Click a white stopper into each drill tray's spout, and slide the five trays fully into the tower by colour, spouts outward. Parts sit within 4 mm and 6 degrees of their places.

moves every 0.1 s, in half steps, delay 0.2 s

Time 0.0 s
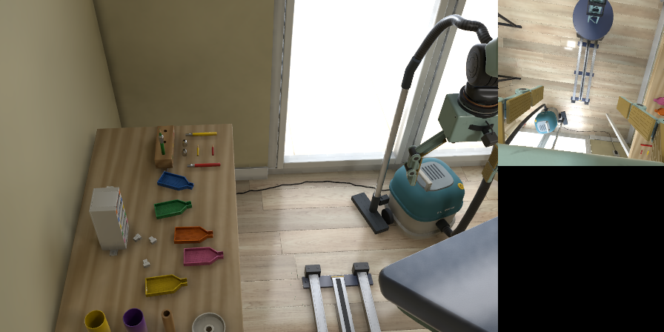C546 R623739471500600500400500495176e620578381

hold
B504500500
B514500500
B527500500
B539500500
B549500500
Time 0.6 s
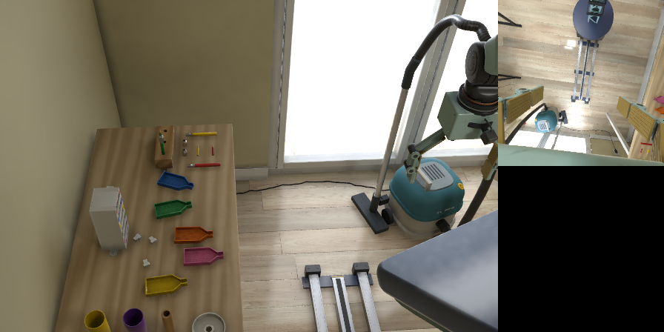C546 R622739476500600501400500495176e620578386

B556500500
B559500500
B557500500
B552500500
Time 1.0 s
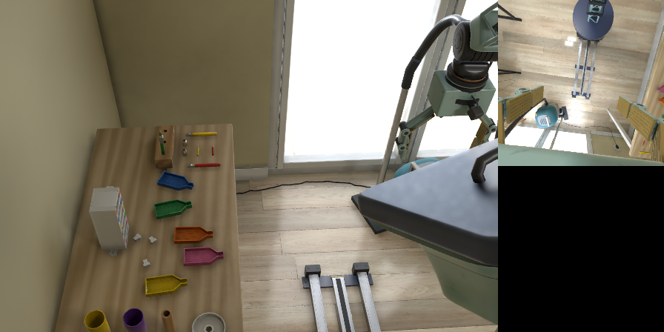C546 R621739500500600500400500495176e619578409

B545500500
B535500500
B522500500
B509500500
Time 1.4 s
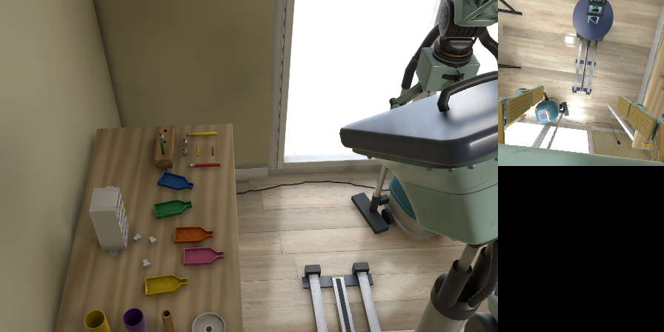C546 R620739520500600500400500495176e618578430

hold
hold
hold
hold
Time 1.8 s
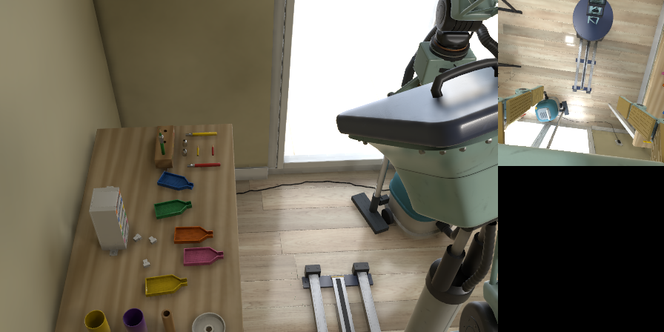C546 R620739521500600500400500495176e618578432

hold
R496500498500500500486
R492500498500500500472
R480502495
R469506492500500500467
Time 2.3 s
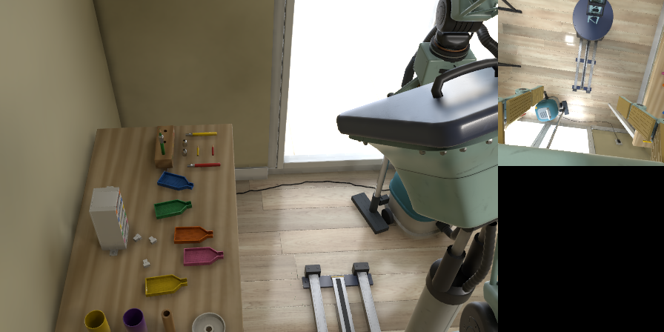C546 R619739521500600500400500495166e617578431

R449514487500498500500
R429522482502496501482
R407530478502494501500
R393536474502494501481
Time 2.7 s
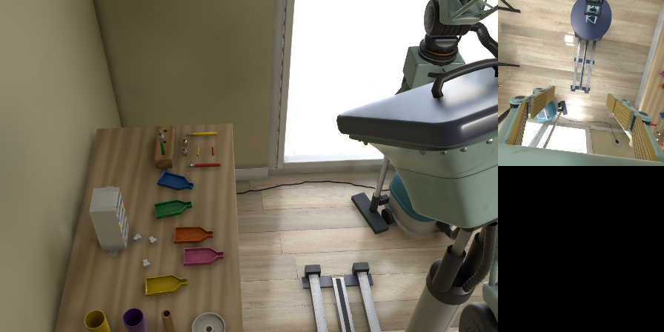C546 R609742519500600500400500494124e612578431

R381544470503492504500
R373548469503490504480
R368548466503490504500
R364552464502490505480
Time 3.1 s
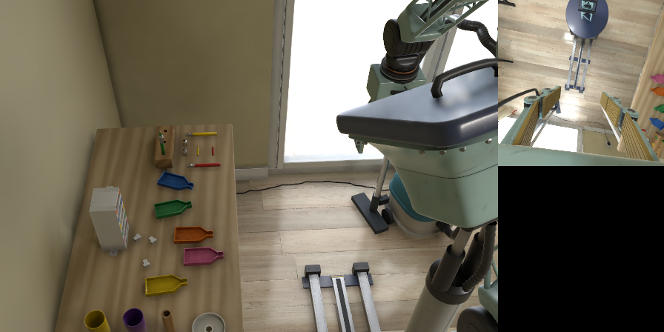C546 R584751513501600503401501488096e600579433

R364552464504490506500
R363552466504490506481
R362554463504490506500
R362556465504490506481
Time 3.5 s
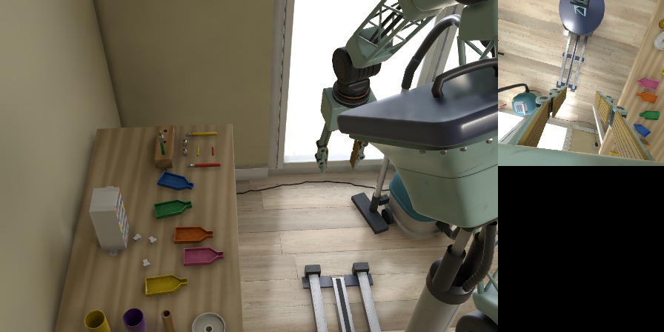C546 R555762505501600505402502481067e582584435

R362556463501490507500
R362556465501490507488
R362558465504490506500
R360558464504490506500
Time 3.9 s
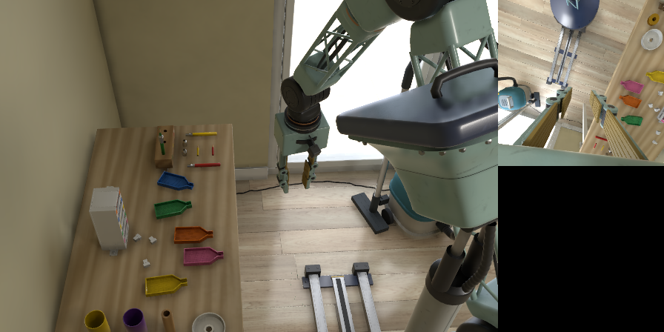C546 R525774498500600507403502474042e562591437

R362558465504490506500
R362558465503488508500
R362558465503488508500
R363558466504490506500
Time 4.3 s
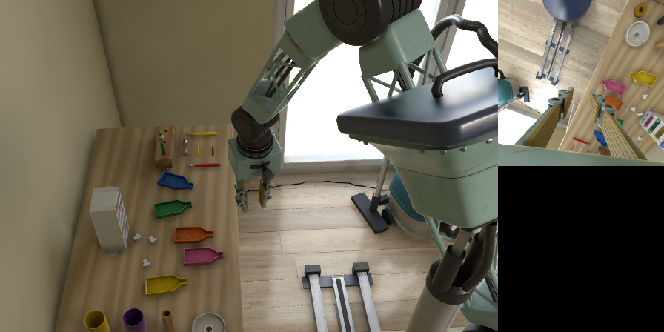C546 R496786490499599510406502467042e540602437

R363560466502492505500
R363560466502492505500
R367560468503492508500
R371560468503494508500
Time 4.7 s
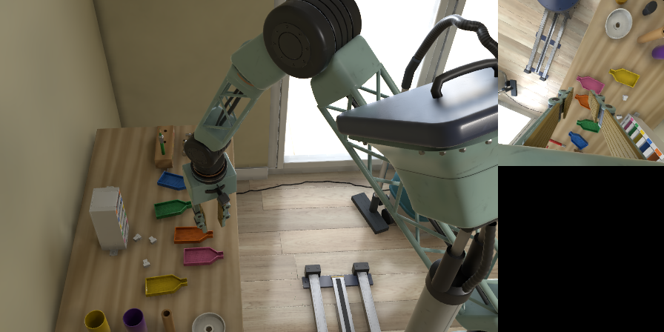C546 R467799483498599511408502461042e519616433

R380558472502496505500
R389556476502496505500
R404552479
R420548482
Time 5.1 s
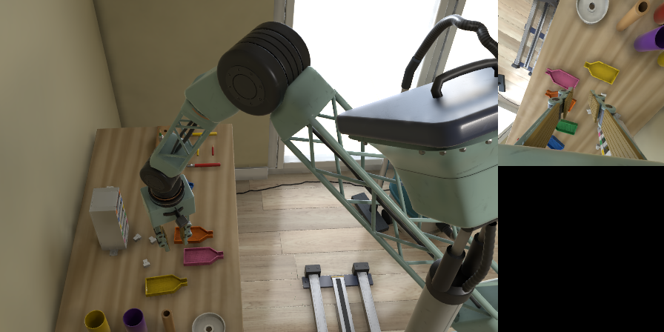C546 R441811476497599512409502459042e502631429

R434544486
R451538492
R470528497
R485522499
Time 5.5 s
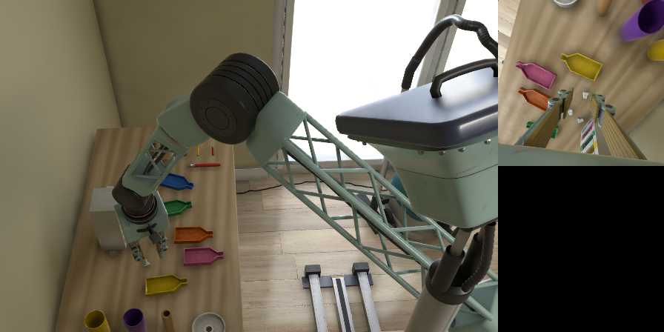C546 R427821473496599513409502458042e492643427

R495514502
R497506501
R499502502
hold
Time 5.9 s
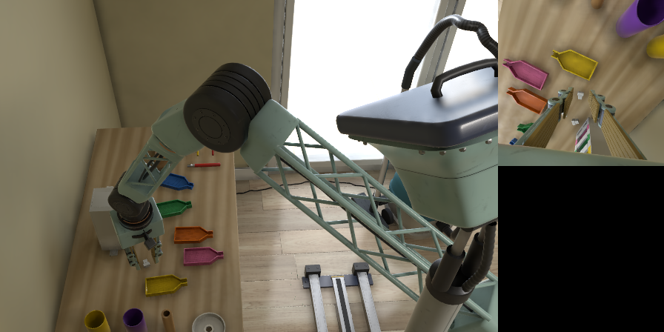C546 R425824473495599513409501458042e491646427

hold
hold
hold
R500512500500500500490
R500524500500502500500
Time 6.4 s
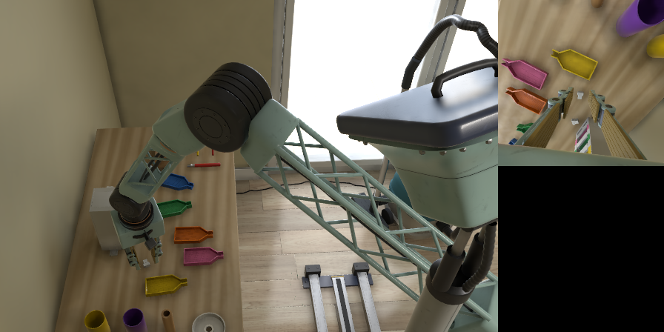C546 R425824473494599513409500458042e491646428

R499534502
R499536502500502500500
R499530502
R500520500
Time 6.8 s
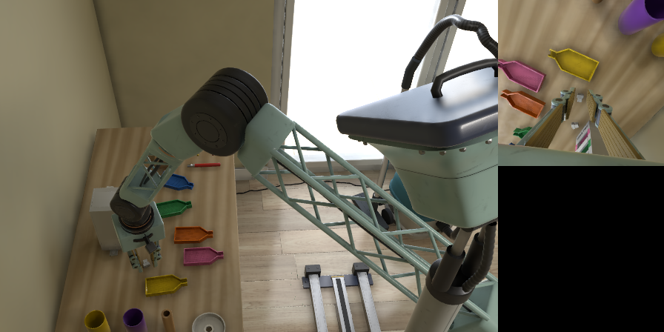C546 R425830473495599513409500459032e489650429

R500510500
R500506500499500502481
hold
R503498499500500500500
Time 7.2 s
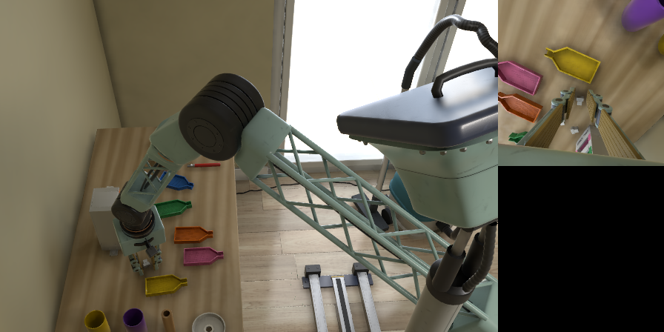C546 R424834473494599513409500459032e488653430

hold
hold
hold
R500500500500500500493
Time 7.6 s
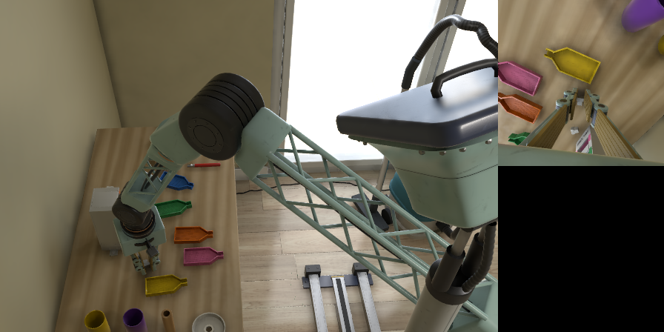C546 R425833473494599513409500459018e488652430

R500500500500500500504
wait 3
R500498500
R500494500500502500500
R502486501495504502500
R504478502488508506500
R508470502481516511500
R512464499475522515500
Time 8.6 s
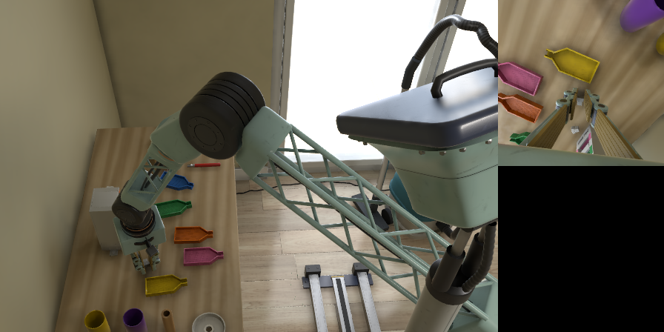C546 R425831473494599511408498461018e490650431

R515464501471524515500
R518468500466526515500
R518472500465526517500
R523472498464528520500
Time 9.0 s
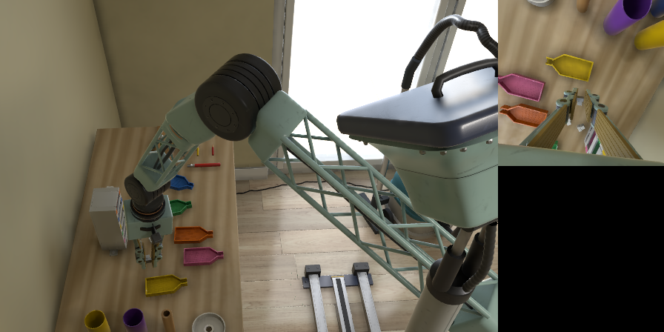C546 R428824473485599497404485478018e498644439

R526474497463530522500
R529476496461530521500
R532476493458532522500
R537478493455536525500
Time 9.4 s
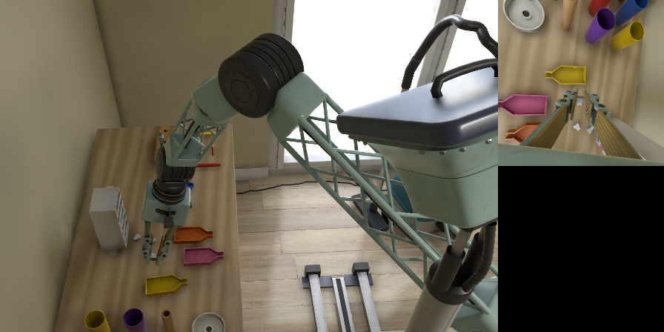C546 R433819472469593478405470505018e509641450

R542480491451540528500
R546486487449540529500
R547494485449542529500
R547500485450542530500
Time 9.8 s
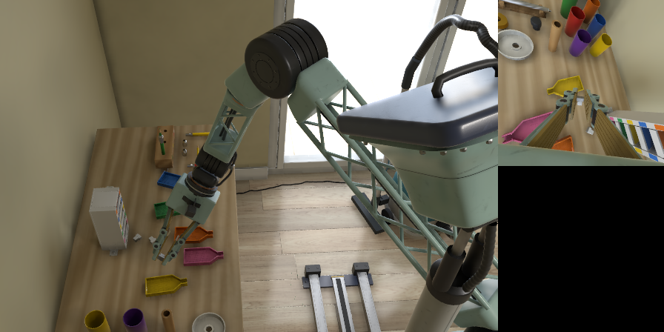C546 R441815470446576464417462541018e522644465

R545510484450542530500
R543520483448542531500
R536530486450540530500
R530534488453538529500
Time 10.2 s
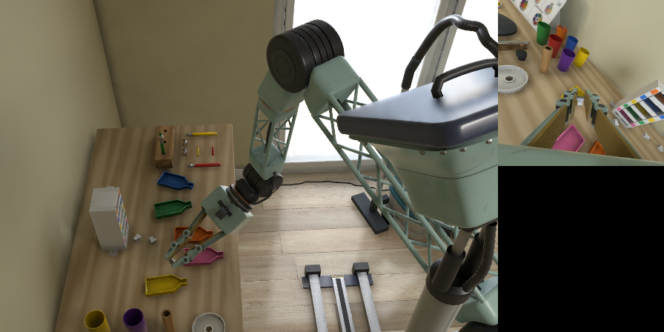C546 R451815466422551463444469576018e530660481

R522536491458536527500
R515536492465532523500
R509532495472526518500
R505526498481520513500
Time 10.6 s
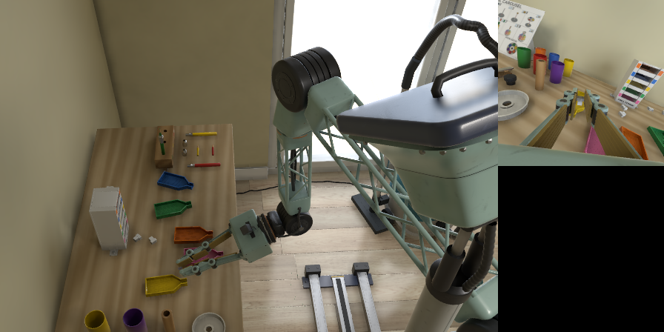C546 R456822463406525475472489595018e531686492

R503518499488512507500
R501508498494506504500
R501504498
hold
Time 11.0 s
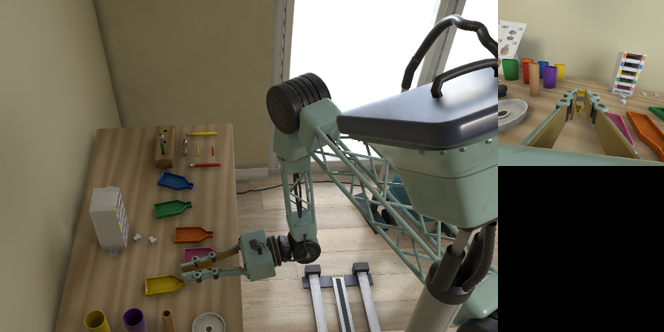C546 R458827463402514484484500599018e529699493

hold
hold
hold
R500502500
hold
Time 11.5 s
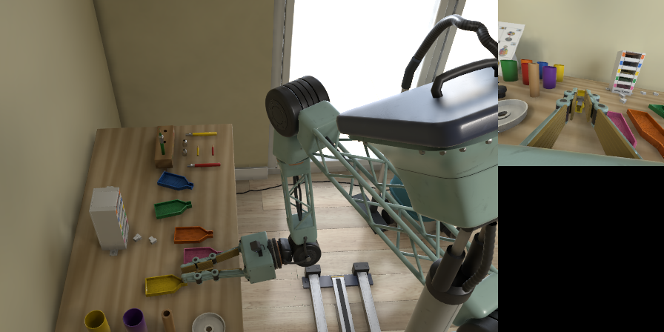C546 R458827462402514484484500599018e529699493

R500504500
R501506498
R500508500
R500508500
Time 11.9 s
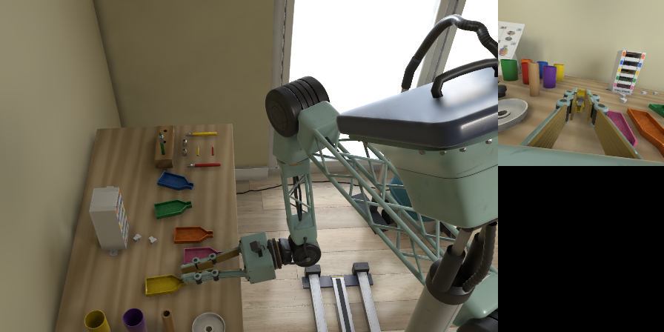C546 R458828462402514484484500599018e529700493

R500510500
R500510500
R500506500
hold
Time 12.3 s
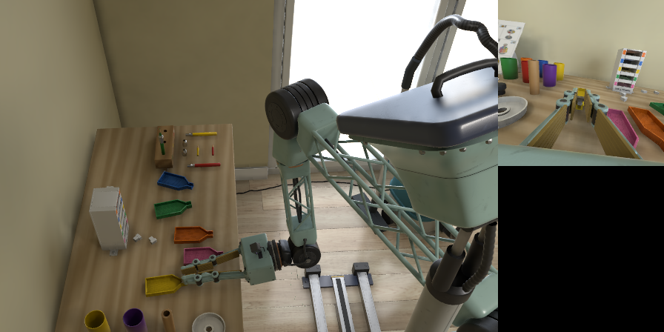C546 R457830462402514484484500599018e528702494

hold
hold
R500504500500500500511
R500506500
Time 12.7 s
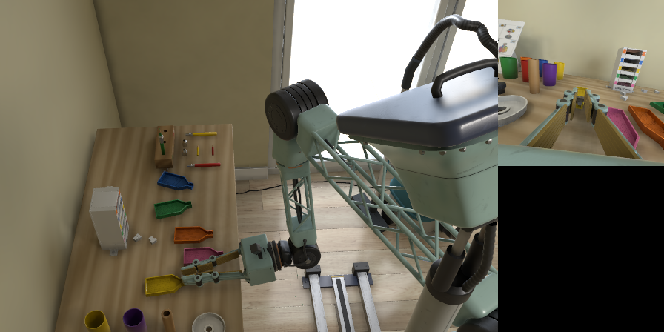C546 R458830462402514484484500599018e528702494

hold
hold
R500498500
R500496500
R498492499
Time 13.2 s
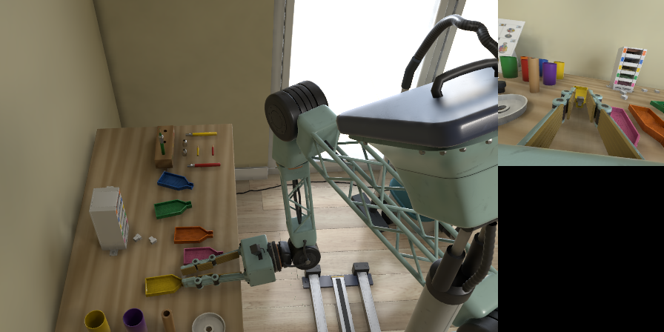C546 R458831462402514484484500599029e528703494

R498490499
R496488498
R496488498499500502471
R498492499
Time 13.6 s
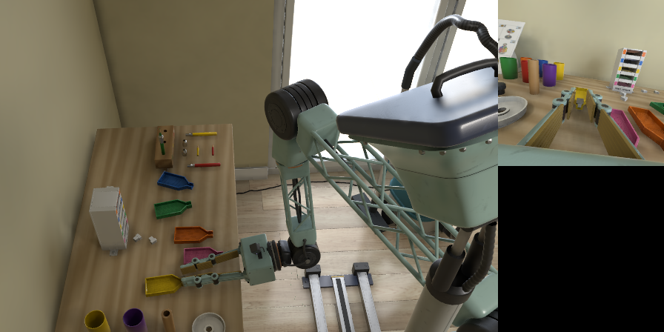C546 R457829462402514484484500599029e528700493

R499496502500498500500
hold
hold
hold
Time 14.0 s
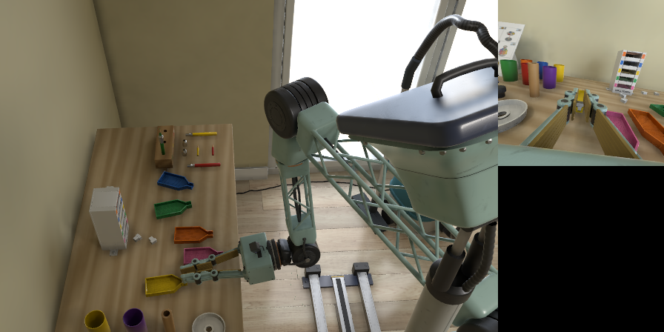C546 R457828462402514484484500599001e528699493

R501502498
R501506498
R500510500
R500514500
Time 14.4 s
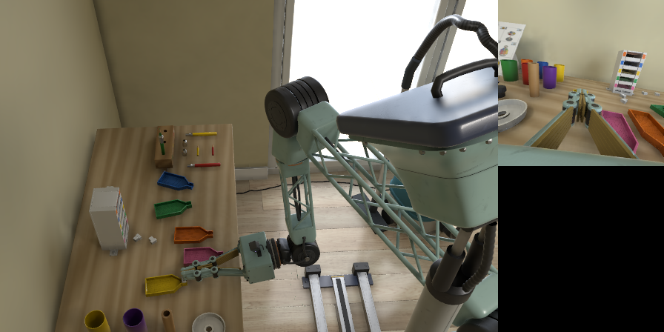C546 R457828462402514484483500599000e528700493

R500518500
R500522500
R500526500
hold
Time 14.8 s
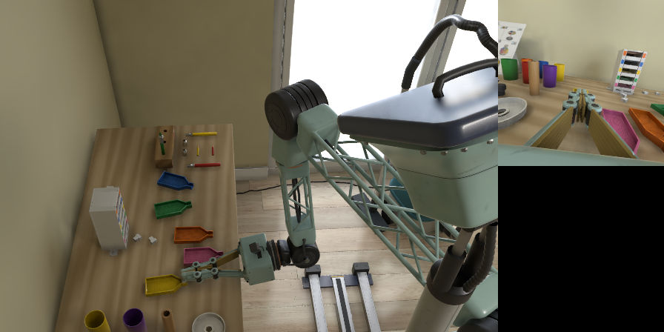C546 R457829462402512483483500599000e528703494

hold
R498518499
R498510499
R500498500
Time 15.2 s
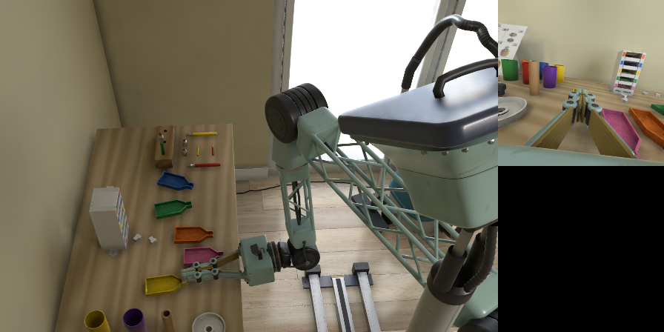C546 R457830462402510483483500599000e528704494

R499488502503498495500
R496478505509492495500
R492476512519482493500
R484474525532470489500
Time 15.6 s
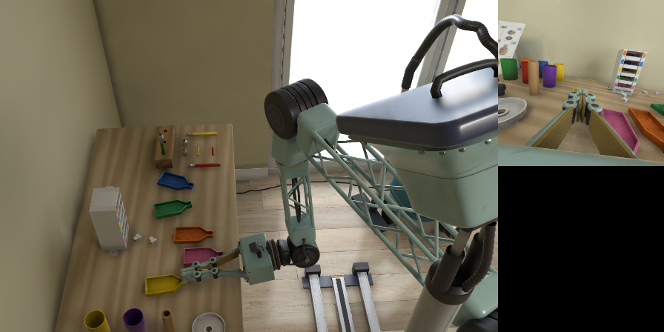C546 R457828462403514483483499598000e529698493

R478476538543458483514
R469478547554450479500
R464480552560444476524
R461484554563442475500
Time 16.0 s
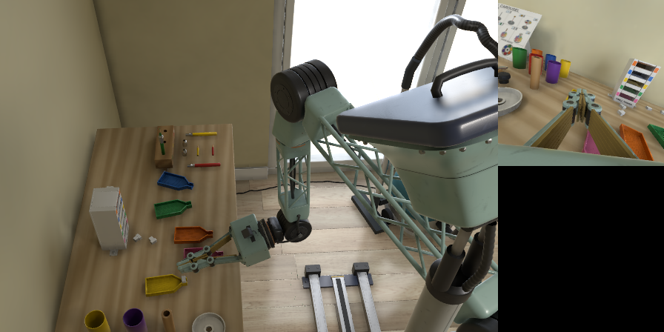C546 R453823468410528466459477588000e532678490

R458486555565444475523
R455488554567446476500
R454490549565446475500
R459494545564448477500
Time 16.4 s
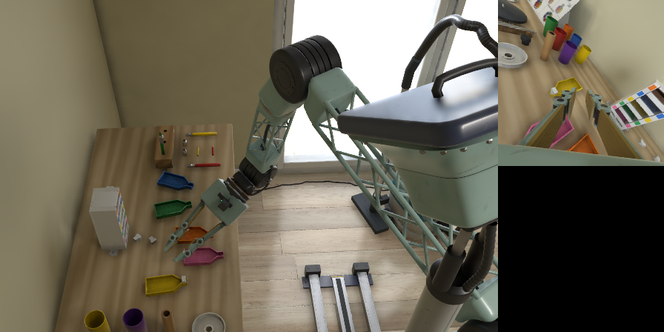C546 R444820480436559452423454545035e526661479

R458498542564450477500
R462504533561452478500
R465508528559452479500
R472514522556454480500
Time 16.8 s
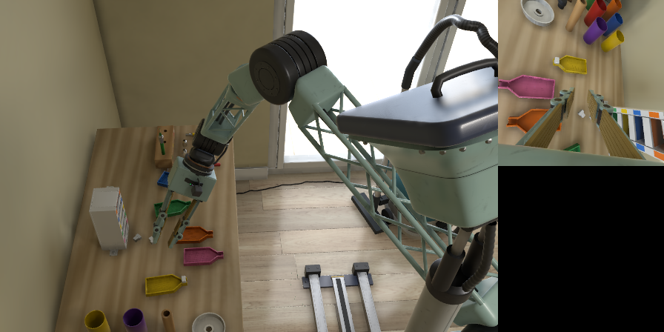C546 R436818490464586465410458490035e514653464

R475518515552458483500
R480522508548462483500
R488524501543468485500
R494524495535474488500
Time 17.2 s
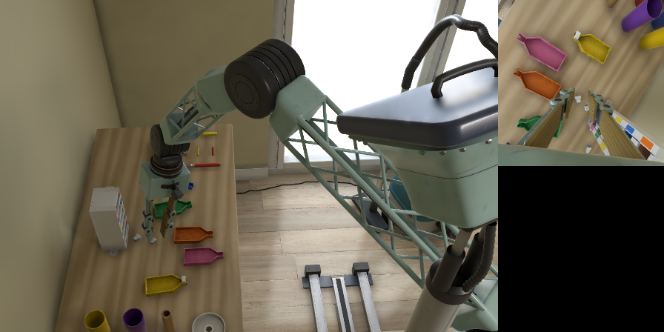C546 R430821496483598491417481448035e503651451

R499518493524482491500
R503514493512492494500
R503508495505498498500
hold
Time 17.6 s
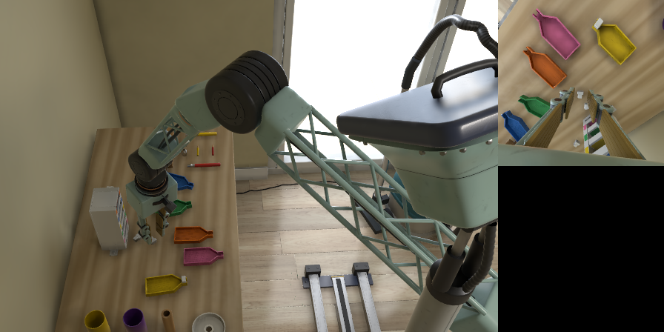C546 R428825496490599509426498432035e498651444

R504502497
hold
hold
hold
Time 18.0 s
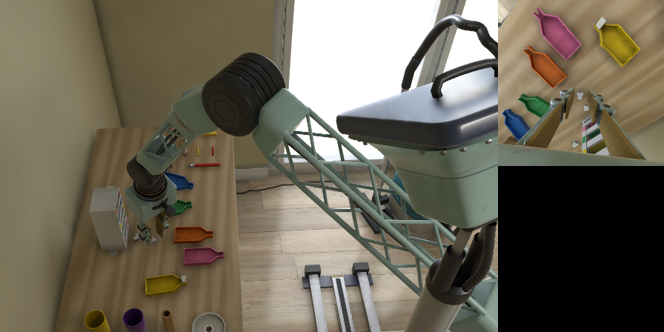C546 R428825496490599510427500432035e497650443

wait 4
R501510498500500500497
R501522498
R500530500
R500532500
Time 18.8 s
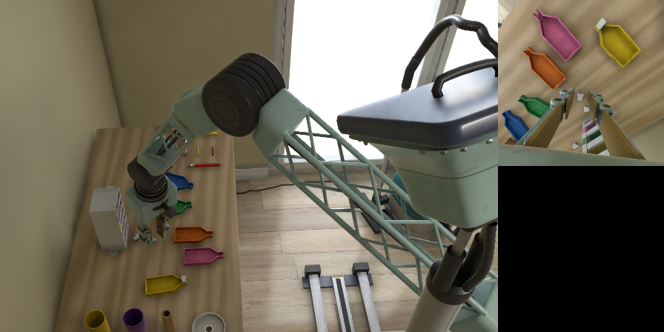C546 R428828495490599510426500432032e497652443

R500526500
R499518502500500500500
hold
R500502500500500500481
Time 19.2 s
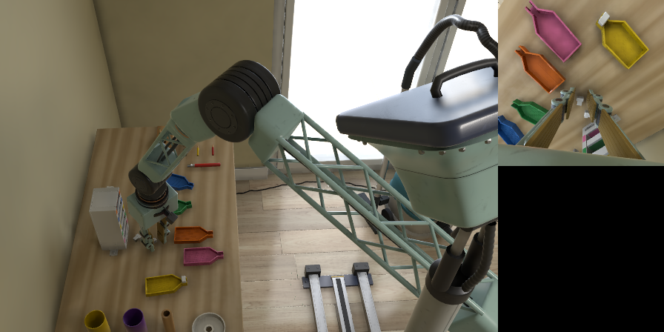C546 R428833495491599510426500432032e495656445

hold
hold
R500502500
hold
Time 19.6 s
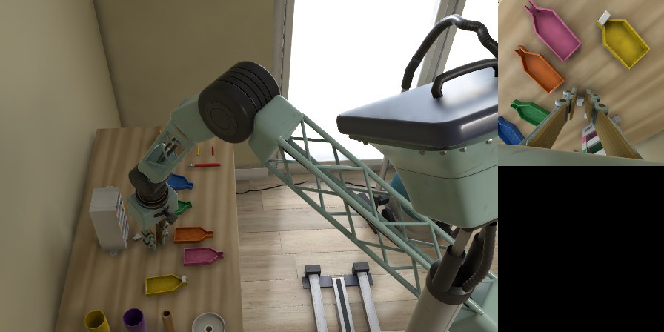C546 R428833495491599510426500432018e495656445

hold
R500502500500500500493
R500502500500500500504
hold
R500498500
R502492501497502501500
R505482503489510504500
R511474505481518507500
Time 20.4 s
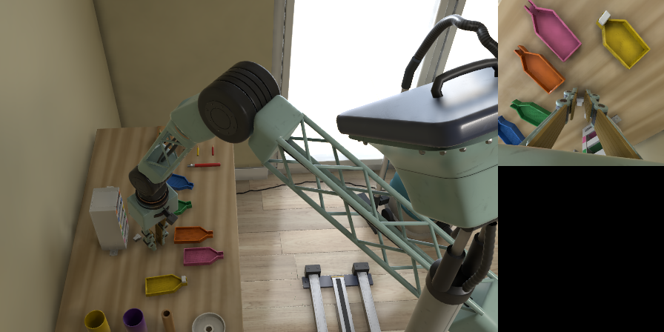C546 R428833495490599510426500432018e495656445

R520472509472526511500
R528472511464532516500
R535474514457536520500
R541478517452542522500
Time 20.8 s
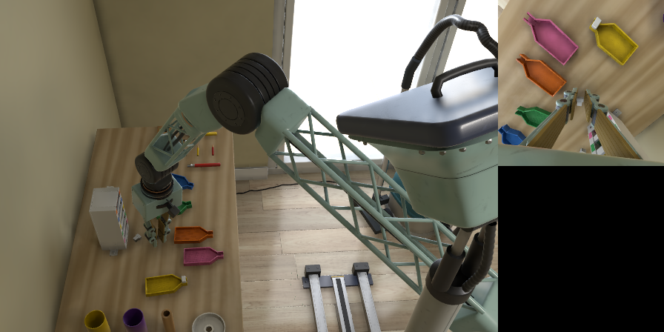C546 R432828497486599499417487446018e503653452

R547480518449546522500
R556482518444550524500
R563482517438556528500
R568486519434560531500
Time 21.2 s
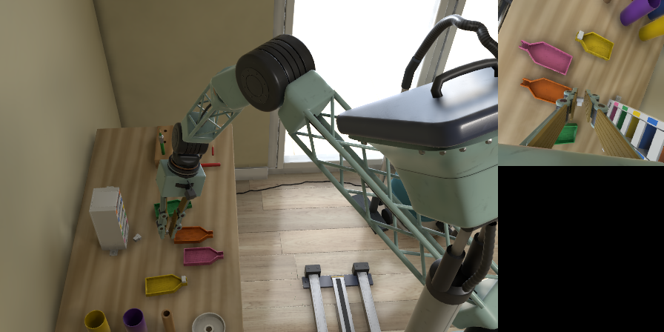C546 R441823500468591475409463482018e519654469

R571486518434562533500
R572492516434562533500
R573494515434562533500
R569500513434562531500
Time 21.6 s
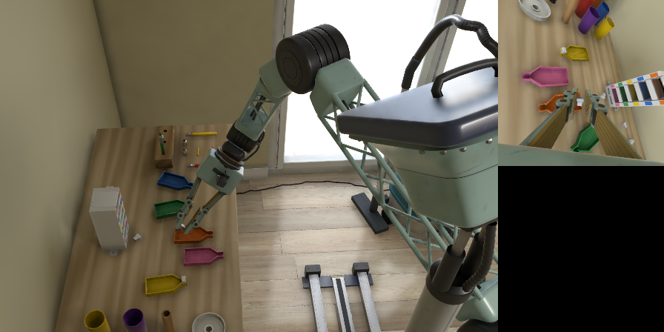C546 R455821503437567461423451542018e541662489

R565506509434562531500
R555514506440558529500
R543522503445552527500
R529526500454542522500
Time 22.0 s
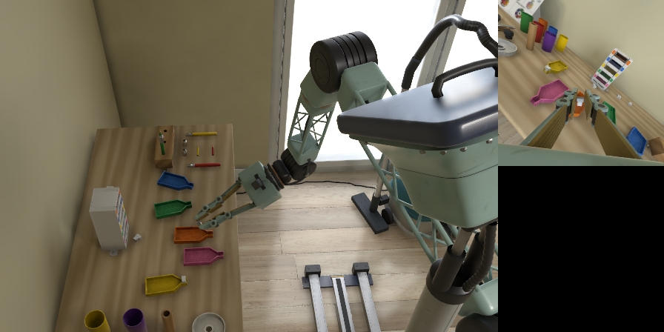C546 R469821505410535473463471588018e557679503

R516526499465534519500
R508520497477524511500
R501514498488514507500
R499508497
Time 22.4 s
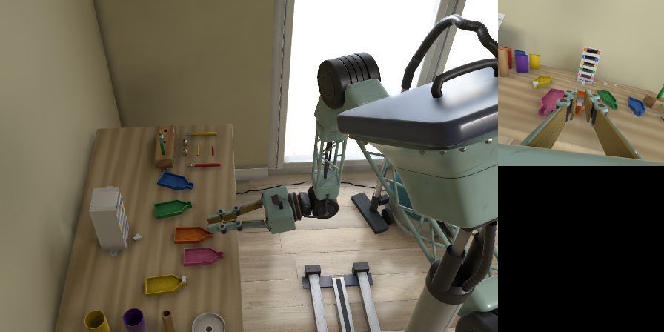C546 R475826505401516494493496600018e559695508

R500504500497500501500
hold
hold
R498500499501500498500
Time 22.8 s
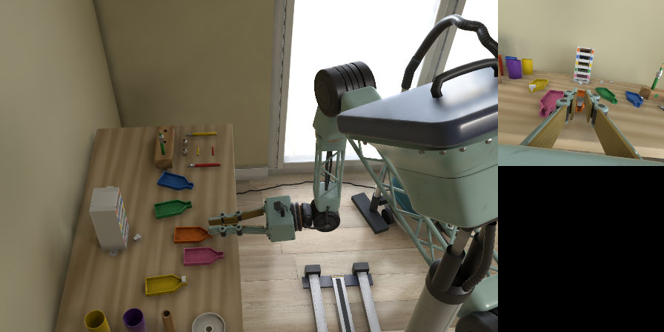C546 R475827505401513497497500600018e559698508

hold
hold
hold
R498502499
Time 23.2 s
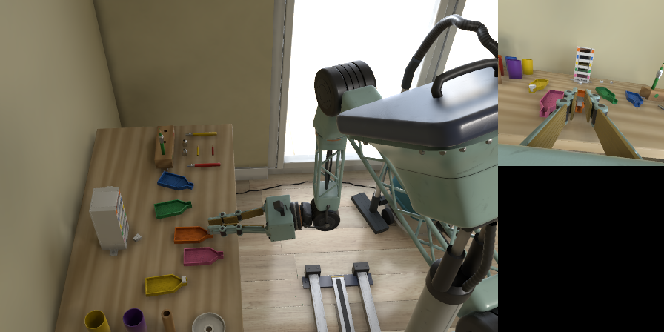C546 R475827505401514497497500600018e558697508

hold
R497504501
R497504501
R500508500
R500508500
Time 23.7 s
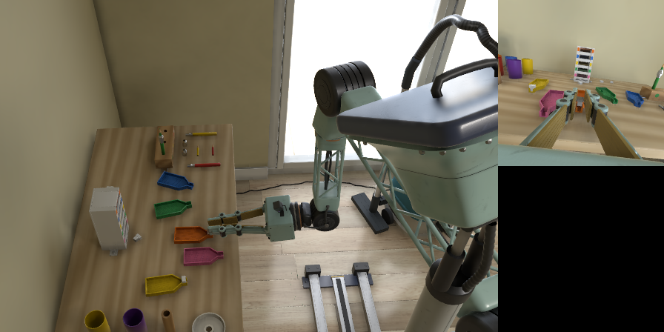C546 R474828505401514497497500600018e558698508

R500510500
R500510500
hold
R500502500
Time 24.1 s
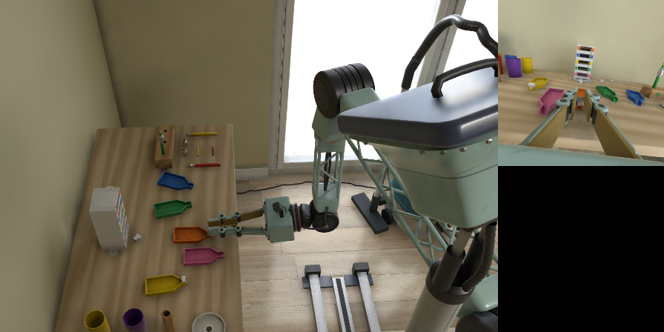C546 R474830505401514497497500600018e558700508

hold
hold
R500504500500500500511
R500506500
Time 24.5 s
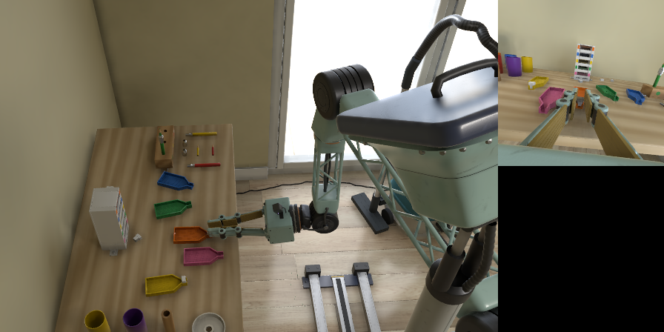C546 R474830505401514497497500600018e558700508

hold
hold
R500498500
R500496500
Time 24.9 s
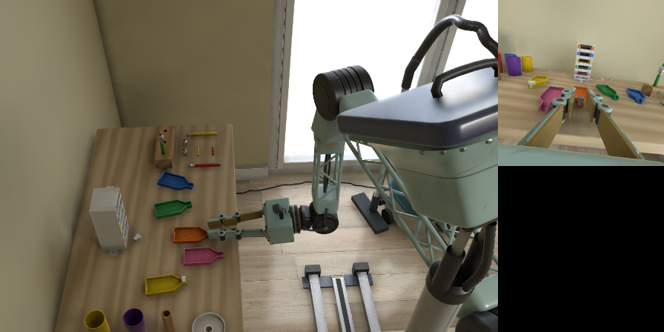C546 R474831505401514497497500600029e558701508

R498492499
R498490499
R498490499
R498490499500500500471
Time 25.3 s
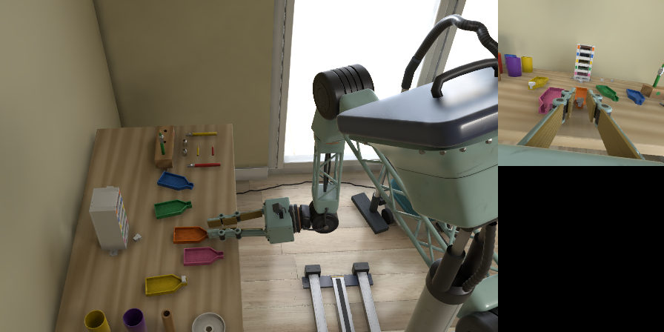C546 R474830505401514497497500600029e557699508

R498492499
R498494499
hold
R500500500
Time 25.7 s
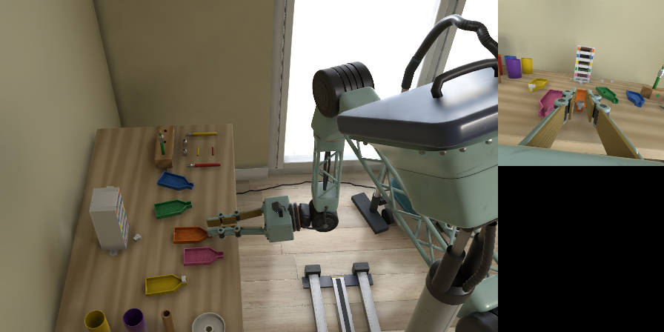C546 R474828505401514497497500600011e557698508

hold
R500504500
R500508500
R500510500
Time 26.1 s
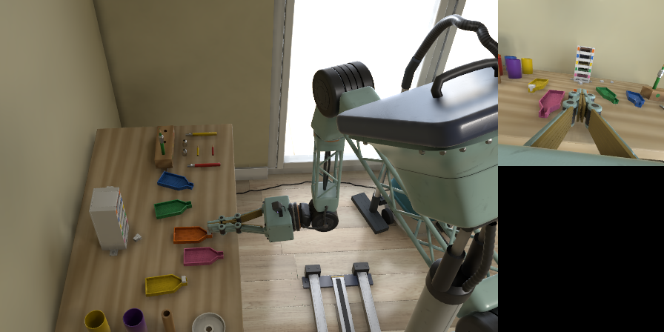C546 R474828505401514497497500600000e557698508

R500514500
R500518500
R500524500
R500526500
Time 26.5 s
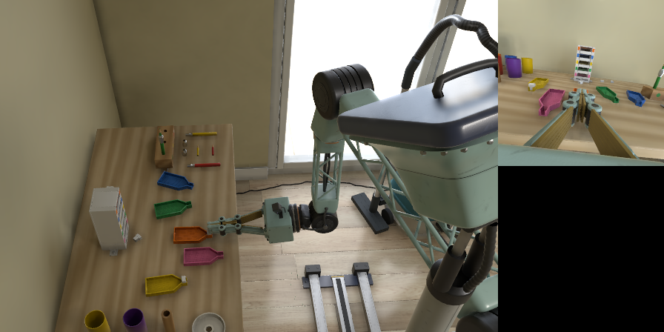C546 R474829505401513497497500600000e557700508

hold
R498526499
R498526499
hold
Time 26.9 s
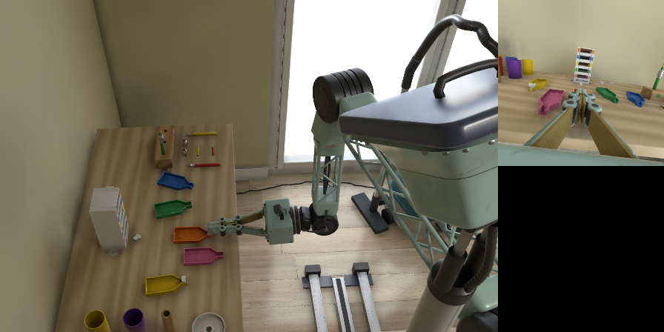C546 R474830505401510497497500600000e557703509

hold
R498520499
R498512499
R496496500
R488480501501496494508
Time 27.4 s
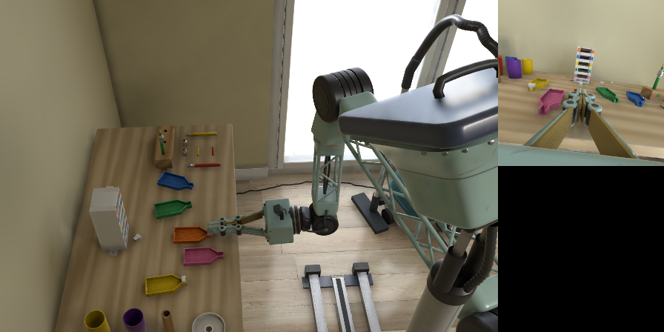C546 R474829505401512497497500600000e557702508

R463468504503484495500
R434466508503472493521
R404476512502462490500
R388482513503458488524
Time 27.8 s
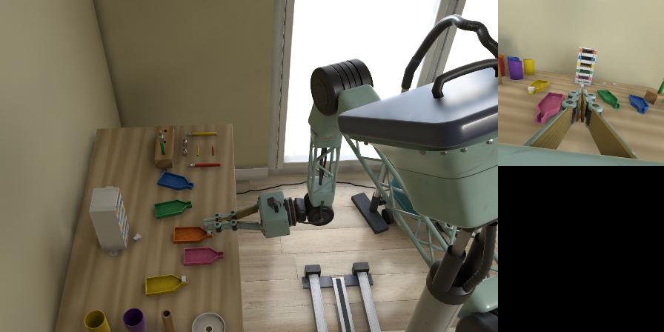C546 R466824506402516487486499599012e554693505

R383490513506458487500
R387494510507460490500
R396502508507466490500
R404508506506470492500
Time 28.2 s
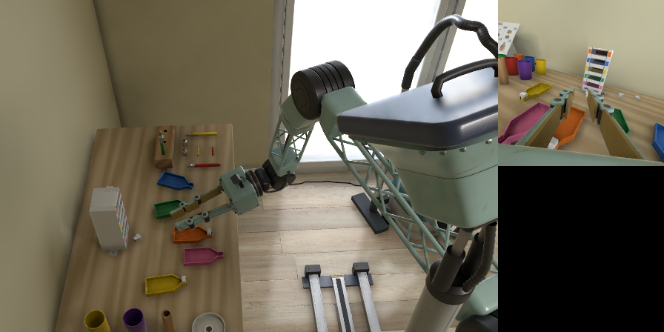C546 R442822508414524456454499589036e540695499

R413510501505474494500
R426520498503476495500
R438526495503478495500
R458528495504484497500
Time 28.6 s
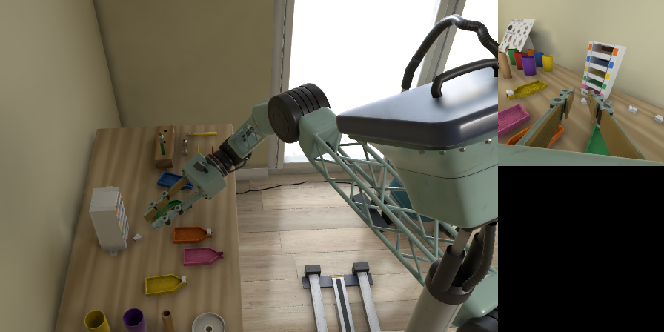C546 R424824509430532437433500574036e527711494

R477520492502492501500
R494512495
hold
hold
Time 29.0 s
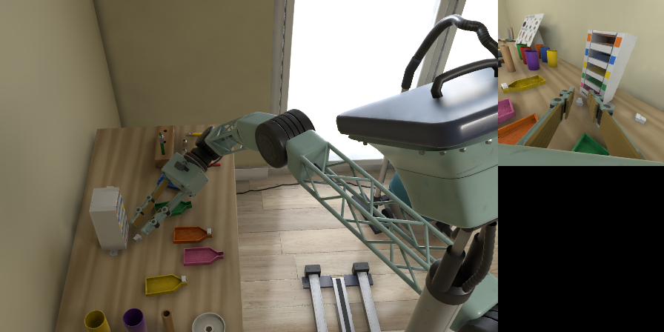C546 R418828508437535430426501567036e523724492

hold
R500500500500500500500
hold
hold
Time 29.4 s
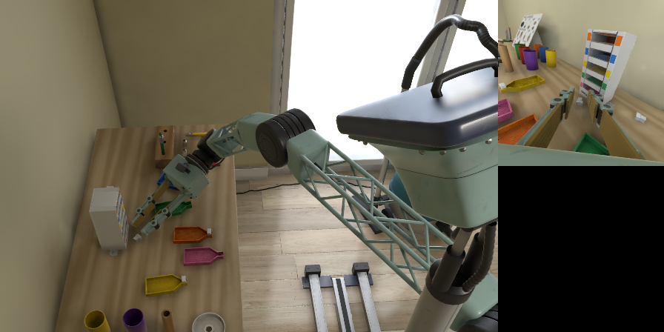C546 R418828508436534431427500568036e523723492

R496508498500500500496
R494516495
R493522492
R494522490
R493520492
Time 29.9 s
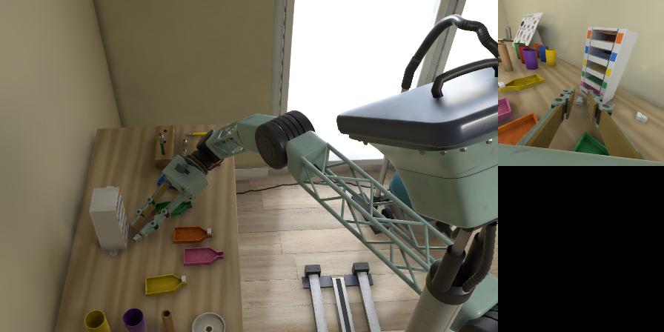C546 R417830507436534431427500568032e522726491

R494516493
hold
R500502500502500501481
hold
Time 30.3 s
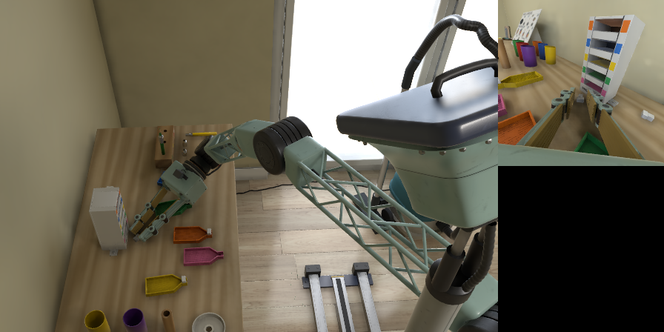C546 R416834505436534431427501568032e522729491

hold
hold
hold
hold
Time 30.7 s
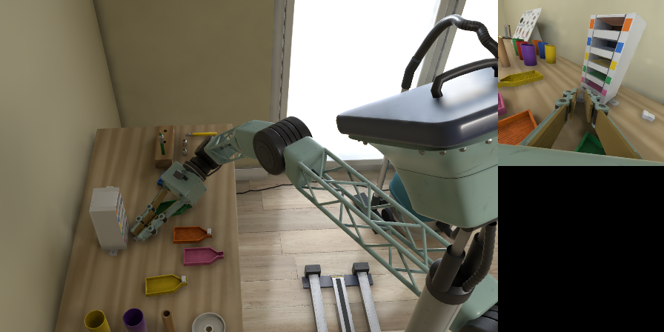C546 R416834505436534431427500568018e522728491

R500500500500500500493
R500500500500500500504
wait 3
R500494500
R501488503502496501500
R508476515513488502500
R516468527524478505500
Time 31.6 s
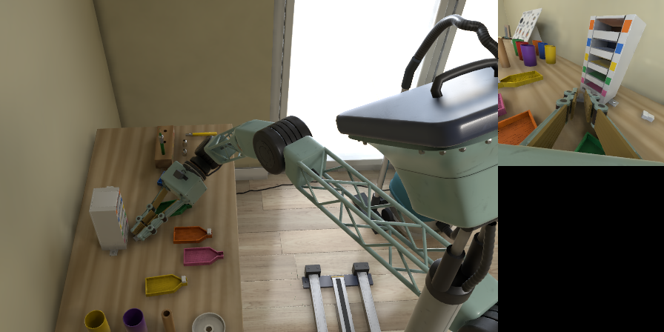C546 R416833506436534431426499567018e522728491

R530462545540466510500
R540468561554454512500
R548472571562446514500
R553476576568442515500
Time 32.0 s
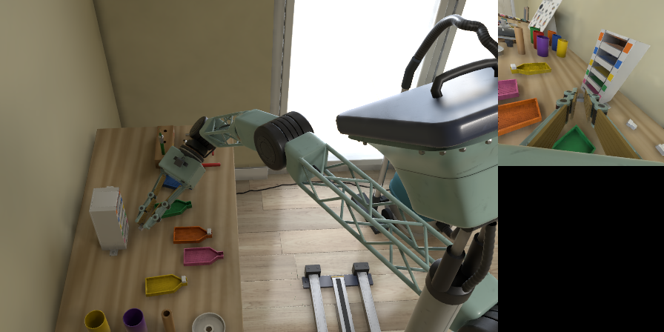C546 R422826515450550429414477545018e522724491

R556480578570440516500
R558484578573440515500
R555488575574442513500
R555490570572444512500
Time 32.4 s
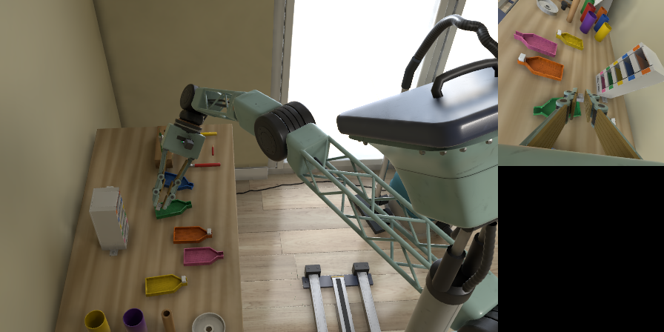C546 R433822531469576443411455490018e522710491

R556494569570444511500
R555498566570446511500
R552506558570448511500
R549512550568450510500
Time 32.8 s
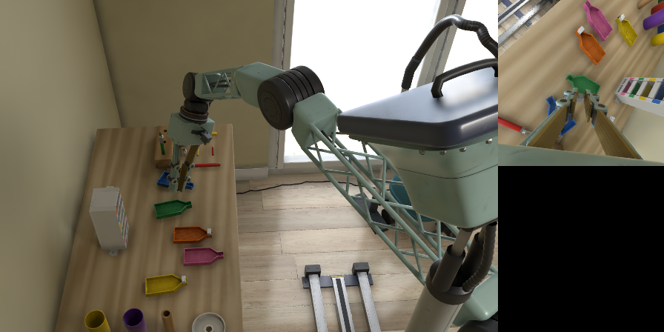C546 R445821546475593473432463437018e525681486

R539520539559456510500
R525524521548464507500
R515524510533474505500
R508518502520486500500
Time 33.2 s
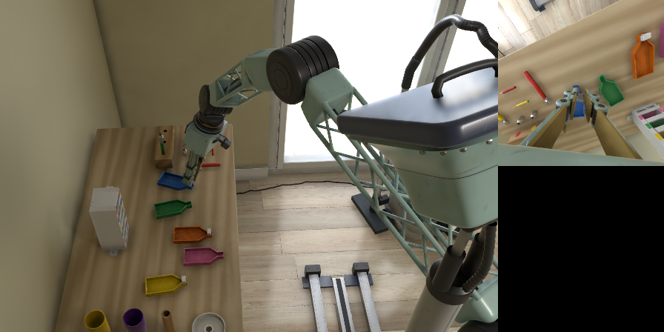C546 R453825555469595504460491409018e528663481

R504510500509494500500
hold
hold
hold
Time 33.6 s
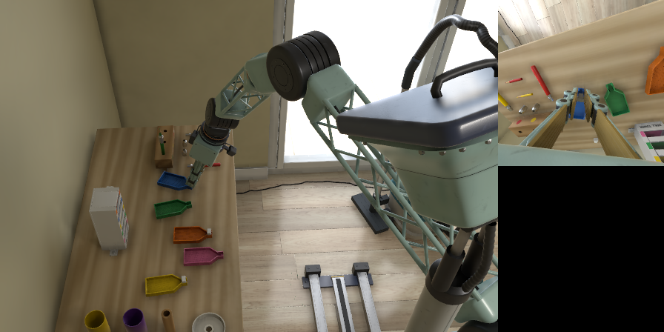C546 R454827555468594511467500406018e528661480

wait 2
R502504501
R502506501
R499506502
R500506500
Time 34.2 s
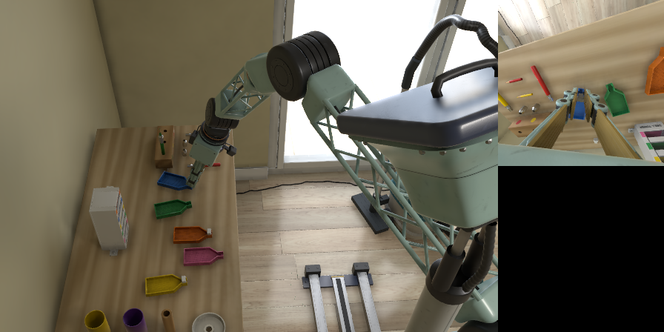C546 R454828555468594511467500406018e528662481

R500508500
R500508500
R500508500
R500508500
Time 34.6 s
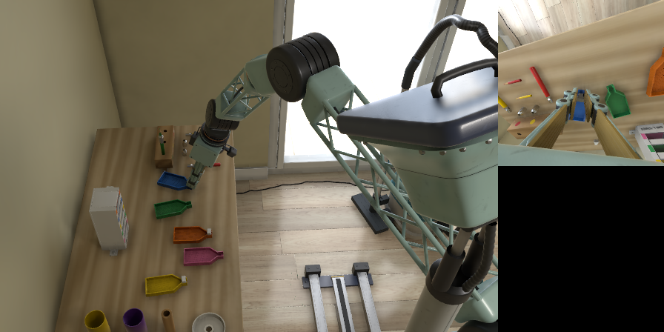C546 R454830555468594511467500406018e528663481

R500506500
hold
hold
hold
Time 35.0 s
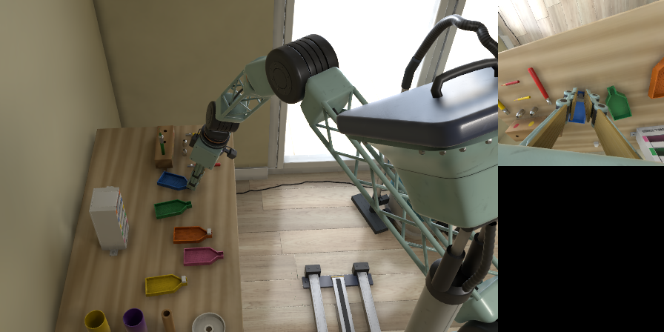C546 R454831555468594511467500406018e528664481

hold
R498504499500500500511
R498506499
hold
hold
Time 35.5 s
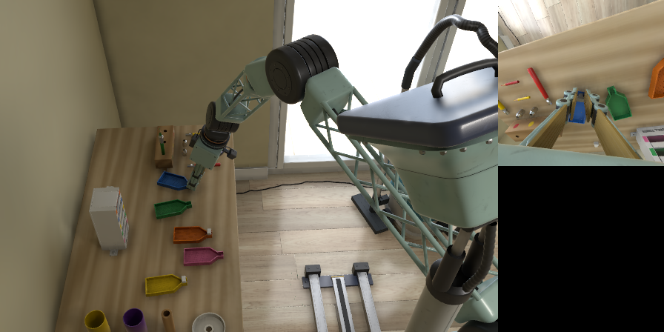C546 R454831555468594511467500406021e527664481

R499498502
R499494502
R488488506
R479482508
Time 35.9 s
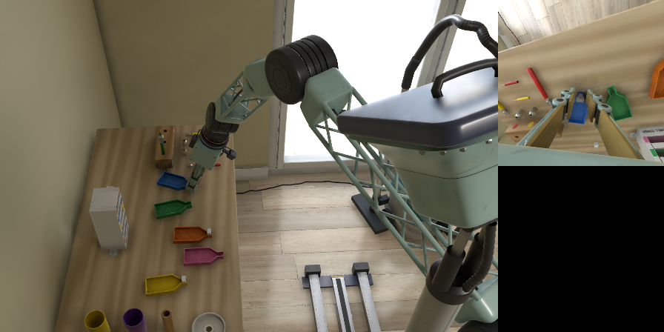C546 R454831555468594511467500406029e527664481

R474482508
R479482508500500500471
R486486507
R492492503
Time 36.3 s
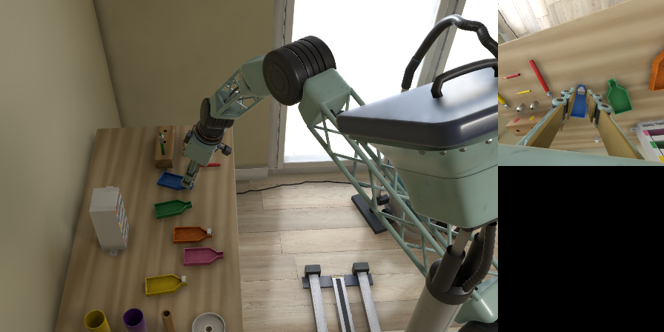C546 R449827557468594511467500406029e526664480

R496498503
hold
hold
R500504500
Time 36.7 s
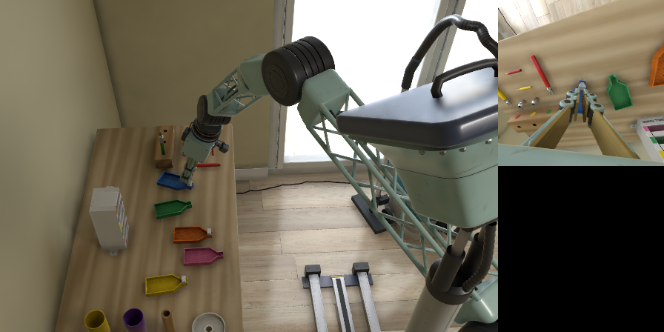C546 R448826557468594511467500406000e526664480

R500508500
R500512500
R500516500
R500528500
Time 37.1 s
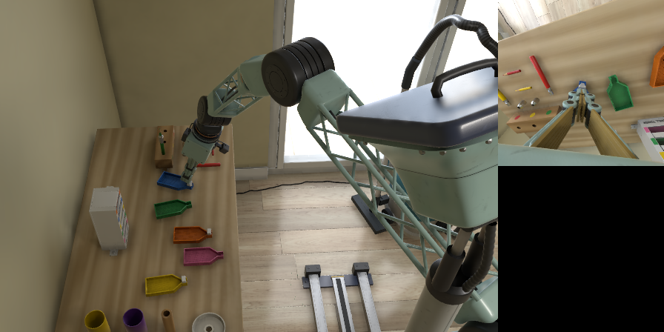C546 R448827557468594511467500406000e526665480

R500536500
R499542497
R498542499
hold
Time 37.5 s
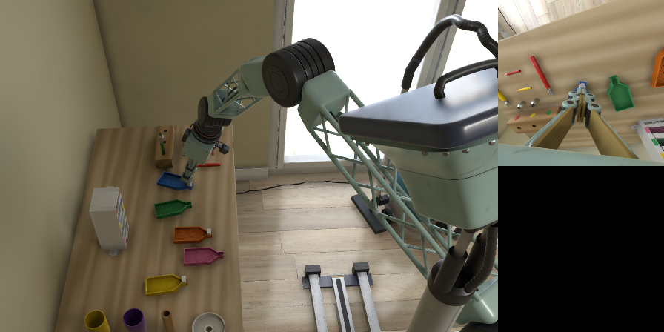C546 R448828558468594511467500406000e525666481

hold
R499534497
R498522499
R495502497
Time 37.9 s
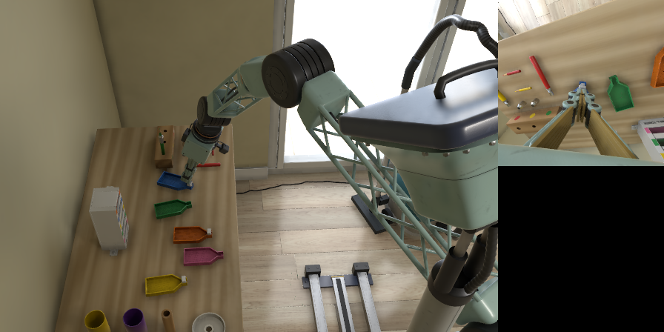C546 R448828558468594511467500406000e525666481

R486482498501498503508
R455468496503494508500
R423462494504492515521
R393472491505490518500
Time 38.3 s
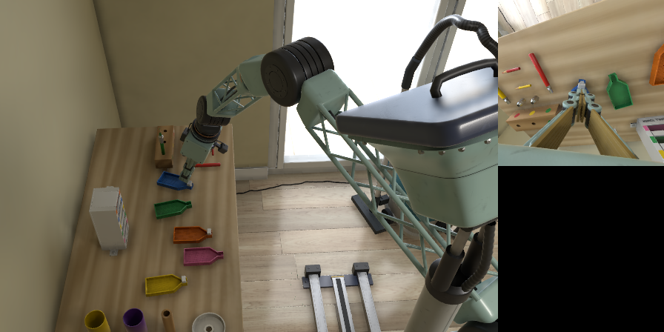C546 R444824557465593511468500405000e525664479

R377480488506490520528
R366486487507488523500
R364494488506488525500
R367500492506490525500
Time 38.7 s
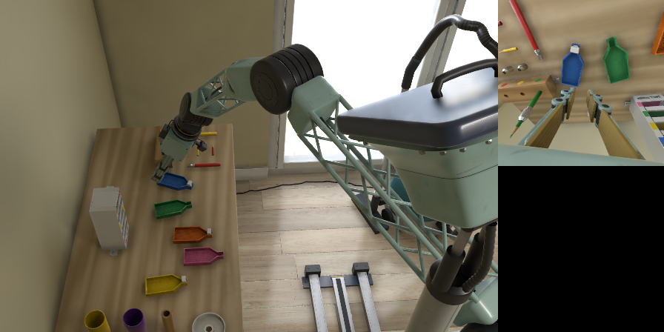C546 R419819555453587511476500403036e517670476

R372506490505492522500
R391520492505494518500
R416530495503496512500
R450528498
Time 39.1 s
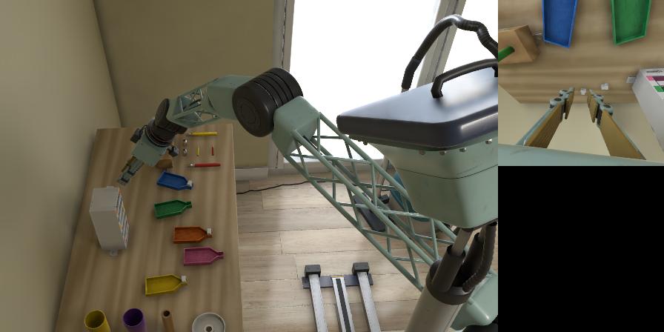C546 R393821553443581510482500402036e508684474

R478522500
R495510502
hold
hold
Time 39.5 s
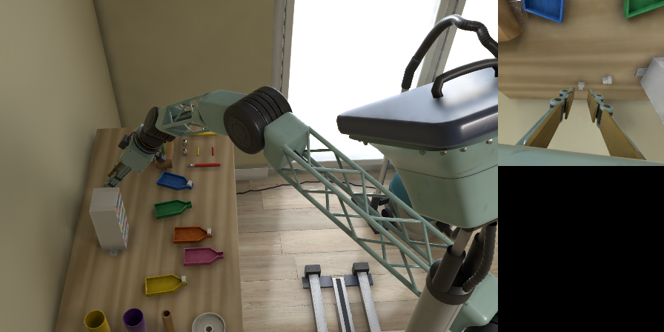C546 R387826553440580510483500401036e505693473

R500500500
hold
hold
hold
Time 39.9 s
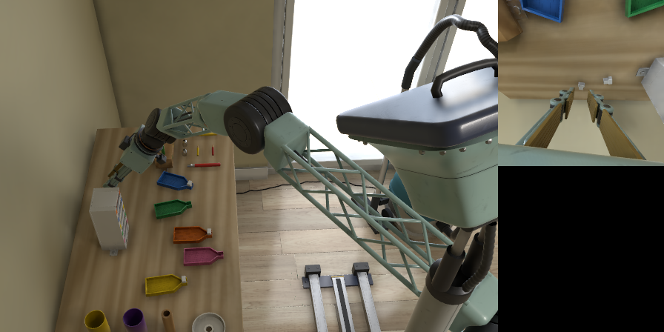C546 R387826553440579510483500401036e505693473

R499508502500500500496
R497518501
R497528501
R495530502502498501500
R495524502
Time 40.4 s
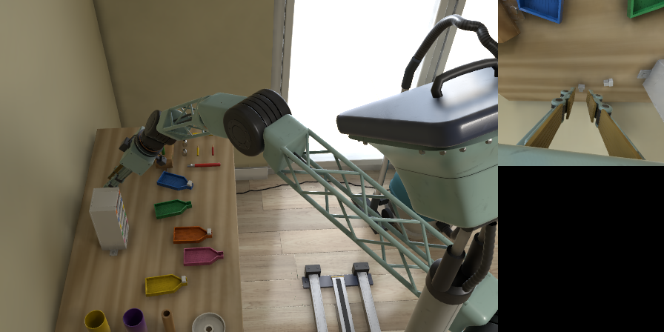C546 R386829553440579510483500401032e505696474

R496518500
hold
R499502502500500500481
hold
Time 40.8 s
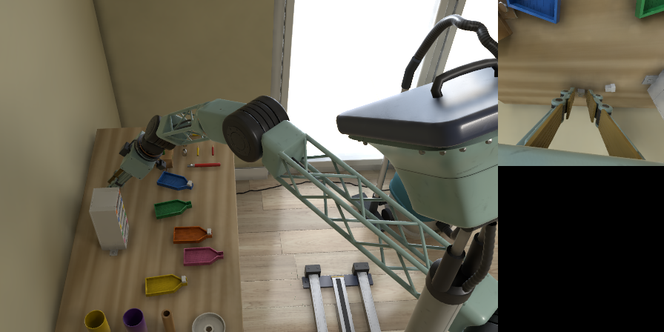C546 R385833553439579510484500401032e504700474

hold
hold
hold
R500500500500500500493
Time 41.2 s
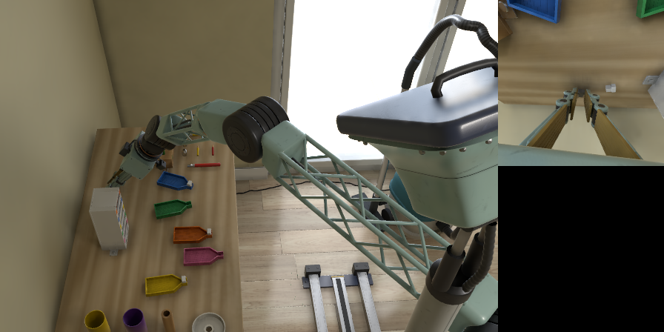C546 R385833553439579510484500401018e504700474

R500500500500500500504
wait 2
R500496500
R503490499497502501500
R508482497491508500500
R518474495484516501500
R537472491471528501500
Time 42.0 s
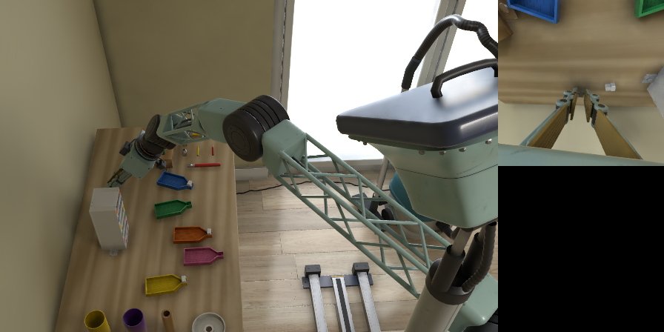C546 R386831553439579510481497402018e505698474

R556472489457538502500
R569476486444548502500
R577480481436556500500
R585484480431560501500
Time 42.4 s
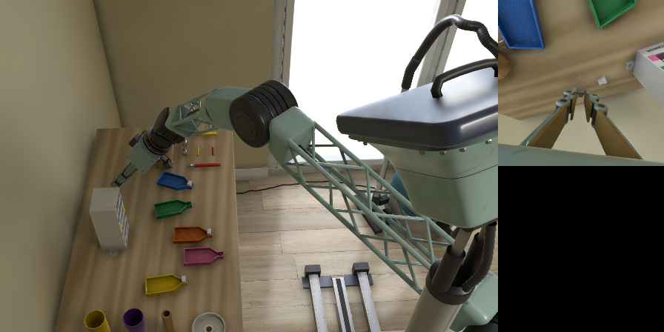C546 R397825551439579505455470416018e510687477

R590486478429562500500
R592490479428562499500
R590492479428560499500
R592496479426560498500
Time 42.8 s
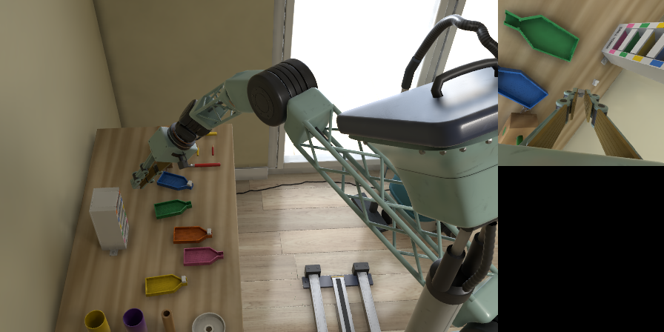C546 R415822547438578495427439469018e521676482

R593496478427560496500
R591498477427562496500
R590502479427560496500
R585510480428558497500
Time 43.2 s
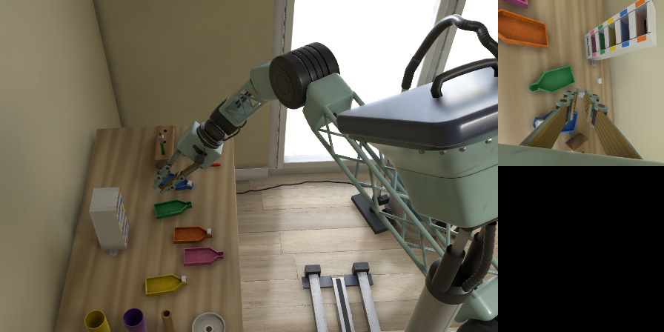C546 R435821542433573486428441538018e533670488

R577512481428556497500
R565516484436550496500
R551522486444544498500
R531526490454532498500
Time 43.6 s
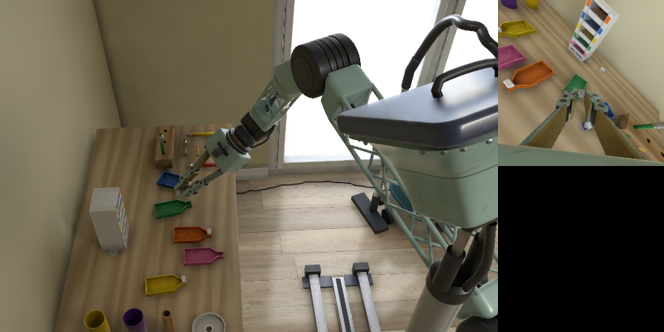C546 R451823538427566482455474586018e544670494

R517526497468524498500
R507518499481514498500
R503510499491508500500
hold
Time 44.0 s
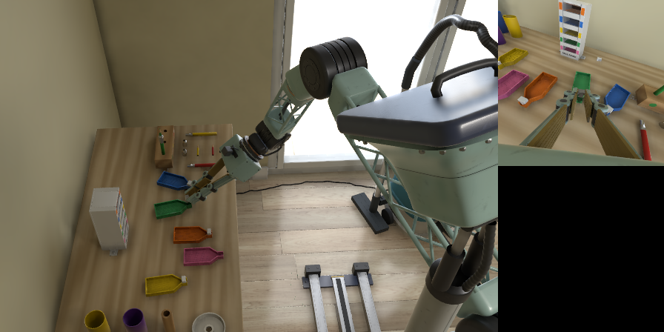C546 R456828537424562479473499596018e547676498

hold
hold
hold
hold
R500502500
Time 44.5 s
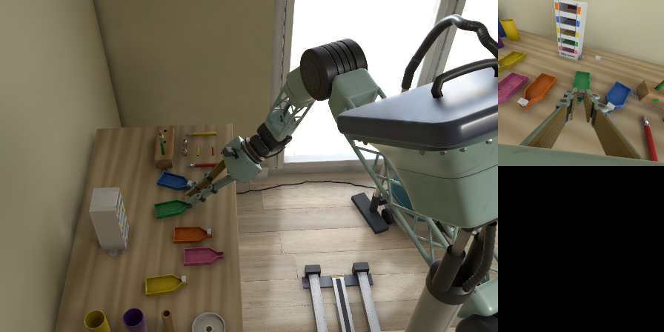C546 R456828537424561480474500597018e548676498

hold
R501504498
R501504498
R500508500
R500510500
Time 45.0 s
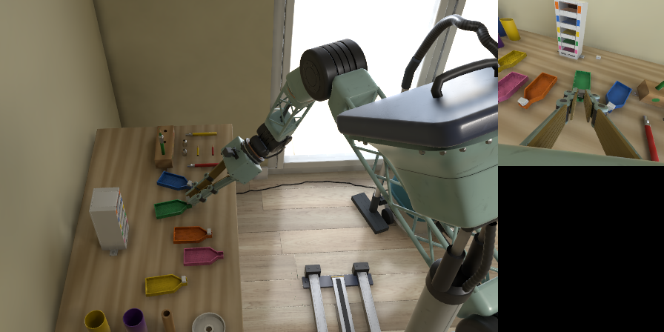C546 R456829537424561480474500597018e547677498

R500510500
R500508500
hold
hold
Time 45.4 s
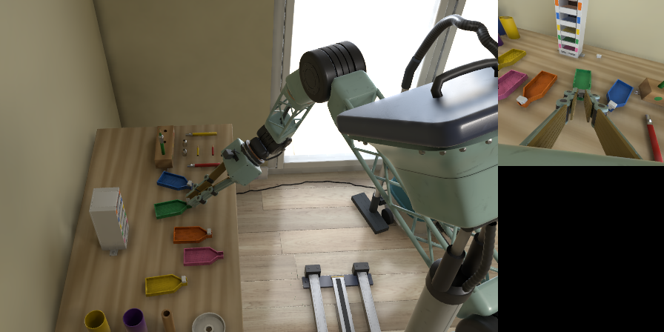C546 R456831537424561479474500597018e547679499

hold
hold
R500504500498500499511
R500506500
R500506500500500500500
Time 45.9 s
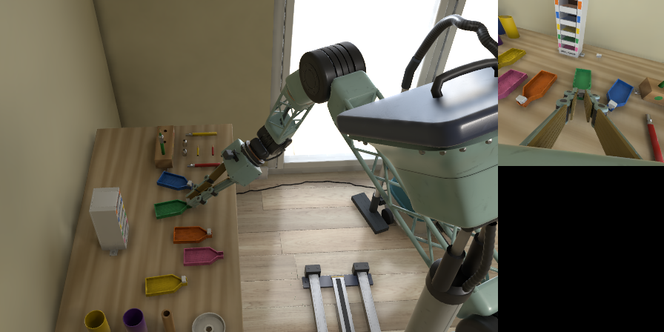C546 R456831537424561480474500597018e547679499

R500502500
R500498500
R498494499
R492486498
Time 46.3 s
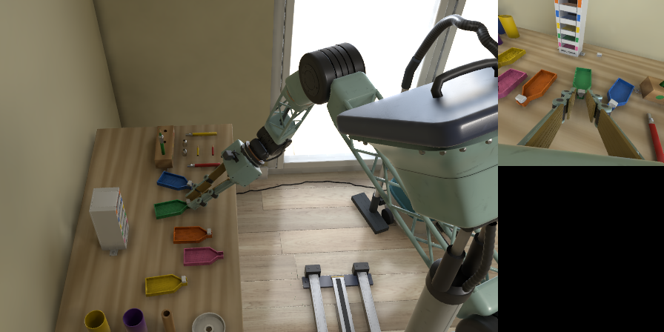C546 R456832537424561479474500597029e547679499

R486478498
R485474495
R486478496500500500471
R490484498
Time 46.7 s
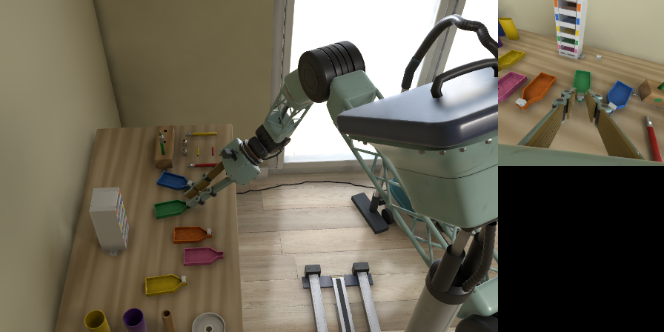C546 R454829536424561479474500597029e546676497

R496492500
hold
R500500500
hold
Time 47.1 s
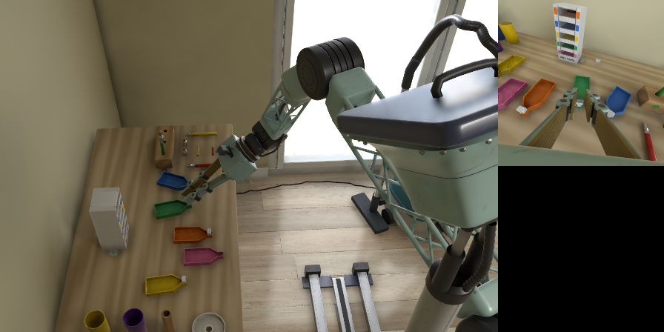C546 R452826536424562480474500597005e545674496

R500502500
R500506500
R500512500
R500516500
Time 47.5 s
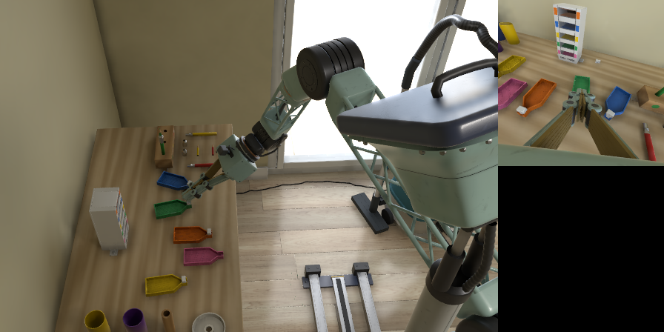C546 R452826536424561479474500597000e545675497

R500520500
R500526500
R500530500
R500530500
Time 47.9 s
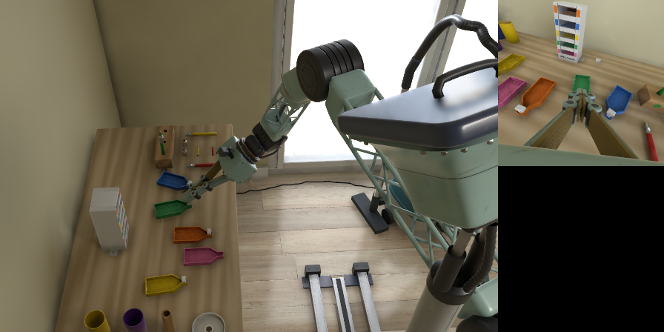C546 R452828536423561479474500596000e545677497

hold
hold
R498522499
R498512499
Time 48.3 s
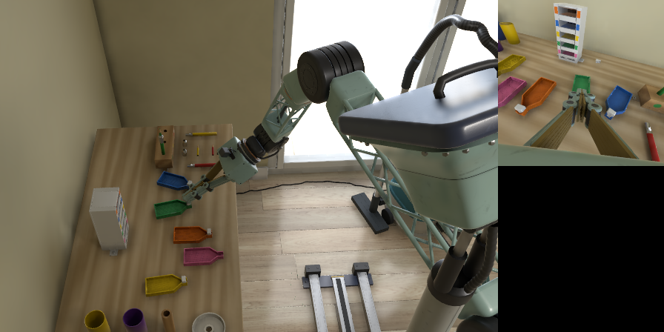C546 R452828536423560479474500596000e546678498

R496496500
R487478500502500496508
R455464501
R422464501500500496523
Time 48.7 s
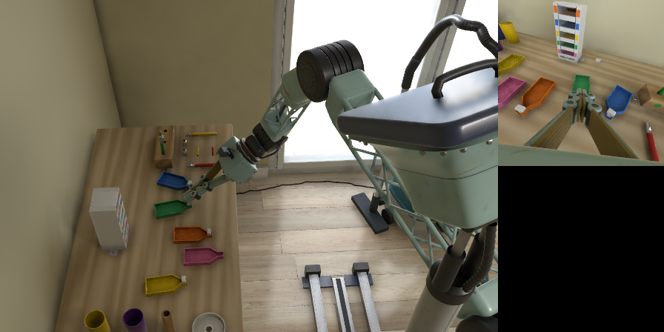C546 R452827536424561479474500597000e545675496

R391476501502502487500
R375480503505504480526
R364484502509504476500
R360490502510506474500
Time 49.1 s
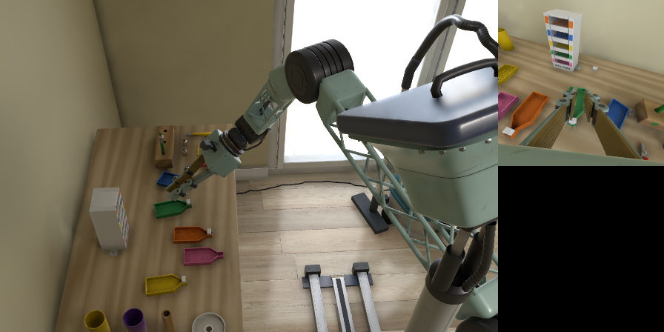C546 R434820536428566479474502597026e532674488

R367498501510508474500
R376504501509508476500
R394516503510508478500
R413528501509508480500
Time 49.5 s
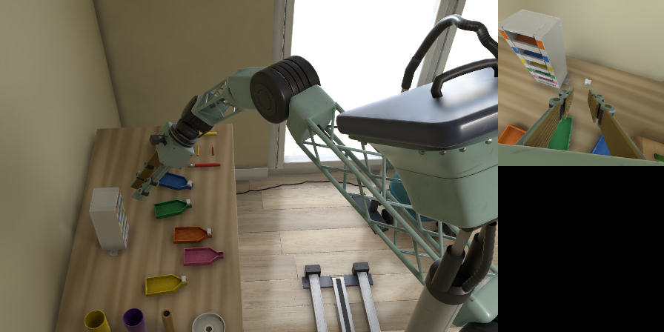C546 R406819536442580484476503597039e513682477

R445530498509506486500
R473526501507504494500
R491514500504504500500
hold
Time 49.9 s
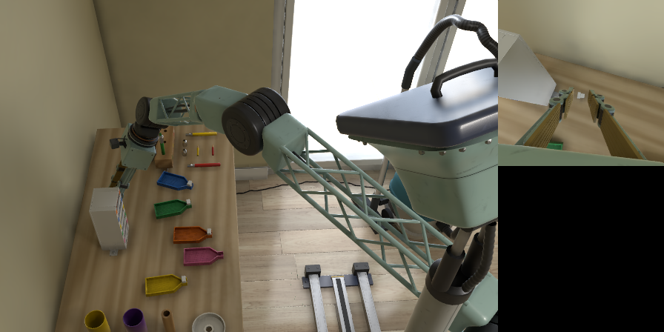C546 R390824536455588489479502598039e502695471

hold
hold
hold
hold
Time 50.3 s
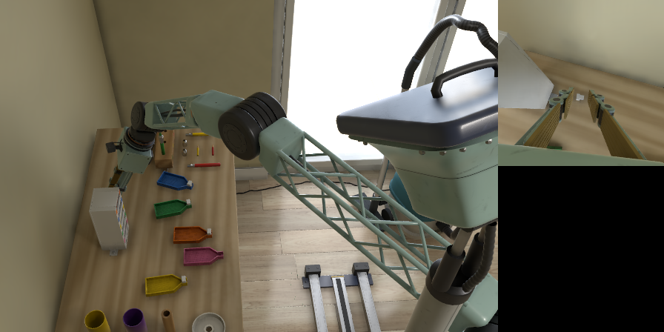C546 R390825536454588491481500598039e502694471

R500510500500500500496
R496520498
R495530497
R495532497
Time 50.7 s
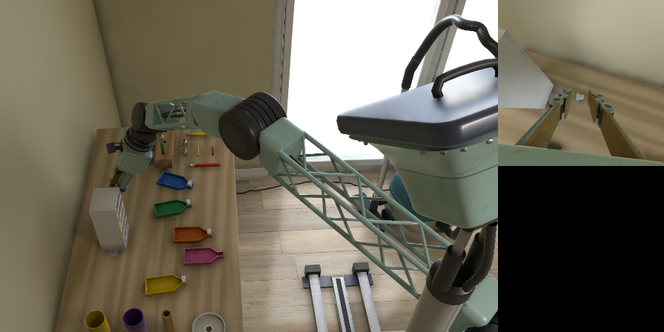C546 R390827536454588491481500598036e502696471

R496526498
R496516500
R497506501
R500504500
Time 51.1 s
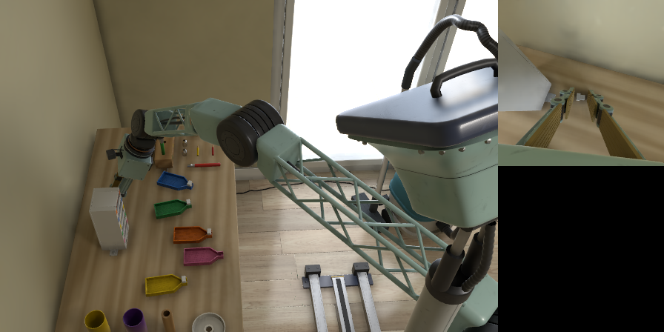C546 R389832536454588491481500598035e501701471

hold
R500500500500500500481
hold
hold
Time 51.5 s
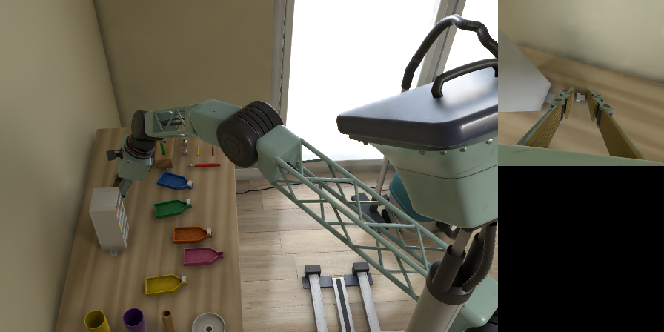C546 R389833536454588491481500598035e501701471

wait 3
R500500500500500500493
R500500500500500500504
hold
hold
R502492501
R505476503500498500500
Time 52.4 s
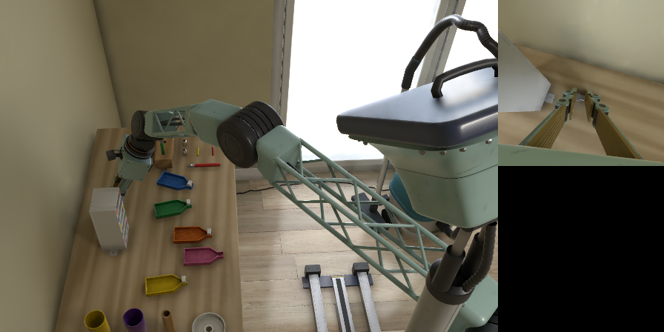C546 R389833536454588491481500598021e501701471

R523462511500494500500
R551458524500488500500
R576466536498484499500
R591482541496482498500
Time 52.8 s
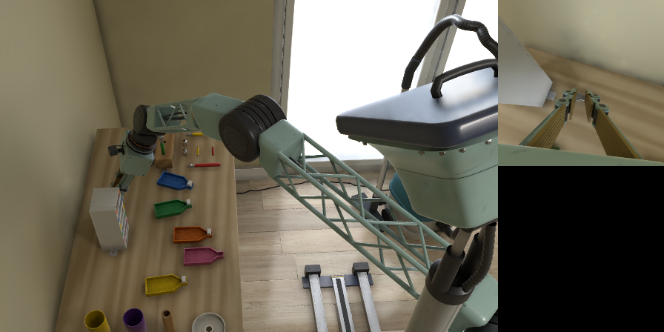C546 R394826539454588490477499597021e504694473

R590502543498482499500
R579522538498484499500
R556534527498488499500
R529536514499490497500
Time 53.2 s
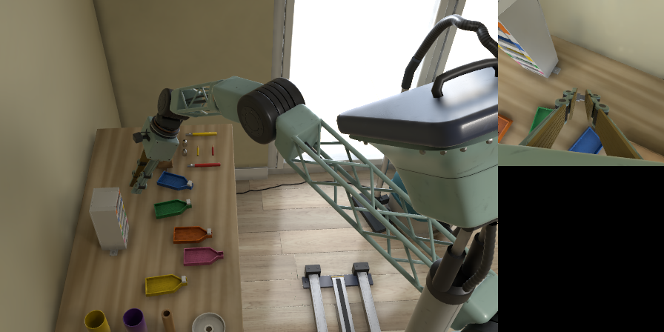C546 R412825547455588484465499594021e515692482

R509526504
R500520500
R500512500
R500506500
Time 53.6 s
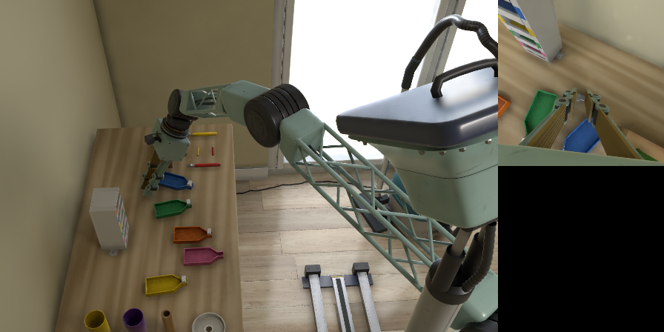C546 R416832549457588481461501592021e516699484

R500504500500500500514
hold
hold
hold
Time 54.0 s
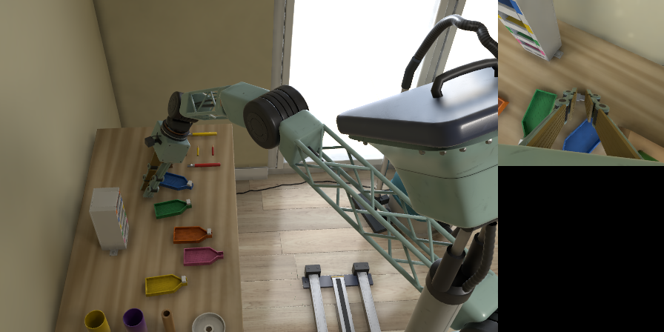C546 R416833549457588481461500592022e516699484

hold
hold
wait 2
R500492500502496501500
R500482500505490498500
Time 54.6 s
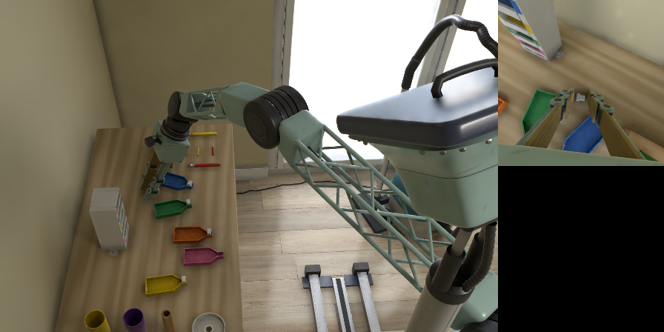C546 R416833549457588481461500592036e516699484

R502466501517472493500
R501456498530452488500
R501452494539434483500
R501458489545422479500
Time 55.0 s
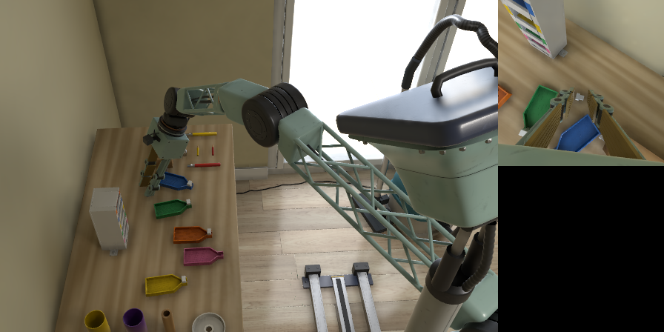C546 R416826549464592484443491582036e514694481

R502466486551416478500
R504476482551416476500
R503492484551416476500
R502510487551418478500
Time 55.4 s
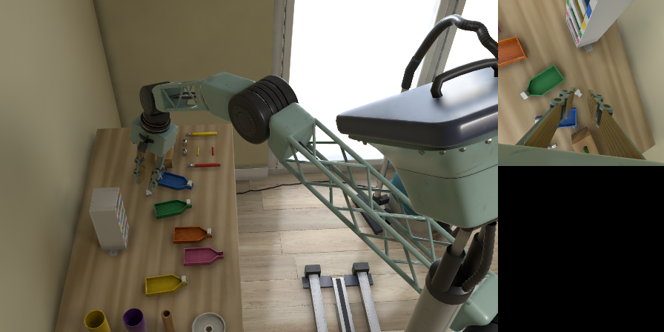C546 R417819547481598502406481530036e506681470

R502524492548426478500
R501528494542436482500
R497526496528456487500
R499518497515476492500
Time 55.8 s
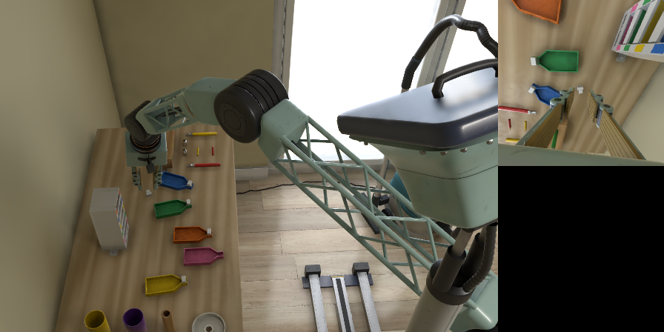C546 R417823545486596526404494471036e500672460

R501510498506490496500
hold
hold
hold
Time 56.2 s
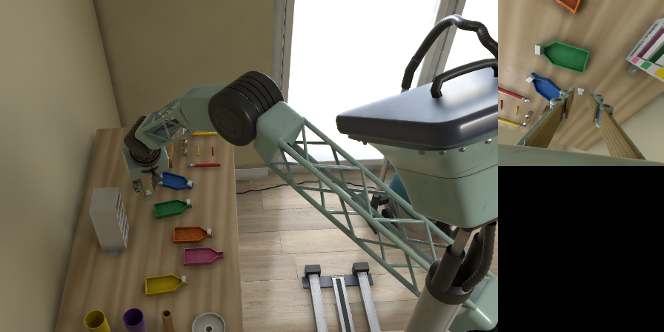C546 R417825545486594531408499460036e499672458

hold
R500500500
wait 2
R499510502501500498497
R499520502
R498530504502502501500
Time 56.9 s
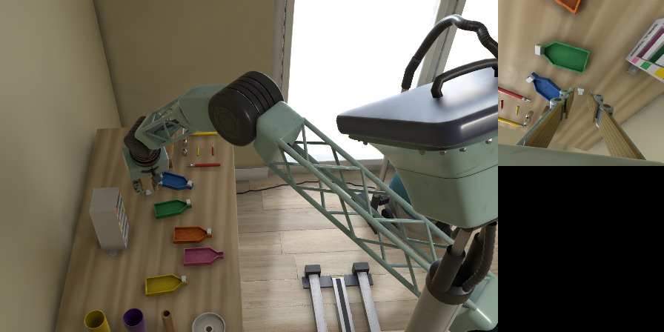C546 R417825545486594531408500461036e498673459

R497528505
R498524504
R499518502
hold
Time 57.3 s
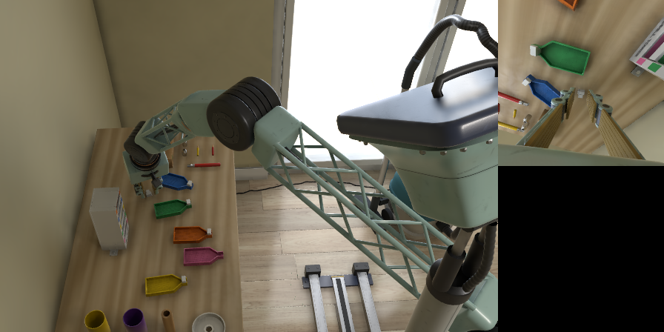C546 R417831545487594532408500461033e497677459

R500502500500500500480
hold
hold
hold
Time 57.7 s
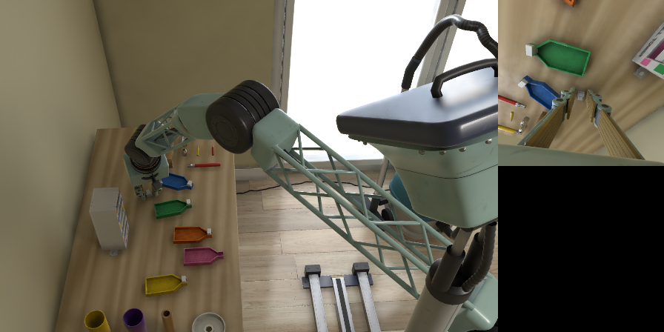C546 R417833546487594532408500461019e497678460

hold
R500500500500500500493
R500500500500500500504
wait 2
R500496500
R503488499497500501500
R508474493494506504500
R518464486488512507500
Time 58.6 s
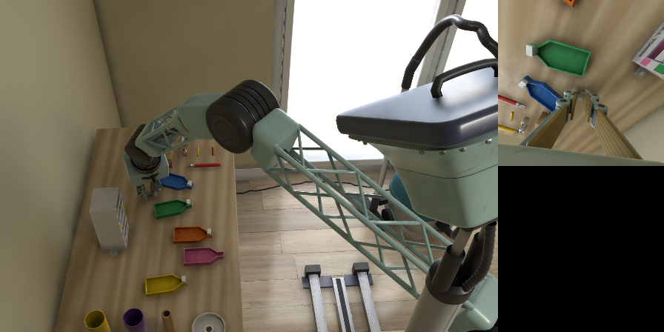C546 R417832545487594531408500462018e497677460

R533456472476520513500
R550454460467528518500
R560458453461532521500
R559468451458532522500
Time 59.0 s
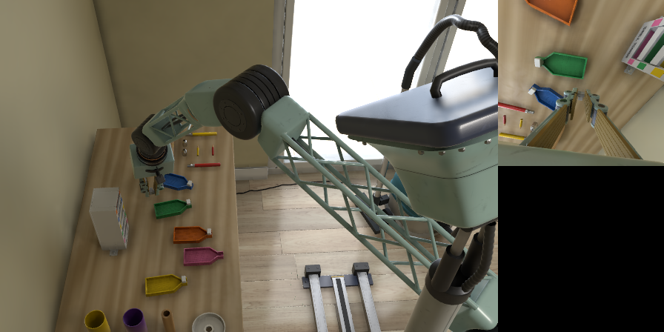C546 R423823540482596522404487476018e504664461

R558476452458532522500
R558480452458532522500
R558484452458532522500
R559488451458530522500
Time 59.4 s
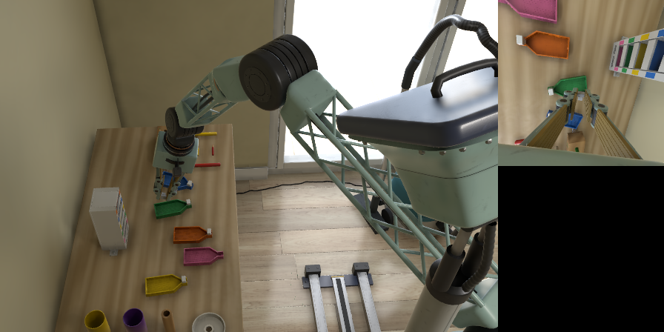C546 R436817529468595503405468506018e517652466

R560490449458530522500
R563492446458532524500
R567496443457534526500
R569498440456536528500
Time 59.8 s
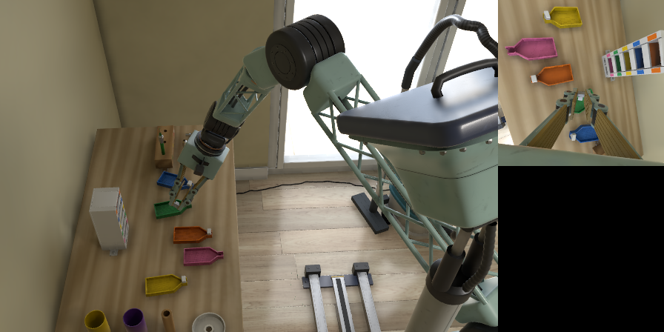C546 R449815518452587488417460539018e530646473

R573502435453538529500
R578508429448542531500
R582516426447544532500
R579524427446544534500
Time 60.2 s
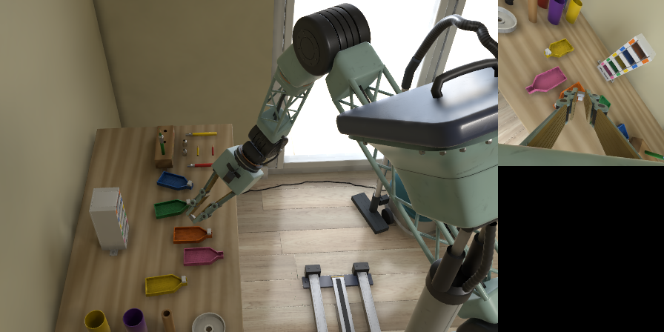C546 R465816504431570481442463573018e544646482

R572532432449542533500
R559538446454538531500
R544540459461532526500
R528540473470524521500
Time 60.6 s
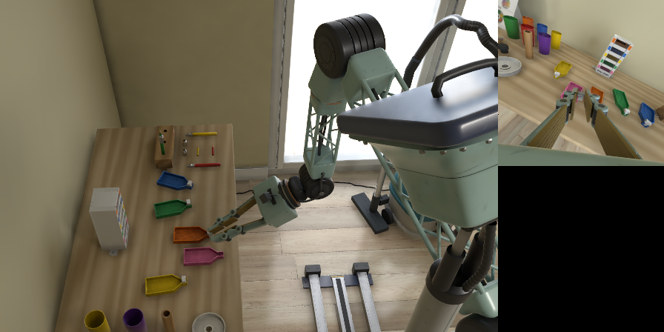C546 R480821490413547487477484596018e555664497

R516534485477518516500
R507524494487510509500
R504512497494504504500
hold
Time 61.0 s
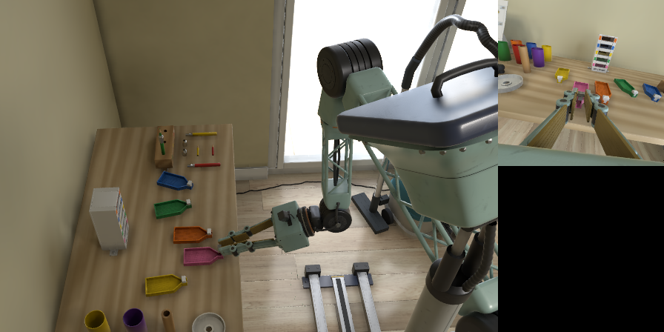C546 R484828486406535493493499600018e558682504

R500502500
hold
hold
hold
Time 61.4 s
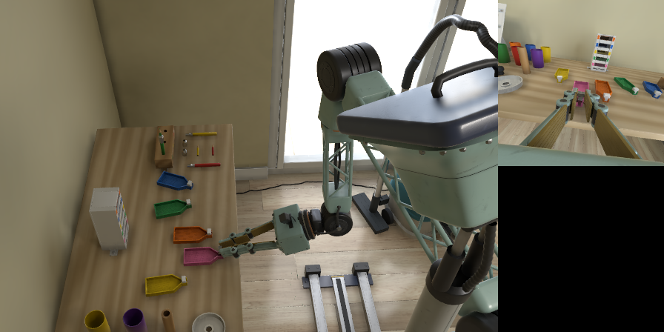C546 R484829486406534493493500600018e558683505

R500502500
R500504500
R500506500
R500506500
R500506500
R500508500
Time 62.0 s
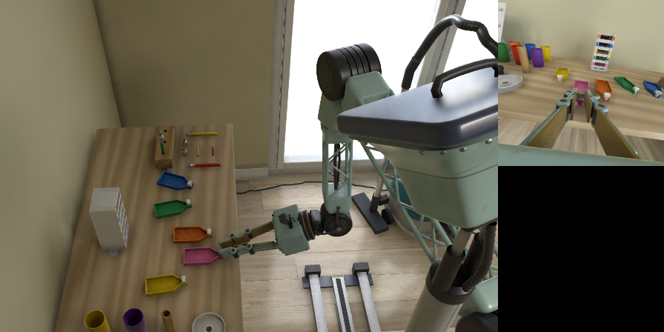C546 R484830486406534493493500600018e558684505

R500510500
R500510500
R500510500
hold
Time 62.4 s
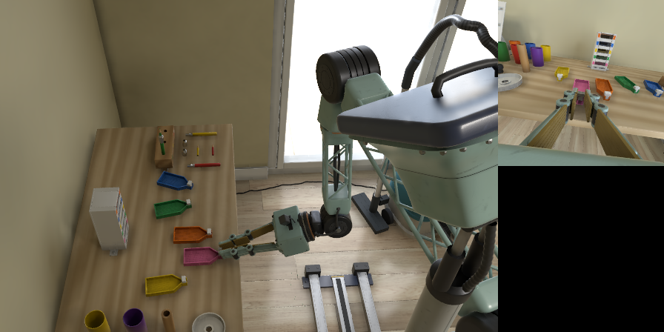C546 R484831486406534493493500600018e558686505

hold
R500502500
R500494500
R500488500
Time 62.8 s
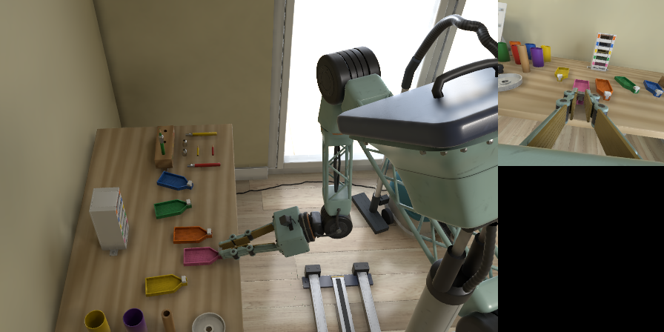C546 R484831486406533493493500600018e558685505

R500488500
hold
hold
hold
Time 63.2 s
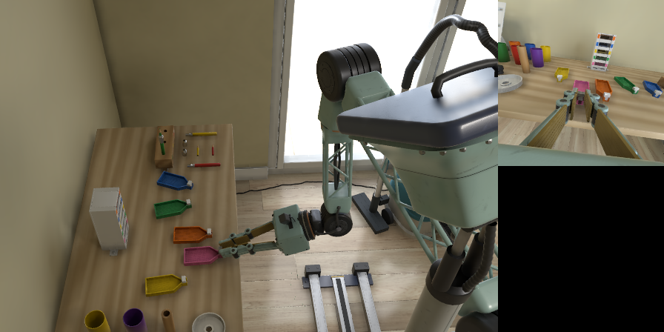C546 R484829486407535493493500600018e558682505

hold
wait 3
R502502501
R502504501
R500506500
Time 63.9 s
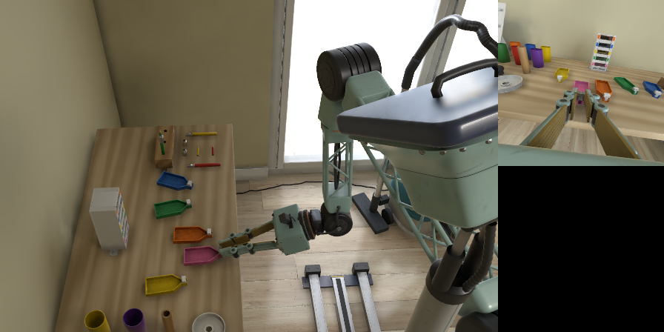C546 R484829486406535493493500600018e558683505

R498508499
R500510500
R500510500
hold
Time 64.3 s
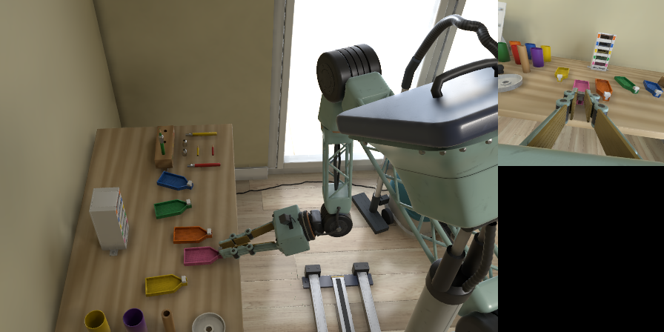C546 R484831486406534493493500600018e558685505

R500506500
hold
hold
R500508500501500498511
R500512500
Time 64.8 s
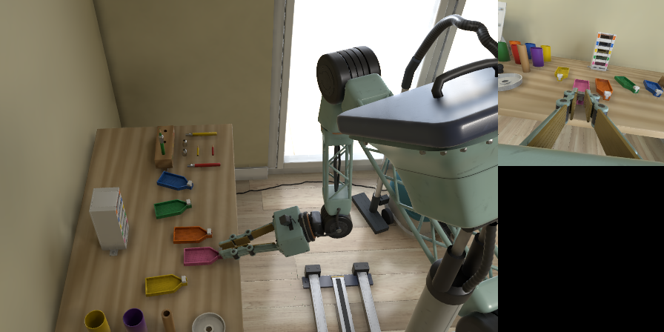C546 R484831486406534493493500600018e558685505

hold
hold
R500498500
R500494500
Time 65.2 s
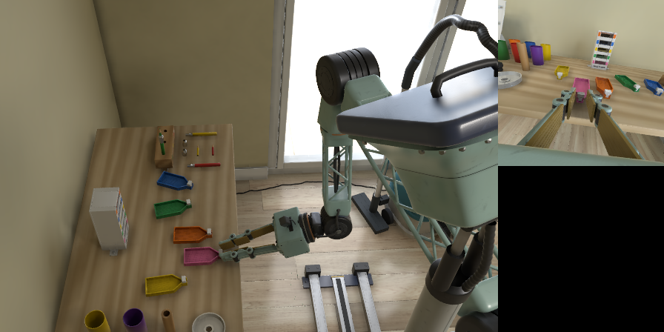C546 R484833486406534493493500600029e558687506

R496488500
R492480498
R490476498
R492478498500502500471
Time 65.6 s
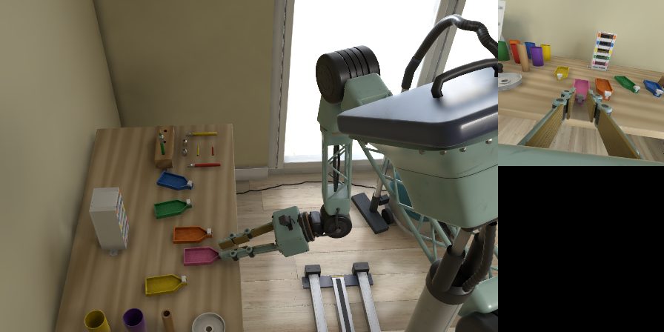C546 R484830485406534493493500600029e557684505

R494484499
R496492500
hold
hold
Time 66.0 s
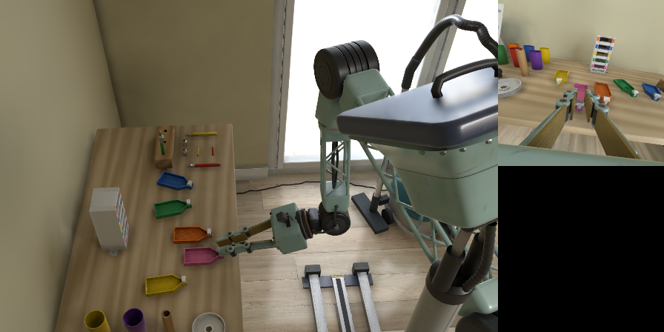C546 R482826485406535494494500600005e556680503

hold
R500502500
R500506500
R500512500
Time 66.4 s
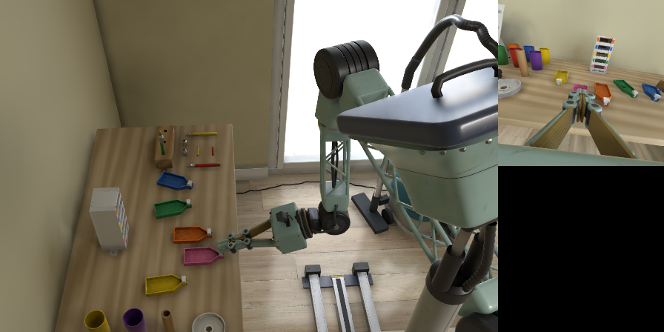C546 R482827485406535494494500600000e556680503

R500516500
R501518498
R501520498
R500526500
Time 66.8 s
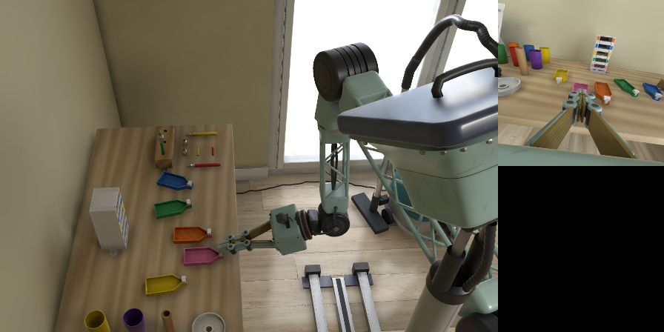C546 R482828485406534494494500600000e556683504

hold
hold
R500516500499500493500
R500506500
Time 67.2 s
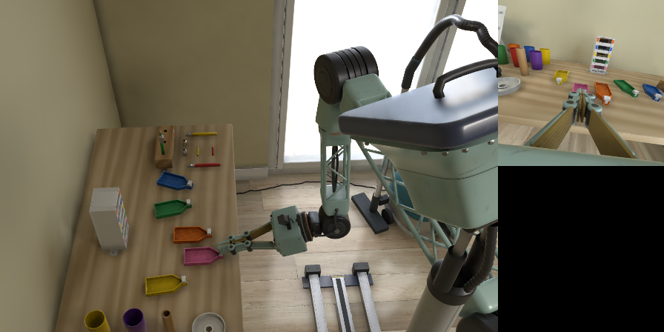C546 R482829485405531494493499600000e556685505

R501484498500500487500
R503460499501500480524
R510450498503500470500
R517458501503500461500
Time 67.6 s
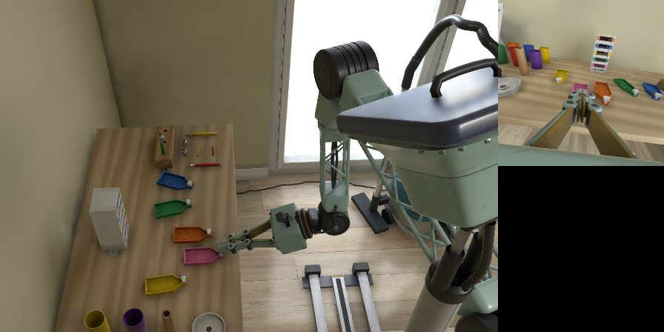C546 R482825485408538494494500600000e556675501

R519472502503498457536
R517492501502498450500
R511512501503500448500
R502522501503500457500
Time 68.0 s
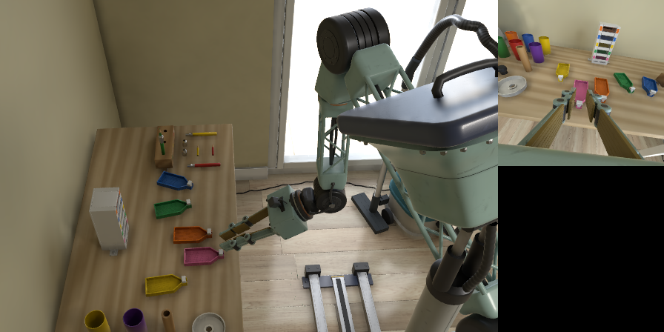C546 R486819485422563495493500600037e553648488

R496526503503500470500
R495516502503500484500
R497504501
R500498500502502496500
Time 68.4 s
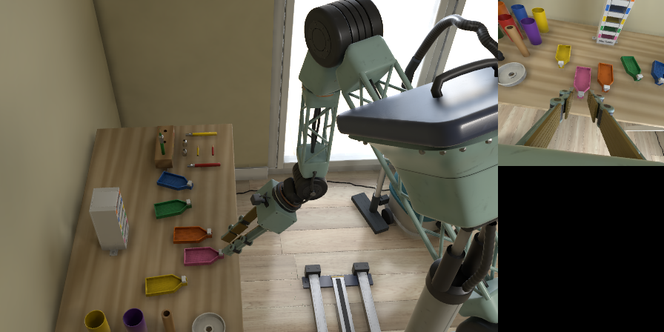C546 R486824485437578495493500600037e545640479

R500502500
hold
hold
hold
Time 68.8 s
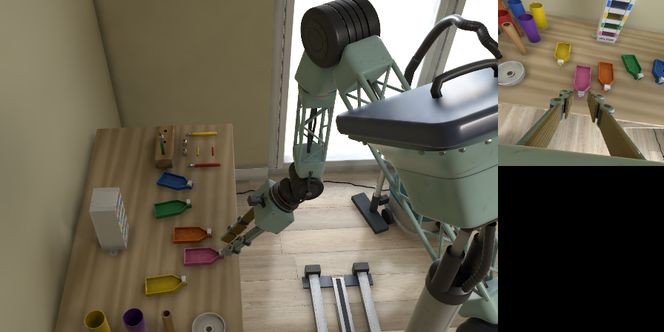C546 R486824486439579496494500600037e544639478

R497510501500500500496
R497522501
R494534499
R493534501
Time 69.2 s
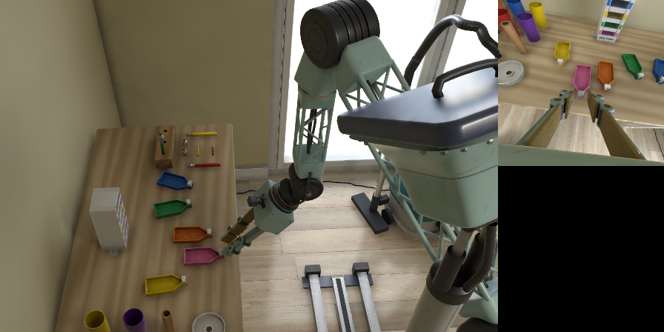C546 R486826486439579496494500600032e543642479

R493530501500500500500
R497520501
hold
R501502498500500500482
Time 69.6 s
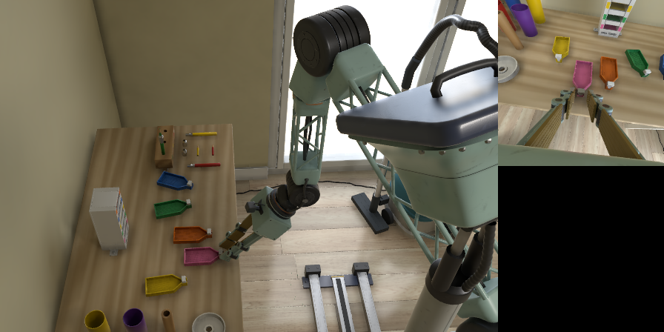C546 R484832486439579496493500600033e541648481

hold
R500502500
hold
hold
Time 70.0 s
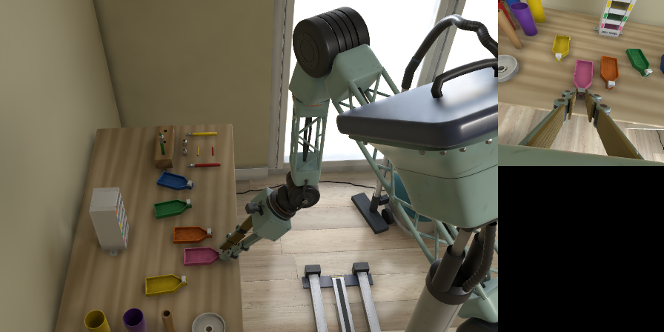C546 R484832486439579496493500600019e541648481

hold
R500502500500500500495
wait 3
R498498499
R497484501
R491466505
R468444516
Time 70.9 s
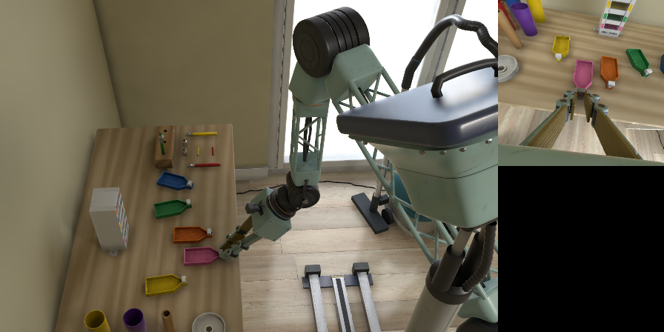C546 R484831486438579496493500600018e541647481

R441434532
R416444546
R400464557500502500500
R388490558
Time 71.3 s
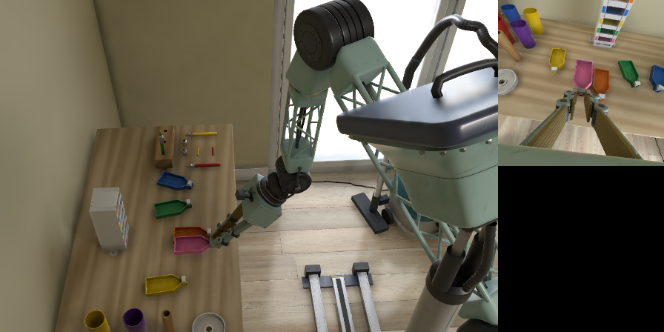C546 R473819492439579495493501600018e539637473

R387508555503504504500
R395526543
R410536530
R438528515
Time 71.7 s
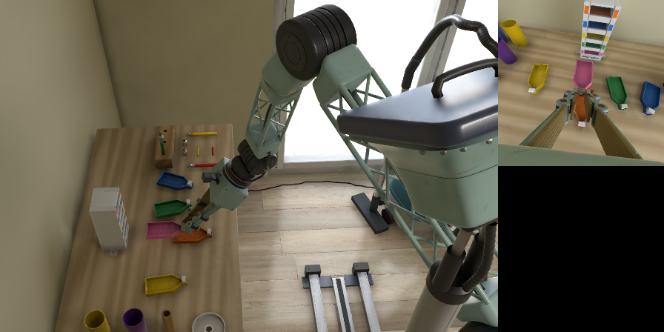C546 R450820503440580494493502600018e529644471

R464516505
R485506499
hold
hold
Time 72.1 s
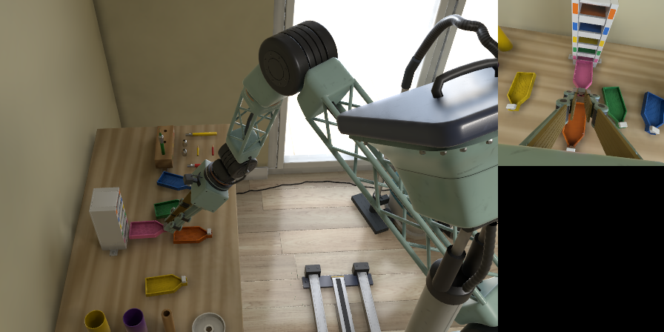C546 R441824505439579496494500600018e523650470

hold
hold
hold
R498500499
R496500500500502500500
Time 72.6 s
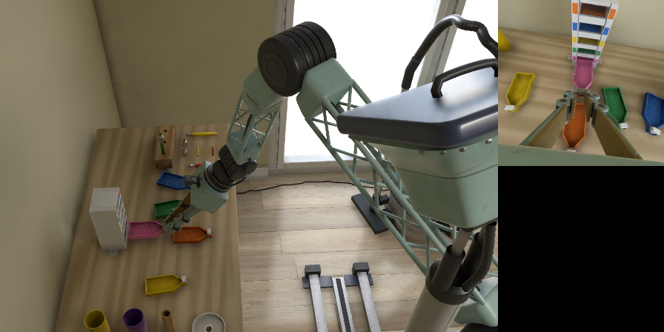C546 R441824505439579497495500600018e523650470

R489500499
R480500500
R468500498
R459500498
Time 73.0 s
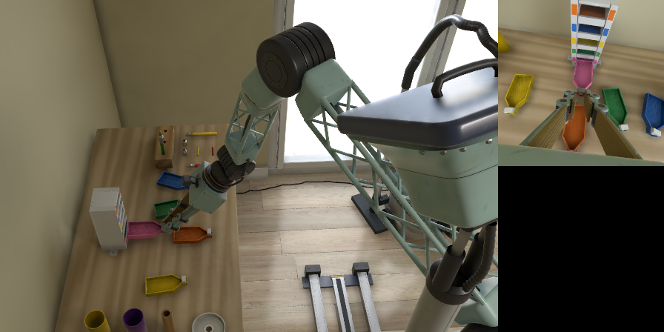C546 R438824505439579497495500600018e522651470

R451500497502500501500
R448502497
R450502498
R457500497
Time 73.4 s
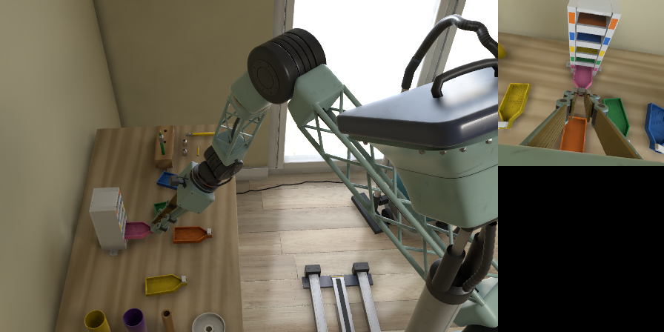C546 R428825504439579497495500600018e517653467

R468500498
R479500499
R487500500
R491500500
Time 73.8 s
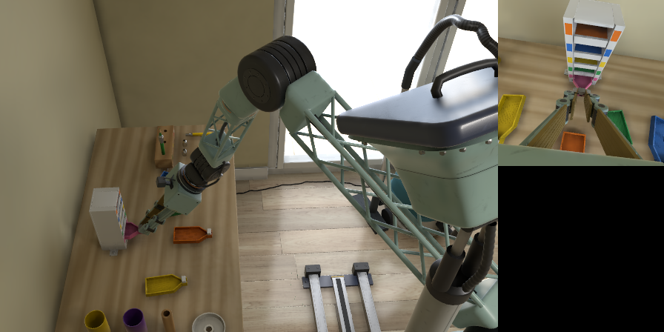C546 R421825504439579497495500600018e513655464

hold
hold
R496500500500500500514
hold
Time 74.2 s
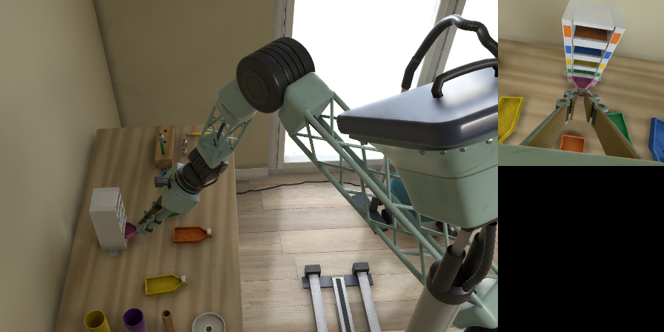C546 R420825504439579497495500600018e513655464

hold
hold
R508492502
R518478504
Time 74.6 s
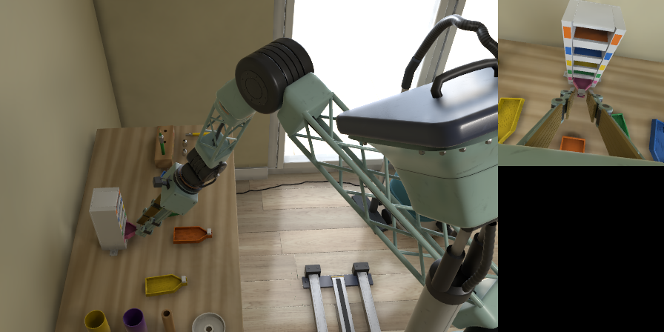C546 R420825504439579497495500600032e512656464

R538458518500496500500
R563442541500490500500
R584442565499486497503
R596454583498484495500
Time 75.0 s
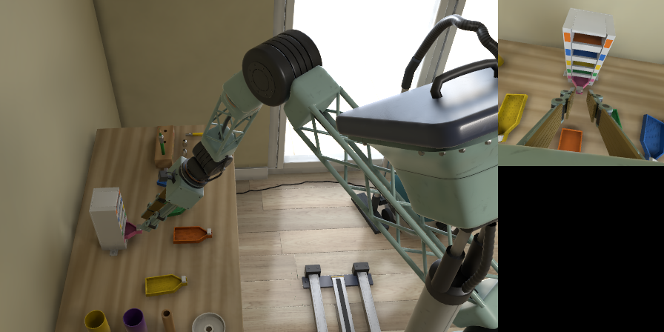C546 R427817508439579496493499600032e520649466

R598480591500482491500
R598506597501484489500
R584532589502486487500
R564558570502488486500
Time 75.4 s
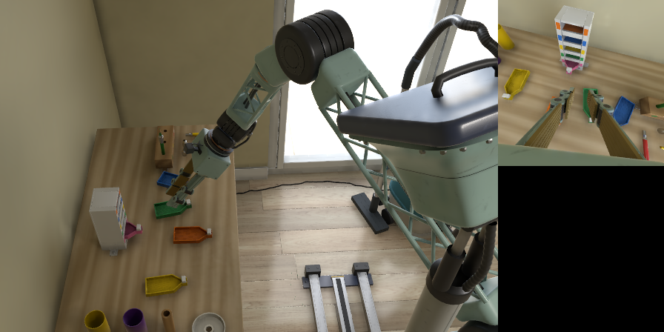C546 R448811527443582490481499598035e535647477

R537564544502492487500
R515550520502496492500
R502528505503498495500
hold
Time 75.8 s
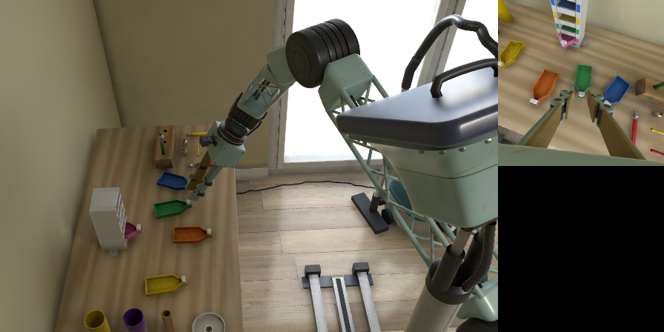C546 R457822537451586485474501596035e538658485

R500502500
hold
hold
hold
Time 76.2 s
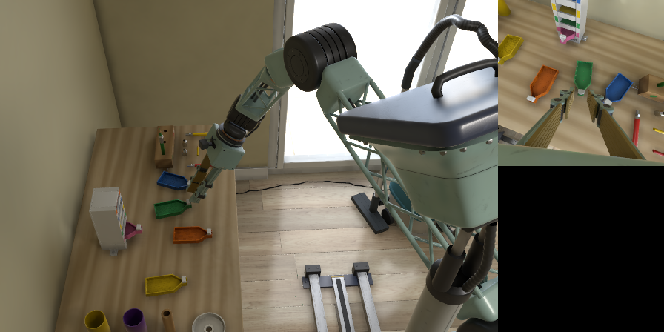C546 R457824537452586486474500596036e537659485

hold
R498510499500500500497
R496522498
R494534499500502500500
R494536499
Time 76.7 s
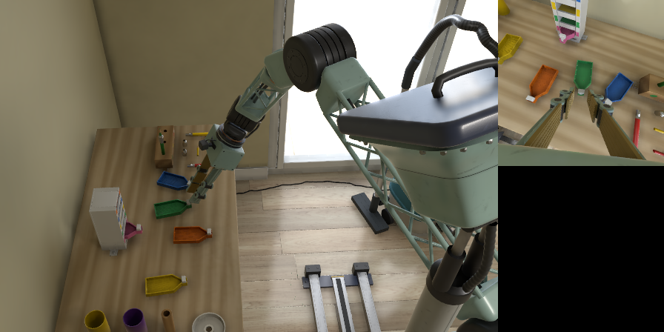C546 R456826537452587486474501596033e536661486

R496530498
R496518500
R497506501
R500504500
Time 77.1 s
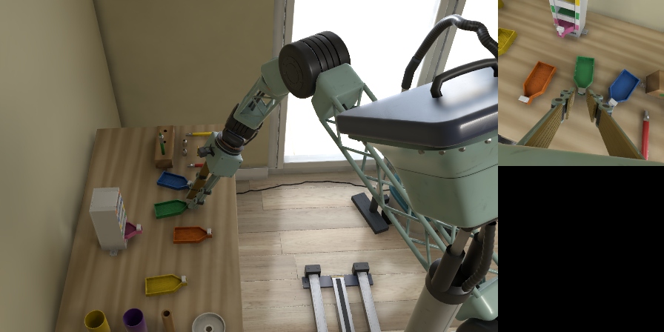C546 R455832537452586487474501597032e535665487

R500502500502500501482
R500500500
hold
hold
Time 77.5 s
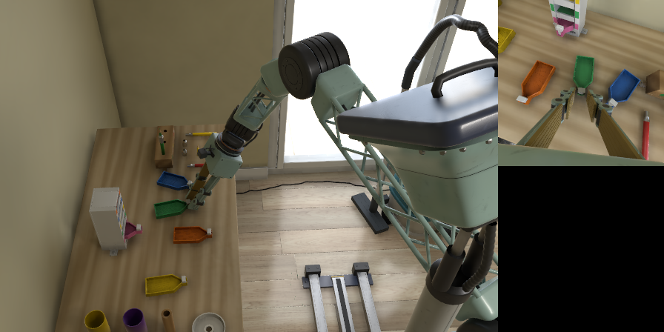C546 R455832537451586487474500597027e535666487

hold
hold
R500500500500500500495
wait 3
R500498500
R499484497503504499500
R497466492506506496500
R494442475513514495500
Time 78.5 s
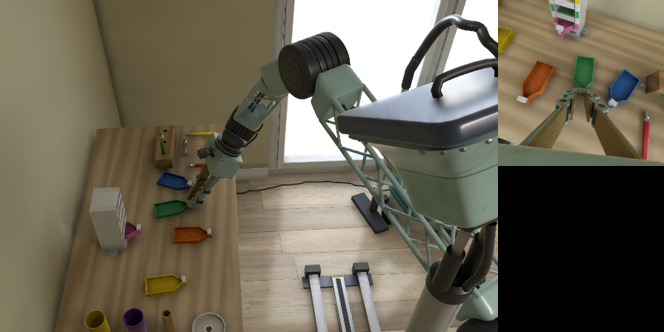C546 R455832537451586488475500597018e535664486

R488426455519520493500
R485424429515522492500
R481436414506518492500
R474460406492512498500
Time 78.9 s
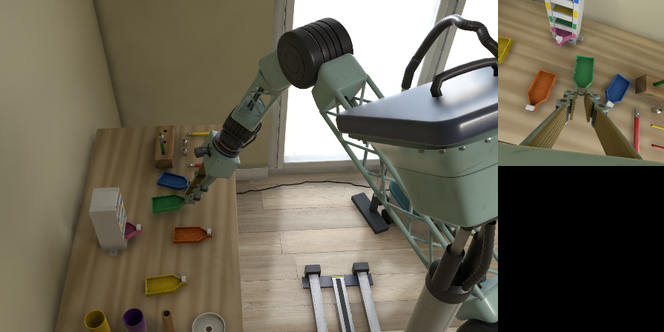C546 R453819530452588503486489599018e531644472

R467482407482506505500
R459508423480502508500
R456524444483498507500
R460524468
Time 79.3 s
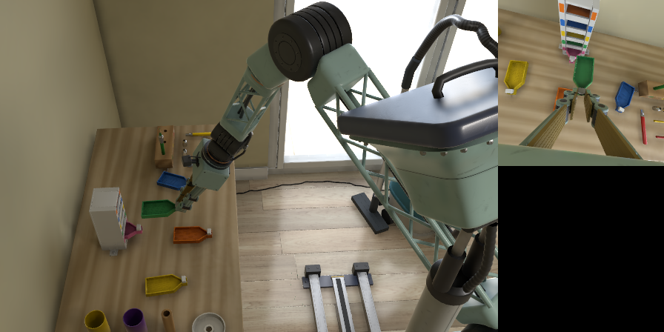C546 R448812511453588504496494600018e526636462

R471516486494498504500
R486506496
R496502500499500502500
hold
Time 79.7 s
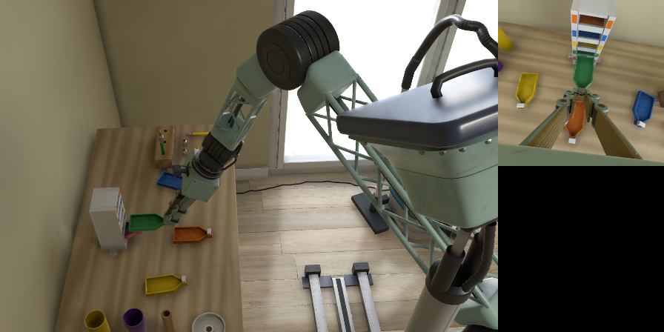C546 R441816505451587498495500600018e522641463

hold
hold
R496500500
R491500500
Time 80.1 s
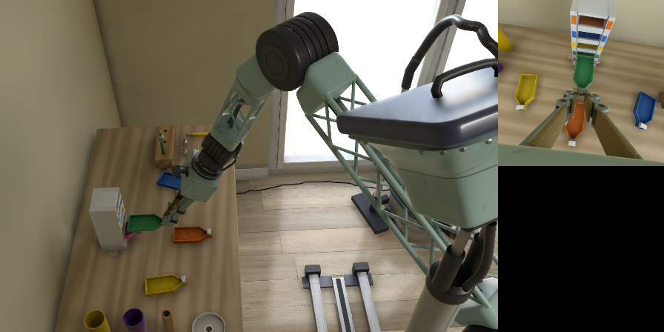C546 R440816505450587498495500600018e522641463

R485500499
R479500499
R468500498
R459500498502500501500
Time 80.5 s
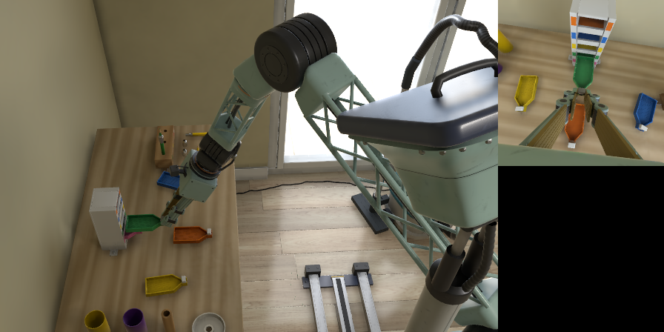C546 R438816505450587497495500600018e521642462

R450500498
R447500499
R450500498
R457500497
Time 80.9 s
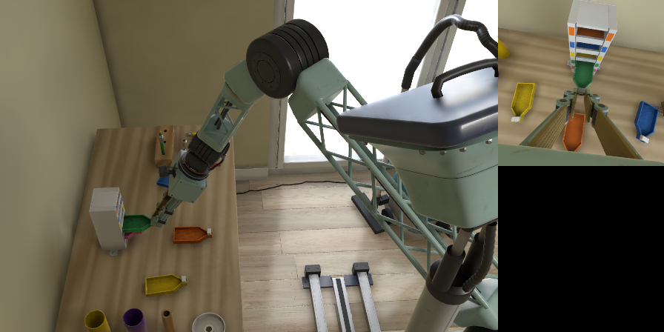C546 R429816505451587497495500600018e516645460

R467500500
R478500500
R485498499
hold
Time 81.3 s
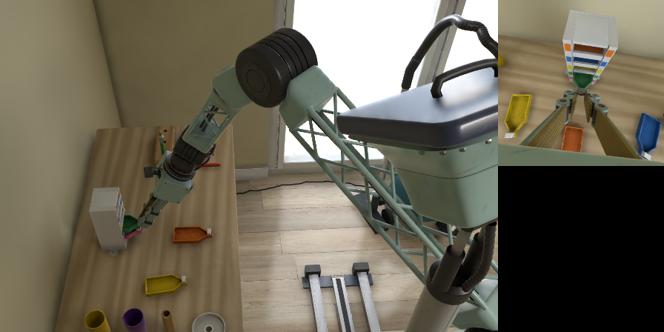C546 R421816504451587498495500600018e512647458

R496500500
hold
hold
hold
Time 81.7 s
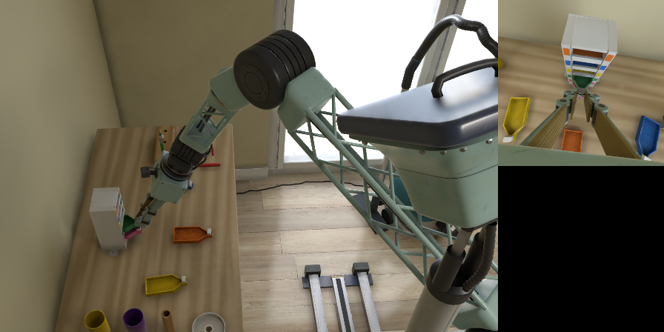C546 R420816504450587498495499600018e512647458

R496500500500500500514
hold
hold
hold
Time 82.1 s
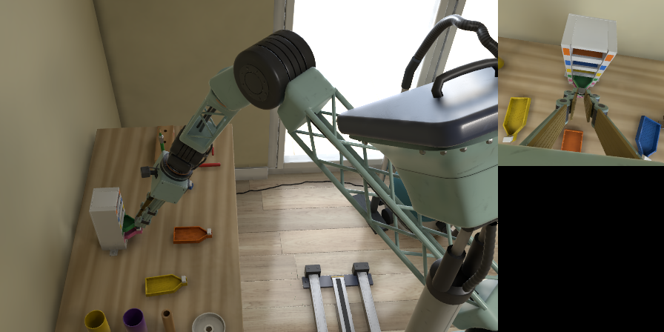C546 R420816504451587498495500600018e512647458

hold
hold
R507494499
R518482500
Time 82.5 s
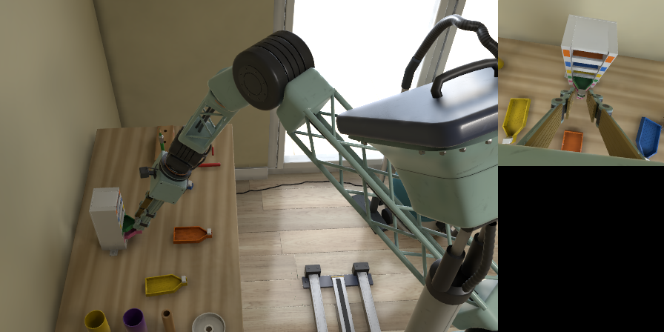C546 R419816504451587498495500600033e511648458

R538468489
R561458469
R579462445497496501500
R590476423495492502500
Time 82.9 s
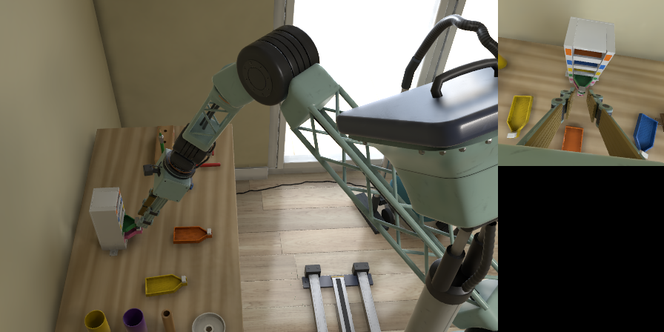C546 R425812503450587498495499600033e516639456

R592494409493490501504
R589508396491490500500
R582522393494490499500
R572538395496490498500
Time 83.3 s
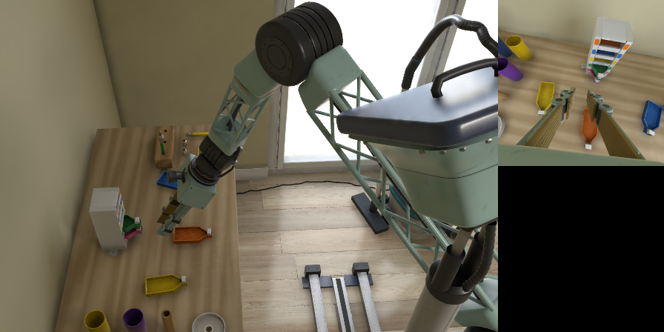C546 R444807486448585495491500600033e524628453

R556550409497492496500
R538564434501492494500
R520564458
R506548478500496496500
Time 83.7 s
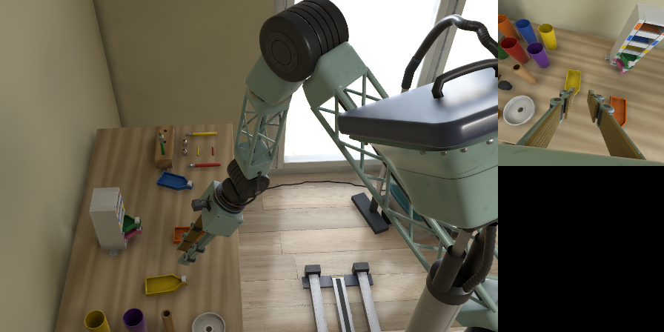C546 R458815466448585493487500599037e521630452

R499526493
hold
hold
hold
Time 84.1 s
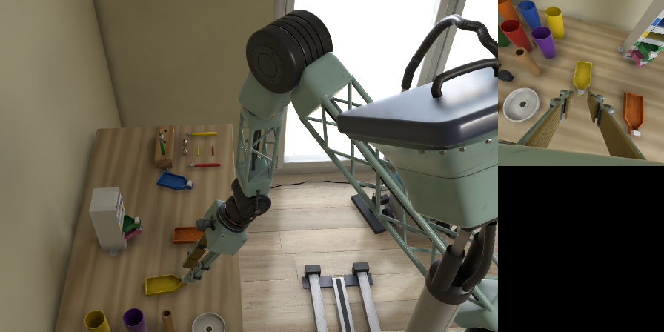C546 R459824463450586492484500599037e517635453

R500502500
hold
hold
hold
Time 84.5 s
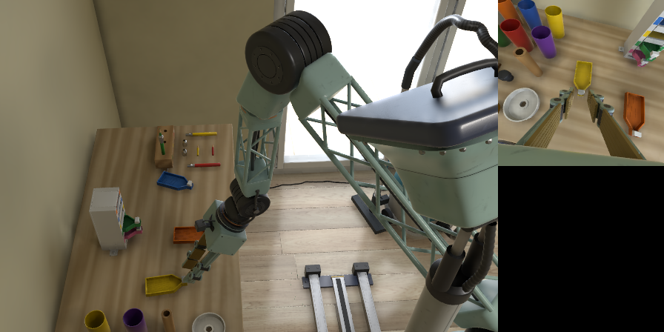C546 R459824463451587492484500599037e517635453

R498510499500500500496
R498522499
R496532500
R495532502
R496528500
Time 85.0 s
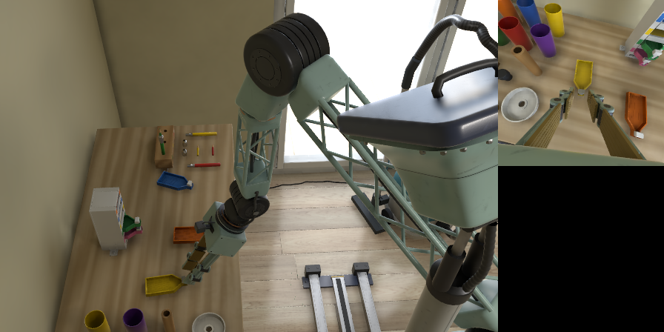C546 R458827462451587492484500599033e515639454

R496520500
hold
R500502500500500500482
hold
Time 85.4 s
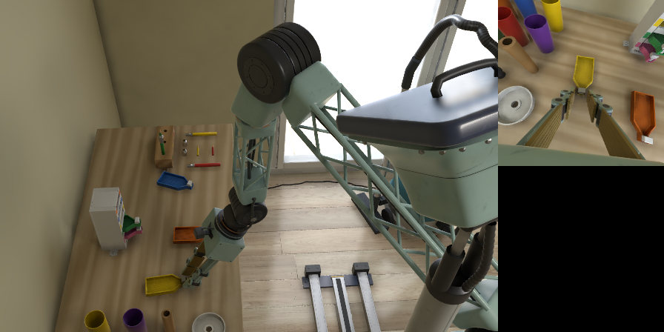C546 R457832462451587492484500599033e513643456

hold
hold
hold
hold
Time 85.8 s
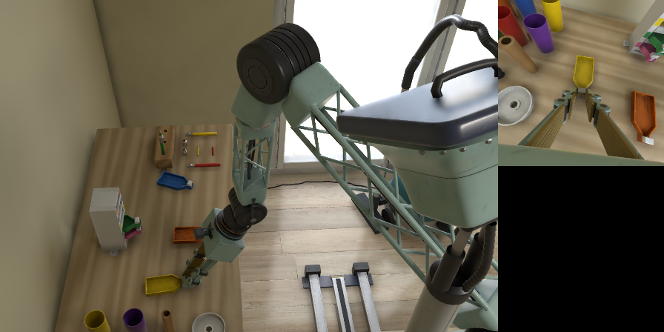C546 R457832462451587492484500599019e513643456

R500500500500500500495
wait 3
R500498500
R498482504
R498462510
R493432534
R486412562500502500500
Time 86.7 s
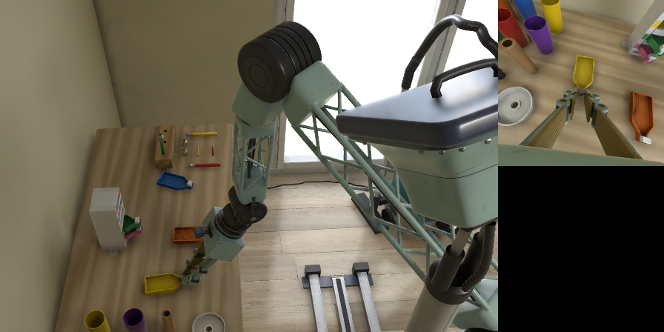C546 R457828463450586492484500599018e515639455

R480410588498506499500
R475420608500510500500
R469440620500512500500
R462458622502512501500
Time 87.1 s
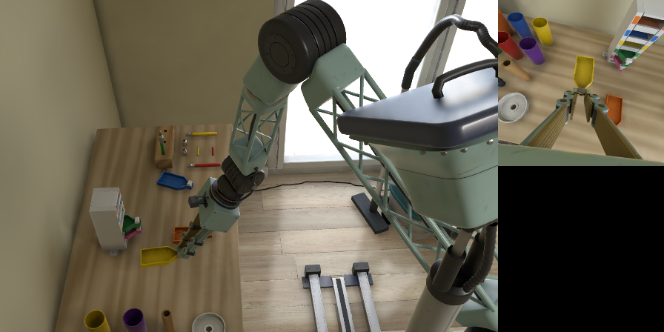C546 R453811481451587493488501599018e525628454

R453484604503510504500
R449504580
R456512546505504504500
R466512515
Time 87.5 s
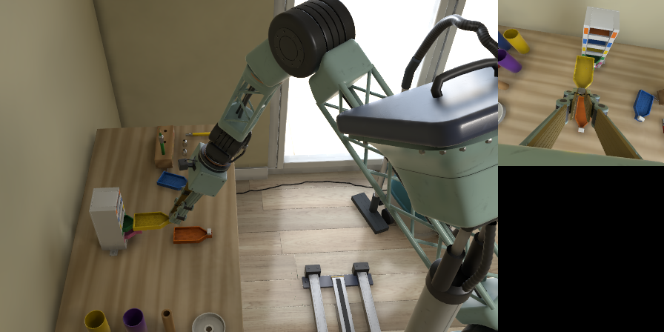C546 R445806503451587495493502600018e527632460

R480506499
R495502496502502501500
R502502496
hold
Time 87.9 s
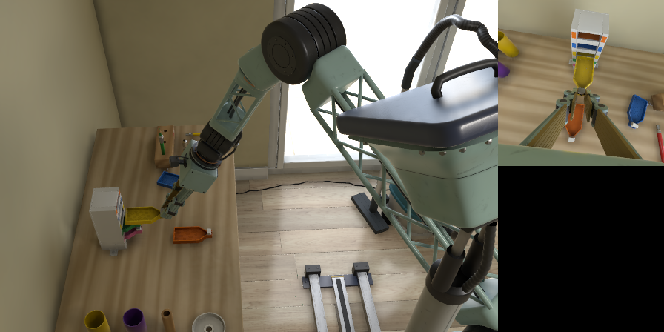C546 R440807505450587498495500600018e525635460

hold
R500500500
hold
hold
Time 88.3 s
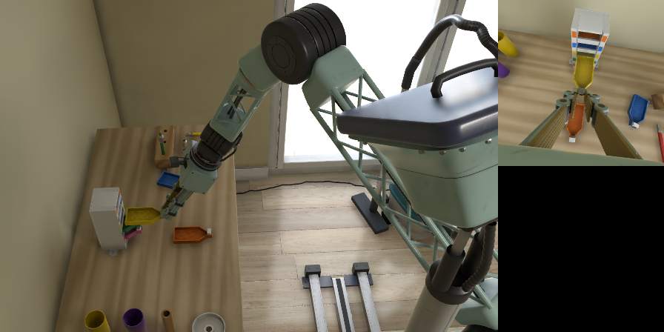C546 R440807505450587497495500600018e525635460

R496500498
R492500498
R487500500
R480500500
R468500498
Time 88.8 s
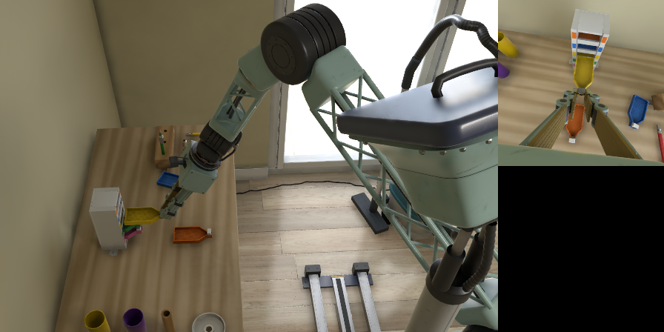C546 R439807505450587497495500600018e524635459

R457500497
R451500497
R448500497
R450500498
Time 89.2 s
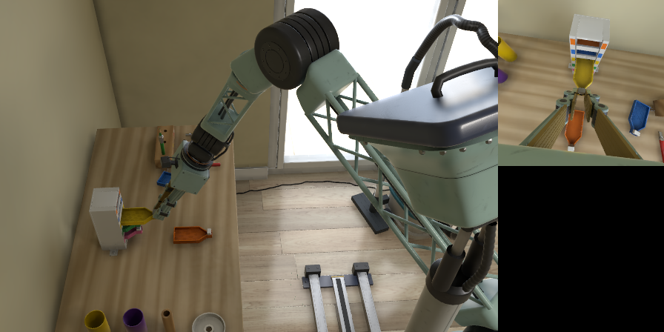C546 R432808505451587497494501600018e519638458

R456500499
R470500499
R479500499
R485500499501500503500
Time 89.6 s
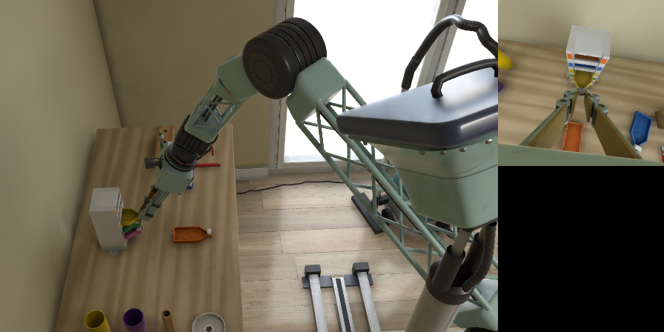C546 R422808504451587497495500600018e515641456

hold
R496498500
hold
hold
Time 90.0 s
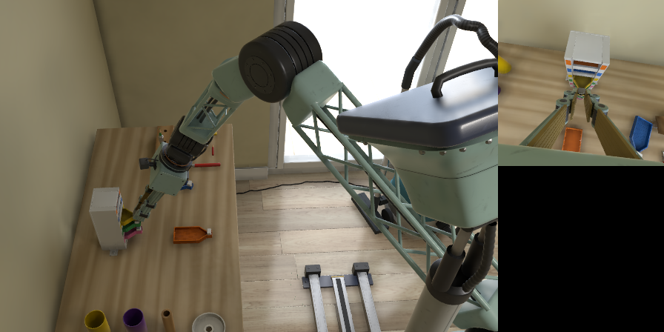C546 R420808504450587497495500600018e514642456

hold
R496500500499500502513
hold
hold
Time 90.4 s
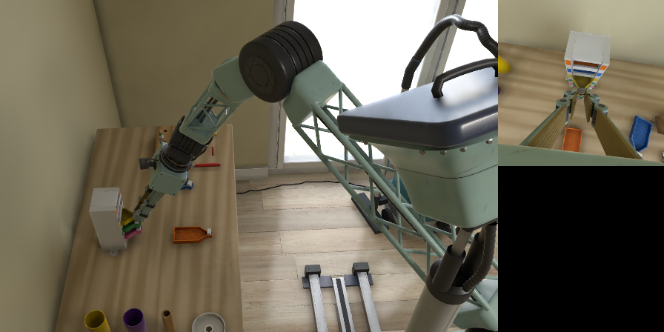C546 R420808504450587497495500600018e514642456

hold
R500500500500500500500
hold
R502498501
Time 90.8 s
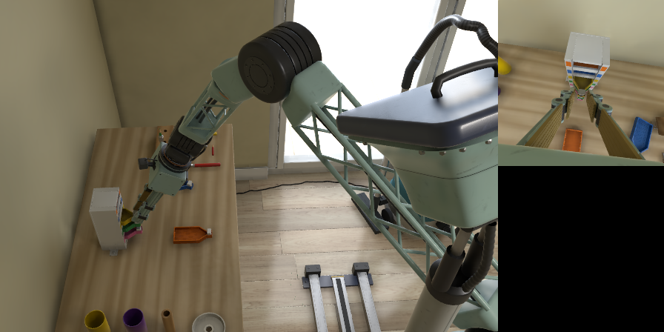C546 R419808504450587497495500600032e514642456

R512488503
R526476510498502499500
R551466533494508493500
R570468558490514489503
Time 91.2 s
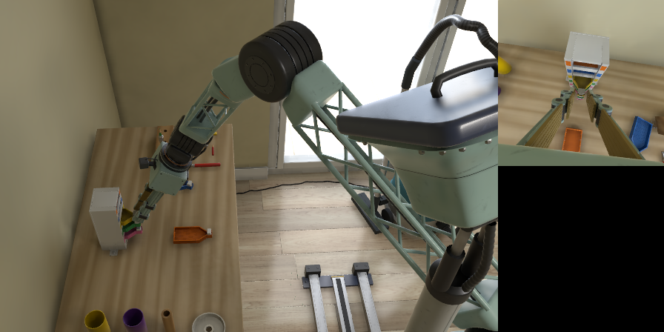C546 R421806504450587497495500600032e516639456

R580486589488518483500
R580504611490522480505
R575526622495524478500
R570536624501528479500
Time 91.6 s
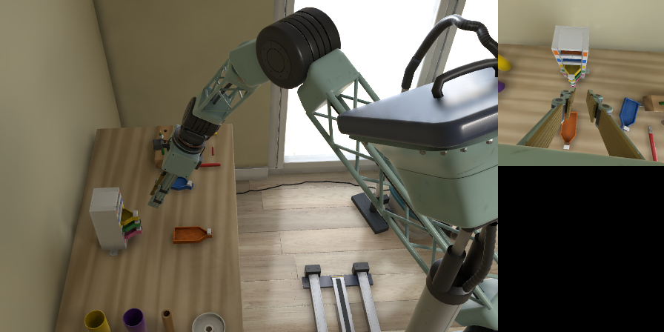C546 R435801519457590497506507600037e525638463

R563550619506530478500
R557562609509528480500
R541572586510520487500
R525574559510510494500
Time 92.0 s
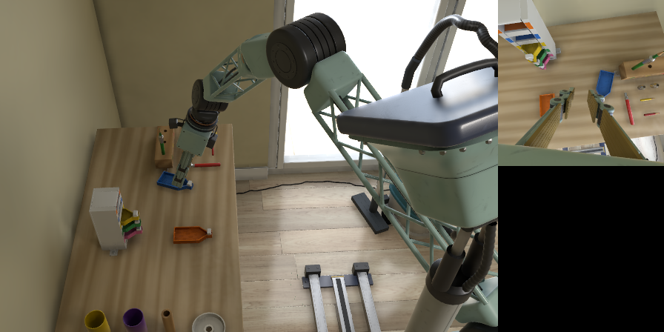C546 R450809544471596502526506596037e527651474

R512562530
R503540512
R501516503
R500506500503502499500
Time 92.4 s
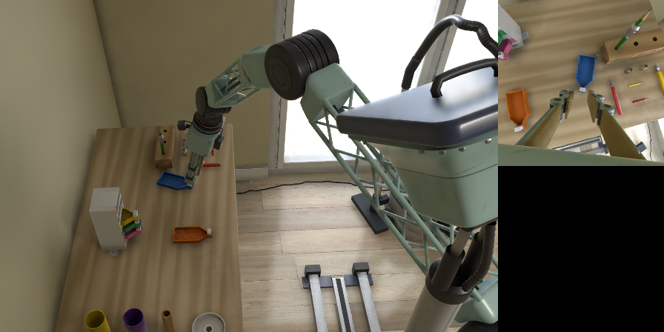C546 R455823555475597507532502595037e527661479

hold
hold
hold
hold
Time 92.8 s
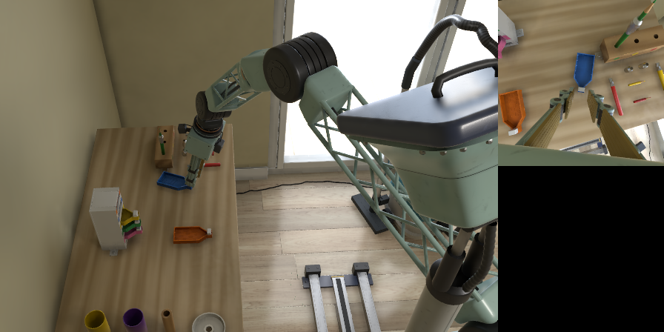C546 R455824555476597508533500594037e526661479

R498512499500500500495
R497522501
R497534501500502500500
R497534501
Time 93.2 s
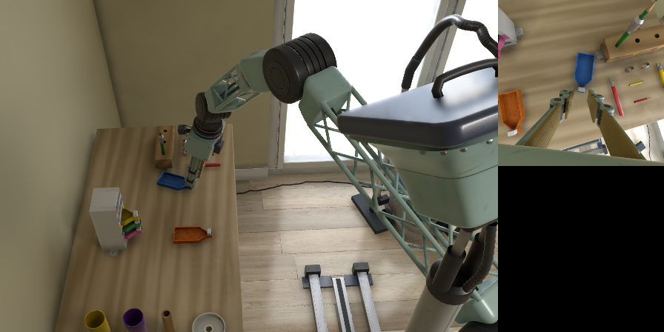C546 R454826555476597508533500594032e526663479

R496528500
R497520501
hold
R500502500502500501483
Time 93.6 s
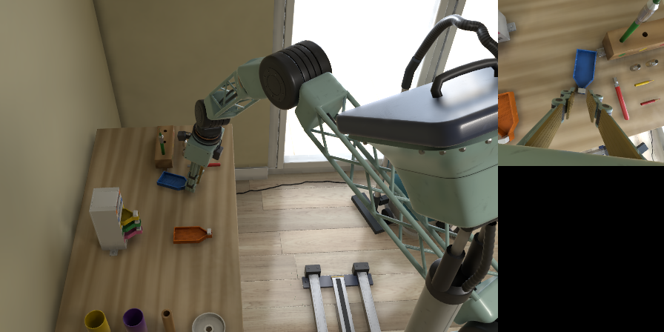C546 R454832555476597508534500594032e524668481

hold
hold
hold
hold
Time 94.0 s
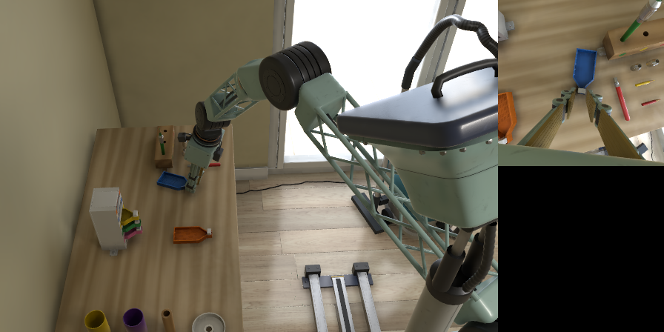C546 R454833555476597509534500594019e524668481

hold
R500500500500500500495
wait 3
R500498500
R499486497
R499470493
R496440471
R493416450498496499500
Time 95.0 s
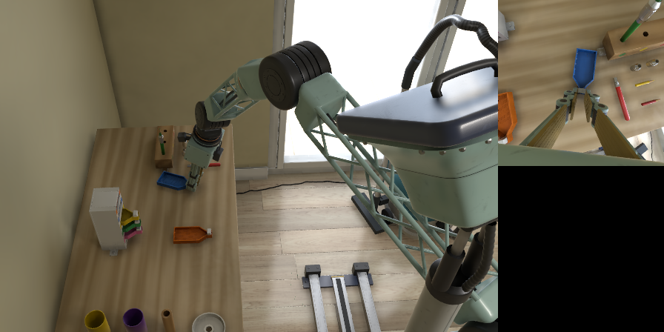C546 R454831555475597509534500594018e525665480

R490402424499484497500
R487408405497474496500
R483420390496468498500
R481428382495466497500
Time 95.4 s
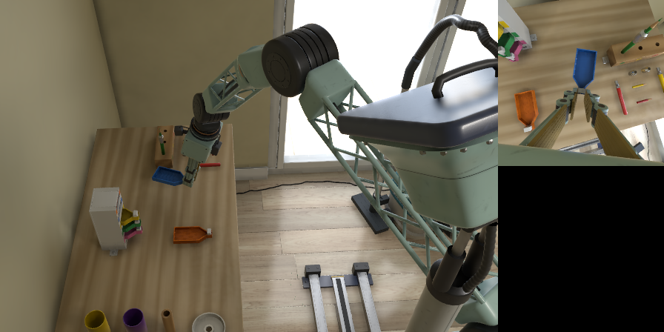C546 R452813543474596509527498596018e525645469

R477444381495466497500
R471460384495468497500
R463482405495476497500
R460500430494486499500
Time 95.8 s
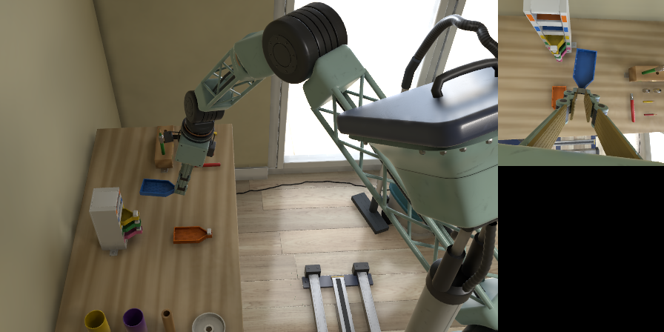C546 R448799518474596503504498600018e524630455

R465512461496494500500
R476510484
R488506497
R496502500
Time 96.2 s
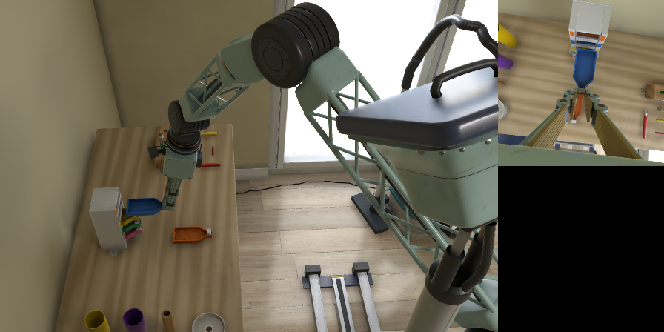C546 R440799505475597499495499600018e519630450

hold
hold
hold
R496502498
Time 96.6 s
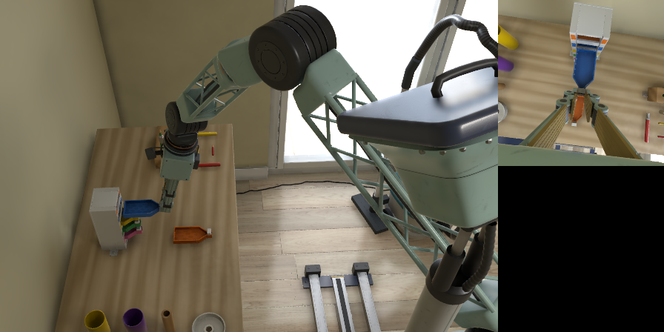C546 R439799505474597499495500600018e519631451

R492500498
R485500499
R479500499
R468502498
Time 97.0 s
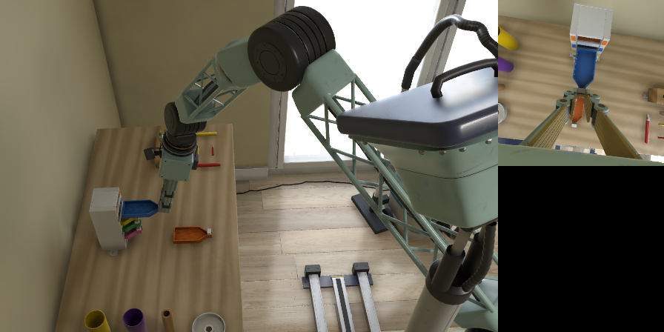C546 R437799505474597499495500600018e518632450

R459500498
R452498499
R448502497
R451502497
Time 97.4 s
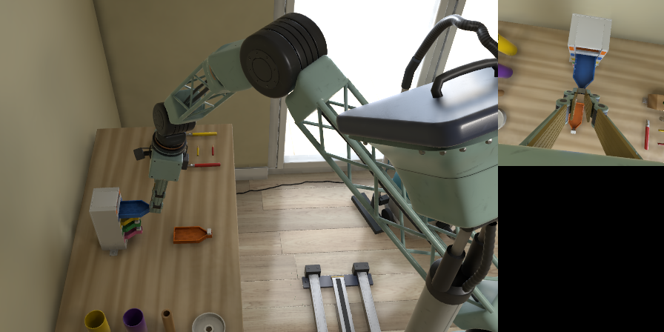C546 R429799505475597498495500600018e514635449

R457500497
R467500500
R477502498
R486500498
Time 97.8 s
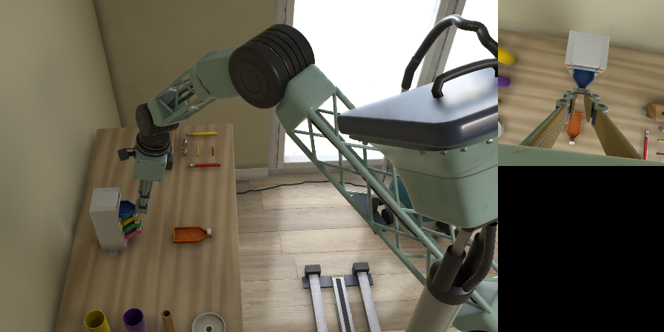C546 R420800504475597499495500600018e509640448

R492500498
hold
hold
hold
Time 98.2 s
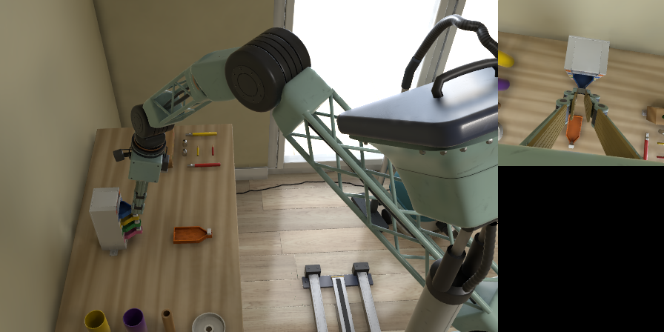C546 R419800504475597499495500600018e508640448

R495500502499500502514
hold
hold
hold
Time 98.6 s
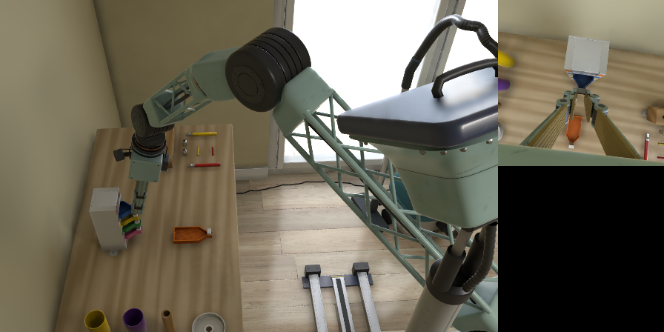C546 R418800504475597498495501600021e508641448

hold
hold
R506494501
R515488501
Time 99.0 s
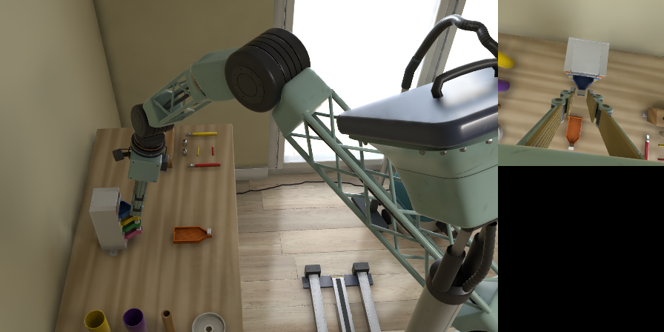C546 R418800504474597498495500600033e508641448

R539486501496498505500
R573492504489494510500
R599506507484492515503
R610520506484494519503
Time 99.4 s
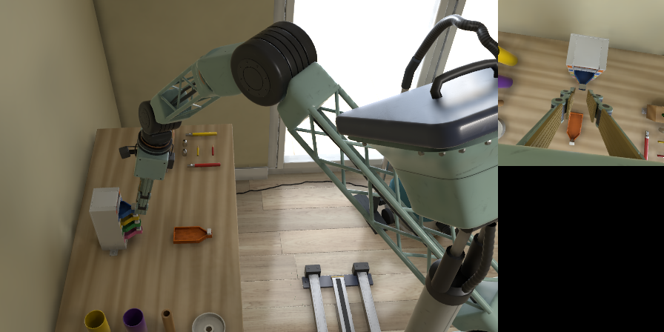C546 R426798504471596495493503600033e514636450

R611534504486496520500
R609540503491498518500
R605542503497502516500
R598548500501504512500
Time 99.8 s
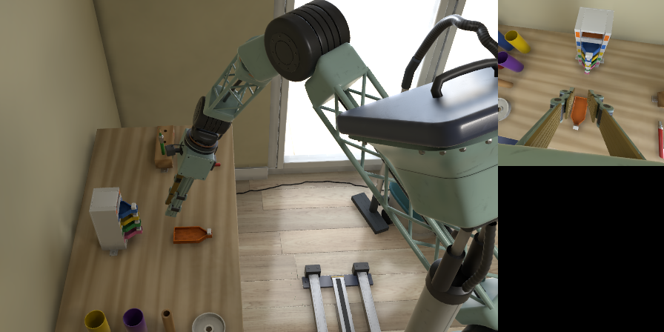C546 R450804505458590487489509599036e530632462

R594552498503506508500
R583556497506506505500
R568558497508506502500
R548556496510508498500
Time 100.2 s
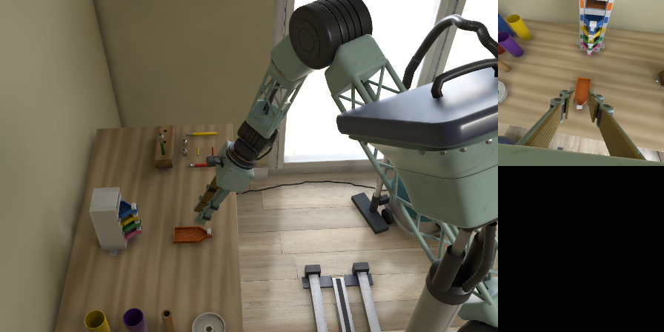C546 R469814505449586492493505600036e539634471

R521544497
R505526498504502495500
R501512498
hold
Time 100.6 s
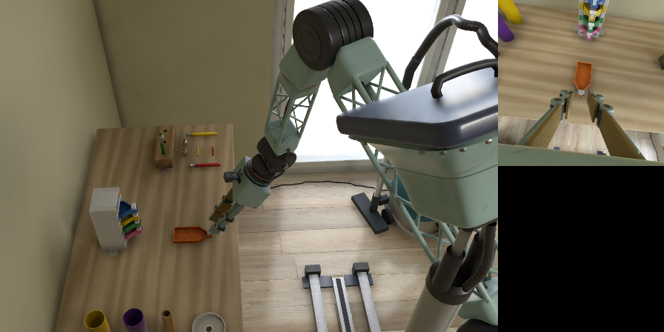C546 R476823505449586498497500600036e539639475

hold
hold
hold
hold
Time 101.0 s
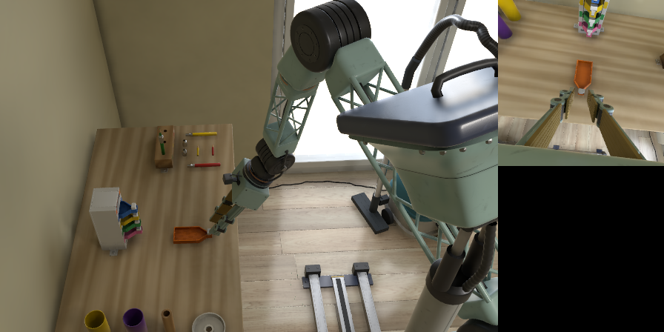C546 R476824505450587499497500600036e539639474

hold
hold
R497498501
hold
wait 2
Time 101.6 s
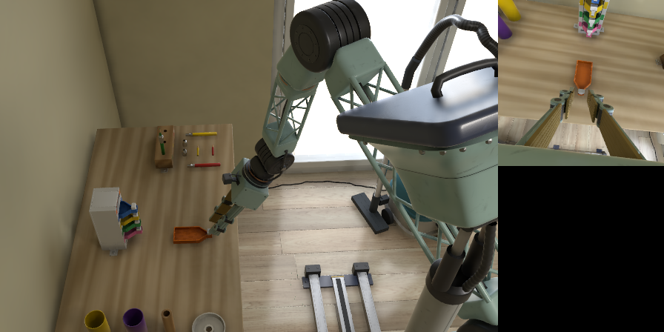C546 R475824505450587499497500600036e539639474

R496510500500500500497
R493522501
R490532502
R492534503
R495528502
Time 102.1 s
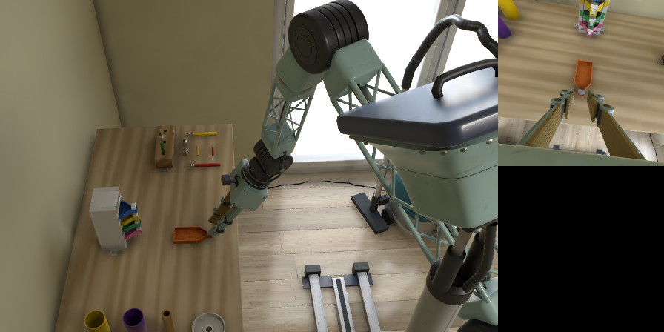C546 R474827505451587498497500600033e537642475

R498520499
R498506499
R500502500500500500482
hold
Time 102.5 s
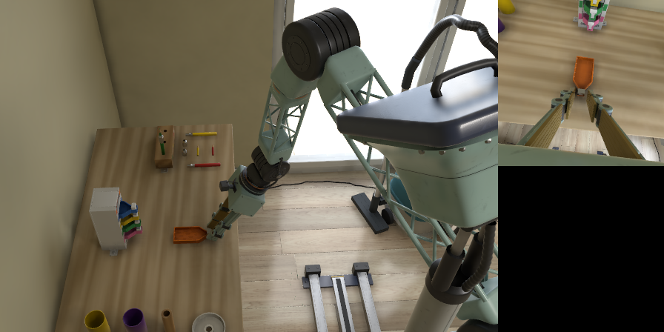C546 R473832505451587498497500600033e535646477

R500500500
hold
hold
hold
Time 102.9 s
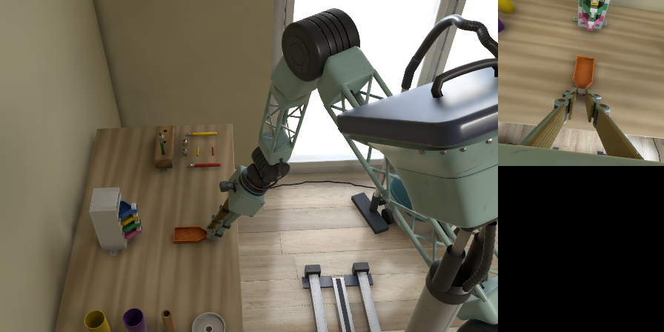C546 R473832505451587498497500600018e535646477

R500500500502500501495
hold
hold
hold
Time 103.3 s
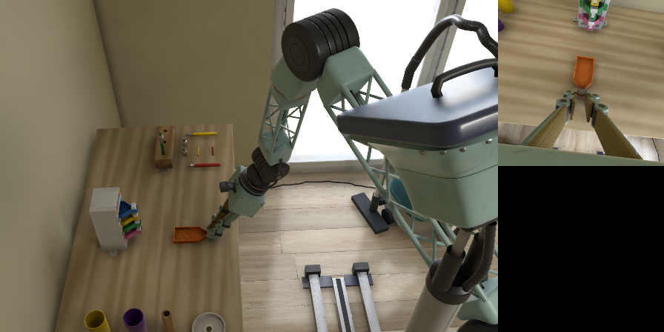C546 R473832505450587499497499600018e535646477

R500496500
R499480502
R496458500
R485424499
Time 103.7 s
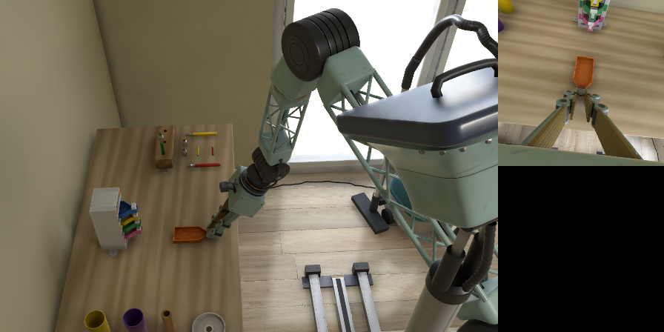C546 R473831505450587499497499600018e535645476

R470398499
R453386500498498499500
R439388502
R426396502
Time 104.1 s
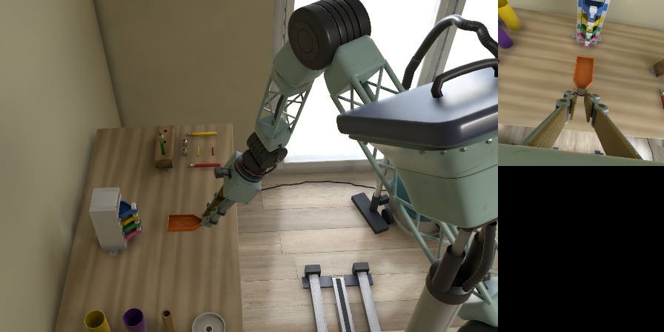C546 R467811505450587499497499600018e538630466

R418406501499498502500
R411434500
R412464498
R430488498
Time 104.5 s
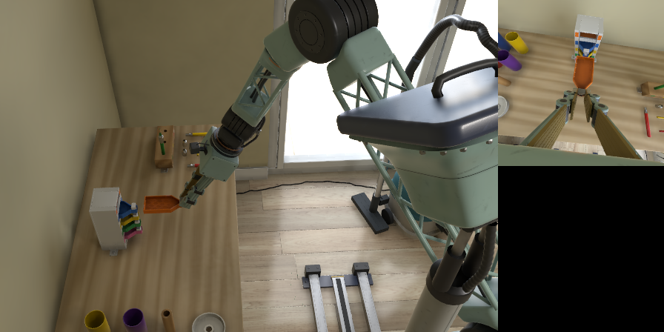C546 R451792505452587498495500600018e535621455

R454500498
R479502501500500504500
hold
hold
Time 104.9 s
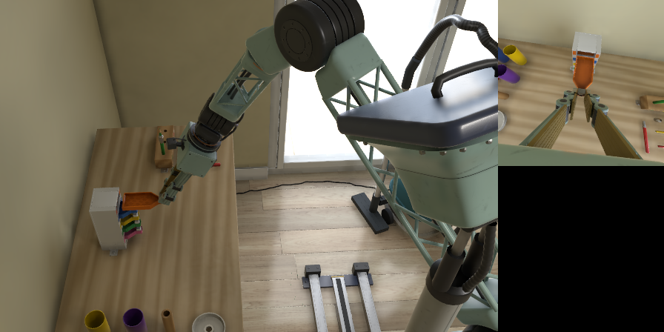C546 R440790505451587498495500600018e530623453

hold
R500502500
hold
hold
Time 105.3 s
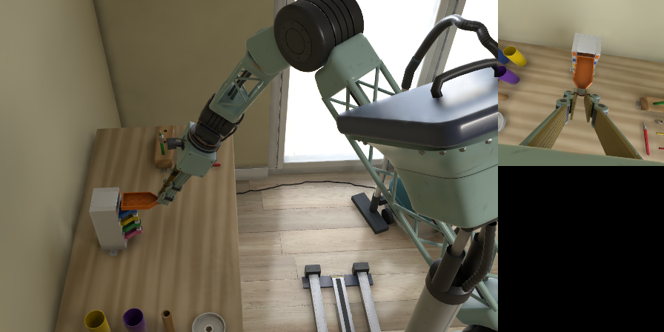C546 R440791505450587497495500600018e530623454

hold
R498500499
R494500499
R485500499
R479500499
R468500498
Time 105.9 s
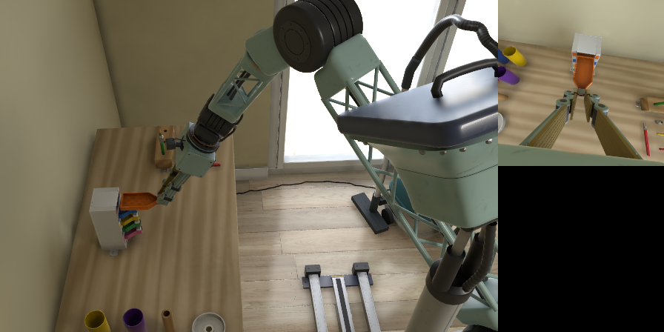C546 R438791505450587497495500600018e529624454

R459498498
R450500498
R448502497
R451502497
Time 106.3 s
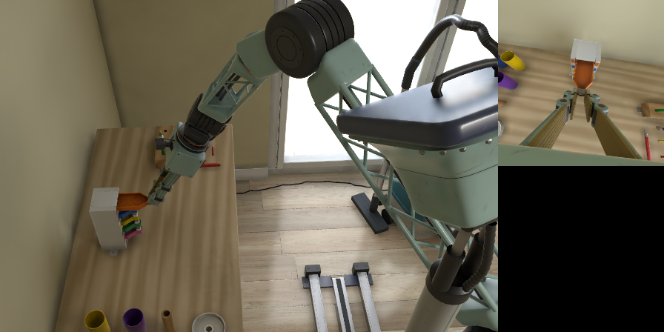C546 R430791505451587497495501600018e524627452

R457498497
R467498500
R478500500
R487500500
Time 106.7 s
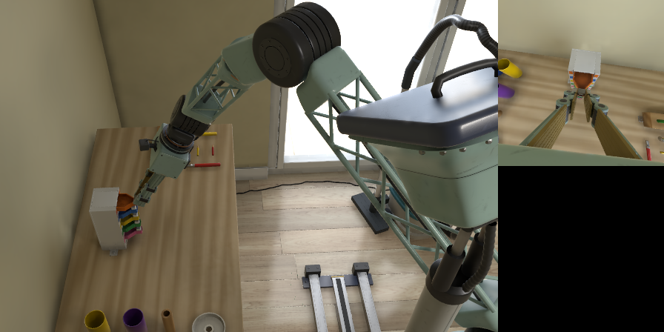C546 R421791504451587497495500600018e520630451

R492500498
hold
hold
R497500501500500500514
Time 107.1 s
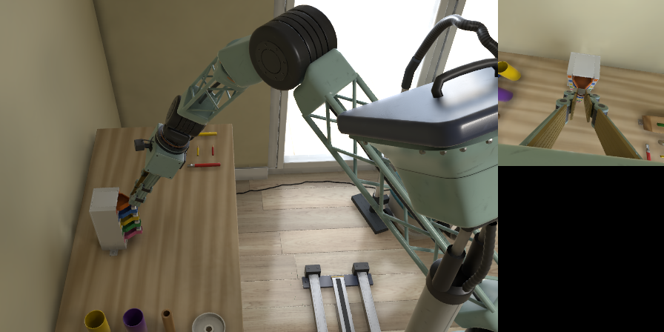C546 R419791504450587498495500600018e519631451

hold
hold
R500500500
R507492499
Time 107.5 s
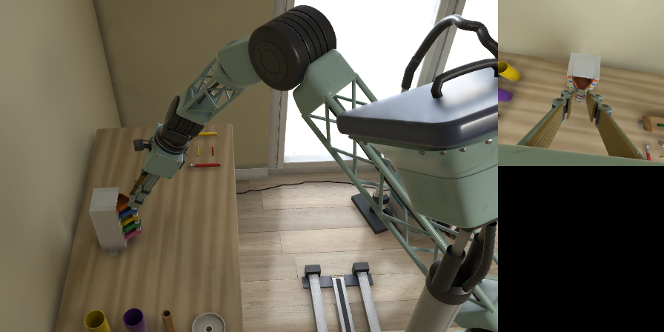C546 R419791504451587497495500600033e519631451

R521480501
R545468504500500500513
R572462503
R589466504498500499527
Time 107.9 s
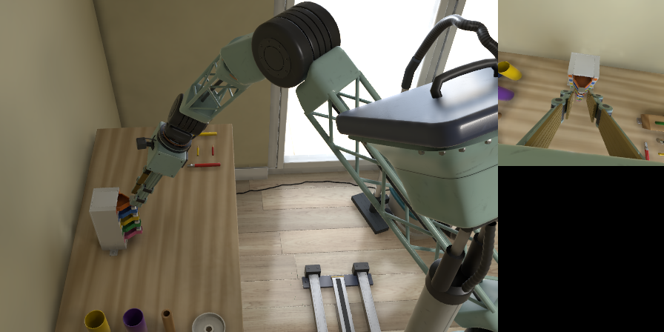C546 R423787504450587498495500600033e522627450

R601476506
R601488506
R596492503
R579494502499498497500
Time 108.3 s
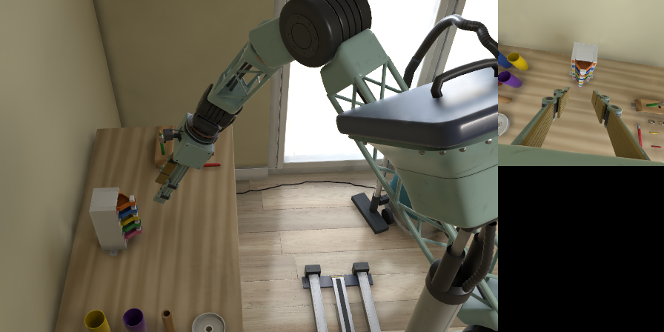C546 R444781505449586498496500600060e535617451

R552498503
R527502499
hold
hold
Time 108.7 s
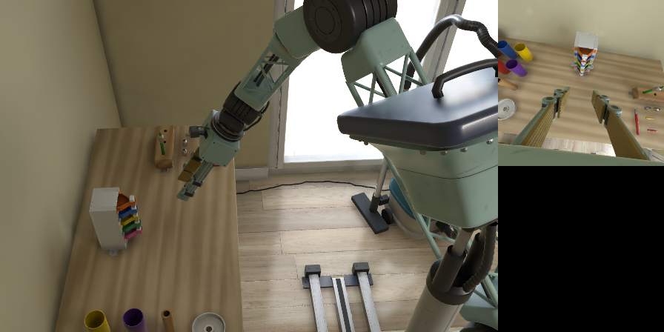C546 R456781506450586498495500600060e542613452

R500500500
hold
hold
hold
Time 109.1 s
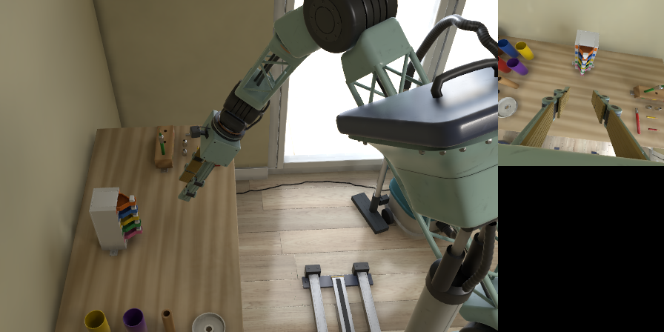C546 R456781506450587498495500600060e542613452

hold
hold
hold
hold
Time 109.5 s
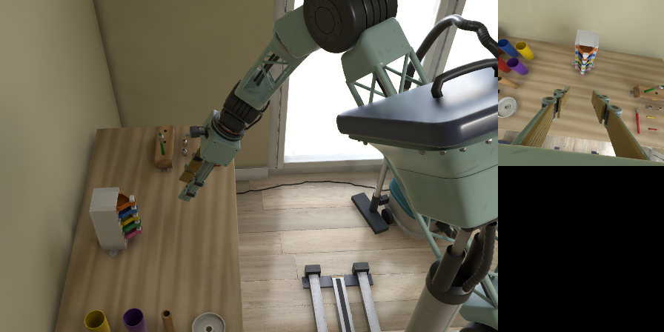C546 R456781506450587498495500600060e542613452

hold
hold
hold
hold
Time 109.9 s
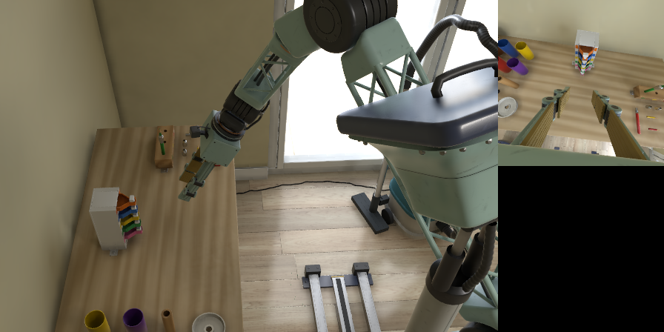C546 R456781506451587498495500600060e542613452

done
